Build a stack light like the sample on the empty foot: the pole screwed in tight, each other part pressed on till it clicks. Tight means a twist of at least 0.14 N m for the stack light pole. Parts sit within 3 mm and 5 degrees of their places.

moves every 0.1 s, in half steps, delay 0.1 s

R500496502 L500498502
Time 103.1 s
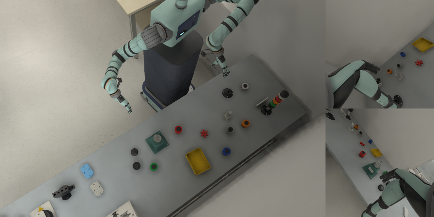C568 R453868402500600500570500428081t513490603i518589604m503589605e441855483 L590821441500600500430500572081t513510603i518411604m503411605e621750510

B501498497
B503492489
B505484478
L497498496 B507477467
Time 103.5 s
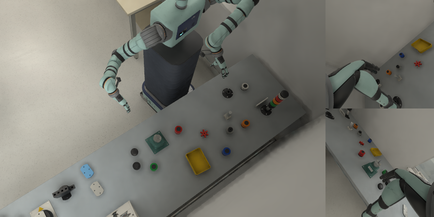C568 R449868403500600500568500427081t513490603i518589604m503589605e439854482 L588821438500600500432500573081t513510603i518411604m503411605e620750507

B510469457
B512462448
B512457440
B513452433
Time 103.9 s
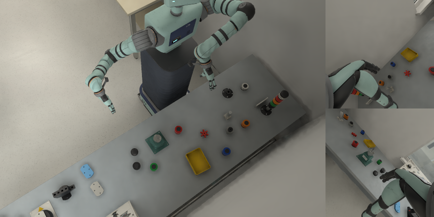C568 R425868402500600500557500418081t513490603i518589604m503589605e428855483 L567821417500600500443500582081t513510603i518411604m503411605e611750484

B515449429
B515446425
B515444422
B516444422
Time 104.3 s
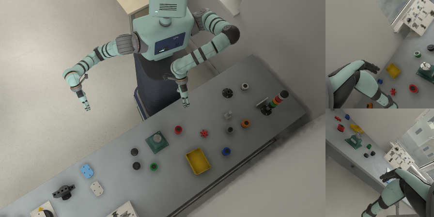C568 R387868409500600500537500407081t513490603i518589604m503589605e409854487 L530821392500600500462500593081t513510603i518411604m503411605e588750449

B516445424
B515447427
B514450431
B512455437
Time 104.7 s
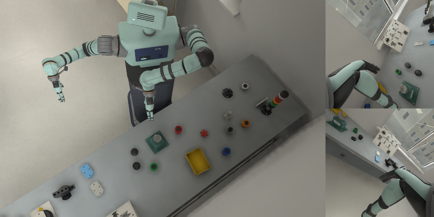C568 R351869425500600500515500401081t513490603i518589604m503589605e390854496 L485821375500600500485500599081t513510603i518411604m503411605e555750417

B511460445
B510467453
B509474462
B506481474
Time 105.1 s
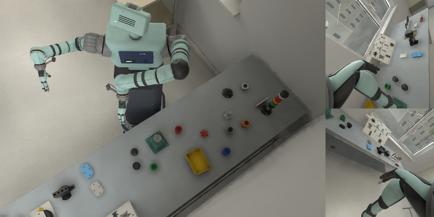C568 R328869441500600500499500400081t513490603i518589604m503589605e378854506 L453821371501600500501500600081t513510603i518411604m503411605e527750399

B504488485
hold
hold
hold
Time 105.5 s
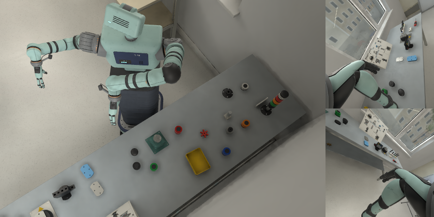C568 R323869445500600500495500400081t513490603i518589604m503589605e374855509 L445821370500600500505500600081t513510603i518411604m503411605e518750395

hold
R498500500
hold
hold
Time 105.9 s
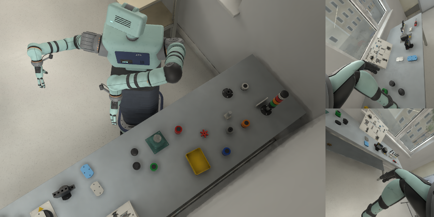C568 R324868445500600500495500400081t513490603i518589604m503589605e374855508 L446821370500600500505500600081t513510603i518411604m503411605e517750395

hold
hold
R504498501 L504500501
R502510502e493492519 L502512502e493504505
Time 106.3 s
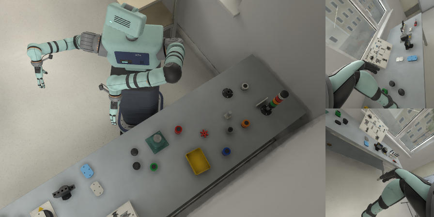C568 R324868445500600500495500400081t513490603i518589604m503589605e374855508 L446821370500600500505500600081t513510603i518411604m503411605e517750395

R500528500e489492534 L500528500e489514508
R500538500e489500532 L500538500e491524506
R502534502e492502528 L502534500e493524505
R502522502e492496524 L504524501e495516507
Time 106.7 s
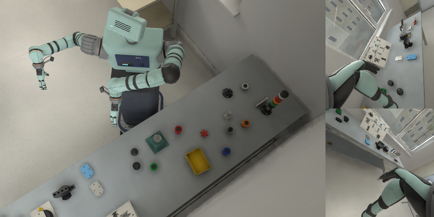C568 R323876445500600501495501400081t513490603i518589604m503589605e373854514 L445828370500600500505500600081t513510603i518411604m503411605e516753396

R502508502e493486519 L505508503e495504507
Re496486511 L503496504e495496505
hold
R502498502
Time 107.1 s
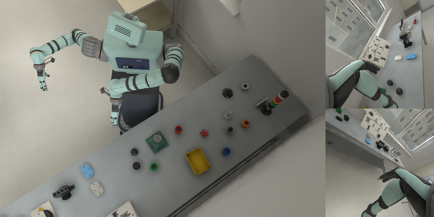C568 R323878445500600500495500400081t513490603i518589604m503589605e372852518 L446830370500600500505500600081t513510603i518411604m503411605e515755397

hold
L502500502503498504500t500498501i500502501m500503500
L507506503513486516500t500492501i500508501m500508500
L512514502526470532500t500489501i500511501m500512500
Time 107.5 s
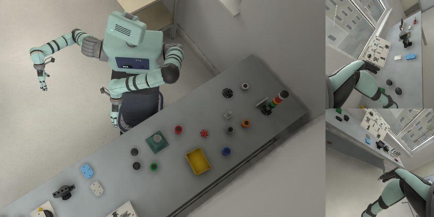C568 R323878445500600500495500400081t513490603i518589604m503589605e372852518 L445831371498600502503498600081t513509604i518412605m503412605e515755397

L533522493533450543500t500488500i500512500m500512500
L554528481538436546500t500488500i500511500m500512500
L557536476545438553500i500506500m500507500
L551544475551446565500t500488500i500507500m500505500
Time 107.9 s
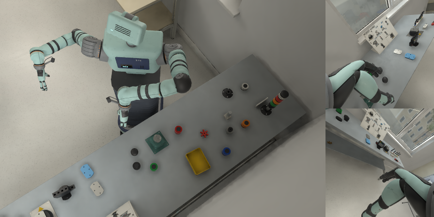C568 R324878445500600500495500400081t513490603i518589604m503589605e372852518 L452836369461590520470467590055t513495604i518427605m503427605e530764389

L547548476552458570500t500497500i500501500m500502500
L549548480551466575500t500496500i500502500m500502500
L559548488551466575500t501483497i500512499m500508499
L570546493554462572500t500501500i500502500m500502500
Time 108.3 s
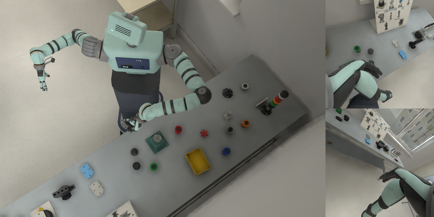C568 R324878445500600500495500400081t513490603i518589604m503589605e372852518 L461846364415545528476421556045t513488605i518431606m503430605e558790387

L578542493554458568500t500504500m500501500
L586540490553452566500
L591538489555450564500m500499500
L596534490555450562500
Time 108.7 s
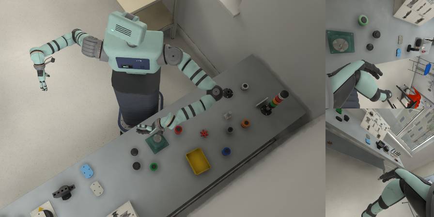C568 R324878445500600500495500400081t513490603i518589604m503589605e372852518 L478854361401490502510402515043t513488604i518433606m503433605e581817402

L595526499555450564500
L592520505554452568500
L593516511550452571500
L596512515544448572500
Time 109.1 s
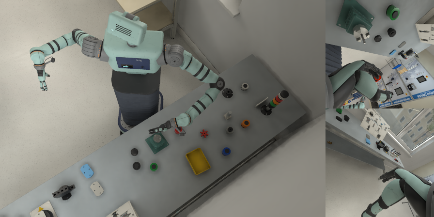C568 R324878445500600500495500400081t513490603i518589604m503589605e372852518 L499859359422456455555418486044t513489604i518432605m503432605e591838427

L600516516535440567500
L606522517532430558500
L610526518532424547500
L611528520533420543500
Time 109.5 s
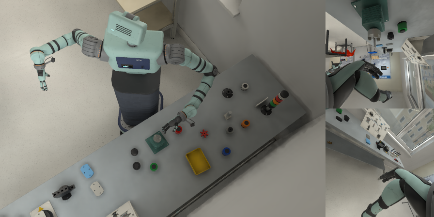C568 R324878445500600500495500400081t513490603i518589604m503589605e372852518 L524863361476451416588453503044t513489604i518432605m503432605e587857459

L603522520538424548500
L594512517542430558500
L587502514542436568500
L589498512538440573500
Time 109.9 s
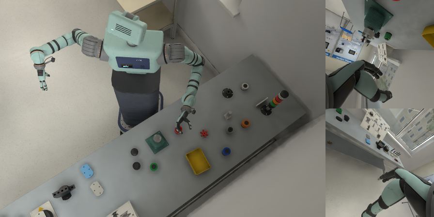C568 R324878446500600500495500400081t513490603i518589604m503589605e372852518 L548868365539483409589481541044t513489604i518432605m503432605e570868483

L607506521535440565500
L627516532536438559500e446530493
L639526544536438557500e469522483
L644534551532438562500e494510479
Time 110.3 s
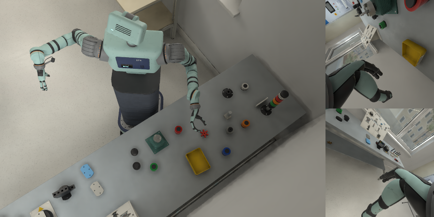C568 R324878445500600500495500400081t513490603i518589604m503589605e372852518 L574873371570533437566503575044t513489604i518432605m503432605e558874486

L634540549524444571500e516500475
L621546547517448580500e535492476
L611550547514452585500e548482482
L605548550512454585500e557470489
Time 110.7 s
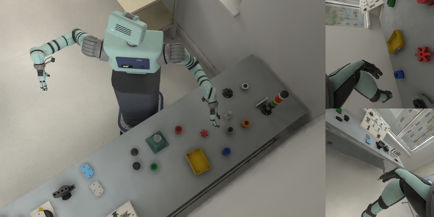C568 R324878445500600500495500400081t513490603i518589604m503589605e372852518 L602884384556579474526513596044t513489604i518432605m503432605e562873482

L597540559511458577500e556462497
L588530567511462567500e551460504
L577518574514468548500e545458513
L563508575517476530500e533462519
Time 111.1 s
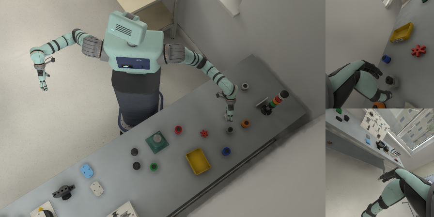C568 R324878445500600500495500400081t513490603i518589604m503589605e372852518 L622893398510599493489508599044t513489604i518432605m503432605e574866481

L534502547510486514500
L510498514
L500498500502500500500
hold
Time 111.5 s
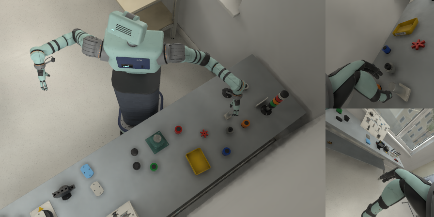C568 R324878446500600500495500400081t513490603i518589604m503589605e372852518 L628894407500600499480501598044t513489604i518432605m503432605e579860484

L498500498
L498516498
L496532499502500500500
L498542498
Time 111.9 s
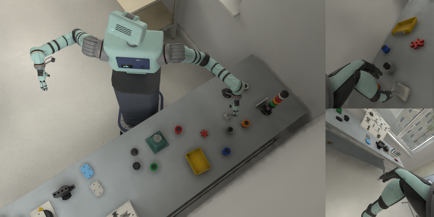C568 R324878446500600500495500400081t513490603i518589604m503589605e372852518 L628897407500600500481500598044t513489604i518432605m503432605e578861484

L498546498
L498538498
L500526498
L500514498
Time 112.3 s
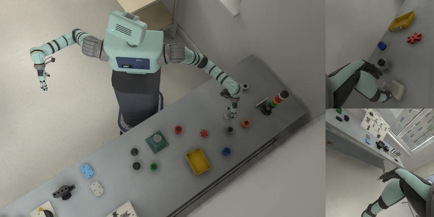C568 R324878445500600500495500400081t513490603i518589604m503589605e372852518 L627906407500600501480499598044t513489604i518432605m503432605e575864482

hold
hold
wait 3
L500496498
hold
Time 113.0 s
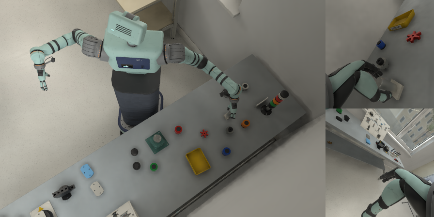C568 R324878445500600500495500400081t513490603i518589604m503589605e372852518 L627908407500600501480499598044t513489604i518432605m503432605e575865481

L500496498
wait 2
Lt500497500i500503500m500503500
Lt500495500i500505500m500505500
Lt500495500i500505500
Lt500495500i500506500m500505500
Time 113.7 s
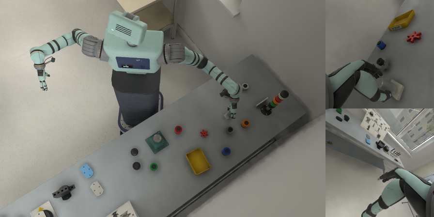C568 R324878445500600500495500400081t513490603i518589604m503589605e372852518 L627907407500600501480499598040t513487604i518435606m503435605e575865481

Lt500496500i500506500m500505500
Lt500496500i500506500m500505500
Lt500496500i500506500m500505500
Lt500496500i500506500m500505500
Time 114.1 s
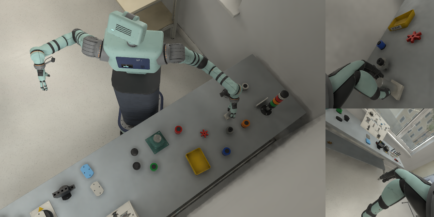C568 R324878445500600500495500400081t513490603i518589604m503589605e372852518 L627907407500600501480499598028t513482604i518442606m504441605e575865481

Lt499496500i500506500m500505500
Lt499496500i500506500m500505500
Lt500501500i500501499m500505500
Lt500496499i500504499m500501500
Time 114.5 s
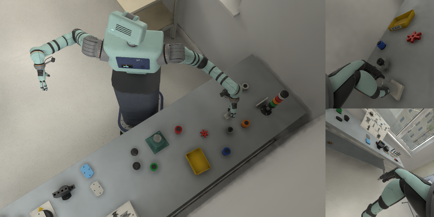C568 R324878445500600500495500400081t513490603i518589604m503589605e372852518 L627907407500600501480499598020t513479605i518447606m504446605e575865481

Lt501489498i500507498m500501499
Lt501484496i499509497m500502498
Lt501488497i499507497
Lt501488497i499509497m500505498
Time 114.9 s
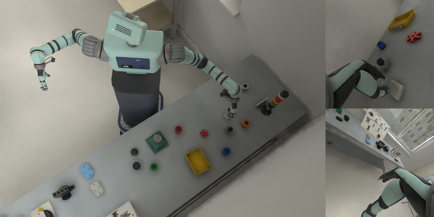C568 R324878445500600500495500400081t513490603i518589604m503589605e372852518 L627907407500600501480499598018t513478605i518448606m503446605e575865481

L500494498
L500488498t501488497
L500484498t501487497
L500482498
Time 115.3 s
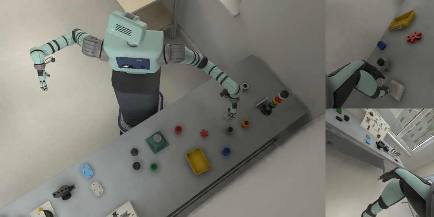C568 R324878445500600500495500400081t513490603i518589604m503589605e372852518 L627906407500600501480499598018t513478604i518448605m503447605e575865482

L500478500i500510497
L500476500t501486496
L500484498
Lt502485496
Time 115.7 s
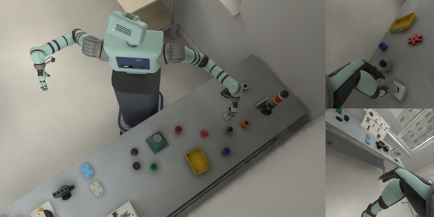C568 R324878445500600500495500400081t513490603i518589604m503589605e372852518 L627902407500600501480499598018t513478605i518449606m503447605e577863483

hold
hold
L501476504t502485496i498511497e501496504
L502458514500496500500t502484495i498511496m501505498
L504458538500480500500
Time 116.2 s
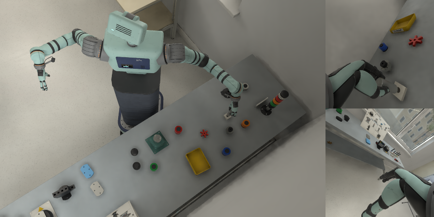C568 R324878445500600500495500400081t513490603i518589604m503589605e372852518 L628900407500600501480499598018t513478604i518449606m503447605e577862483

L506468564500460500500
L506482576500444500500e456508556
L507492578500434500500e447518545
L508498576500428500500e445520533
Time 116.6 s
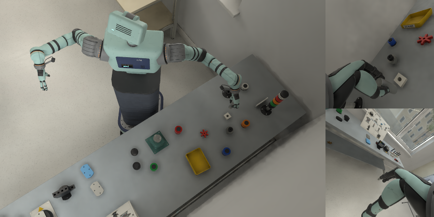C568 R324878446500600500495500400081t513490603i518589604m503589605e372852518 L629893419500600500454500589018t513478604i517449606m504447605e572861493

L508498574502426500500e449520521
L508500572502428500500e453522510
L508500572502428498500e458524501
L508500574502430498500e463524496
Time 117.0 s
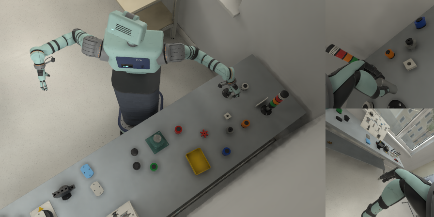C568 R324878446500600500495500400081t513490603i518589604m503589605e372852518 L631893437500600500415500552018t513478604i517449606m504447605e561866499

L507504570500436500500e468522489
L506514550502452500500
L504522526502468500500
L501516508502484500500
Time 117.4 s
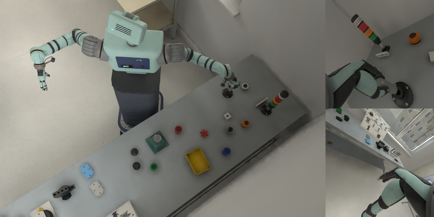C568 R324878446500600500495500400081t513490603i518589604m503589605e372852518 L633894451500600500400500508017t513478604i517449606m504447605e553870498

L500506500502494500500
hold
hold
hold
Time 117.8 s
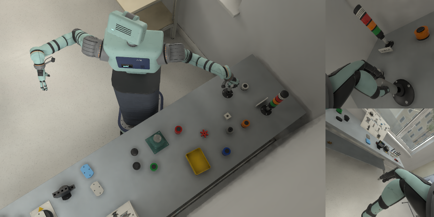C568 R324878446500600500495500400081t513490603i518589604m503589605e372852518 L633897453501600500400501501017t513478604i517449606m504447605e552872496

L502502498
L503506495
L503508495500500502500
L503508495
L503510495
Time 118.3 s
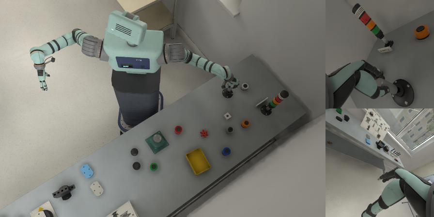C568 R324878446500600500495500400081t513490603i518589604m503589605e372852518 L633898452500600501400500501017t513478604i517449606m504447605e552872495

L501508496
L502508498
L502508500
L500506500
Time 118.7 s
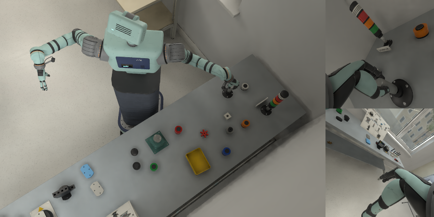C568 R324878446500600500495500400081t513490603i518589604m503589605e372852518 L634901452500600501400500501017t513478604i517449606m504447605e552872495

L500506498
L500506498
L500504498
L500502498
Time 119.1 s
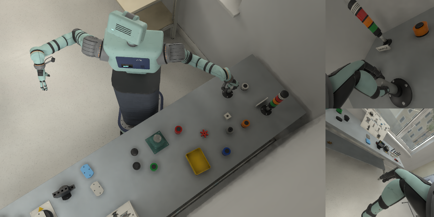C568 R324878446500600500495500400081t513490603i518589604m503589605e372852518 L634903452500600500400500501017t513478604i517449606m504447605e552873495

hold
hold
L500498498500520500500
L500498498500544500500
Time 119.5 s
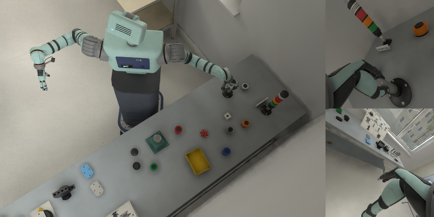C568 R324878446500600500495500400081t513490603i518589604m503589605e372852518 L634903452500600501400500503017t513478604i517449605m504447605e552873495

L500500498500570500500
L500500500498594502500e532428574
L500498500498604502500t500484496i500510497
L500500502498606500500e551432536
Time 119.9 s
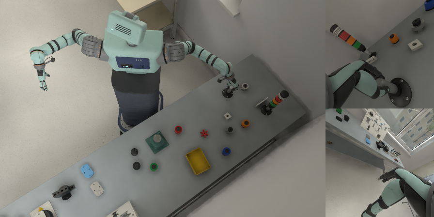C568 R324878446500600500495500400081t513490603i518589604m503589605e372852518 L633903452499600501418499558017t514478604i517449605m504447605e556862507

L502500502498604500500e554454507
L502500502498604502500
L502500502498606502500e567478463
L504500501498606500500t498484495
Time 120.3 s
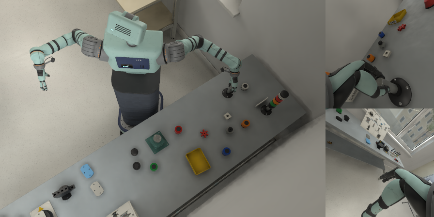C568 R323878446500600500495500400081t513490603i518589604m503589605e371852518 L633903452499600501484499599017t515477604i518448606m504447605e568850511

L504500499500606500500
L504500497500606500500
L504500497500606502500
L504500497502606500500t497485496i499512496
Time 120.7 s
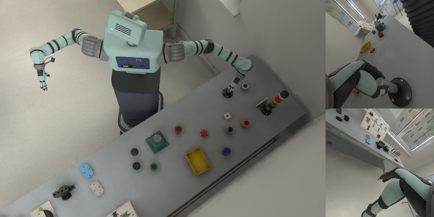C568 R324878446500600500495500400081t513490603i518589604m503589605e371852518 L632903453500600500560500580017t515477604i518448606m504447605e583846498

L503500495502606500500
L503500495500606500500
L503500495500606500500
L503498493502606500500
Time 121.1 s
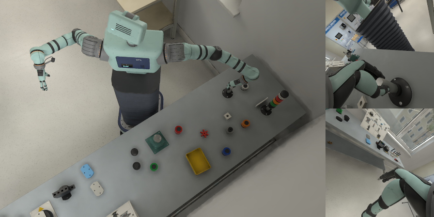C568 R324878446500600500495500400081t513490603i518589604m503589605e371852518 L633903454500600499599500513017t515477605i518448606m504447605e593841482

L503498493502606500500e516476477
L501500494500598500500t496485496m500505499e517470493
L499500494500562502500
hold
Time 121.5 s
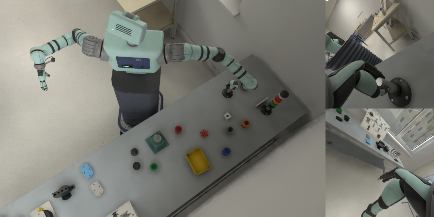C568 R324878446500600500495500400081t513490603i518589604m503589605e371852518 L633903454500600500583500444017t514477605i518448606m504446605e596837477

R500498498 L499500492500504500500
hold
L500498498500500500500
hold
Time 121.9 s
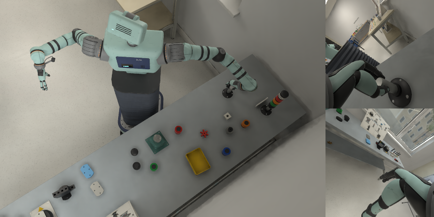C568 R324878446500600500495500400081t513490603i518589604m503589605e372852518 L633903454500600501580501440017t514477605i518448606m504446605e596837477

hold
hold
L500498498
hold
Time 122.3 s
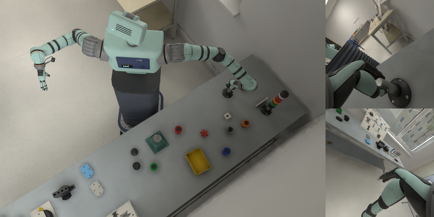C568 R324878446500600500495500400081t513490603i518589604m503589605e372852518 L634903454500600501580501440017t512477605i518449606m504446606e596836477

hold
hold
L500498498
hold
Lt501485495i500510496m500506497
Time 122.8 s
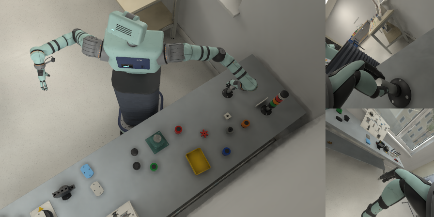C568 R324878446500600500495500400081t513490603i518589604m503589605e372852518 L634903454500600501580501440017t511477605i518449606m504446606e596836477

hold
hold
L497498494500498500500t501491498i499505498m500504499
L494498491500494500500t500499500i499500500m500501500
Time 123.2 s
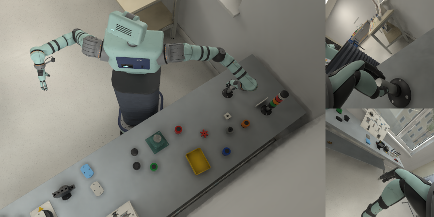C568 R324878446500600500495500400081t513490603i518589604m503589605e372852518 L634903454500600501580501440017t511477604i519450605m503446605e596837477

L496498490500488500500t499501500i499499500m500499500
L497498492500480500500t499501500i499499500m500498500
L497498494500462500500t499502500i500499500m500498500
L499498494500442498500t499503500i500499500m500497500
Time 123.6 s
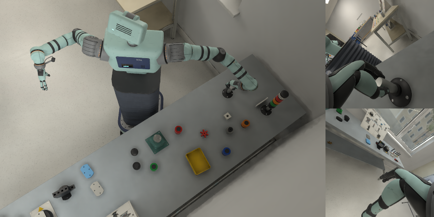C568 R324878446500600500495500400081t513490603i518589604m503589605e372852518 L633903454499600501585501448021t512479605i518446606m503445605e597836477

L499498496500420498500t500507500i500490499m500493500
L498498498500402500500i499488499m500493500
L500498500500394500500t501504500i499490499
L500498500500392500500t501501500i499497500
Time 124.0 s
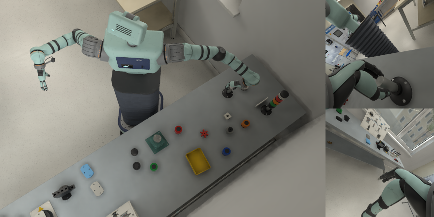C568 R324878445500600500495500400081t513490603i518589604m503589605e372852518 L633904453500600501600500503033t511485605i518438606m503439605e596835479

L498498500500394500500i500501500
L498496500500394498500i500502500
L500496498498392498500
L500496498498392498500
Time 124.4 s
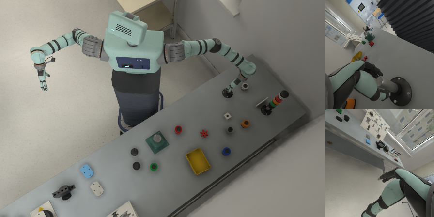C568 R324878446500600500495500400081t513490603i518589604m503589605e372852518 L633904453500600502566499575037t512486605i518435605m503436605e590835496

L500498500500394498500
L498498500500392498500
L498498500500394498500e448494555
L498498498498398498500e442524540
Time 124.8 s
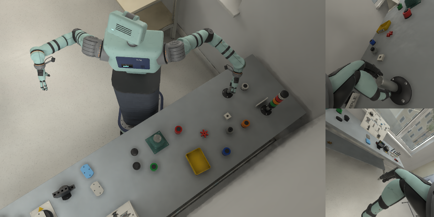C568 R324878446500600500495500400081t513490603i518589604m503589605e372852518 L633904453499600502489498599037t512486605i518436605m503436605e579832512

L497496494498400498500e428570520
L499496494500400498500e424604494
L502498500501394496500
L502498500503392495500e451602447
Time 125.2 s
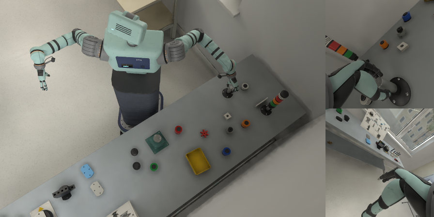C568 R324878446500600500495500400081t513490603i518589604m503589605e371852518 L633904452498600500423498564037t512486605i518436605m503436605e565845517

L502498500504392497500
L502498500504390497500
L502498500504390497500
L500498498504390497500
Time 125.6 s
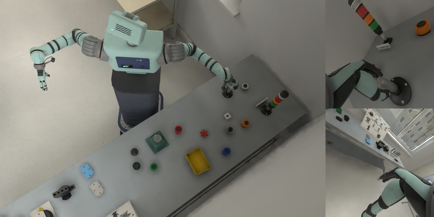C568 R324878446500600500495500400081t513490603i518589604m503589605e371852518 L634904453499600499401498487037t512486605i518436605m503436605e557866502

L498498498504392499500
L500498498506392499500
L498498498506392501500
L498496498504392501500
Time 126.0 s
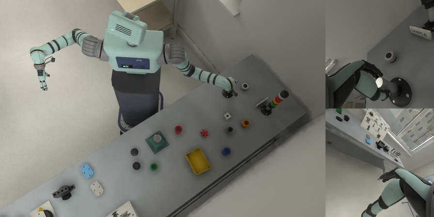C568 R324878446500600500495500400081t513490603i518589604m503589605e372852518 L634904453500600498442498418037t512486605i518436605m503436605e556880468

L498496498504392501500e540460339
L496496499506394501500e550434350
L493498495505430503500
L495498495504474501500
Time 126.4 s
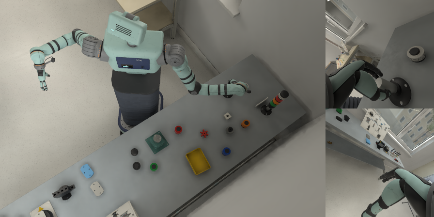C568 R324878445500600500495500400081t513490603i518589604m503589605e372852518 L634904454500600499520499402037t512486605i518436605m503436605e565872434

hold
hold
hold
hold
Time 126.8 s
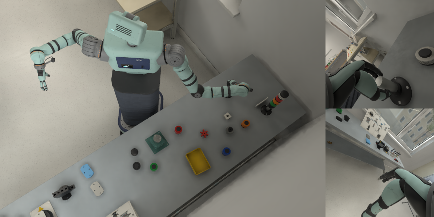C568 R324878446500600500495500400081t513490603i518589604m503589605e372852518 L633904453500600500531500405037t512486605i518436605m503436605e566869430

Lt500495500i500504500m500505500e501496492
L502498500500502500500i500505500
Lt500495500i500505500m500505500
L500496500500502500500t500495500i500505500m500505500e499500494
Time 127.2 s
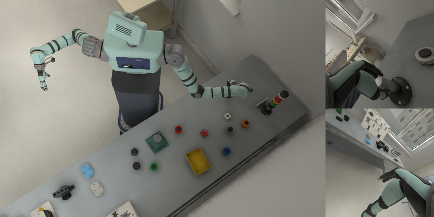C568 R324878445500600500495500400081t513490603i518589604m503589605e372852518 L633904453500600500530500405031t512483605i518439605m503440605e566868429

L500496500500504500500t500495500i500505500m500505500e497500492
Lt500495500i500505500m500505500
Lt500500499i500505500m500506500
Lt500499500i500501500m500501500
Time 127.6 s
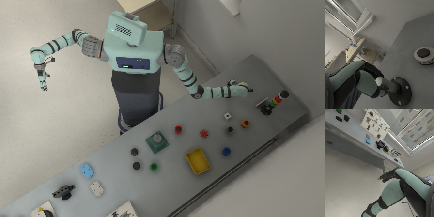C568 R324878445500600500495500400081t513490603i518589604m503589605e372852518 L633904453500600500528500404021t513478605i518444605m503445606e566868428

Lt501493498i500504499m500502499
L500498500t501485497i500507498m500503498
L500498500500504500500t502482495i499510497m500505498
L500498500500520500500
L498498500500540500500t501483495i499511497m501506498
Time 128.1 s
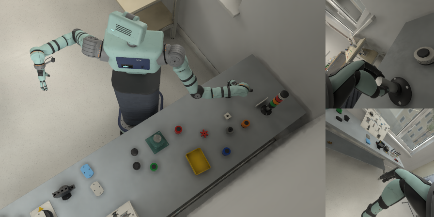C568 R324878445500600500495500400081t513490603i518589604m503589605e372852518 L633904453500600500527500404018t513477605i518446605m503446605e566869428

L500498502498570500500
L500498502498598500500e442558605
L500498502500610500500
L500498502500610500500e455530645
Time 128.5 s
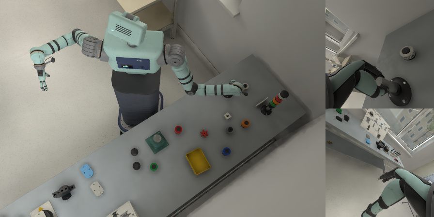C568 R324878445500600500495500400081t513490603i518589604m503589605e372852518 L634904453500600500477500403018t513477605i517446606m504447605e557878442

L500498500498610500500
L502498500498612500500
L502498500498612500500e492466659
L500498500498610500500
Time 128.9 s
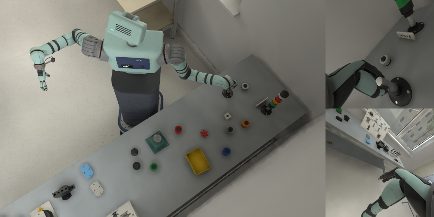C568 R324878446500600500495500400081t513490603i518589604m503589605e372852518 L634904453500600501412500453018t513477605i517447606m504447605e549881474

L500498500498610502500
L500498500498612502500
L500498500496612503500e535418591
L500498500496610503500
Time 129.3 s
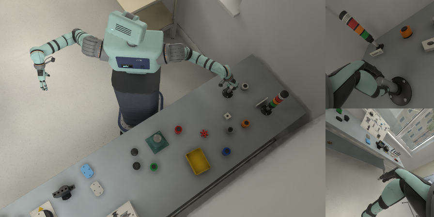C568 R324878446500600500495500400081t513490603i518589604m503589605e372852518 L633904453500600502406499534018t513477605i517446606m504447605e553867503

L502498500498610500500e556436531
L502498500498610500500
L502498500498610500500e567470477
L502498500498610502500
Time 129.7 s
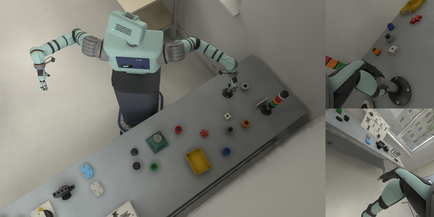C568 R324878446500600500495500400081t513490603i518589604m503589605e371852518 L633904453500600501462499593018t513477605i517446606m504447605e564853511

L502498498498612502500
L502498498500612500500
L502498498500612500500
L500498498500610502500
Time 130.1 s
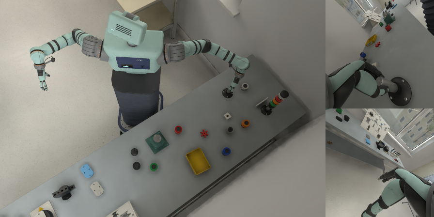C568 R324878446500600500495500400081t513490603i518589604m503589605e371852518 L633904453500600500544500590018t513477605i517446606m504447605e581847500

L500498498502610500500
L502498498502610500500
L500498498502612500500
L502498498502612500500e520486452
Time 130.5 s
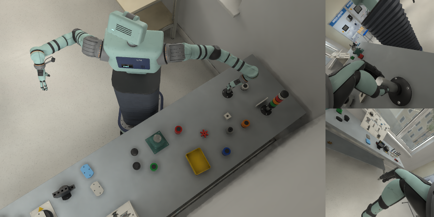C568 R324878446500600500495500400081t513490603i518589604m503589605e371852518 L633904453500600499596500528018t513477605i517446606m504447605e592842483

L502498498502610500500e518474475
L502498498502604500500t499483495m500505498e509476494
L500498498500564500500
L500498498500522500500
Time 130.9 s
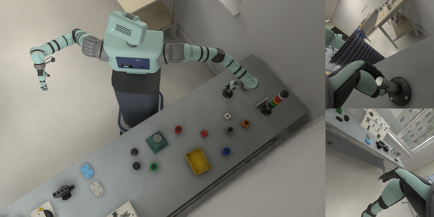C568 R324878446500600500495500400081t513490603i518589604m503589605e372852518 L633904453500600500586500448018t513477605i517446606m504447605e596838477

hold
hold
L500498498500496500500t499487496i500508497m500504498
L500498498500492500500t500496499i500503499m500501499
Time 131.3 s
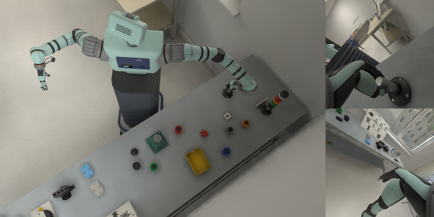C568 R324878446500600500495500400081t513490603i518589604m503589605e372852518 L633904453500600500580500440018t513477605i517446606m503447605e596838477

L500498498500488500500t500501500i500499500m500499500
L500498498500480500500t500501500i500499500m500499500
L500498498500462500500t501502500i500498500m500498500
L497498496502442500500t501502500i500498500m500498500
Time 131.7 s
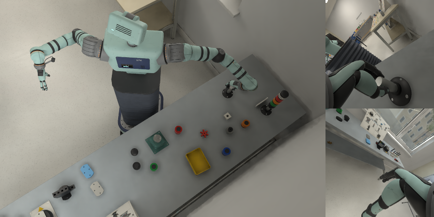C568 R324878446500600500495500400081t513490603i518589604m503589605e372852518 L633904453500600500585500448021t512478605i518445606m503445605e596838477

L498496498502416500500t501505500i499494500m500494500
L500496498500396500500t500507500i500492500m500492500
L500498498498386500500t500505500
L498498500500384500500i500497500
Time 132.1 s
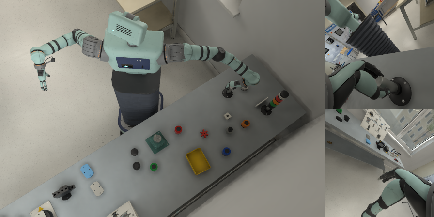C568 R324878445500600500495500400081t513490603i518589604m503589605e372852518 L633904453500600500600500506031t513483605i517439606m503440605e596837479

L498496500500384500500
L500496500500384498500
L500496500498384498500
L500496500498384498500
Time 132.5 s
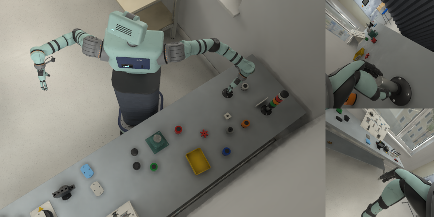C568 R324878446500600500495500400081t513490603i518589604m503589605e372852518 L633904453500600501558499581037t513485605i517436606m503436605e588837498

L500496498500384498500
L498498498500384498500e444482566
L498498498498390498500e445504548
L497496496498398498500e433552525
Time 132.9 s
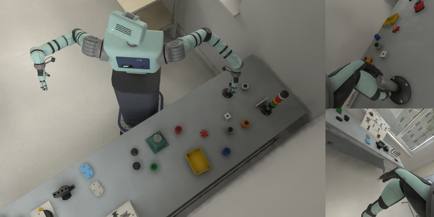C568 R324878446500600500495500400081t513490603i518589604m503589605e372852518 L633904453499600502474498596037t513485605i517436606m503436605e576834514

L499496494497396496500e416610494
L502496498499388496500e421626462
L502498500502384498500
L502498500504382497500
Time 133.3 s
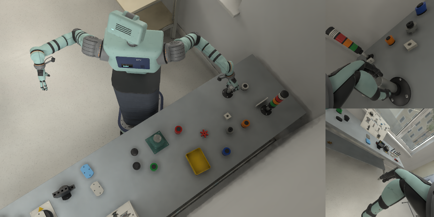C568 R324878446500600500495500400081t513490603i518589604m503589605e372852518 L633904453498600499412499548037t513485605i517436606m503436605e560853514

L502496500504382497500e477600386
L502496500504382497500
L500498500504382499500
L500498498504382499500
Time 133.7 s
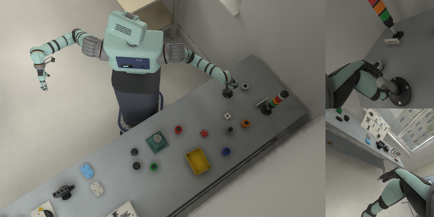C568 R324878446500600500495500400081t513490603i518589604m503589605e372852518 L634904453499600498407498462037t513485605i517436606m503436605e555873491

L498498498506382501500
L498498498506382501500e533494328
L498496498506384501500
L498496500504384501500e555436339
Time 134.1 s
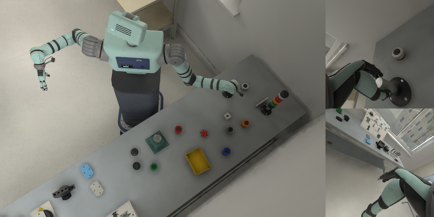C568 R324878445500600500495500400081t513490603i518589604m503589605e372852518 L634904453500600498471498404037t513485605i517436606m503436605e558879453

L495498497504420501500
L493498493505468503500e518470450
hold
hold
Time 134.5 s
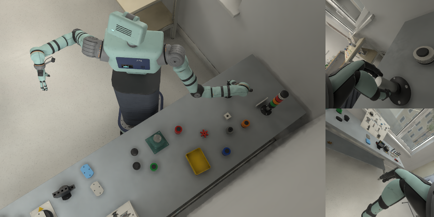C568 R324878445500600500495500400081t513490603i518589604m503589605e372852518 L633904453500600499529499404037t513485605i517436606m503436605e566869430

hold
hold
L502498500t500495500i500505500m500504500
L502498500502502498500t500494500i500506500m500505500
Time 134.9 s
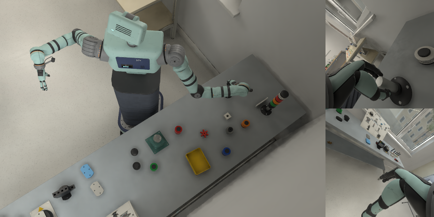C568 R324878445500600500495500400081t513490603i518589604m503589605e372852518 L633904453499600500529500404037t513485605i517436606m503436605e566869429

L500498500t500494500i500506500m500505500e495500495
L498498500500502500500t500495500i500507500m500505500e496498490
L500498500500504500500t500495500i501507500m500505500e497500496
Lt500495500i501507500m500505500
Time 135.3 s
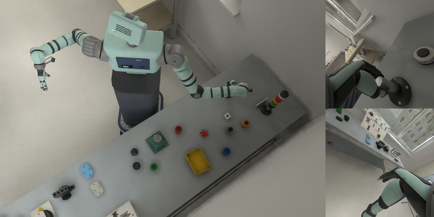C568 R324878445500600500495500400081t513490603i518589604m503589605e372852518 L633904453500600500527500404023t513479605i517444606m503442605e566869429

Lt500500499i500502500m500505500
Li500501499m500505500
Lt500496499i499505499m500501500
Lt500489498i500509498m500501499
L500498498500504500500t501484497i499511497m500502498
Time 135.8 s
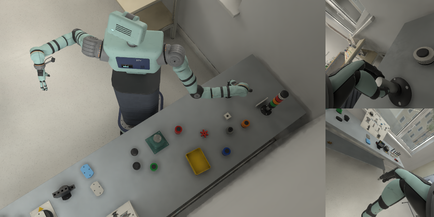C568 R324878445500600500495500400081t513490603i518589604m503589605e372852518 L633904453500600500526500404020t513479604i518447606m503447606e565869429

L500496498500520500500m500503498
L500496500500540500500i499511496m500504498
L500498502500570500500
L500498502500596500500t501485496i500512496e442556605
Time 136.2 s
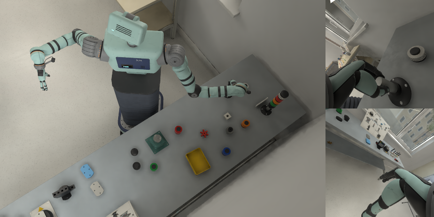C568 R324878445500600500495500400081t513490603i518589604m503589605e372852518 L634904453500600500504500400018t513477605i518447606m503447605e562872432

L500496500500608500500t501483495i500512496
L500498500500610500500t501481494i499513495m501505498e457528643
L500498502500610500500
L500496502498610502500i499513496
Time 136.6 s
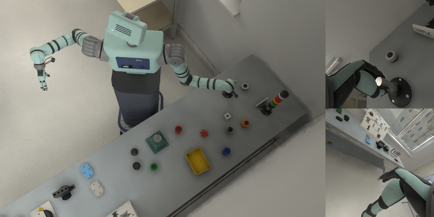C568 R324878445500600500495500400081t513490603i518589604m503589605e372852518 L634904453501600501430501428017t513477605i518447606m503447605e551882458

L502496500498610502500e494464659
L500498500498610500500
L500498502498612500500
L502496502498612502500
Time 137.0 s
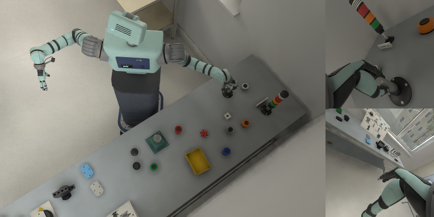C568 R324878446500600500495500400081t513490603i518589604m503589605e372852518 L633904453500600501400500504017t513477605i519447606m504447605e549875491

L502498500498610502500e539418589
L502498500498610502500
L502498502498608502500e556434531
L502498502498608502500
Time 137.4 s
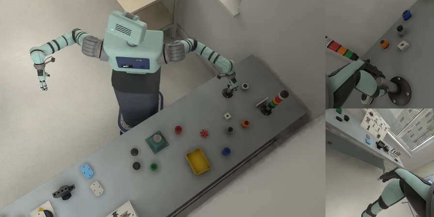C568 R324878446500600500495500400081t513490603i518589604m503589605e372852518 L633904453500600502437499577017t512477605i519447606m504447605e558858510

L502498502498610500500e567472475
L502498500498610500500t503482495i498514495m500505499
L502498500500610502500
L504498499502610502500
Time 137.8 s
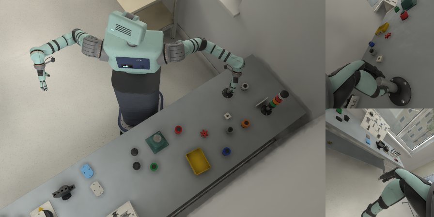C568 R324878446500600500495500400081t513490603i518589604m503589605e371852518 L633904453501600500514500599017t513477605i519447606m503447605e572850507

L504498499502610502500
L502498500502610500500
L502498500502610500500
L502498498502610502500
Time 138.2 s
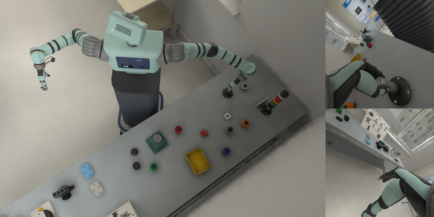C568 R324878446500600500495500400081t513490603i518589604m503589605e371852518 L633904453501600499583500556017t514477605i518447606m503447605e588844491

L502498498502610500500
L504498497502610500500
L504496499504610499500e516480473
L502496498504604499500t500482494m500503498e513474494
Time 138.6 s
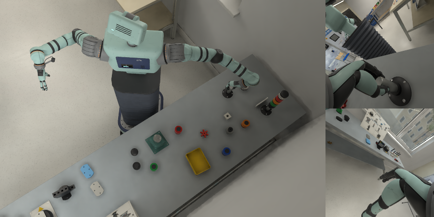C568 R324878446500600500495500400081t513490603i518589604m503589605e372852518 L633904453500600499597500476017t514477605i518447606m503447605e594842478

L502498498502566500500
hold
hold
hold
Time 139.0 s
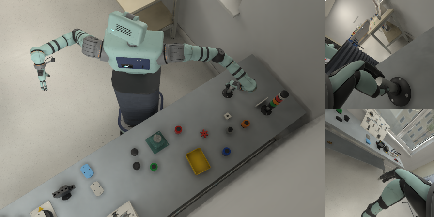C568 R324878446500600500495500400081t513490603i518589604m503589605e372852518 L633905453500600500580500440017t514477605i518447606m503447605e596839477

L500496498500498500500t500491498i499507498m500502500
L500498498500494500500t501500500i500501500m500501500
L500498498500488500500t500501500i500499500m500499500
L500496498500480500500t500502500i500499500m500498500
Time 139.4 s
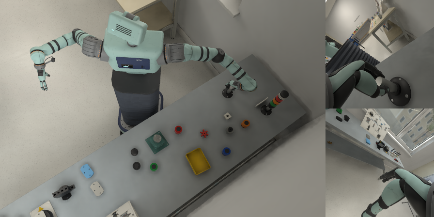C568 R324878446500600500495500400081t513490603i518589604m503589605e372852518 L633904453500600500582500443019t513478605i518446606m503446605e596838477

L500498498500462500500t500502500i500498500m500498500
L499498496500442500500t500502500i500497500m500497500
L499498496500418500500t500507500i500489499m500492500
L500498498500396498500t500506500i499489498
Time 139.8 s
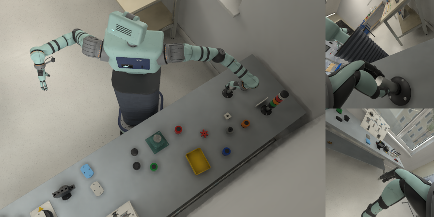C568 R324878446500600500495500400081t513490603i518589604m503589605e372852518 L633905453500600500597500475025t513480605i519443607m503443605e596838476

L500496500500388498500i499494499m501494500
L500496500500388500500
L500498500498386500500i500502500
L500498498498386498500
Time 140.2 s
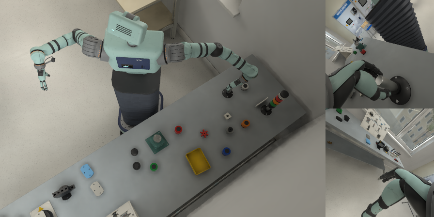C568 R324878446500600500495500400081t513490603i518589604m503589605e372852518 L634905453500600501583499556037t513486605i518435605m503436605e593837487

L500496500498386498500
L500496500498386498500
L500496500498386498500t500499500
L498496500498386498500e440486569
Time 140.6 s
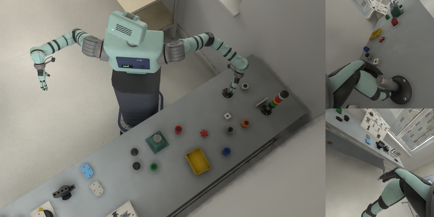C568 R324878446500600500495500400081t513490603i518589604m503589605e372852518 L634905453500600502510498599037t513486605i518436605m504436605e581838506

L496498499498388498500e435516549
L495498497497392496500e421568523
L499496496499392496500e420596495
L502496500499386496500
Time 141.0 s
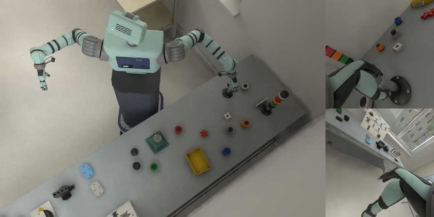C568 R324878446500600500495500400081t513490603i518589604m503589605e371852518 L633905453499600501432499574036t513485605i518436605m504436605e567842517

L502496500501384496500
L500498500502384498500
L500498498502384498500e476600388
L500496498504386497500
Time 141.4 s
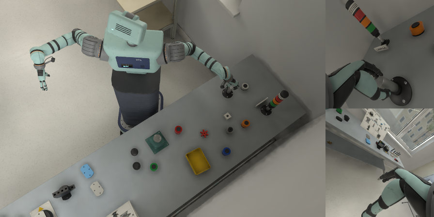C568 R324878446500600500495500400081t513490603i518589604m503589605e372852518 L634905454499600499400499496036t513485605i518436605m504436605e556863506

L500496498504384499500
L498498498504384499500
L498498498506386499500
L497498496506384501500
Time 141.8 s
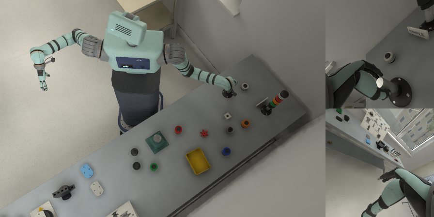C568 R324878446500600500495500400081t513490603i518589604m503589605e372852518 L634905454500600498439498421036t513485605i518436605m504436605e554880473

L497496496504384501500
L495496497504392499500e551446354
L495498497504430501500
L495498497
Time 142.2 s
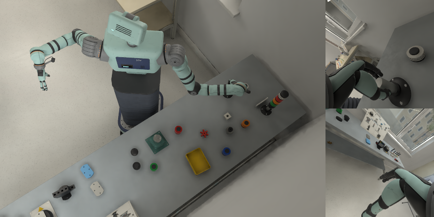C568 R324878445500600500495500400081t513490603i518589604m503589605e372852518 L634905453501600499515498401036t513485605i518436605m504436605e562874437

hold
L498496500502500500500
hold
Lt500497500i500502500m500502500
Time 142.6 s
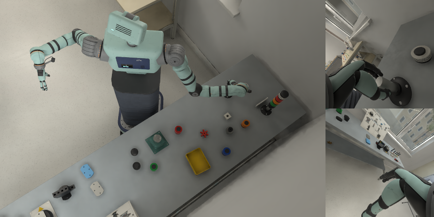C568 R324878446500600500495500400081t513490603i518589604m503589605e372852518 L633905453500600500520500402036t513485605i518436605m504436605e564872433

L500496498t500494499i500505500m500505500
Le498498490
L498496500500502500500t499495500i500504500m500505500
L500496500500504500500i500504500m500505500
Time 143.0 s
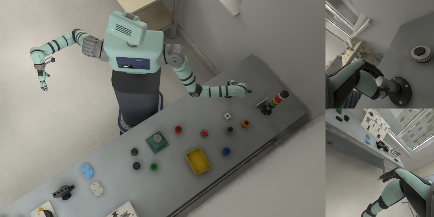C568 R324878445500600500495500400081t513490603i518589604m503589605e372852518 L633904453500600500520500402027t513480604i518441605m504440605e564872432

Lt500497500i500504500m500505500e499498494
L500498500500502500500t500502500i500504500m500505500
L500498500500502500500i500504500m500505500
L498498500i500499500m500505500
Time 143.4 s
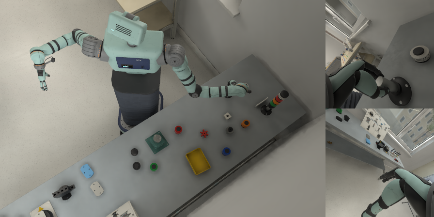C568 R324878445500600500495500400081t513490603i518589604m503589605e372852518 L633904453500600500518500402022t513480605i518444605m504446605e563872431

Lt500497500i500501500m500501500
Lt501490498i500505499m500502499
L500498498500502500500t501489497i500506498
L500498498500518500500t500492498
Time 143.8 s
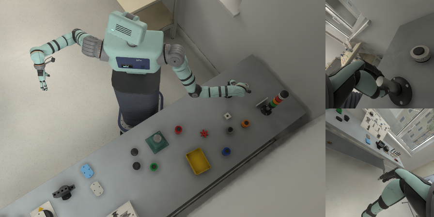C568 R324878445500600500495500400081t513490603i518589604m503589605e372852518 L633904453500600500517500402019t513478604i518445605m504447605e563872431

L502496500500538500500t500491498i499506498m500503498
L502496502500570500500t500490498i499507498m500504498
L502496502500598500500e450548614
L502496502500610500500t501488497i500508498
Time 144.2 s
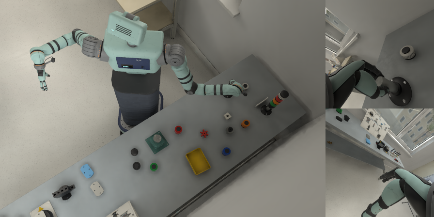C568 R324878445500600500495500400081t513490603i518589604m503589605e372852518 L633904453500600501477501403019t513478604i517446605m503447605e558877439

L502498502498612500500t501486496i500509497m500505498e465516656
L502498500498612500500t501485495i500509497
L502498500498614502500
L502498500498614502500e500446662
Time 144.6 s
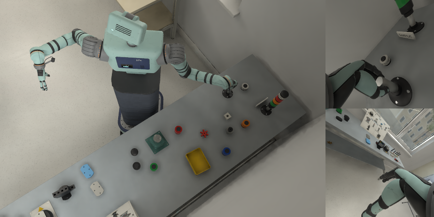C568 R324878446500600500495500400081t513490603i518589604m503589605e372852518 L633904453500600501412501453018t513478604i518446605m503448605e550881472

L502496500498614500500t501485496
L502496500498614500500
L502498498496614503500e534414598
L502498498496614503500
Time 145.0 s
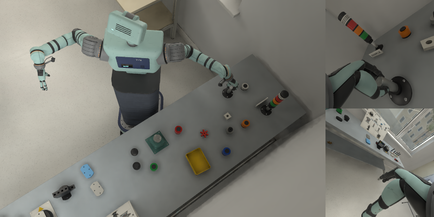C568 R324878446500600500495500400081t513490603i518589604m503589605e372852518 L633905453500600502407499537018t513477604i518446605m503448605e553867503

L502498498498614502500e557426539
L502498500498612502500
L502498498498612500500e565468479
L502498498498614500500
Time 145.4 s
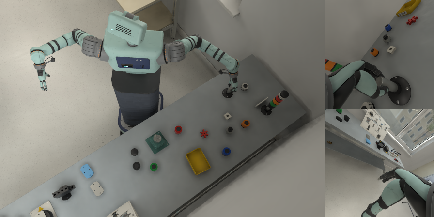C568 R324878446500600500495500400081t513490603i518589604m503589605e371852518 L633905453500600502467498594017t513477604i518446605m503448605e565852512

L502496498498614502500
L501498496500614502500
L499498496500612502500
L499498496500612502500
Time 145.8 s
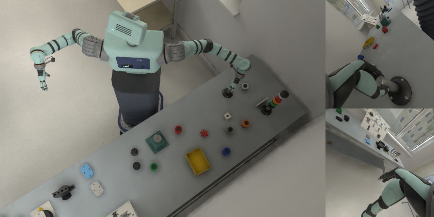C568 R324878446500600500495500400081t513490603i518589604m503589605e371852518 L633905453500600500551500586017t514477604i518446605m503449604e581846500

L500496498502614500500t498486496i499510497m501503499
L498496498502614500500t495486496
L500496498502608500500
L501496496502572500500t490487496
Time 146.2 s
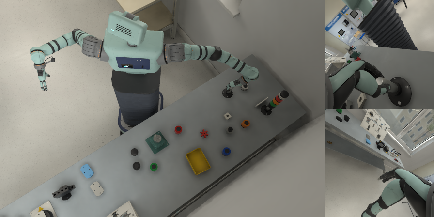C568 R324878446500600500495500400081t513490603i518589604m503589605e371852518 L633905453500600500598500519016t520476604i517447604m503448605e592842483

L501496494502528500500m501505498
Lt487489496
hold
L503496491500502500500t486487495i500509497m501507497
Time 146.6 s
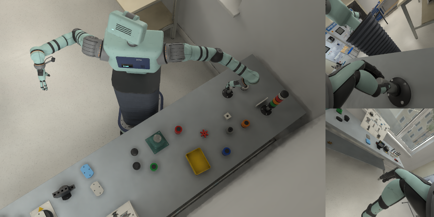C568 R324878446500600500495500400081t513490603i518589604m503589605e371852518 L633905454500600500600500498014t520474604i517448604m503448605e594841479

L503496491500504500500t487481492i500513495m501509496
L502496489500508500500
L502496489500512500500t486481492
L500496490500514500500i500513495
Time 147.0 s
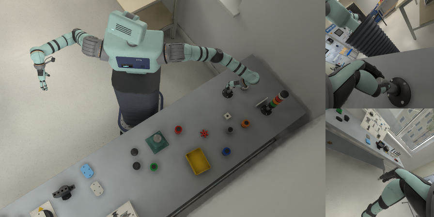C568 R324878446500600500495500400081t513490603i518589604m503589605e371852518 L633905454500600500600500494013t520474603i517448604m504447605e594841478

L500496488500518500500
L500496488500522500500
L500496490500528498500t485481492i499512496
L500494488500534498500e506490497
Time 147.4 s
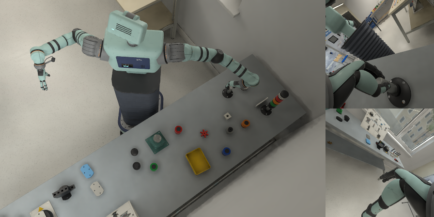C568 R324878446500600500495500400081t513490603i518589604m503589605e371852518 L633905454500600501598500480013t520473603i519449604m504448605e595841477

L498494488498540500500e508484497
L498496488498542500500e508484497
L498496488500544500500e506486499
L498494488500542500500
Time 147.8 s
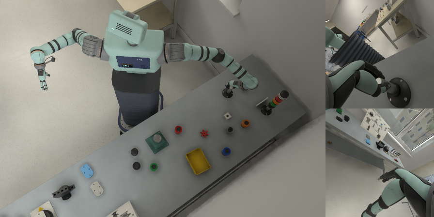C568 R324877446500600500495500400081t513490603i518589604m503589605e371852518 L633905454500600501588500453012t521473603i518450604m504448605e596838477

L498494488498528500500
L496494488498514500500m500510495
hold
hold
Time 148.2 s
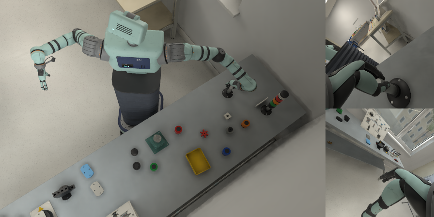C568 R324877446500600500495500400081t513490603i518589604m503589605e371852518 L633905454499600501579501438009t521471603i518451604m504447605e596838477

L497496496500500500500
Li499508496m501511495
Lt497481492i499510496m500510497
hold
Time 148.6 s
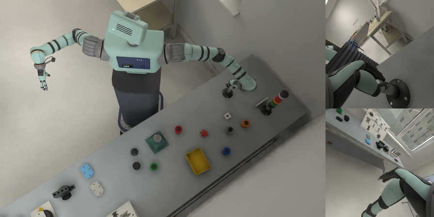C568 R324877446500600500495500400081t513490603i518589604m503589605e371852518 L634905455499600501579501438006t518470603i518455602m504448604e596838477

hold
L494494487500498498500t496488495i500505498m501507497
L495494481500496498500t494501500i500494501m501498499
L494494479498492498500t492514503i500484503m500489501
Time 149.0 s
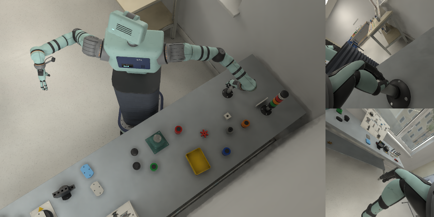C568 R324877446500600500495500400081t513490603i518589604m503589605e371852518 L633905455499600501579501439002t521467602i518456603m503449605e596838477

L495494481498486498500t491518503i501482503m500488501
L495494485500470498500t489521502i500484501m500489500
L497494492500450500500t488516500i500493500m500495500
L500496498500430500500t496506500
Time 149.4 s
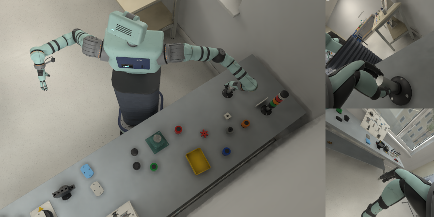C568 R324878445500600500495500400081t513490603i518589604m503589605e371852518 L633905452500600501588500453036t514484604i518436605m503436605e596837476

L502498500500412498500t500499500
L502498500500402498500i500501500m500501500
L502496500498400500500t502497500
L502496498498402500500
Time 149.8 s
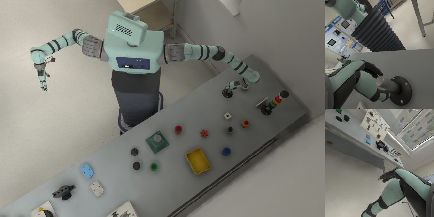C568 R324878446500600500495500400081t513490603i518589604m503589605e372852518 L633905453500600501598500519038t512486604i518436605m503436605e596836480

L500496498500402500500
L500496498500426498500
L500496500498468498500
L500496498498492500500
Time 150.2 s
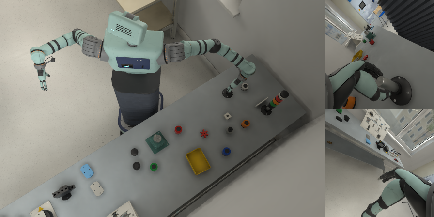C568 R324878446500600500495500400081t513490603i518589604m503589605e372852518 L633905453500600501570499572037t513486604i518436605m503436605e591837493

L500498498
hold
hold
L498498498500502500500t500497500i500503500m500504500
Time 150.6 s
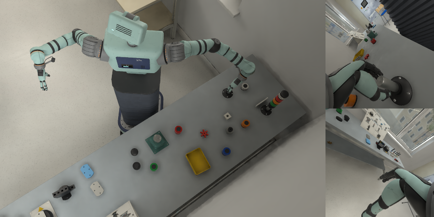C568 R324878445500600500495500400081t513490603i518589604m503589605e371852518 L634905452500600500569500573037t513486604i518436605m503436605e590837494

L498498498500504498500t500495500i500505500m500505500
Lm500505500
L498498498500502500500t500496500i500505500m500505500
Lt500496500i500505500m500505500
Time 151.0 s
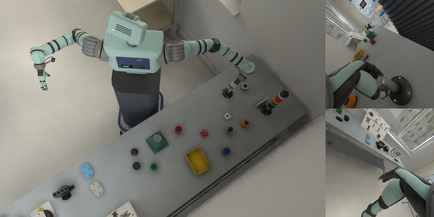C568 R324878446500600500495500400081t513490603i518589604m503589605e372852518 L633905452501600500570500571028t513481604i518441605m503441605e590837494

L500498498500502500500t500496500i500505500m500505500
Lt500496500i500505500m500505500
Lt500501500i500501500m500505500
Lm500505500
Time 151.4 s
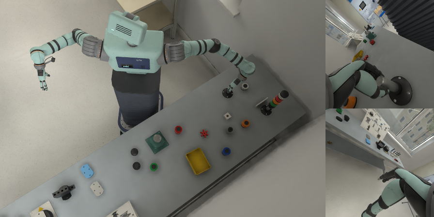C568 R324878446500600500495500400081t513490603i518589604m503589605e372852518 L633905452500600500571500570020t513479605i518445606m503447605e590837494

Li500499500m500506500
L500498498502504500500t500495499i500504499m500501499
L500498500502520500500t501490498i499506498m500502498
L498498500500540500500
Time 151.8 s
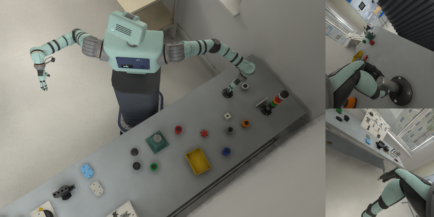C568 R324878446500600500495500400081t513490603i518589604m503589605e371852518 L633905452500600500573500568019t513479604i518445605m503450606e590837493

L498496498500558500500t500490498i499507498m501503498
L498496498502572500500t500489497i500508498
L498496498502580500500t498488497i500509498m501503499
L498496498502574500500t496487496i500510497m500504498
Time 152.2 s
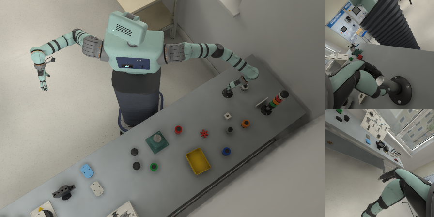C568 R324878446500600500495500400081t513490603i518589604m503589605e372852518 L633905452501600500596500527018t516478604i517445605m504450605e594837485

L498496500502546500500t496485496i500512497
Li500513496
Lt495485496m501503499
L498496500500500500500t494485495
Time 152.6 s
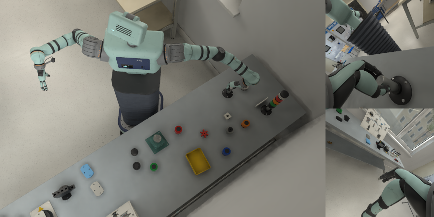C568 R324878445500600500495500400081t513490603i518589604m503589605e372852518 L633905452500600500600500499016t517477604i517445606m503451604e596837479

Lt494482494i500515495m501504499
L498496500500504500500t495477491i499518493m501506497
L498496502500508500500t495476491
L498498502500510500500t494476491
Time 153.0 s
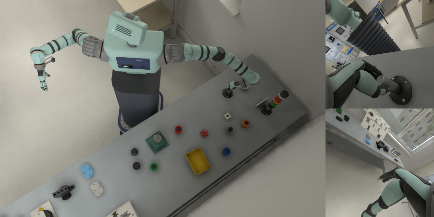C568 R324878445500600500495500400081t513490603i518589604m503589605e372852518 L633905452500600500600500497016t517477604i517445605m503451605e596837479

L498496502500512500500i500519493
L496496503502516500500m501505498
L496496503502522500500t495477491
L498496502500528500500
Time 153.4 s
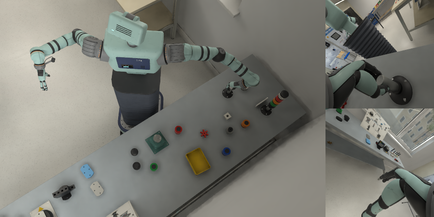C568 R324878445500600500495500400081t513490603i518589604m503589605e372852518 L633905452500600500599500486015t515476604i517445605m503452604e596837478

L499496504500534500500
L497496505502540498500
L499496506502542498500
L501496508500542500500t504481493i500522491m500503499
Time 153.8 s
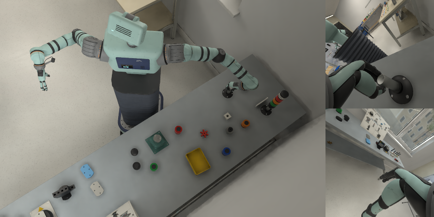C568 R324878445500600500495500400081t513490603i518589604m503589605e372852518 L632905451500600500592500460006t506469602i516446605m504455603e596837476

L504496510500540500500t510483494i500519493m500505498
L506498509500526500500
L508498509502510500500i503518493
Li503519493
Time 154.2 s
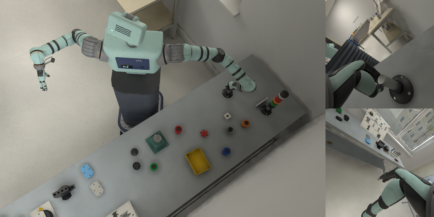C568 R323878445500600500495500400081t513490603i518589604m503589605e372852518 L632905452500600500580500440002t505466601i514447605m504457603e596837477

hold
L508498511500500498500
hold
hold
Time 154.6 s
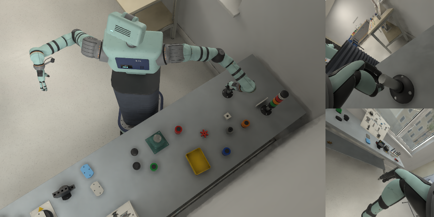C568 R323878445500600500495500400081t513490603i518589604m503589605e372852518 L631904451500600499580500439000t506465601i518448606m504456603e596837477

L512494512
L512486512
L512476512
L512468510
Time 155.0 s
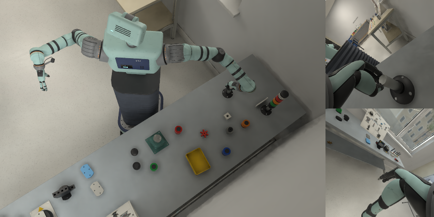C568 R323878445500600500495500400081t513490603i518589604m503589605e372852518 L631904452500600500580500439000t505465601i519448606m504456603e596837478

L511462508t511484494i497520492m500506498
L509462507
L507476503
L504494497t507488495m500509496
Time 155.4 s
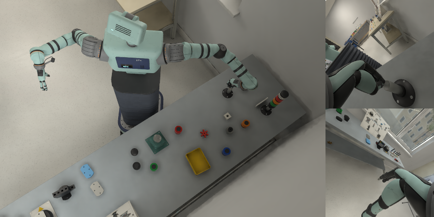C568 R324878446500600500495500400081t513490603i518589604m503589605e372852518 L633897453501600500579499439000t508460600i515459602m503454605e598831480

L502498498500500500500m501509496
Lt507487494m501509496
Li502509497m501509496
hold
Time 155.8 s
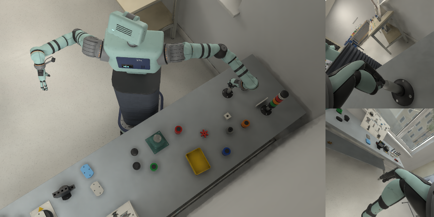C568 R324878445500600500495500400081t513490603i518589604m503589605e372852518 L633897453501600500579499439000t508460600i515460602m504455605e598831480

L498498498t507486494i501509496m500510495
Lm500511495
L500498498500498500500t505492496i500502498m501506496
L500496498500494502500t505507501i502489502m501495499
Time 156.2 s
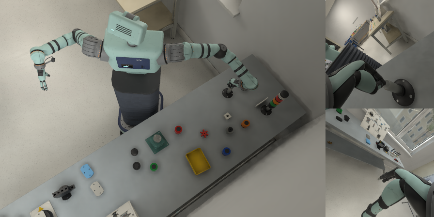C568 R324878446500600500495500400081t513490603i518589604m503589605e372852518 L633897453501600500579499439000t507460601i515463601m501456605e598831480

L498496498500490502500t505521504i500477504m502481501
L498496498502486500500t504525505i501475504m500483501
L500498498502468500500t503521503m500486500
L500498498500448500500
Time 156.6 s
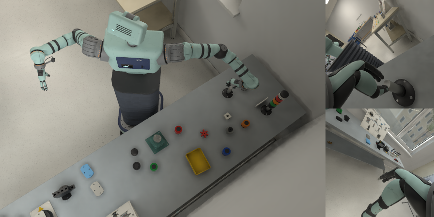C568 R324878446500600500495500400081t513490603i518589604m503589605e372852518 L633897453500600500585500448026t512479605i517441605m503440606e598830479

L499496496500430500500i500497500
L500496498500414500500
L500498498500404498500
L498498498500402498500
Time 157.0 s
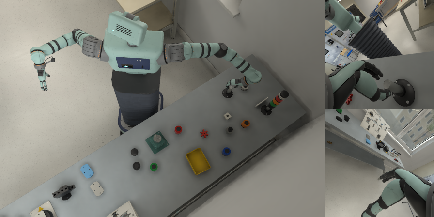C568 R324878445500600500495500400081t513490603i518589604m503589605e372852518 L633897453500600501600500503037t513485604i518436606m503436605e598830481

L498496498498402500500e468518566
L500496498498404500500
L500506500500432500500
L498522498500472498500
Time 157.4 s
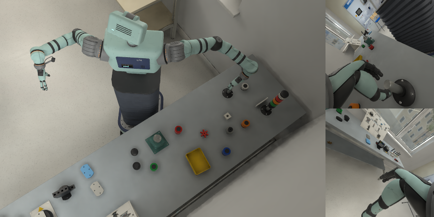C568 R324878446500600500495500400081t513490603i518589604m503589605e372852518 L633897453500600501573500568037t513485604i517436606m503436605e592832494

L499530496
L500532498
L500522498
hold
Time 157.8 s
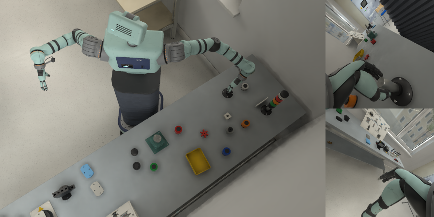C568 R324878445500600500495500400081t513490603i518589604m503589605e371852518 L633904453500600501569500572037t513485604i517436606m503436605e590836495

hold
L498498498500500500500
hold
Lt500499500i500502500m500501500
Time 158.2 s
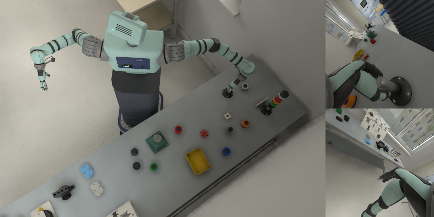C568 R324878446500600500495500400081t513490603i518589604m503589605e372852518 L633905453500600500569500572037t513485604i517436606m503436605e590837495

L500496498t500495500i500506500m500505500
L500496498500502500500
L500496498498504500500t500496500i500506500m500505500
Lt500496500i500506500m500505500
L500498498500502500500i500506500m500505500
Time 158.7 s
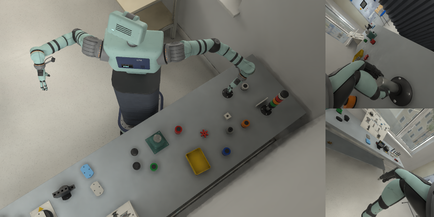C568 R324878446500600500495500400081t513490603i518589604m503589605e372852518 L633905452500600500570500571027t513481604i517442606m503441605e590837494

L500498498502502500500t500496500i500506500m500505500
L500498498502502500500t500502500i500501500m500505500
Lm500505500
Lm500505500
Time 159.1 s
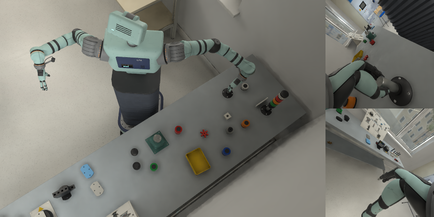C568 R324878446500600500495500400081t513490603i518589604m503589605e372852518 L633905452500600500571500570021t513480605i518446606m503447605e590837494

Lm500505500
Lt500498500i500503499m500501500
Lt500491499i500507498m500502499
Lt501485497i500511497m501504498
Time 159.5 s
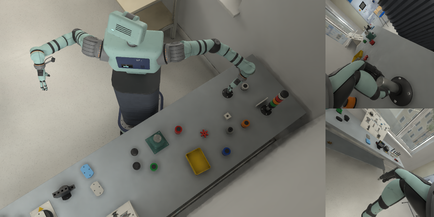C568 R324878446500600500495500400081t513490603i518589604m503589605e372852518 L633905452500600500571500570020t513481604i518446606m503450606e590837493

L500496500500508500500t501484496i499513496m501505497
L500496500500526500500
L498498498500544500500t501484495i499514495m500507497
L498498498500564500500t500485496
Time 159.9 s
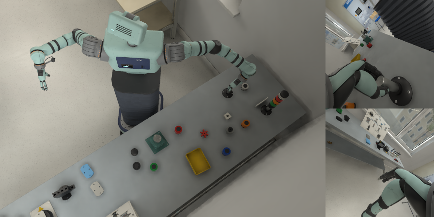C568 R324878446500600500495500400081t513490603i518589604m503589605e372852518 L633905452500600500580500560017t514478604i517447606m504451605e591837491

L498496500500576500500m500505498
L498496500502580500500
L498496502502568500500t493484495i500515495m501502499
L499496504500536500500
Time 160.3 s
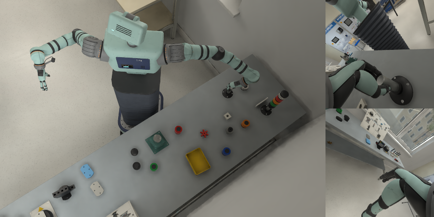C568 R324878445500600500495500400081t513490603i518589604m503589605e372852518 L633905452500600500600500509015t519478604i517446606m503454604e595837480

hold
L499496506502502500500t493485495i500515495
hold
hold
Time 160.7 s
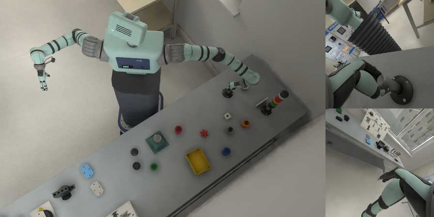C568 R324878445500600500495500400081t513490603i518589604m503589605e372852518 L633905452499600500600501499014t514477604i517446606m504454604e596837478

L498496500500500500500
Lt499487496
Lt503489497i500516494
hold
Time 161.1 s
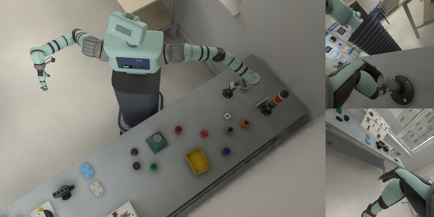C568 R324878445500600500495500400081t513490603i518589604m503589605e372852518 L633905451499600499600501499011t509475603i517447606m504454604e596837478

L501496504t503492498i500511496
L501498508502496498500t500498499i500503499
L502498510502492498500t500501500i500499500m500499500
L500496510500486500500i500499500m500498500
L499498508500478500500t501502500i500499500m500498500
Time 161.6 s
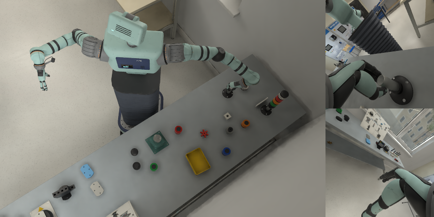C568 R324878445500600500495500400081t513490603i518589604m503589605e372852518 L633905452500600500600500503014t508476603i516445606m504453604e596837478

L501498506502460500500t501502500i500498500m500498500
L499498504502444500500t502507500i500493499m500491500
L499498504500436500500t504512501i501490499m500485500
L500498502498434500500t503509501i501493499m500483500
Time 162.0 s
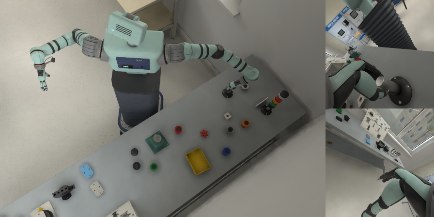C568 R324878445500600500495500400081t513490603i518589604m503589605e372852518 L633905453500600501594500534025t509481603i516440605m503446604e595837483

L500496498498436500500t502504501i501497500m500490500
L500496498500442500500t501499500m500498500
L500496498500466500500t501498500i500501500
Li500501500m500502501
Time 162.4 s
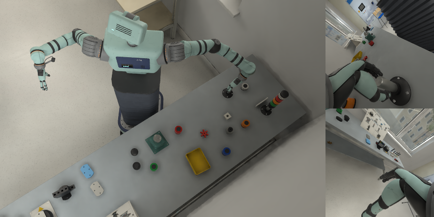C568 R324878446500600500495500400081t513490603i518589604m503589605e372852518 L633905453500600500571500571039t512487604i517435605m503434604e590837493

hold
L500498498500498500500
hold
hold
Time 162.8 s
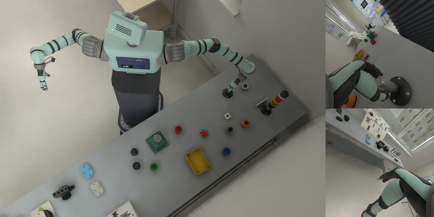C568 R324878446500600500495500400081t513490603i518589604m503589605e371852518 L633905453499600500569500572037t512486604i517436605m503436605e590837494

L497498496500502498500t500497500i500503500m500504500
Lt500496500i500504500m500505500
L498498498500502498500i500505500m500505500
L498498498500504500500t500496500i500504500m500505500
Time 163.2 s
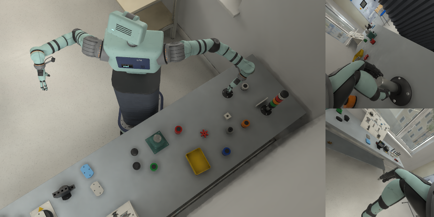C568 R324878446500600500495500400081t513490603i518589604m503589605e372852518 L633905453500600500570500572031t512483604i517439605m504440605e590837495

Li500504500m500505500
L500496498500502500500t500497500i500504500m500505500
Lt500497500i500504500m500505500
Lt500496500i500504500m500505500
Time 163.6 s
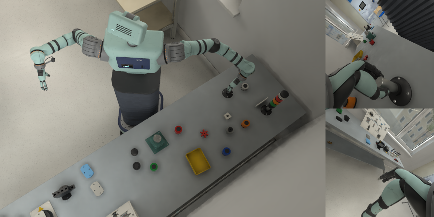C568 R324878446500600500495500400081t513490603i518589604m503589605e372852518 L633905453500600500571500570023t512480604i517444605m504445605e590837494

Lt500501500i500505500m500506500
Lt500497499i500502499m500501499
L500498498500504500500t501491498i500505498m500502498
L500498498500520500500t502484496i500508497m500504497
L500498498500538500500t502484496i500509497
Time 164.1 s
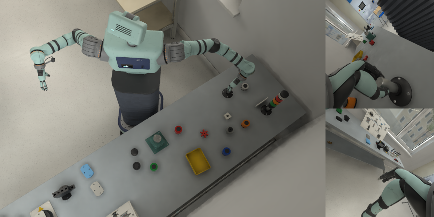C568 R324878446500600500495500400081t513490603i518589604m503589605e372852518 L633905453500600499572500569020t512479604i517446605m503448605e590837494

L498498498502558500500t501484496i500510497m500505498
L498498498502574500500
L498496498502580500500t498485496
L498496498502574500500t495486496
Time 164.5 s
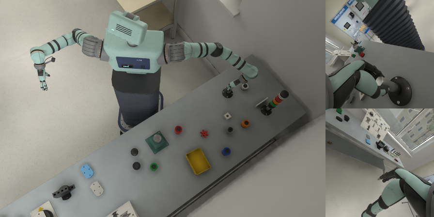C568 R324878446500600500495500400081t513490603i518589604m503589605e372852518 L633905453500600499594500534017t517477604i518446605m503449605e594837485

L500498498502546500500
Lt491487496i499510497
L500496498500504500500
Lt489487496m501505499
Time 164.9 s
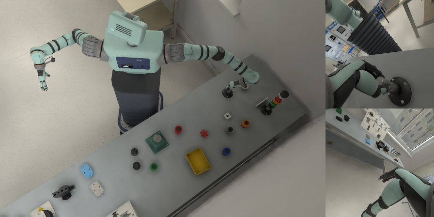C568 R324878446500600500495500400081t513490603i518589604m503589605e372852518 L633905453500600500600500500016t519476604i518447605m503449605e596837479

Lt490484494i500512496m501506498
L499498494500504500500t491479492i499515494m501508496
L499498494500508500500t490479491m501509496
L499498494500512498500
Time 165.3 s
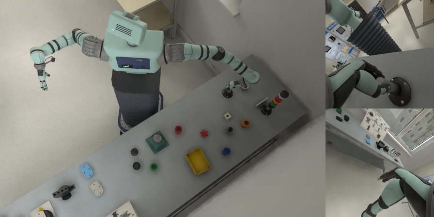C568 R324878446500600500495500400081t513490603i518589604m503589605e371852518 L633905453500600500600500499015t519476604i518447605m503449605e596837479

L499496494500514498500t489479491i500515494
L499496494500518500500m502509496
L499498492500522500500t488479491
L499496494502530500500t487479491
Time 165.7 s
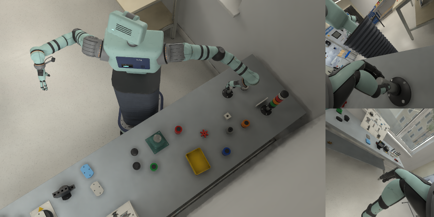C568 R324878446500600500495500400081t513490603i518589604m503589605e371852518 L633905453500600499599500489014t519475604i518448605m502449605e596837478

L499496494502536500500
L499498494500540500500
L499496494500544498500
L499496492500544498500i499513496
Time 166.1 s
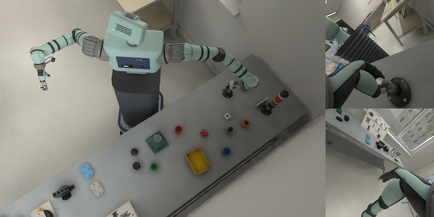C568 R324878446500600500495500400081t513490603i518589604m503589605e371852518 L633905454500600500594500465013t520474603i518449604m503448605e596837477

L498496490500540500500
L498496490500528500500
L496496490498514500500t486482492i499510495m501511495
L496496490
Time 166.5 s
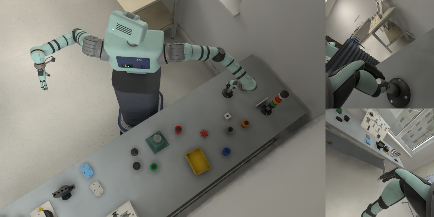C568 R324878446500600500495500400081t513490603i518589604m503589605e371852518 L633905454500600500581500441010t520472603i518451604m503447605e596837477

hold
hold
L497496496500500500500
Lt486483493i499508497m500512495
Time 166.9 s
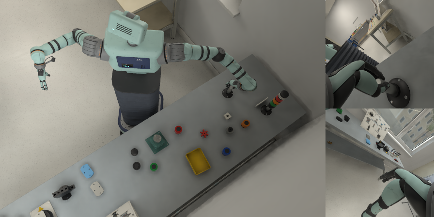C568 R324877446500600500495500400081t513490603i518589604m503589605e371852518 L634905455500600500580500439010t519472603i518452603m504447605e596837477

hold
Li500504499
Lt490486494m500511495
L494496487500494498500t495494498i500502499m500505498
L491494483500488498500t500501500i500499500m501500500
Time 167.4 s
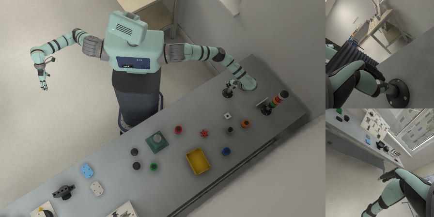C568 R324877446500600500495500400081t513490603i518589604m503589605e371852518 L634905455500600500580500440008t517472603i518454603m504447605e596837477

L491494483498490500500i499499500m500499500
L493496485t499502500i499499500m500499500
Lt497502500i499499500m500498500
Lt497504500i499497499m500496499
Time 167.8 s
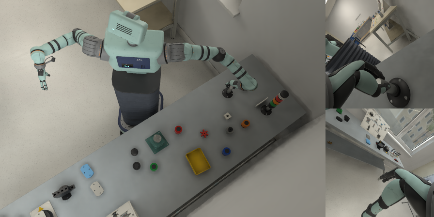C568 R324878446500600500495500400081t513490603i518589604m503589605e371852518 L634905454500600500583500444014t520474603i518450604m504444606e596837477

Lt494512500i499488500m500490499
Lt493520500i499480500m500486499
Lt494523500i499473500m499483500
Lt498516500i500482500m499486500
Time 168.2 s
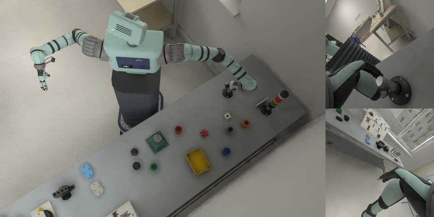C568 R324878445500600500495500400081t513490603i518589604m503589605e371852518 L633904453500600500583500444035t515485604i517438604m504435605e596837477

L500494500t500508500i501492500
L497468496i501500501m500496500
L492440487500498500500t500500501
L477434457500490500500
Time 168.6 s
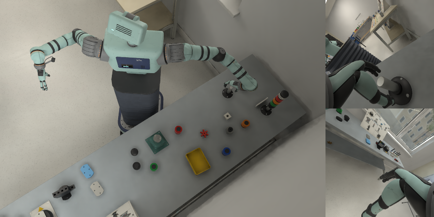C568 R324878446500600500495500400081t513490603i518589604m503589605e372852518 L633902453500600499583499445067t513500604i518420605m503422605e597835478

L461442421500484500500
L449464399500480500500
L443486388500476502500
L443496386500474502500
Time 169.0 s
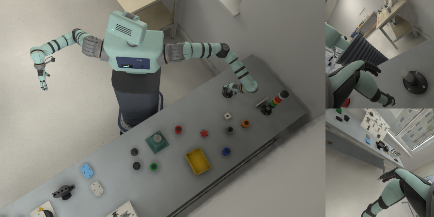C568 R324878446500600500495500400081t513490603i518589604m503589605e372852518 L625891438502600500588498453066t512500605i518421605m503421605e600825476

L445498385498472502500
L441500386498472502500e499528445
L439500386498472500500
L433500389498470500500
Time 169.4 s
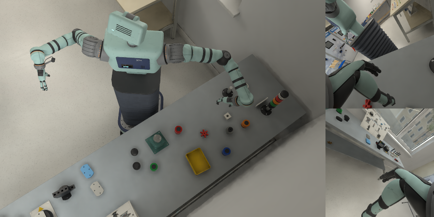C568 R324878445500600500495500400081t513490603i518589604m503589605e372852518 L613891414501600501596500472066t512500605i518421605m503421605e601828464

L428500392498470500500
L422502395496468501500
L417502400496468501500
L412500407498468500500
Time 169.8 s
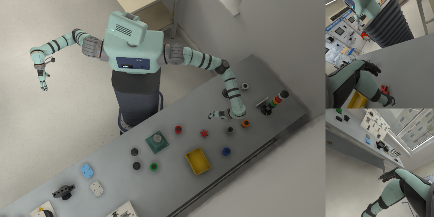C568 R324878445500600500495500400081t513490603i518589604m503589605e372852518 L597892390501600501600499494066t512500605i518421605m503421605e599835453

L408500410498468500500
L405502414496468501500
L403502417496466501500
L401500417498466500500
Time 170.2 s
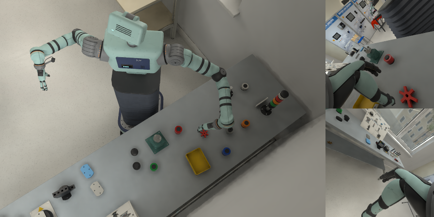C568 R324878445500600500495500400081t513490603i518589604m503589605e372852518 L577893371501600501598499518066t512500605i518421605m504421605e595842443

L401500417498466500500e465536447
L401502417496466501500
L400502421496468501500
L395500426498468500500
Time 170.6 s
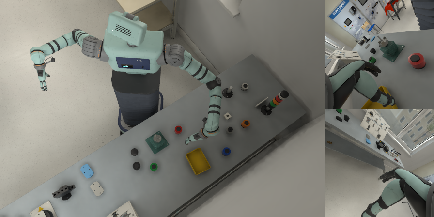C568 R324878445500600500495500400081t513490603i518589604m503589605e372852518 L556894353501600501591499542066t512500605i518421605m504421605e588849432

L391500431498468500500
L388500437496468501500
L387500442496468501500e434528446
L384500448496470501500e426528447
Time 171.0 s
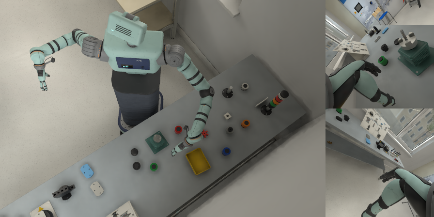C568 R324878445500600500495500400081t513490603i518589604m503589605e372852518 L533895338501600501578498563066t512500605i518421605m504421605e577853419

L381500455498472500500e421522450
L378500459498472500500
L376500462498472500500
L376500464496472501500
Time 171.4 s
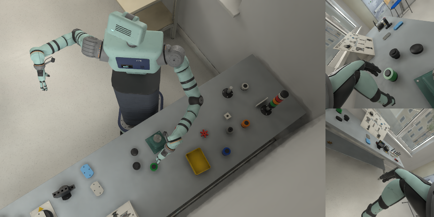C568 R324878445500600500495500400081t513490603i518589604m503589605e372852518 L507896328501600501562499578066t512500605i518421605m504421605e559858407

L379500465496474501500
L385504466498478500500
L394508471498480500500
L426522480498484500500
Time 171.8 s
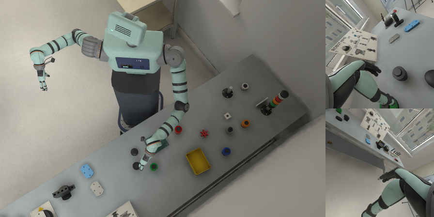C568 R323878445500600500495500400081t513490603i518589604m503589605e372852518 L480898320500600501546499589066t512500605i518421605m504421605e537858398

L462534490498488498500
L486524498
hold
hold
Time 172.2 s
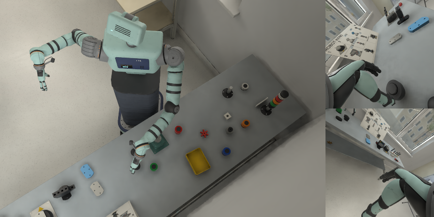C568 R323878445500600500495500400081t513490603i518589604m503589605e372852518 L469903317501600501538499592066t512500605i518421605m504421605e525856396

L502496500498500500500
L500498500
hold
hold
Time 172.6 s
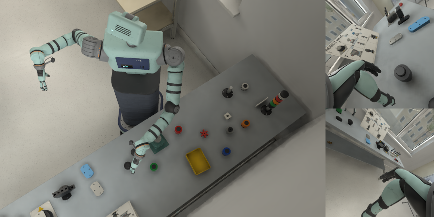C568 R324878445500600500495500400081t513490603i518589604m503589605e372852518 L469904317501600500538500592066t512500605i518421605m504421605e525856396

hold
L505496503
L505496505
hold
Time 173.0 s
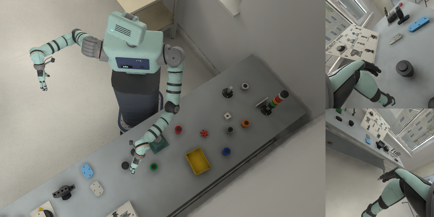C568 R324878445500600500495500400081t513490603i518589604m503589605e372852518 L470904317501600500538500592066t512500605i518421605m504421605e525856396

hold
L478496502500500502500
L452496504
L428498506
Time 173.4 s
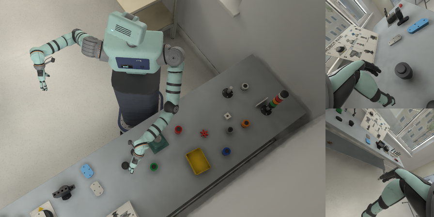C568 R324878445500600500495500400081t513490603i518589604m503589605e372852518 L466903318500600500538500592066t512500605i518421605m504421605e524856396

L418504505
L446530505
L481556505
L498554502
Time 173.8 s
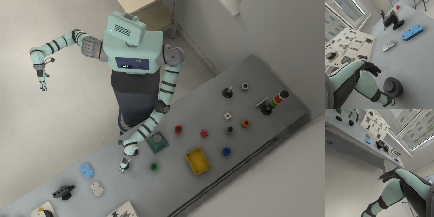C568 R323878445500600500495500400081t513490603i518589604m503589605e372852518 L452909318500600500538500592066t512500605i518421605m504421605e510852395

L504538501
L504520501
hold
hold
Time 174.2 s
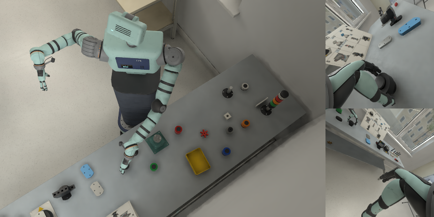C568 R324878445500600500495500400081t513490603i518589604m503589605e372852518 L452917318500600500538500592066t512500605i518421605m504421605e505850395

hold
L502496502500498500500t500499500i500502500m500503500e503496495
Lt500497500i500505500m500505500e503494493
L502498502500498502500m500505500
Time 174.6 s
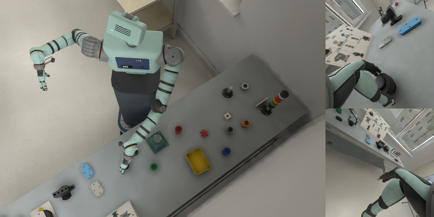C568 R324878445500600500495500400081t513490603i518589604m503589605e372852518 L452917318500600500537500593064t512499605i518422605m504423605e505850395

L500496502500498502500t500497500i500505500m500505500
L502496502500498500500t500497500i500505500m500505500
L502496502500498500500i500505500m500505500
L500496502500498500500t500497500i500505500m500505500
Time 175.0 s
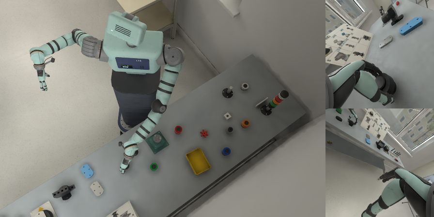C568 R323878445500600500495500400081t513490603i518589604m503589605e372852518 L452917318500600500536500593054t513496605i518429605m504429605e505850395

L500496502500498500500t500497500i500505500m500505500
L502498502500498500500t500497500i500505500m500505500
L502498502500498500500t500497500i500505500m500505500
L502496502500498500500t500502500i500502500m500501500
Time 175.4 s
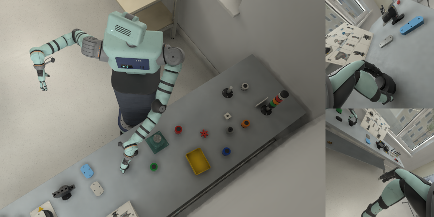C568 R324878445500600500495500400081t513490603i518589604m503589605e372852518 L452917318500600500535500594047t513494605i518434605m504434605e505849395

Lt500491499i500506499m500503499
Lt501478497i499512497m500506498
Lt502469494i499517496m500509497
L503492504
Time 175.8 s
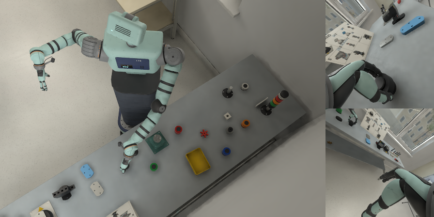C568 R324878445500600500495500400081t513490603i518589604m503589605e372852518 L452917318500600500534500594043t512492605i518436605m503436605e505849395

L503466504t502470493i500520495m500512497e527504493
L511438504500496500500
L536422510500488500500
L564414518500480502500
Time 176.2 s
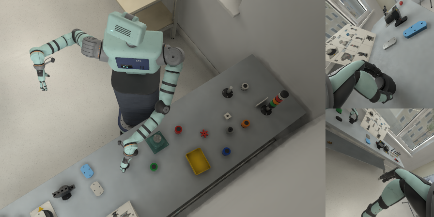C568 R323878445500600500495500400081t513490603i518589604m503589605e372852518 L454908319500600500532500595042t512491604i519437605m503436605e511851394

L589426526500474502500
L606442529500470500500
L614456530502468498500
L615464532502466498500e568524531
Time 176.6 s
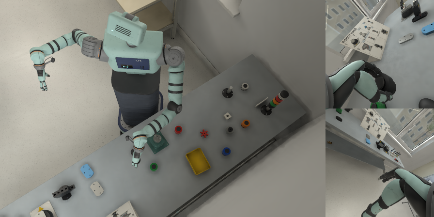C568 R324878445500600500495500400081t513490603i518589604m503589605e372852518 L474893324499600499512501599042t512491604i519437605m503436605e529858398

L617468532502464500500
L617468532502464500500
L617470535502464498500
L618472539502462498500
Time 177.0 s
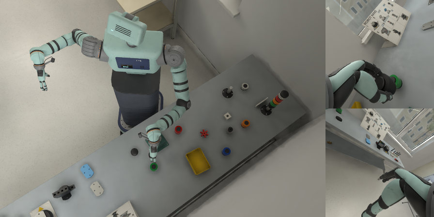C568 R324878445500600500495500400081t513490603i518589604m503589605e372852518 L499887331499600500486500599042t512491604i519437605m503436605e543864406

L617476544502460498500
L613480548502460498500e534520547
L610484555502460500500
L609486559502460500500t504470493i498519495
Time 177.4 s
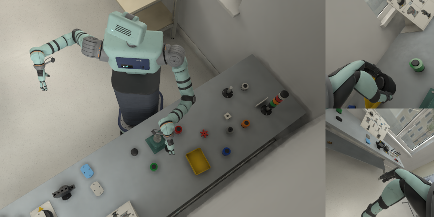C568 R324878445500600500495500400081t513490603i518589604m503589605e372852518 L524882340499600499458500591042t512491604i519437605m503436605e552869416

L608490565502458498500
L605494570502458498500e508524560
L601498573502458498500e505522558
L599500575502456498500e499522557
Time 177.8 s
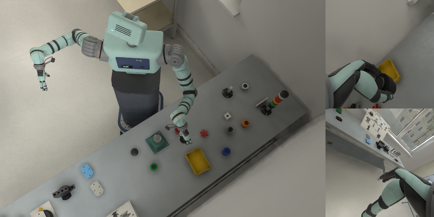C568 R324878445500600500495500400081t513490603i518589604m503589605e372852518 L547880354499600499432500574042t514491604i518437605m503437605e556874429

L599500575502456500500e495520554
L599500575502458500500e494516550
L599500575504458497500t501470493m501511497e498512547
L598500577504456497500e499508543
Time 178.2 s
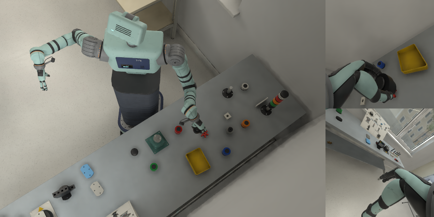C568 R324878445500600500495500400081t513490603i518589604m503589605e372852518 L568880371499600499413500549042t514491604i518437605m503437605e556878442

L594500580502458500500
L593500582502458500500
L589500587502458498500
L584500592502460498500e507500543
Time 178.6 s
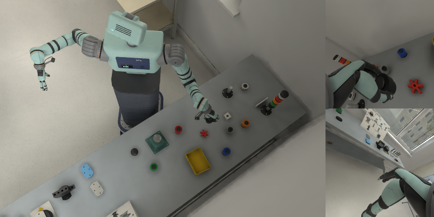C568 R324878445500600500495500400081t513490603i518589604m503589605e372852518 L589880388499600499402499519042t514491604i518437605m503437605e556880451

L579500597502460500500e509498545
L575500599502460500500t500470493
L571500602502462500500
L566500605502464500500e506494548
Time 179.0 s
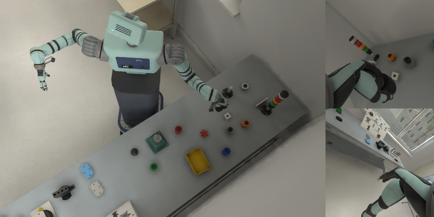C568 R324878445500600500495500400081t513490603i518589604m503589605e372852518 L606880409499600499401499489042t513491604i518437605m503436605e557880460

L564500605502464500500e510490551
L564500605502464500500e514488550
L564498605502466498500e517484552
L562500605502468498500e517480556
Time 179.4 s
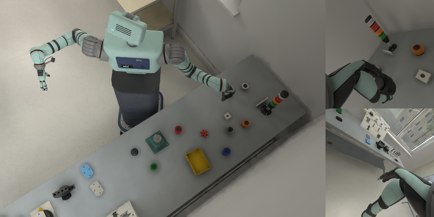C568 R324878446500600500495500400081t513490603i518589604m503589605e372852518 L620880432499600500407499464042t512491604i518437605m503436605e560878470

L557510598502470500500e516474562
L550524585502474500500e512474559
L533536555500480500500e501482544
L514540526500486498500
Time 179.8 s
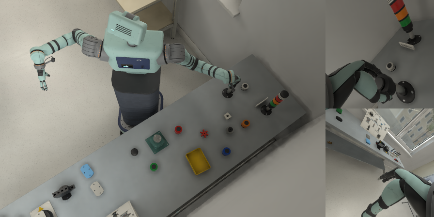C568 R324878446500600500495500400081t513490603i518589604m503589605e372852518 L632884452499600500416499445042t512491604i518437605m503436605e563873483

L503526508
L500508500
Lt502474495i499517496m502511497
Lt502479497i499513498m502509498
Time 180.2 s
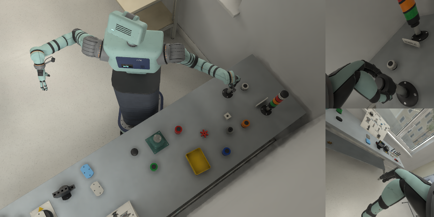C568 R324878446500600500495500400081t513490603i518589604m503589605e372852518 L633889453500600500419500442042t512491604i518437605m503436605e562872486

hold
hold
L499498496
hold
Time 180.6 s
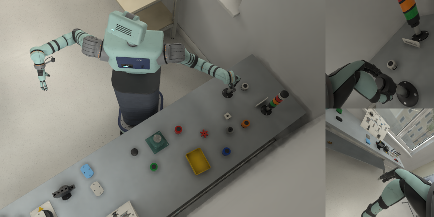C568 R324878446500600500495500400081t513490603i518589604m503589605e372852518 L633889454500600500419500442043t512492604i518437606m504436605e562872487

hold
L500498498
hold
L500498498
L502502498
L506510497
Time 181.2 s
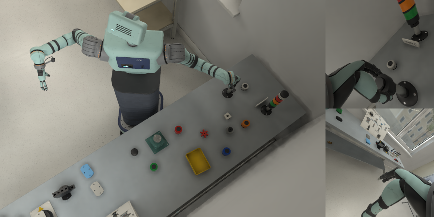C568 R324878446500600500495500400081t513490603i518589604m503589605e372852518 L633889453500600500419500442043t512492604i518437606m504436605e562872486

L508514497502500502500
L503514495
L501512496
L500510498
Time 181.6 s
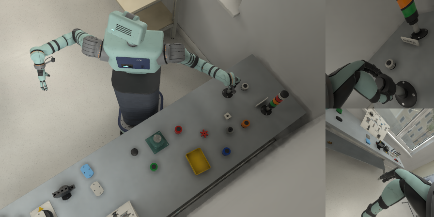C568 R324878446500600500495500400081t513490603i518589604m503589605e372852518 L634893453499600501419500442043t512492604i518437606m504436605e563872486

L500510498t503476496i499514496m500509497
L500512498
L500514498t503473495i499516496m500510497
L500514498t503470494i499517496m500511497
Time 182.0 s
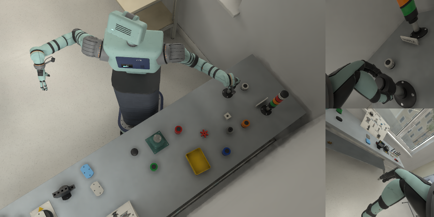C568 R324878446500600500495500400081t513490603i518589604m503589605e372852518 L634895453500600501419500442042t513492604i518437605m504437605e562871487

L500516498t503469493i499518495
L500516498
L499514496
hold
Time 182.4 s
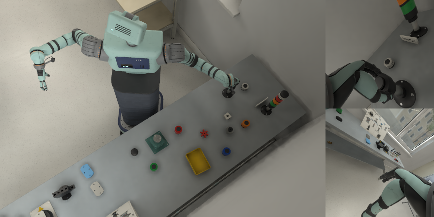C568 R323878446500600500495500400081t513490603i518589604m503589605e372852518 L634897453500600501419500442042t514491604i518437605m503437605e562871488

L500506498
L502498498
L502494498
hold
Lt500477496i498514497m501509498
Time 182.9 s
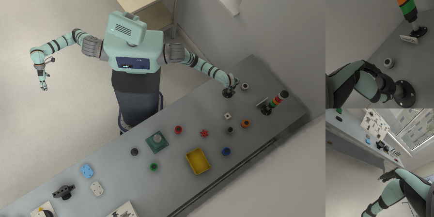C568 R324878446500600500495500400081t513490603i518589604m503589605e372852518 L634896453499600501419500442042t514491604i518437605m503436605e562872487

Lt500476496i498515497
Lt501473495i499517496m501511497
Lt500486499i500509499m500506499
L500498498t501500500i501500500m499500500
Lt500501500i500499500m500499500
Lt500501500i500498500m500498500
Lt500501500i500498500m501498500
Lt500502500i500497500m500497500
Lt500506500i500491500m500491500
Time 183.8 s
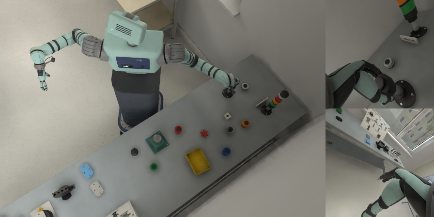C568 R324878446500600500495500400081t513490603i518589604m503589605e372852518 L634896453499600501419500442048t513494604i518434605m504434605e562872487

Lt500507500i500488500m500488500
Lt500505500
hold
Lt499500500
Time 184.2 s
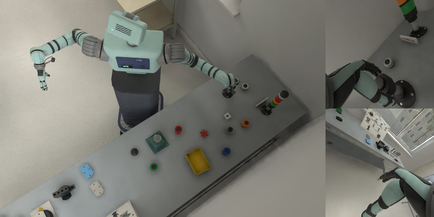C568 R324878446500600500495500400081t513490603i518589604m503589605e372852518 L634896453499600501419500442066t513501605i518423605m503422605e562872487

hold
L500498498
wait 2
L499466494e507500493
L495436485500502500500e512504474
L484434452500510500500e512514447
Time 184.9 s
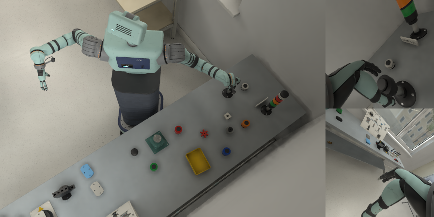C568 R324878446500600500495500400081t513490603i518589604m503589605e372852518 L634891452500600500418500442066t512501605i518422605m504421605e562872487

L472444415500518500500e509522421
L466464392500522500500e504522414
L462482383500524500500e499514421
L460494381500526500500e499508431
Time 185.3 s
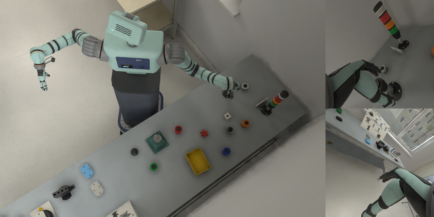C568 R324878445500600500495500400081t513490603i518589604m503589605e371852518 L627882433500600500411500454066t512501605i518422605m504421605e564876472

L458498381500528502500e500504437
L455498384500530502500e500502441
L451498386498530500500e501500445
L445500387498532500500e499500447
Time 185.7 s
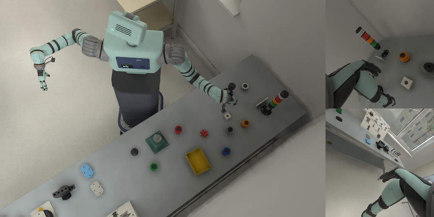C568 R324878445500600500495500400081t513490603i518589604m503589605e372852518 L617881408500600501403500474066t512501605i518422605m504421605e564877457

L439498390498532500500e498496450
L434498395498532502500e494494452
L429500400498534502500e492494453
L421500403498534502500e493496455
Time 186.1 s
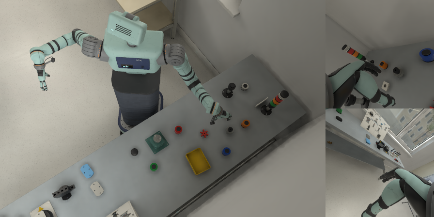C568 R324878445500600500495500400081t513490603i518589604m503589605e372852518 L603881384500600501400500498066t512501605i518422605m504421605e563876446

L418498406498534502500
L416498408498536502500
L412500411498536500500
L411502413498534500500e495484454
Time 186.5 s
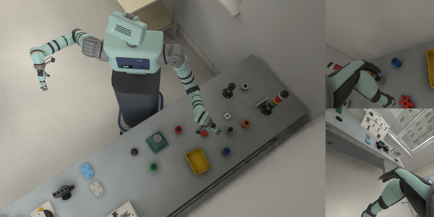C568 R324878445500600500495500400081t513490603i518589604m503589605e372852518 L585881363500600501403500524066t512501605i518422605m504421605e560875435

L411502415498534502500e498480452
L407504418499536504500e494478450
L404508423498536502500e488480451
L401512429498534502500e482480454
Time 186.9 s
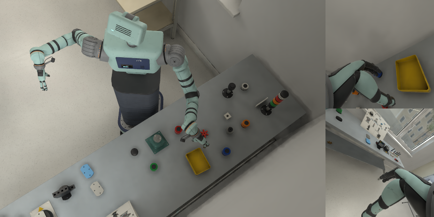C568 R324878445500600500495500400081t513490603i518589604m503589605e372852518 L564882345500600501413500549066t512501605i518422605m504421605e558871423

L396516436498532502500e478482455
L393520443499532504500e475484458
L390524449499532504500e471486460
L389526453498532502500e466484463
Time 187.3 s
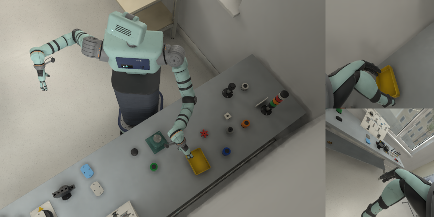C568 R324878445500600500495500400081t513490603i518589604m503589605e372852518 L541886331500600501427499568066t512501605i518422605m504421605e553866413

L388528458498530502500e460484464
L386528460498528502500e455482463
L386530460499528504500
L395532463499526504500
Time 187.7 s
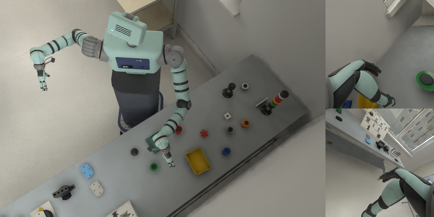C568 R324878445500600500495500400081t513490603i518589604m503589605e372852518 L516893321501600501444500583066t512501605i518422605m504421605e544862404

L408536469498522502500
L440540479498516502500
L472542490498512502500
L491526497
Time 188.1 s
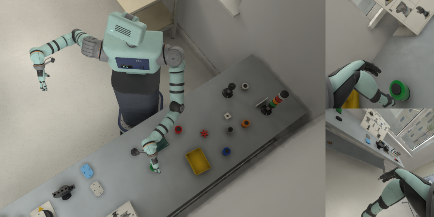C568 R323878445500600500495500400081t513490603i518589604m503589605e372852518 L499901315501600501456500590066t512501605i518422605m504421605e532858398

L500508502
hold
hold
hold
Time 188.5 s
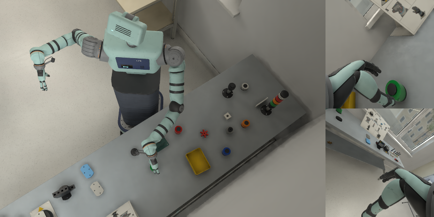C568 R324878445500600500495500400081t513490603i518589604m503589605e372852518 L498904315500600500458500591066t512501605i518422605m504421605e532858398

hold
hold
L503496504
hold
L503498504
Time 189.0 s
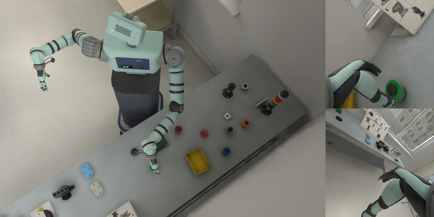C568 R324878445500600500495500400081t513490603i518589604m503589605e372852518 L498904315500600500458500591066t512501605i518422605m504421605e532858398

hold
hold
L503514504
L503532506
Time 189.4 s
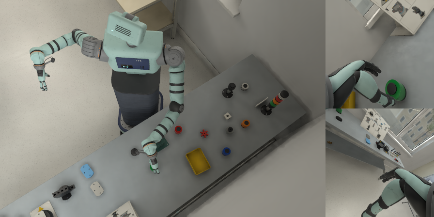C568 R324878445500600500495500400081t513490603i518589604m503589605e372852518 L498904316500600500458500591066t512501605i518422605m504421605e532859398

L503544506
L503548504498500500500
L501540504
L501528504
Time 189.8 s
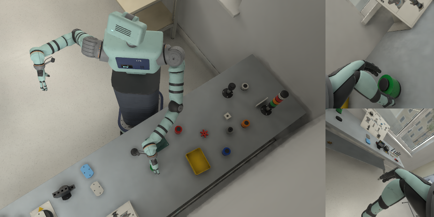C568 R324878445500600500495500400081t513490603i518589604m503589605e372852518 L498914316500600500458500591066t512501605i518422605m504421605e531860399

L502512502
L502502502
hold
hold
Lt500498500i500503500m500503500
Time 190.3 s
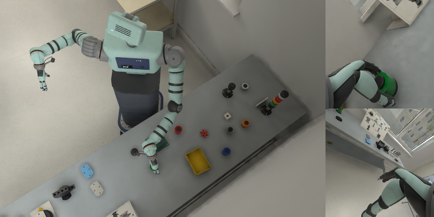C568 R324878445500600500495500400081t513490603i518589604m503589605e372852518 L498917316500600500458500591066t512501605i518422605m504421605e530860399

L500496502500498500500t500495500i500505500m500505500
Li500505500
L502498500500498500500t500496500i500505500m500505500
Lt500496500i500505500m500505500
L502496502500498502500t500496500i500505500m500505500
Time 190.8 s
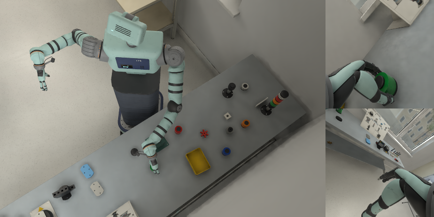C568 R324878445500600500495500400081t513490603i518589604m503589605e372852518 L498917316500600500457500590057t513496605i518427605m504427605e529860399

Lt500496500i500505500m500505500
L502498502500496500500t500496500i500505500m500505500
Lt500496500i500505500m500505500
Lt500501500i499500500m500505500
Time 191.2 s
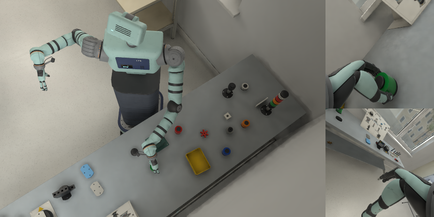C568 R324878445500600500495500400081t513490603i518589604m503589605e372852518 L498917316499600500455500589047t513492605i518433605m504432605e529860399

Lt501490499i500506499m500503499
Lt501478497i499512498m500505498
Lt502469493i500518496m500508497
Lt502471494
L502492502t502470493i499520495m500512497e506496497
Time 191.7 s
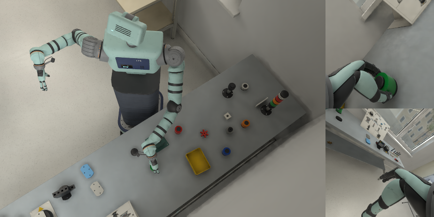C568 R324878445500600500495500400081t513490603i518589604m503589605e372852518 L498917316500600500455500589043t513490604i518435605m503434605e528860399

L505464503500498500500e514496498
L513436506e523500502
L539424516500492500500e541508514
L571424527500486500500
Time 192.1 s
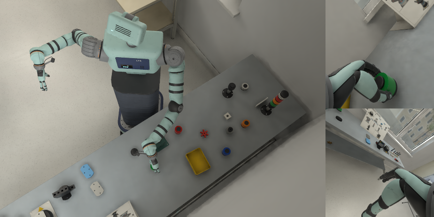C568 R323878445500600500495500400081t513490603i518589604m503589605e372852518 L499910317500600500454500589043t513490604i517435605m503435605e532860399

L597440537500482500500
L612458542500478500500
L619472543502478500500e562518545
L619480545502478500500e562512545
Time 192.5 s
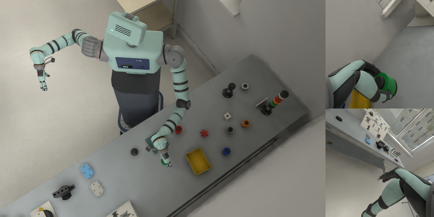C568 R324878445500600500495500400081t513490603i518589604m503589605e372852518 L518897324499600499443500582043t513490604i517435605m503435605e545864407

L617482548502476498500e558510547
L616482552502474498500
L615482558500474500500
L612482563500474500500
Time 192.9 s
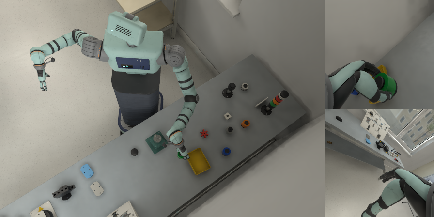C568 R324878445500600500495500400081t513490603i518589604m503589605e372852518 L544894334499600500429500571043t513490604i517435605m503435605e558867417

L607482570502474498500e542506558
L604482576502472498500e538504561
L598482581502472500500e531506564
L593482586502472500500e525506565
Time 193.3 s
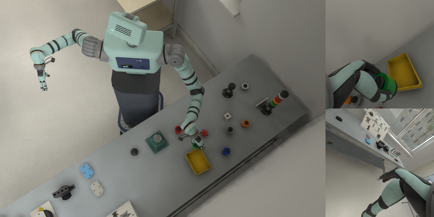C568 R324878445500600500495500400081t513490603i518589604m503589605e372852518 L567890348499600499417500556043t513490604i517435605m503435605e567869431

L592482588502472500500e521506565
L590482589502472500500e517504564
L588482591502470498500e515500564
L586482593502470498500e515498564
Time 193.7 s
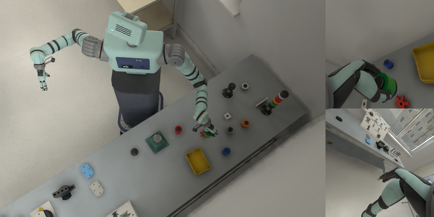C568 R324878445500600500495500400081t513490603i518589604m503589605e372852518 L587886367499600499407499538043t513490604i517435605m503435605e573870446

L583482596502472500500e511496565
L579482598502472500500t501470493i500519496m501511498e506496564
L574482603502472500500e503494566
L566482609502474500500e501494567
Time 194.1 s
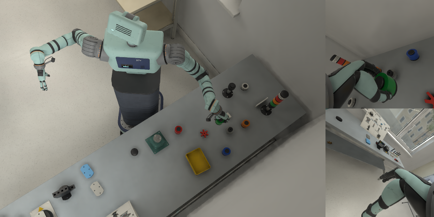C568 R324878445500600500495500400081t513490603i518589604m503589605e372852518 L606882388499600499401499517043t512490604i517435605m503435605e575869460

L559482612502474500500e495494570
L553484613502474498500e491492570
L547484616502474500500e487488571
L544482618502476500500e485486571
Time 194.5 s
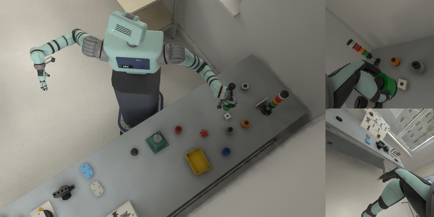C568 R324878445500600500495500400081t513490603i518589604m503589605e372852518 L619879412499600499400499498043t511490604i518435605m503434606e575867476

L542482619502476500500e483482572
L540486617502478500500
L539494611502480500500
L535508600502482500500
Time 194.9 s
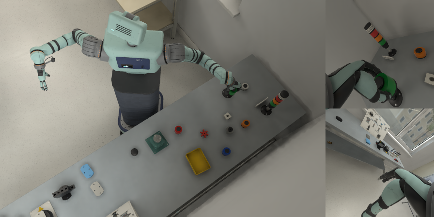C568 R324878446500600500495500400081t513490603i518589604m503589605e372852518 L628875438499600499402499481043t511490604i518435605m503434606e571863492

L523528563502486500500
L508540527502490500500
L503526506t504470493
hold
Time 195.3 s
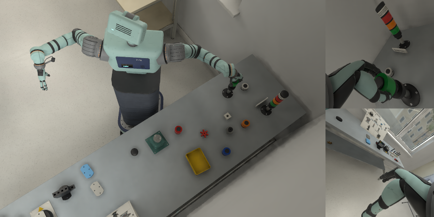C568 R324878446500600500495500400081t513490603i518589604m503589605e372852518 L634881453499600499404499470043t511490604i518435605m503434606e566862499

hold
hold
hold
L500498498
L499502496500500498500
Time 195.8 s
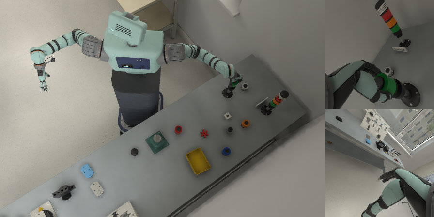C568 R324878446500600500495500400081t513490603i518589604m503589605e372852518 L634882453499600500405499470043t512490604i518435605m503434606e566862500

L501508494
L501512494502500498500
L499512494
L499510496500500500500
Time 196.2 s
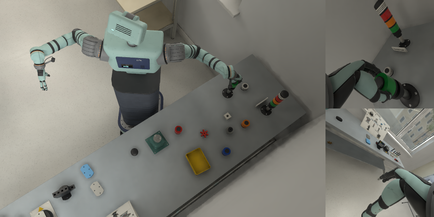C568 R324878446500600500495500400081t513490603i518589604m503589605e372852518 L634884453501600500405501470043t512490604i518435605m503434606e565863500

L500508498
L500508498
L500510498
L500510498
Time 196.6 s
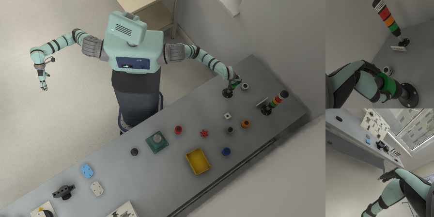C568 R324878446500600500495500400081t513490603i518589604m503589605e372852518 L634887452501600500405501470043t512490604i518435605m503434606e564863500

L500510498
L502510498
hold
L502506498
L502500498
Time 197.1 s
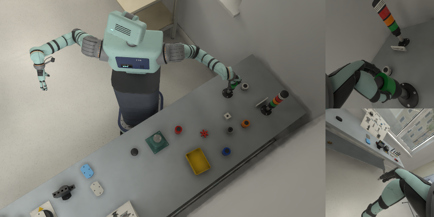C568 R323878446500600500495500400081t513490603i518589604m503589605e372852518 L634887452501600500405501470042t512490604i518435605m503434605e564863500

L502496498
hold
Lt504470493m500511497
hold
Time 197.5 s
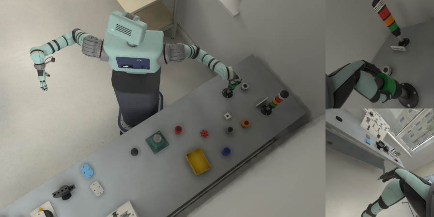C568 R324878446500600500495500400081t513490603i518589604m503589605e372852518 L634887452501600500405501470042t512490604i518435605m503434606e564863500

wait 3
L499498496
hold
L499498496
hold
hold
Lt502484498i499510499m501506499
Lt501500500i500501500m500501500
L499500496t500501500i500499500m500499500
Lt500502500i500499500m500499500
Lt500502500i500498500m500498500
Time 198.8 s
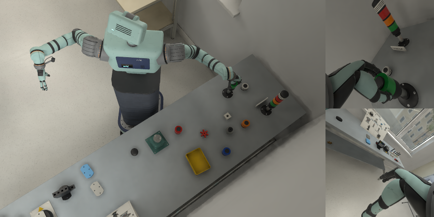C568 R324878446500600500495500400081t513490603i518589604m503589605e372852518 L634887452501600500405501470046t512492605i518434605m503433606e564864499

Lt500502500i500498500m500498500
Lt501506500i500491500m500492500
Lt501508500i500489500m500489500
hold
Lt500503500m501496500
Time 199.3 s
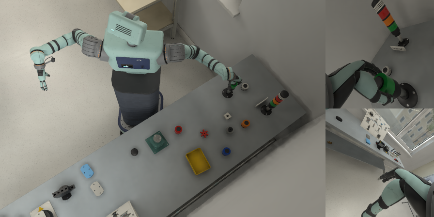C568 R324878446500600500495500400081t513490603i518589604m503589605e372852518 L634887452501600500405501470059t513497605i518425606m503425606e564864499

hold
hold
Lm500500499
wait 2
L501466494
L507440483e530490483
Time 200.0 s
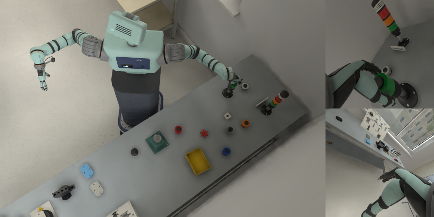C568 R324878446500600500495500400081t513490603i518589604m503589605e372852518 L634887452501600500405501470067t513500605i518421605m504421605e564864499

L522452448500502500500e549492455
L536480411500504500500e561496427
L543510392500504500500e557496418
L546530387500506500500e550492419
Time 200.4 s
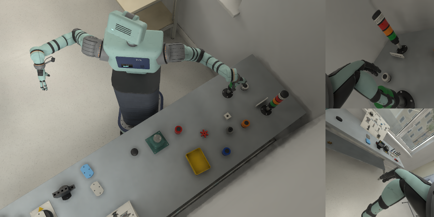C568 R324878446500600500495500400081t513490603i518589604m503589605e372852518 L638878441500600500404500471067t513500605i518421605m504421605e574862490

L545540389500508500500e544486420
L543542390500508498500e539484419
L543542392500506498500e536480413
L543544392498506498500
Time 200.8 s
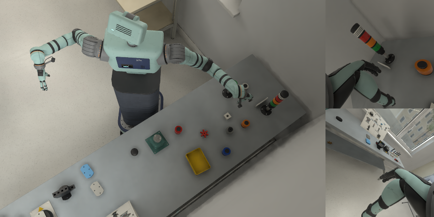C568 R324878445500600500495500400081t513490603i518589604m503589605e372852518 L648887417500600501403500476067t513500605i518421605m504421605e584860471

L542546396498506498500
L536546411498506498500
L523546443497506496500
L510542472
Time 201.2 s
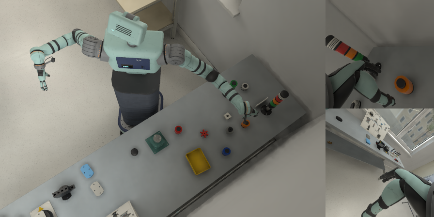C568 R324878445500600500495500400081t513490603i518589604m503589605e372852518 L657897395499600501402499479067t513500605i518421605m504421605e588854449

L503526491
hold
L498500500
hold
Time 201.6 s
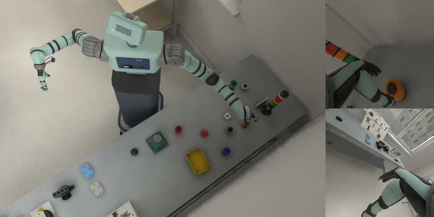C568 R324878445500600500495500400081t513490603i518589604m503589605e372852518 L658904391500600500402500481067t513500605i518421605m504421605e588854445

hold
hold
hold
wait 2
L498514502
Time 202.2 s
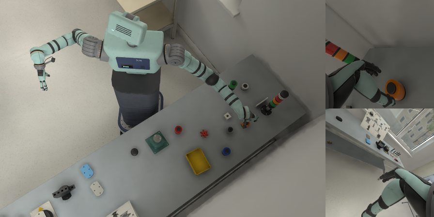C568 R324878445500600500495500400081t513490603i518589604m503589605e372852518 L658904391501600500402501481067t513500605i518421605m504421605e588854445

L499534504500500502500
L499544504
L498546500
L498538500
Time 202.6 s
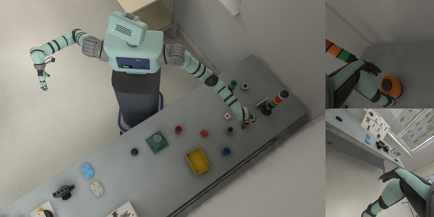C568 R324878445500600500495500400081t513490603i518589604m503589605e372852518 L658912392500600500402500481067t513500605i518421605m504421605e587855444

L498528500
L498514500
hold
hold
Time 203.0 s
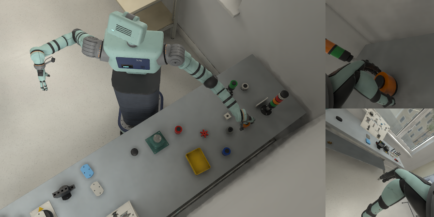C568 R324878445500600500495500400081t513490603i518589604m503589605e372852518 L658917392500600500402500481067t513500605i518421605m504421605e586856441

L500496500
Lt500498500i500502500m500503500
Lt500496500i500505500m500505500
L500498500500498500500t500496500m500505500
Lt500496500i500505500m500505500
L500496500500498500500t500496500i500505500m500505500
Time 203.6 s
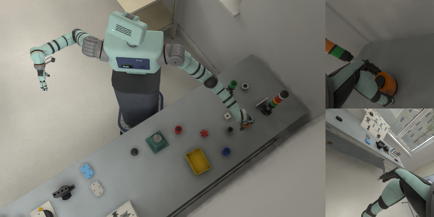C568 R324878445500600500495500400081t513490603i518589604m503589605e372852518 L658917392500600500402500480060t513497605i518425605m504425605e586856441

Lt500496500i500505500m500505500
L500498500500498500500t500496500i500505500m500505500
L498498500500496500500t500496500i500505500m500505500
Lt500496500i500505500m500505500
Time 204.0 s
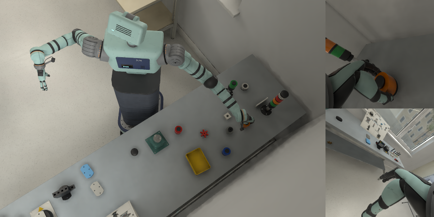C568 R324878445500600500495500400081t513490603i518589604m503589605e372852518 L658917392500600500402500479050t513493605i518431605m504431605e586856441

L500496498500498500500t500501500i500502500m500505500
Lt500495500i500503500m500501500
Lt501482498i499510498m500503499
Lt502471495i499516497m500506499
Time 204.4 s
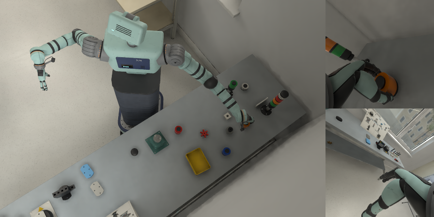C568 R324878445500600500495500400081t513490603i518589604m503589605e372852518 L658917392499600500403499477046t513493605i518434606m504435605e586856440

Lt502470494i499518496m500509498
Lt502470493i499520496m500511498
L498492502i499520495m500512497
L498466502
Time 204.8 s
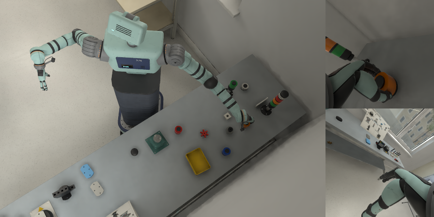C568 R324878445500600500495500400081t513490603i518589604m503589605e372852518 L658917392499600500403499477043t513490605i518434605m503434605e586855440

L497438507m501511497
L488416526500502500500e512500561
L480404550502506500500e510502586
L471408570502508500500e502506597
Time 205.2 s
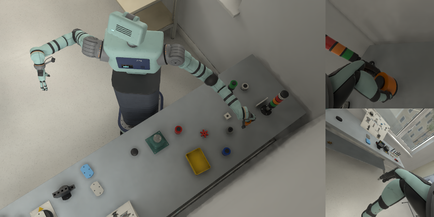C568 R324878445500600500495500400081t513490603i518589604m503589605e372852518 L657906395500600500403500478043t513490605i517435605m503435605e587856448

L463416585500510500500e493506603
L461426594500512502500e485504604
L459434598502512502500e478500601
L460438600502510502500e473496598
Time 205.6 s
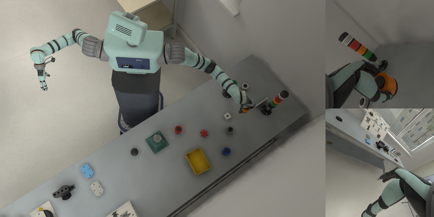C568 R324878446500600500495500400081t513490603i518589604m503589605e372852518 L650888412501600499401501485042t513490605i517435605m503435605e586857471

L460438600502510502500e471488594
L457438598502510502500
L457440598502510502500
L459450596501510504500
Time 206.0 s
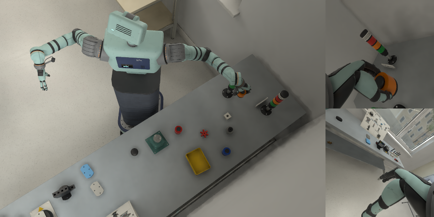C568 R324878446500600500495500400081t513490603i518589604m503589605e372852518 L641874434501600500400501494042t513490605i517435605m503435605e579855492

L464466587501508504500
L477500558502506502500
L490528526
L497524507
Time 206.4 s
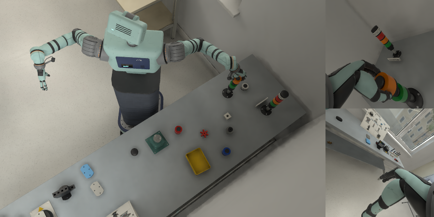C568 R324878446500600500495500400081t513490603i518589604m503589605e372852518 L633868452500600500400500500042t513490605i517435605m503435605e569853507

hold
L500500498
hold
L500500498
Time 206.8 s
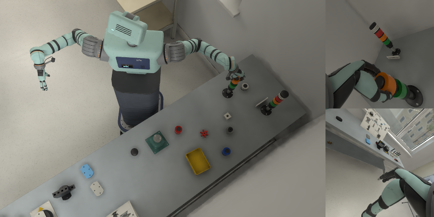C568 R324878445500600500495500400081t513490603i518589604m503589605e371852518 L633871453500600500400500500042t513490605i517435605m503435605e567854508

L501510496
L503518493
L501516496
L500510498
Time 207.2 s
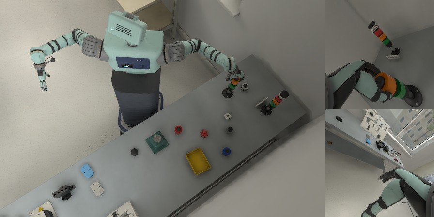C568 R324878446500600500495500400081t513490603i518589604m503589605e372852518 L633874453500600500400500500042t513490605i517435605m503435605e566856507

L500510500
L500510498
L500508498
L500508498
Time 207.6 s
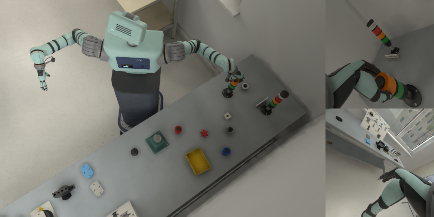C568 R324878446500600500495500400081t513490603i518589604m503589605e372852518 L633877453500600500400500500042t513490605i517435605m503435605e565857507

L500510498
L502510498
L502510498
hold
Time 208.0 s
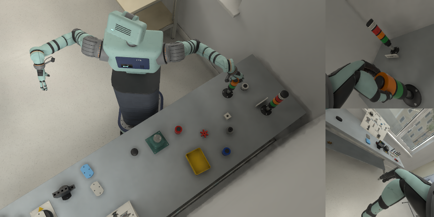C568 R323878446500600500495500400081t513490603i518589604m503589605e372852518 L633877453500600500400500500042t512490605i517435605m503435605e565857507

L502502498
L502496498
L502496498
hold
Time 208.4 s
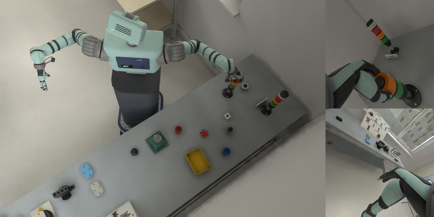C568 R324878446500600500495500400081t513490603i518589604m503589605e372852518 L633877453500600500400500500042t513490605i517435605m503435605e565857507

hold
Lt501477495i500514497m501508498
Lt500492499i500505499m500503499
L500498498t500501500i500499500m500499500
Lt500501500m500499500
L500498498t500501500i500498500m500498500
Lt500502500i500498500m500498500
Lt500505500i500494500m500494500
Lt500509500i500489500m500489500
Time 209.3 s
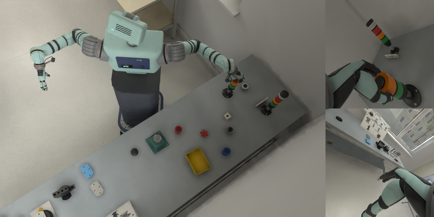C568 R324878446500600500495500400081t513490603i518589604m503589605e372852518 L633877453500600500400500500049t512494605i518432605m503432605e565857507

Lt500507500
Lt500503500
hold
hold
L499468494500502500500
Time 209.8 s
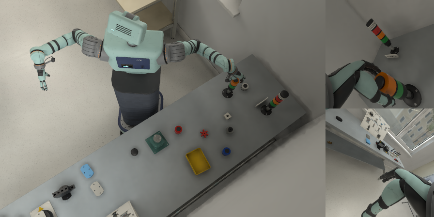C568 R324878446500600500495500400081t513490603i518589604m503589605e372852518 L633877453500600500400500500066t512501605i518422605m503422605e565857507

L497440482
L485444446500510500500
L475464409500518500500
L470492389500522500500
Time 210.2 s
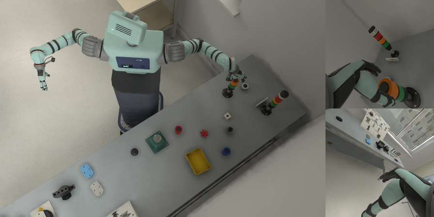C568 R324878446500600500495500400081t513490603i518589604m503589605e372852518 L632868447500600500400500504066t512500605i518421605m503422605e571853505

L466514382500524500500e534516438
L459524383500526502500
L451528388498528502500
L440530394498528500500
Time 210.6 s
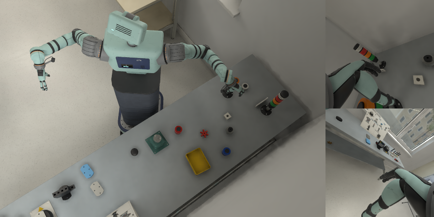C568 R324878445500600500495500400081t513490603i518589604m503589605e371852518 L624870423500600501402500522066t512500605i518421605m503422605e579855492

L429532402498530500500
L420532410498532500500
L413534415498532500500
L408534424498530502500
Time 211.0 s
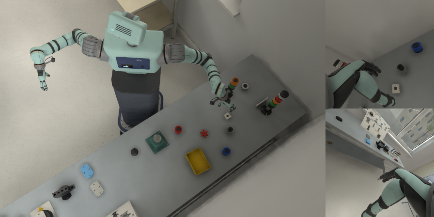C568 R324878446500600500495500400081t513490603i518589604m503589605e372852518 L609877401500600500410500543066t512500605i518421605m503422605e581859481

L402534431498532502500
L395534440500532502500
L388532449500530502500
L384532462498530502500
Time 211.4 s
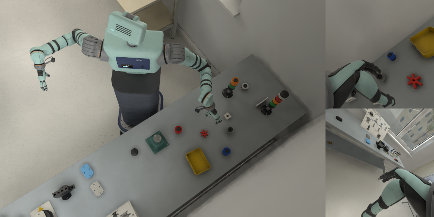C568 R324878445500600500495500400081t513490603i518589604m503589605e372852518 L587885386501600501422500563066t512500605i518421605m503422605e578865471

L382532473498530502500
L380530483498528502500
L381528491500526502500e468526481
L386530494500524502500e470522481
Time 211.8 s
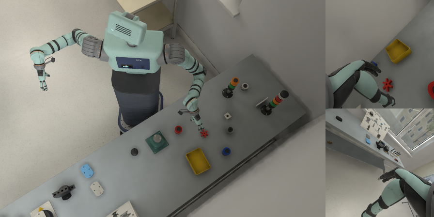C568 R324878445500600500495500400081t513490603i518589604m503589605e372852518 L561892380501600500438500578066t512500605i518421605m503422605e572871465

L400534494500522502500
L433540497500516502500
L467542499498510502500
L490528502
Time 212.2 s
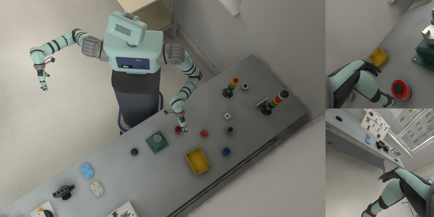C568 R324878445500600500495500400081t513490603i518589604m503589605e372852518 L540900379501600500450500587066t512500605i518421605m503422605e566876461

L500508500500502502500
hold
hold
hold
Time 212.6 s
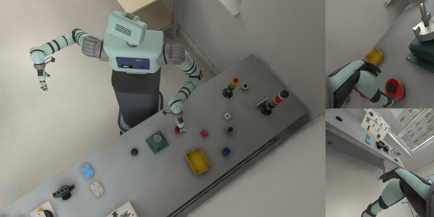C568 R324878445500600500495500400081t513490603i518589604m503589605e372852518 L539904379500600500453500588066t512500605i518421605m503422605e566875462

hold
L502498500
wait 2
L504516499
L504536499
L504546499e511492504
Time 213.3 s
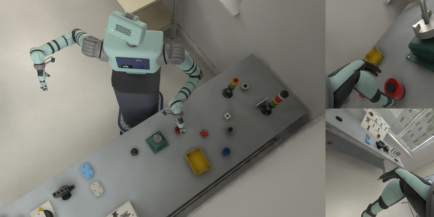C568 R324878445500600500495500400081t513490603i518589604m503589605e372852518 L539906379500600500452500588066t512500605i518421605m503422605e567875463

L504548499e511494502
L502540500e505496503
L500528500e502500502
L500514500
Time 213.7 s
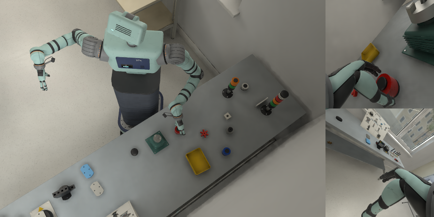C568 R324878445500600500495500400081t513490603i518589604m503589605e372852518 L540916379500600500452500588066t512500605i518421605m503422605e568874463

hold
hold
Lt500498500i500504500m501503500
L502498500500498500500t500496500i500506500m501505500
Lt500496500i500506500m500505500
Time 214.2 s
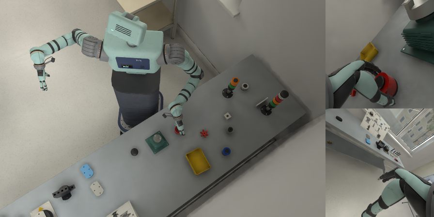C568 R324878445500600500495500400081t513490603i518589604m503589605e372852518 L540917379500600500452500588064t512500605i518423605m503423605e569874463

L500498500500498500500t500496500i500506500m500505500
L500498500500498500500t500496500i500506500m500505500
L502498500500498500500t500496500i500506500m500505500
L502498500500496500500t500496500i500505500m500505500
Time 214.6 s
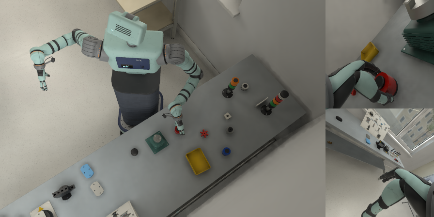C568 R324878445500600500495500400081t513490603i518589604m503589605e372852518 L540917379500600500451500587052t513495605i518431605m504430605e568874463

Lt500496500i500505500m500505500
L500500500500498500500t500496500i500500501m500505500
Lt500501500i500499500m500505500
Lt500496500i500503500m500501500
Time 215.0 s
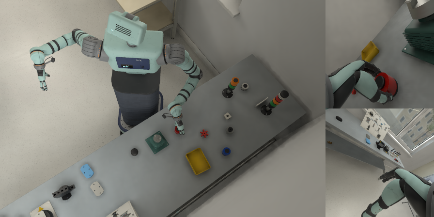C568 R324878445500600500495500400081t513490603i518589604m503589605e372852518 L540917379500600500449500586046t512493605i518433606m503434605e567875464

Lt501484498i499511498m500504499
Lt502473495i499517497m500507498
Lt502470494i499518496m500509498
L502492498t502470493i499520495m500511497
L504468499
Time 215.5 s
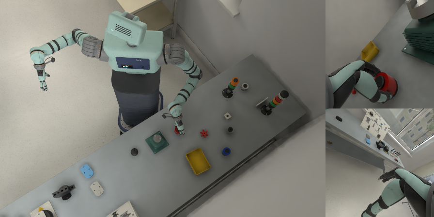C568 R324878445500600500495500400081t513490603i518589604m503589605e372852518 L540917379500600500449500586043t513490604i518435605m503435605e567875464

L508440501500498500500i500521495
L531420501500490500500m501511497e500500500
L559414500500484500500e508494499
L585426502500482500500e517488503
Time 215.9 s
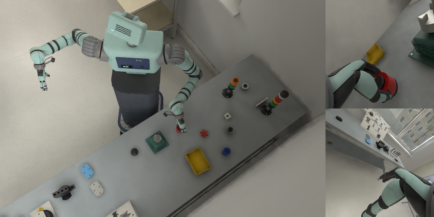C568 R324878445500600500495500400081t513490603i518589604m503589605e372852518 L543906380500600500446500584042t512490604i519435605m503435605e566875464

L604440503502480500500e525484506
L613450508502478500500e530480509
L613456512500476498500e531476513
L613458520500474498500e529474517
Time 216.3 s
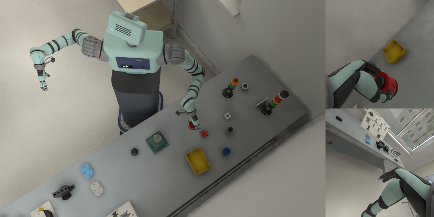C568 R324878445500600500495500400081t513490603i518589604m503589605e372852518 L564892380499600500435499576042t512490604i519436605m503435605e572871465

L610456529500474498500e528474522
L606456541500474498500e525474526
L601456550500472498500e519476531
L597454557502472498500
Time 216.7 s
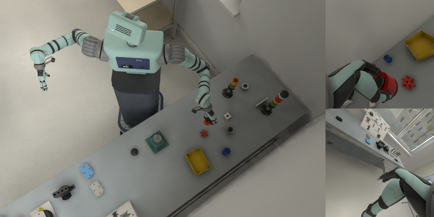C568 R324878445500600500495500400081t513490603i518589604m503589605e372852518 L588883387499600500421500562042t512490604i519436605m503435605e578866471

L592454564502472500500
L587454573500472500500
L582454578502472498500
L573456585502472498500
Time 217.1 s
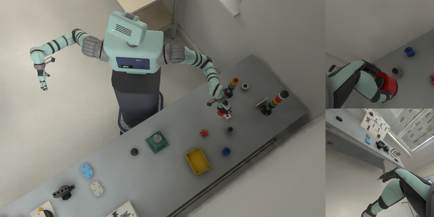C568 R324878445500600500495500400081t513490603i518589604m503589605e372852518 L608873401499600499410499544042t512490604i519436605m503435605e581860479

L564456591502474498500
L557458598502474500500t504470493
L547460604502474500500
L540460605502476498500
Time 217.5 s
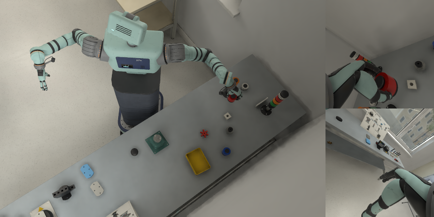C568 R324878446500600500495500400081t513490603i518589604m503589605e372852518 L623864421499600499403499525042t512490604i519436605m503435605e581855489

L534462608502476498500e477482555
L529476605502478500500e469494546
L525492593502482500500e468502538
L516516558502486500500e471514519
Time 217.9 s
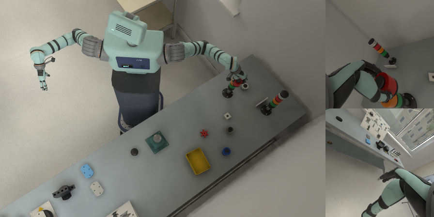C568 R324878446500600500495500400081t513490603i518589604m503589605e372852518 L631857444500600499400500508042t513490604i519436605m503436605e576851501

L506534525502490500500
L503526506
hold
L500500498
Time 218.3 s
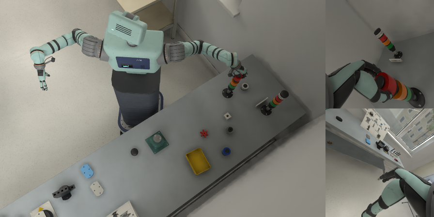C568 R324878446500600500495500400081t513490603i518589604m503589605e371852518 L634861453500600500400500501042t513490604i519436605m503436605e571855504

hold
hold
L499506496
L499516496
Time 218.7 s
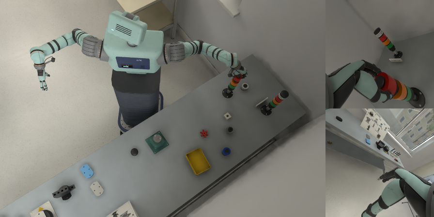C568 R324878446500600500495500400081t513490603i518589604m503589605e372852518 L634862453500600500400500501042t513490604i519436605m503436605e571855504

L500516498
L500510498
L500508498
L500510498
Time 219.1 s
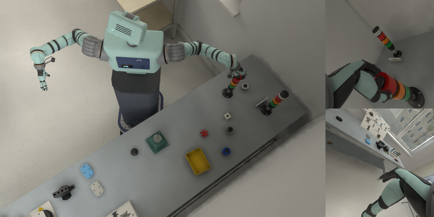C568 R324878446500600500495500400081t513490603i518589604m503589605e372852518 L634865453500600500400500501042t513490604i519436605m503436605e569857503

L500510498
L500508498
L500508498
L502510498
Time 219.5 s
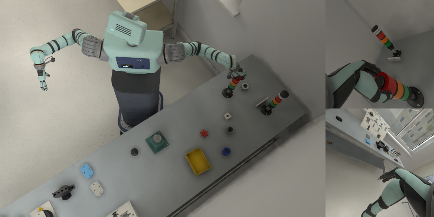C568 R324878446500600500495500400081t513490603i518589604m503589605e372852518 L633867453500600500400500501042t513490604i519436605m503436605e568858503

hold
hold
L502502498
L502496498
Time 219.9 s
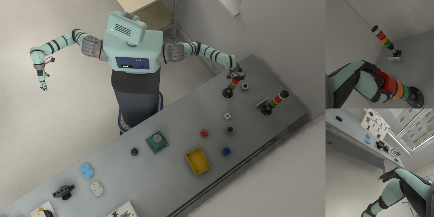C568 R323878446500600500495500400081t513490603i518589604m503589605e372852518 L633867453501600500400501501042t513490604i519436605m503436605e568858503

L502496498
Lt501470493i497520495m502511498
L500496498
hold
hold
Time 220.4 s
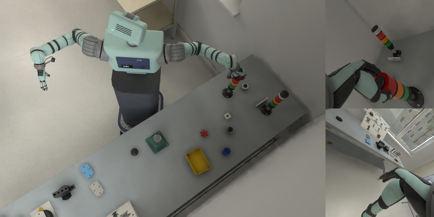C568 R324878446500600500495500400081t513490603i518589604m503589605e372852518 L634867453500600500400500501042t513491604i518436605m504436605e568858503

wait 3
L498496498
hold
hold
Lt501477496i499515497m501509498
L500498498t500492499i499505499m500503499
Lt500501500i500499500m500499500
Lt500501500i500499500
Lt500501500i500498500m500498500
Lt500502500i500498500m500498500
Lt500504500i500495500m500494500
Lt500508500i500489500m500489500
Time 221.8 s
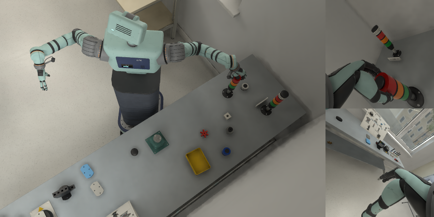C568 R324878446500600500495500400081t513490603i518589604m503589605e372852518 L634867453500600500400500501049t513494604i518432605m503433606e568858503

Lm500489500
Lt500504500
Lt500501500
hold
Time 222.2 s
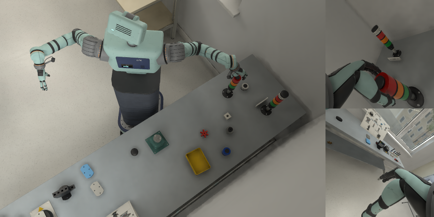C568 R324878446500600500495500400081t513490603i518589604m503589605e372852518 L633867453500600500400500501067t513501605i518422605m503421606e568858503

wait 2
L502470500
L511440502500502500500e531470503
L536432512500512500500e538464498
L569440523502522500500e539464494
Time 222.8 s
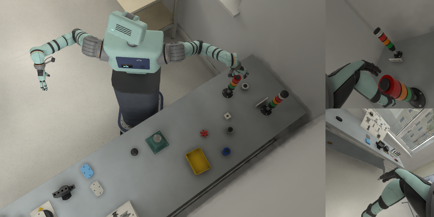C568 R324878446500600500495500400081t513490603i518589604m503589605e372852518 L635860453500600500400500501067t513501605i518422605m503421606e571854504

L592466531502530500500e536476482
L601498536500536500500e530490473
L591540534500538498500e517508469
L573574526500540498500e503522471
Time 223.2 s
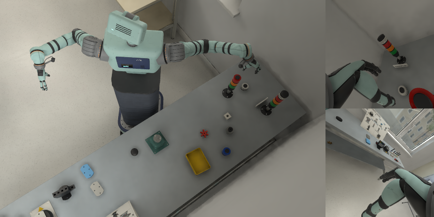C568 R324878446500600500495500400081t513490603i518589604m503589605e372852518 L653853460499600500403499523067t513501605i518422605m503421606e580848500

L547598517502540498500e495530472
L526612508501540496500e488536476
L511618504499538496500e484536476
L502618502500536498500e488530476
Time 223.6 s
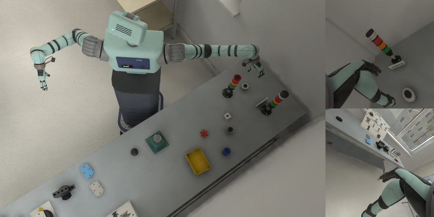C568 R324878446500600500495500400081t513490603i518589604m503589605e371852518 L665873464499600500414499552067t513501605i518422605m503421606e580853494

L498612498502534498500e494522475
L498600498502528498500e500516474
L498578498502520500500
L498554498500514500500
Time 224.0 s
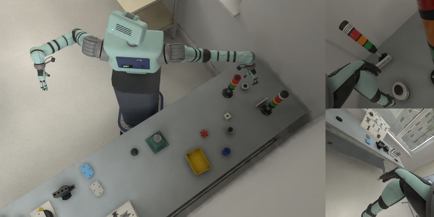C568 R324878446500600500495500400081t513490603i518589604m503589605e372852518 L665898465500600500430500571067t513501605i518422605m503421606e579858488

L498526498
hold
L498498498502500500500
hold
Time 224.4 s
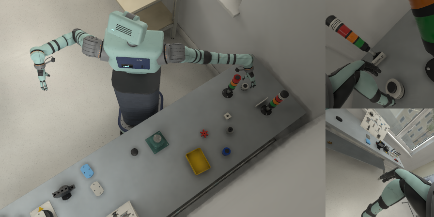C568 R324878446500600500495500400081t513490603i518589604m503589605e372852518 L665906465500600500435500576067t513501605i518422605m503421606e580858486

L500500498
L500516498
L502532498
L502544498
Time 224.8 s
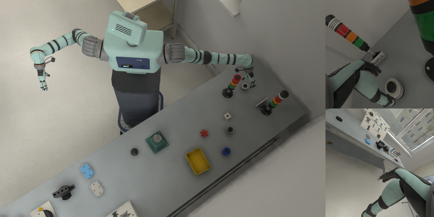C568 R324878446500600500495500400081t513490603i518589604m503589605e372852518 L665907465500600500435500576067t513501605i518422605m503421606e580859485

L500546498
L500538498
L500528498
L500514498
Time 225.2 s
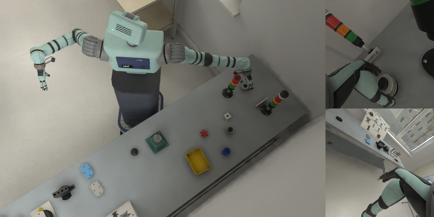C568 R324878446500600500495500400081t513490603i518589604m503589605e372852518 L665917465500600500435500576067t513501605i518422605m503421606e582858481

hold
hold
hold
Lt500497500i500503500m500502500
L498496498500498500500t500495500i500505500m500505500
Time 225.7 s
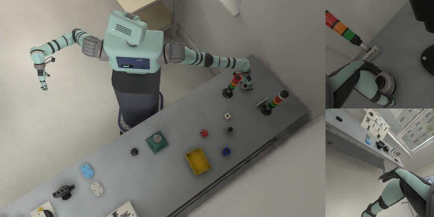C568 R324878446500600500495500400081t513490603i518589604m503589605e372852518 L665919465500600500435500576067t513501605i518422605m503421606e582858480

Li500505500
L500498498500498498500t500495500i500505500m500505500
Lt500495500i500505500m500505500
L500498498502498500500i500505500m500505500
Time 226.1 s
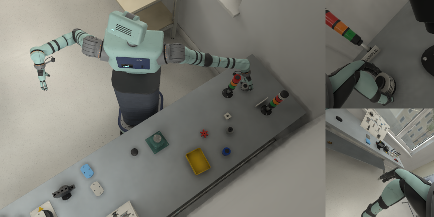C568 R324878446500600500495500400081t513490603i518589604m503589605e372852518 L665919464500600500434500575055t513495605i518428605m503426606e581859481

L498498498502496500500t500496500i500505500m500505500
Lt500496500i500505500m500505500
L500496498500498500500t500496500i500505500m500505500
Lt500501500i499500500m500505500
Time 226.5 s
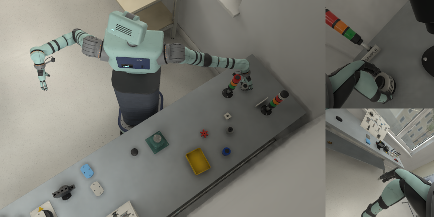C568 R324878446500600500495500400081t513490603i518589604m503589605e372852518 L665920464500600501432500573046t513492605i518433605m503432606e581860481

Lt500499500i500501500m500501500
Lt501487499i500507499m500503499
Lt501475496i500514498m500506498
Lt502469493i499519496m500509497
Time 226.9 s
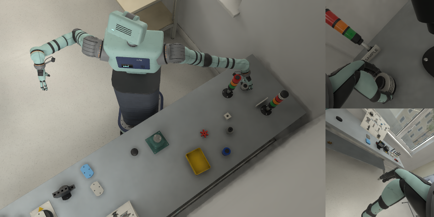C568 R324878446500600500495500400081t513490603i518589604m503589605e372852518 L665919464500600501432500573044t513491605i518434605m503434606e581860481

L500492500t502471493m500510497
L500466498t502470493i499521495m501512497
L498436498
L498408498
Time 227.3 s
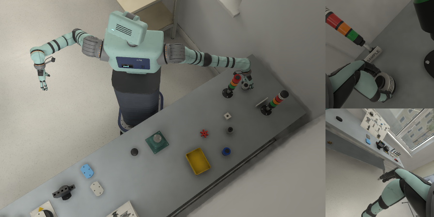C568 R324878446500600500495500400081t513490603i518589604m503589605e372852518 L665915464500600501432500573042t513489605i518434605m503434605e580860482

L498388498498502500500e501486528
L500378498498504500500e510476527
L500376498500506502500e517464528
L500376498500506502500
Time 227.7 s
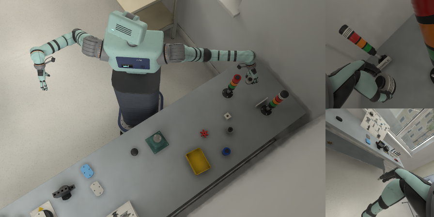C568 R324878446500600500495500400081t513490603i518589604m503589605e372852518 L665891464501600500433500574042t512490605i518435605m504435605e580857489

L499374496500506500500
L493374495500506500500
L485376492500506502500
L465384485498506502500e511452529
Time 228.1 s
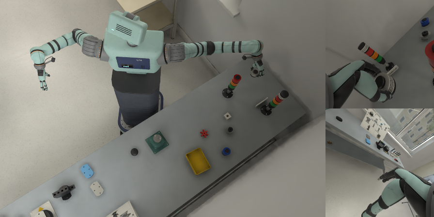C568 R324878446500600500495500400081t513490603i518589604m503589605e372852518 L664864464501600501436500577042t512490605i518435605m504435605e584846496

L443398477498506500500
L418430467500506500500
L398466460500506502500
L396498460e456520538
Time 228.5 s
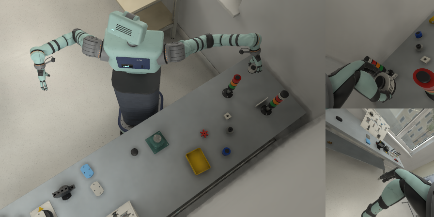C568 R324878446500600500495500400081t513490603i518589604m503589605e372852518 L650846459501600501440500580042t512490605i518435605m504435605e583839504

L409520464498504502500e455534524
L442536477t504470492m500511497e465536508
L476540488499504504500e477532498
L493526493
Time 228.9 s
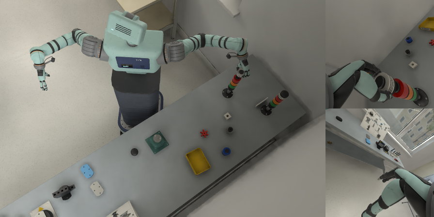C568 R324878446500600500495500400081t513490603i518589604m503589605e372852518 L633851453501600501441500581042t513490605i518435605m503435605e573845510

hold
L500500498
hold
hold
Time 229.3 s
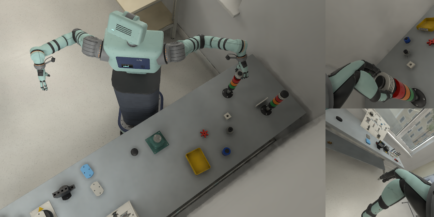C568 R324878446500600500495500400081t513490603i518589604m503589605e372852518 L633854453500600500442500582042t514490604i518434605m503435605e572848509

hold
L502506498
L504516497t501470493
L502516498
L500510498
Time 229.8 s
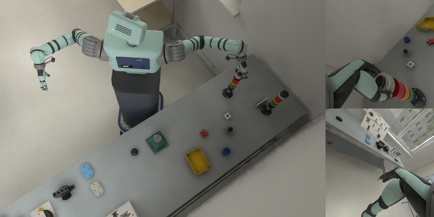C568 R324878446500600500495500400081t513490603i518589604m503589605e371852518 L633856453500600500442500582042t514490604i518434605m503435605e572849509

L500508498
L500508498
L500510498
L500510498
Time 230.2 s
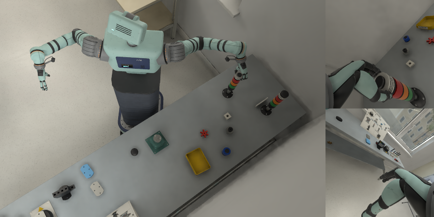C568 R324878446500600500495500400081t513490603i518589604m503589605e371852518 L633858453500600500442500582042t513490605i518435605m503435605e571851508

L500508498
L500508498
L502508498500500500500
hold
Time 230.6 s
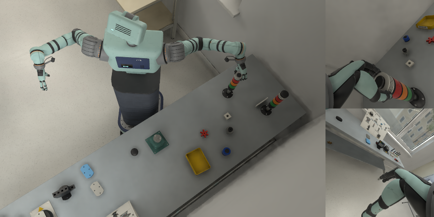C568 R323878446500600500495500400081t513490603i518589604m503589605e372852518 L633859453500600500442500582042t513490604i518435605m503435605e570852508

L504500499
L502494498
L502494498
Le501504496
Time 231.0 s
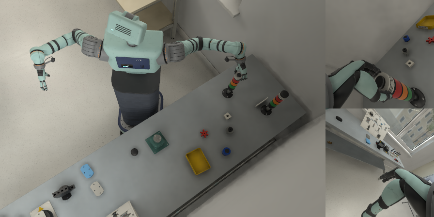C568 R324878446500600500495500400081t513490603i518589604m503589605e371852518 L633859453500600500442500582042t513490605i518435605m503435605e570851508

hold
hold
Lt501477495i499515497m501507498
L500496498t500492500i500505500m500503500
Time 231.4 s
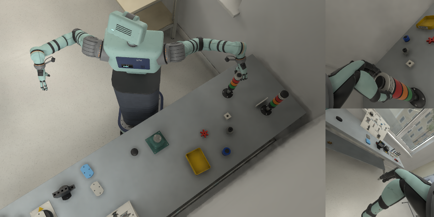C568 R324878446500600500495500400081t513490603i518589604m503589605e371852518 L633859453500600500442500582043t513490605i518434605m503435605e570852507

Lt500501500i500499500m500499500
Lt500501500i500499500m500499500
L500498498t500501500i500498500m500498500
Lt500502500i500498500m500498500
Lt500505500i500495500m500495500
Lt500508500i500490500m500490500
Lm500490500
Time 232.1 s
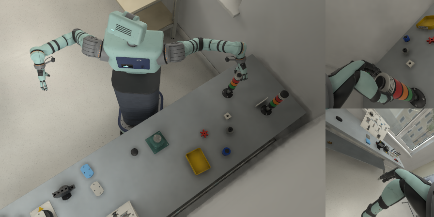C568 R324878446500600500495500400081t513490603i518589604m503589605e371852518 L633859453500600500442500582050t513494605i518431605m503431605e570852507

hold
Lt500501500
hold
hold
L499466492
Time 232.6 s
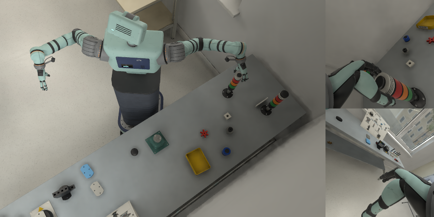C568 R324878446500600500495500400081t513490603i518589604m503589605e371852518 L633859453500600500442500582066t513501605i518422605m503422605e570852507

L495438481
L487444445500504500500e538458496
L480462406500506500500e546474472
L477488384500508500500e545492454
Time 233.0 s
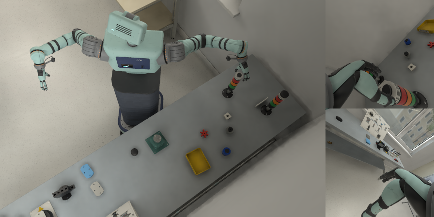C568 R324878446500600500495500400081t513490603i518589604m503589605e371852518 L632850447500600500443500582066t513500605i518422605m503422605e576844508

L474510377500510500500e541506443
L474520377498510500500e538510435
L474524379498510500500e535512429
L472524377498512500500e532512424
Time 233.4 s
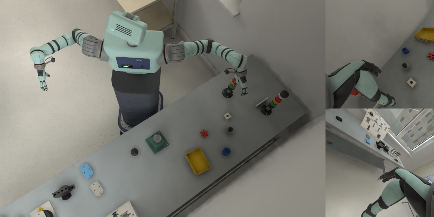C568 R324878445500600500495500400081t513490603i518589604m503589605e371852518 L626851421500600501448499586066t513500605i518422605m503422605e585844496

L471524375498512498500e529510420
L470522377498512498500e527506415
L464522378498512500500e520506414
L454520382498512500500e516504412
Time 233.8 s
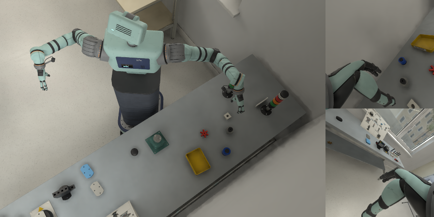C568 R324878446500600500495500400081t513490603i518589604m503589605e372852518 L620856395500600501456499590066t513500605i518422605m503421605e592845478

L443518386498512500500e510504415
L430514394498512500500e503506418
L419510402498514498500e497506419
L408508410498514500500
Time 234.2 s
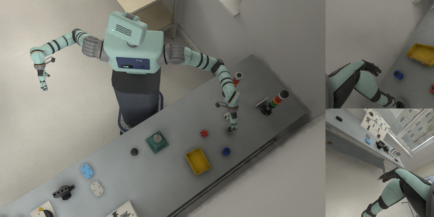C568 R324878445500600500495500400081t513490603i518589604m503589605e372852518 L608861370500600501464499593066t513500605i518422605m503421605e595845459

L401504417498514500500
L398502423496514501500
L395502426496514503500e473516419
L393502428498514502500e464518415
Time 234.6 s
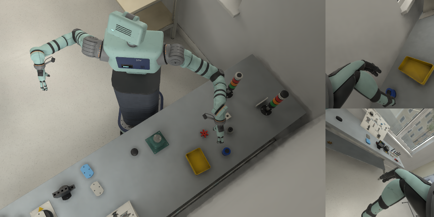C568 R324878445500600500495500400081t513490603i518589604m503589605e372852518 L587863352501600501474500596066t513500605i518422605m503421605e593845442

L391502429498514500500e458516416
L388506435498514500500e453516421
L383512444498514502500e448518428
L381518455498514502500e443522436
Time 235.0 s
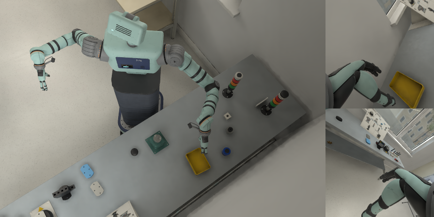C568 R324878445500600500495500400081t513490603i518589604m503589605e372852518 L564864337501600501483500599066t513500605i518422605m503421605e584848424

L381526467498514500500e439526447
L379532481498514500500
L380538495500514502500
L384544507500512502500
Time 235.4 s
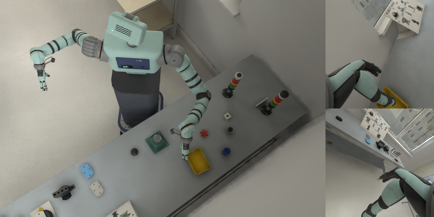C568 R324878445500600500495500400081t513490603i518589604m503589605e372852518 L537870330501600500493500600066t513500605i518422605m503421605e571853412

L385548515498512500500
L388548518498512500500
L388548520500512502500
L388548520500512502500
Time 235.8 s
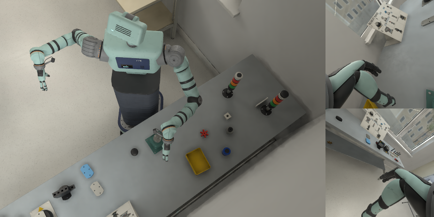C568 R324878445500600500495500400081t513490603i518589604m503589605e372852518 L512881332501600500502500600066t513500605i518422605m503421605e558860409

L388550520500510502500
L390550520498510502500
L390548520498510500500
L398550519500510500500
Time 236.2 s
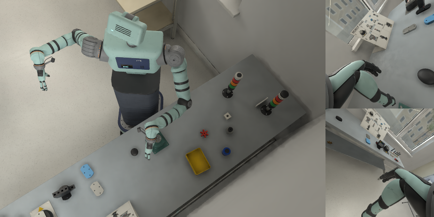C568 R324878445500600500495500400081t513490603i518589604m503589605e372852518 L486893337500600500510500599066t513500605i518422605m503421605e543866408

L412552519500508502500
L441550512498506502500e467502497
L473546507498504502500
L494528503
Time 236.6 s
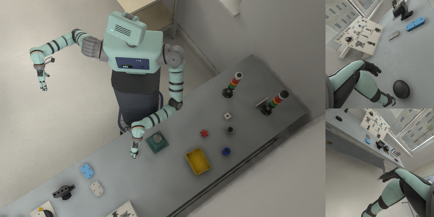C568 R323878445500600500495500400081t513490603i518589604m503589605e372852518 L467905340501600500516500599066t513500605i518422605m503421605e531867407

L502508502500502500500
hold
hold
hold
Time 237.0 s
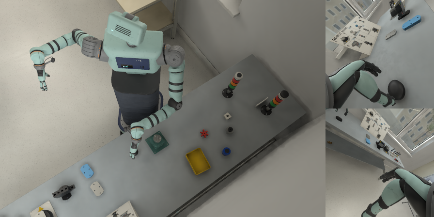C568 R324878445500600500495500400081t513490603i518589604m503589605e372852518 L466909341501600500518500598066t513500605i518422605m503421605e531868407

hold
hold
L505498503
hold
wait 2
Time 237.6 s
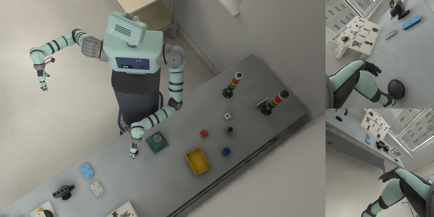C568 R324878445500600500495500400081t513490603i518589604m503589605e372852518 L466909341501600500518500598066t513500605i518422605m503421605e531868408

L500514502500500502500
L499532506
L499542506
L499544504
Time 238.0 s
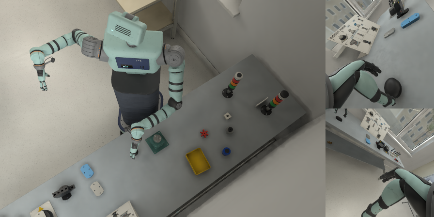C568 R324878445500600500495500400081t513490603i518589604m503589605e372852518 L466914342500600500518500598066t513500605i518422605m503421605e531868408

L500538502
L502526502
L502512502
hold
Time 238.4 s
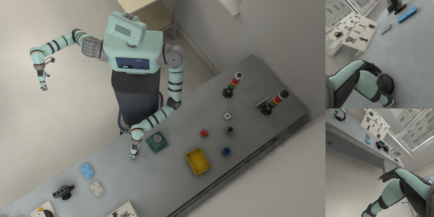C568 R324878445500600500495500400081t513490603i518589604m503589605e372852518 L465921342500600500518500598066t513500605i518422605m503421605e529869409

hold
L502498502
Lt500498500i500503500m500503500
L502498500500498500500t500496500i500505500m500505500
hold
L502498502500498500500t500496500i500505500m500505500
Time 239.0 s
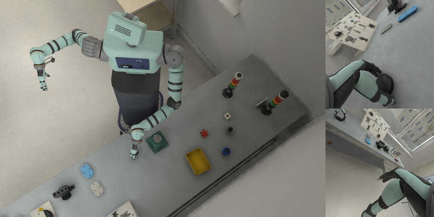C568 R324878445500600500495500400081t513490603i518589604m503589605e372852518 L466922342500600500517500599060t513498605i518426605m503425605e529870410

Lt500496500i500505500m500505500
L500496502500498500500t500496500i500505500m500505500
L500496500500496500500t500496500i500505500m500505500
Lt500496500i500505500m500505500
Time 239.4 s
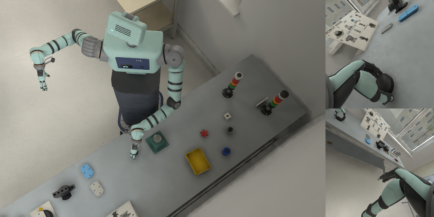C568 R324878445500600500495500400081t513490603i518589604m503589605e372852518 L466922342500600500515500599050t513494605i518431605m503430605e529870410

Lt500496500i500505500m500505500
L502498502500498500500t500501500i499500500m500505500
Lt500495500i499503500m500501500
Lt500483498i499510498m500504498
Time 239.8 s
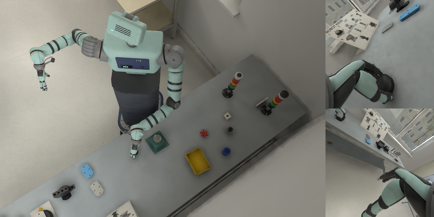C568 R324878445500600500495500400081t513490603i518589604m503589605e372852518 L466922342500600500514500599046t513493605i518434605m503435606e528870410

Lt501472495i500517497m500507498
Lt502470494i500518496m501509498
Lt502470493i500520495m501511497
L502492500m501512497
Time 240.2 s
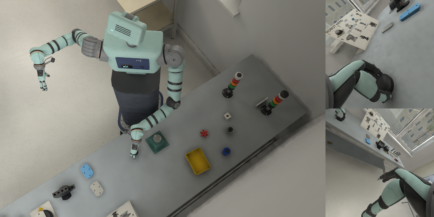C568 R324878445500600500495500400081t513490603i518589604m503589605e372852518 L466922342500600500514500599043t513490605i518435605m503435605e528870410

L504466499500498502500t503470493
L510436500i498520495e513496496
L530416497500494500500e525494494
L555406491500488500500e532494497
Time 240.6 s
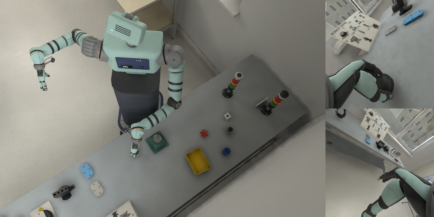C568 R323878445500600500495500400081t513490603i518589604m503589605e372852518 L467912342499600500512500599042t513490605i518436605m504435605e530870410

L579410487500486500500e540496499
L595420486500486498500e547494500
L605430485500484498500e549492502
L609436482500482500500e547488502
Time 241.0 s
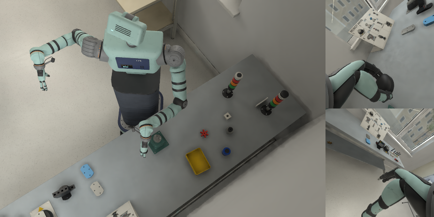C568 R324878445500600500495500400081t513490603i518589604m503589605e372852518 L485894338499600500502500600042t513490605i518436605m503435605e539869410

L611438482500482500500e547486500
L611438482502482498500e544482499
L611440484502480498500e542480497
L611440484500480500500
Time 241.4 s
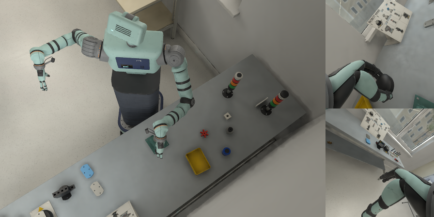C568 R324878445500600500495500400081t513490603i518589604m503589605e372852518 L508881334499600500488500599042t513490605i518436605m503435605e550866410

L613440485500480500500
L611442488500480498500
L613446498500480498500
L615452507500480498500
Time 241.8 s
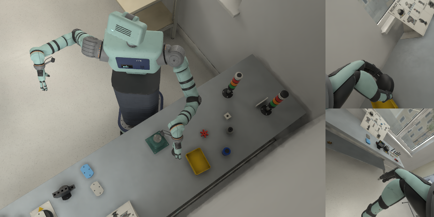C568 R324878445500600500495500400081t513490603i518589604m503589605e372852518 L533868331499600500473500596042t513490605i518436605m503435605e559861410

L617460521502478498500
L617468533502478500500
L613476546500478500500
L609484557500478498500
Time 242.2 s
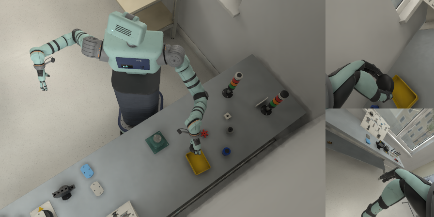C568 R324878445500600500495500400081t513490603i518589604m503589605e372852518 L558861336499600500458499591042t513490605i518436605m503435605e569857415

L606492564500478498500
L604496568500478500500
L603498570502478500500
L603498572502478498500
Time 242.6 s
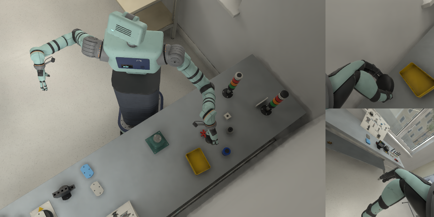C568 R324878445500600500495500400081t513490603i518589604m503589605e372852518 L582859350499600499444500583042t513490605i518436605m503435605e580857428

L599496575502480498500
L594494580502480500500
L587492587502478500500
L578488593502478498500
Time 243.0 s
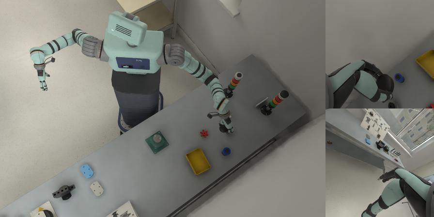C568 R324878445500600500495500400081t513490603i518589604m503589605e372852518 L604858367499600500432500573042t513490605i518436605m503435605e587855444

L567484600502478498500e505502570
L556480608502478500500e500502571
L545476612502480500500e499498577
L535474616502480500500e497494580
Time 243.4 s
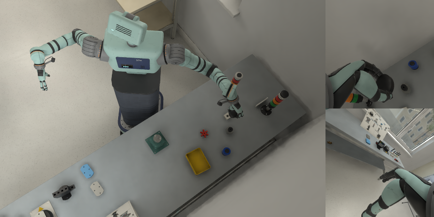C568 R324878445500600500495500400081t513490603i518589604m503589605e372852518 L618855389500600499421500561042t513490605i518436605m503435605e588855460

L529474617502480500500e493492580
L527472617502480500500e491488579
L525472617502482502500e486486577
L523472618502482502500e484486574
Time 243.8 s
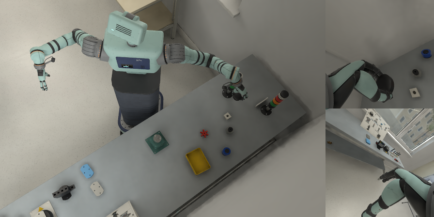C568 R324878446500600500495500400081t513490603i518589604m503589605e372852518 L625849415500600499413501549042t513490605i518436605m503435605e587854477

L523472618502482500500e479486570
L525474615502484500500e476486565
L524484612502484502500e472494553
L522498600502486502500e469508535
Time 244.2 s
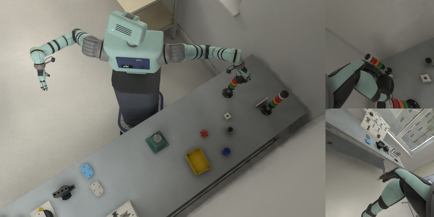C568 R324878446500600500495500400081t513490603i518589604m503589605e372852518 L631843441500600499408501538042t513490605i518436605m503435605e582852492

L515520566504490499500e469528509
L507538529504492499500e472540488
L501530506
L500510498
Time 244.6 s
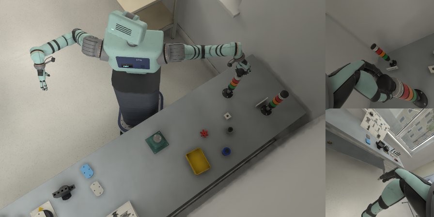C568 R324878446500600500495500400081t513490603i518589604m503589605e372852518 L633848454500600500405500532042t513490605i518436605m503435605e576857495

hold
hold
hold
hold
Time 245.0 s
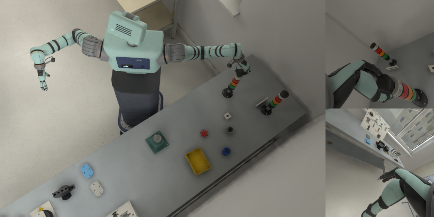C568 R324878446500600500495500400081t513490603i518589604m503589605e372852518 L633848454500600500405500531042t513490605i518436605m503435605e575858495

L499498496
L497500494
hold
hold
hold
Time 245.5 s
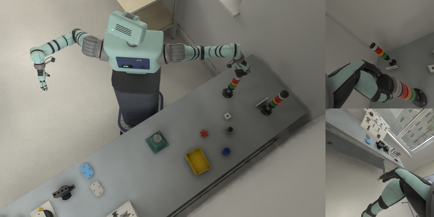C568 R324878446500600500495500400081t513490603i518589604m503589605e372852518 L633849453500600500405500531042t513490605i518436605m503435605e575858495

L501504494
L502512489498500500500
L503514491
L501512496
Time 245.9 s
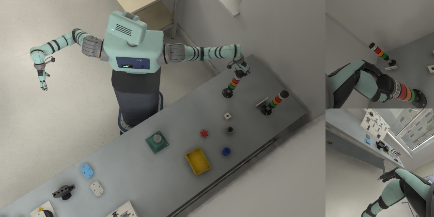C568 R324878446500600500495500400081t513490603i518589604m503589605e372852518 L633851452500600499405500531042t513490605i518436605m503435605e574860493

L500510498
L500508498
L500508498
L500510498e494512489
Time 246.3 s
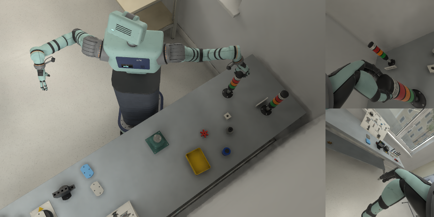C568 R324878446500600500495500400081t513490603i518589604m503589605e372852518 L633853452500600499405500532042t513490605i518436605m503435605e573862492

L500508498e494512489
L500510498
L502510498
hold
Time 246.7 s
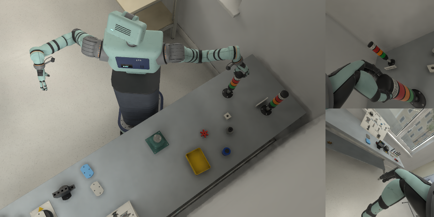C568 R323878446500600500495500400081t513490603i518589604m503589605e372852518 L633854452500600499405501531042t513490605i518436605m503435605e572863490

L504502497
L502496498
L502496498
hold
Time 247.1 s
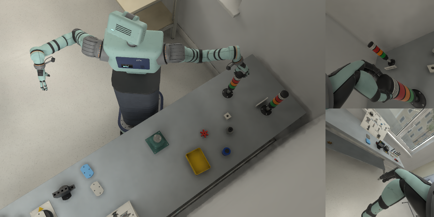C568 R324878446500600500495500400081t513490603i518589604m503589605e372852518 L633854452500600499405500532042t513490605i518436605m503435605e572863491

L500496498
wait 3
Lt501484498i499510498m500506499
Lt500499500i500501500m500501500
L500498498t500501500i500499500m500499500
Lt500501500i500498500m500498500
Lt500501500i500498500m500498500
Lt500502500i500497500m500497500
Lt500507500i500491500m500492500
Lt500508500i500489500m501489500
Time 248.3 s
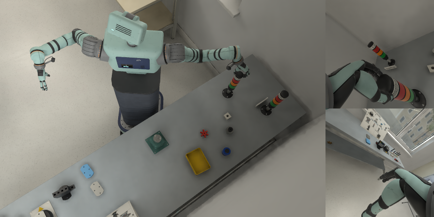C568 R324878446500600500495500400081t513490603i518589604m503589605e372852518 L633854452500600499405500531048t513494605i518433605m503432605e572863491

Lt500506500
Lt500502500
hold
hold
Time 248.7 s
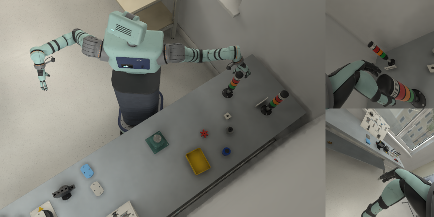C568 R324878446500600500495500400081t513490603i518589604m503589605e372852518 L633854452500600499405500531066t513501605i518422605m504422605e572863491

L499468506
L499444520
L502450559e507462541
L503468595e484484539
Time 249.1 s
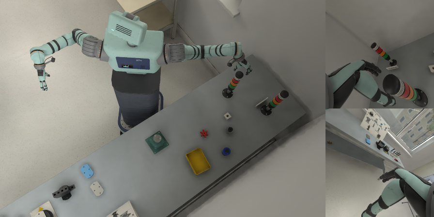C568 R324878446500600500495500400081t513490603i518589604m503589605e372852518 L634846456500600500405500532066t513500605i518422605m504422605e575857496

L503486607e473498533
L503500603e469500533
L501504583e469496535
L501504557
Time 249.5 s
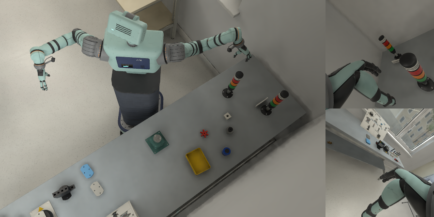C568 R324878446500600500495500400081t513490603i518589604m503589605e372852518 L634845479500600499405500532066t513500605i518422605m504422605e570856503

L501500528
hold
hold
hold
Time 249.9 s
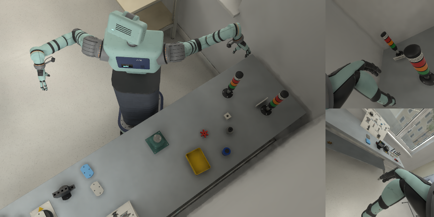C568 R324878446500600500495500400081t513490603i518589604m503589605e371852518 L635845485500600499405500532066t513500605i518422605m504422605e567855507

hold
hold
hold
hold
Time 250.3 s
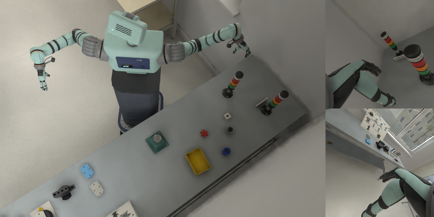C568 R324878446500600500495500400081t513490603i518589604m503589605e371852518 L635845485500600499405500531066t513500605i518422605m504422605e567855507

hold
hold
hold
hold
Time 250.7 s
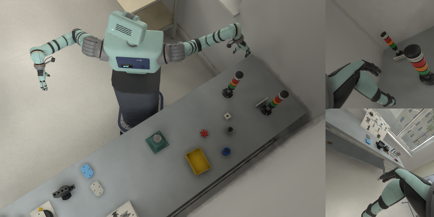C568 R324878446500600500495500400081t513490603i518589604m503589605e371852518 L635845485500600499405500531066t513500605i518422605m504422605e567855507

done
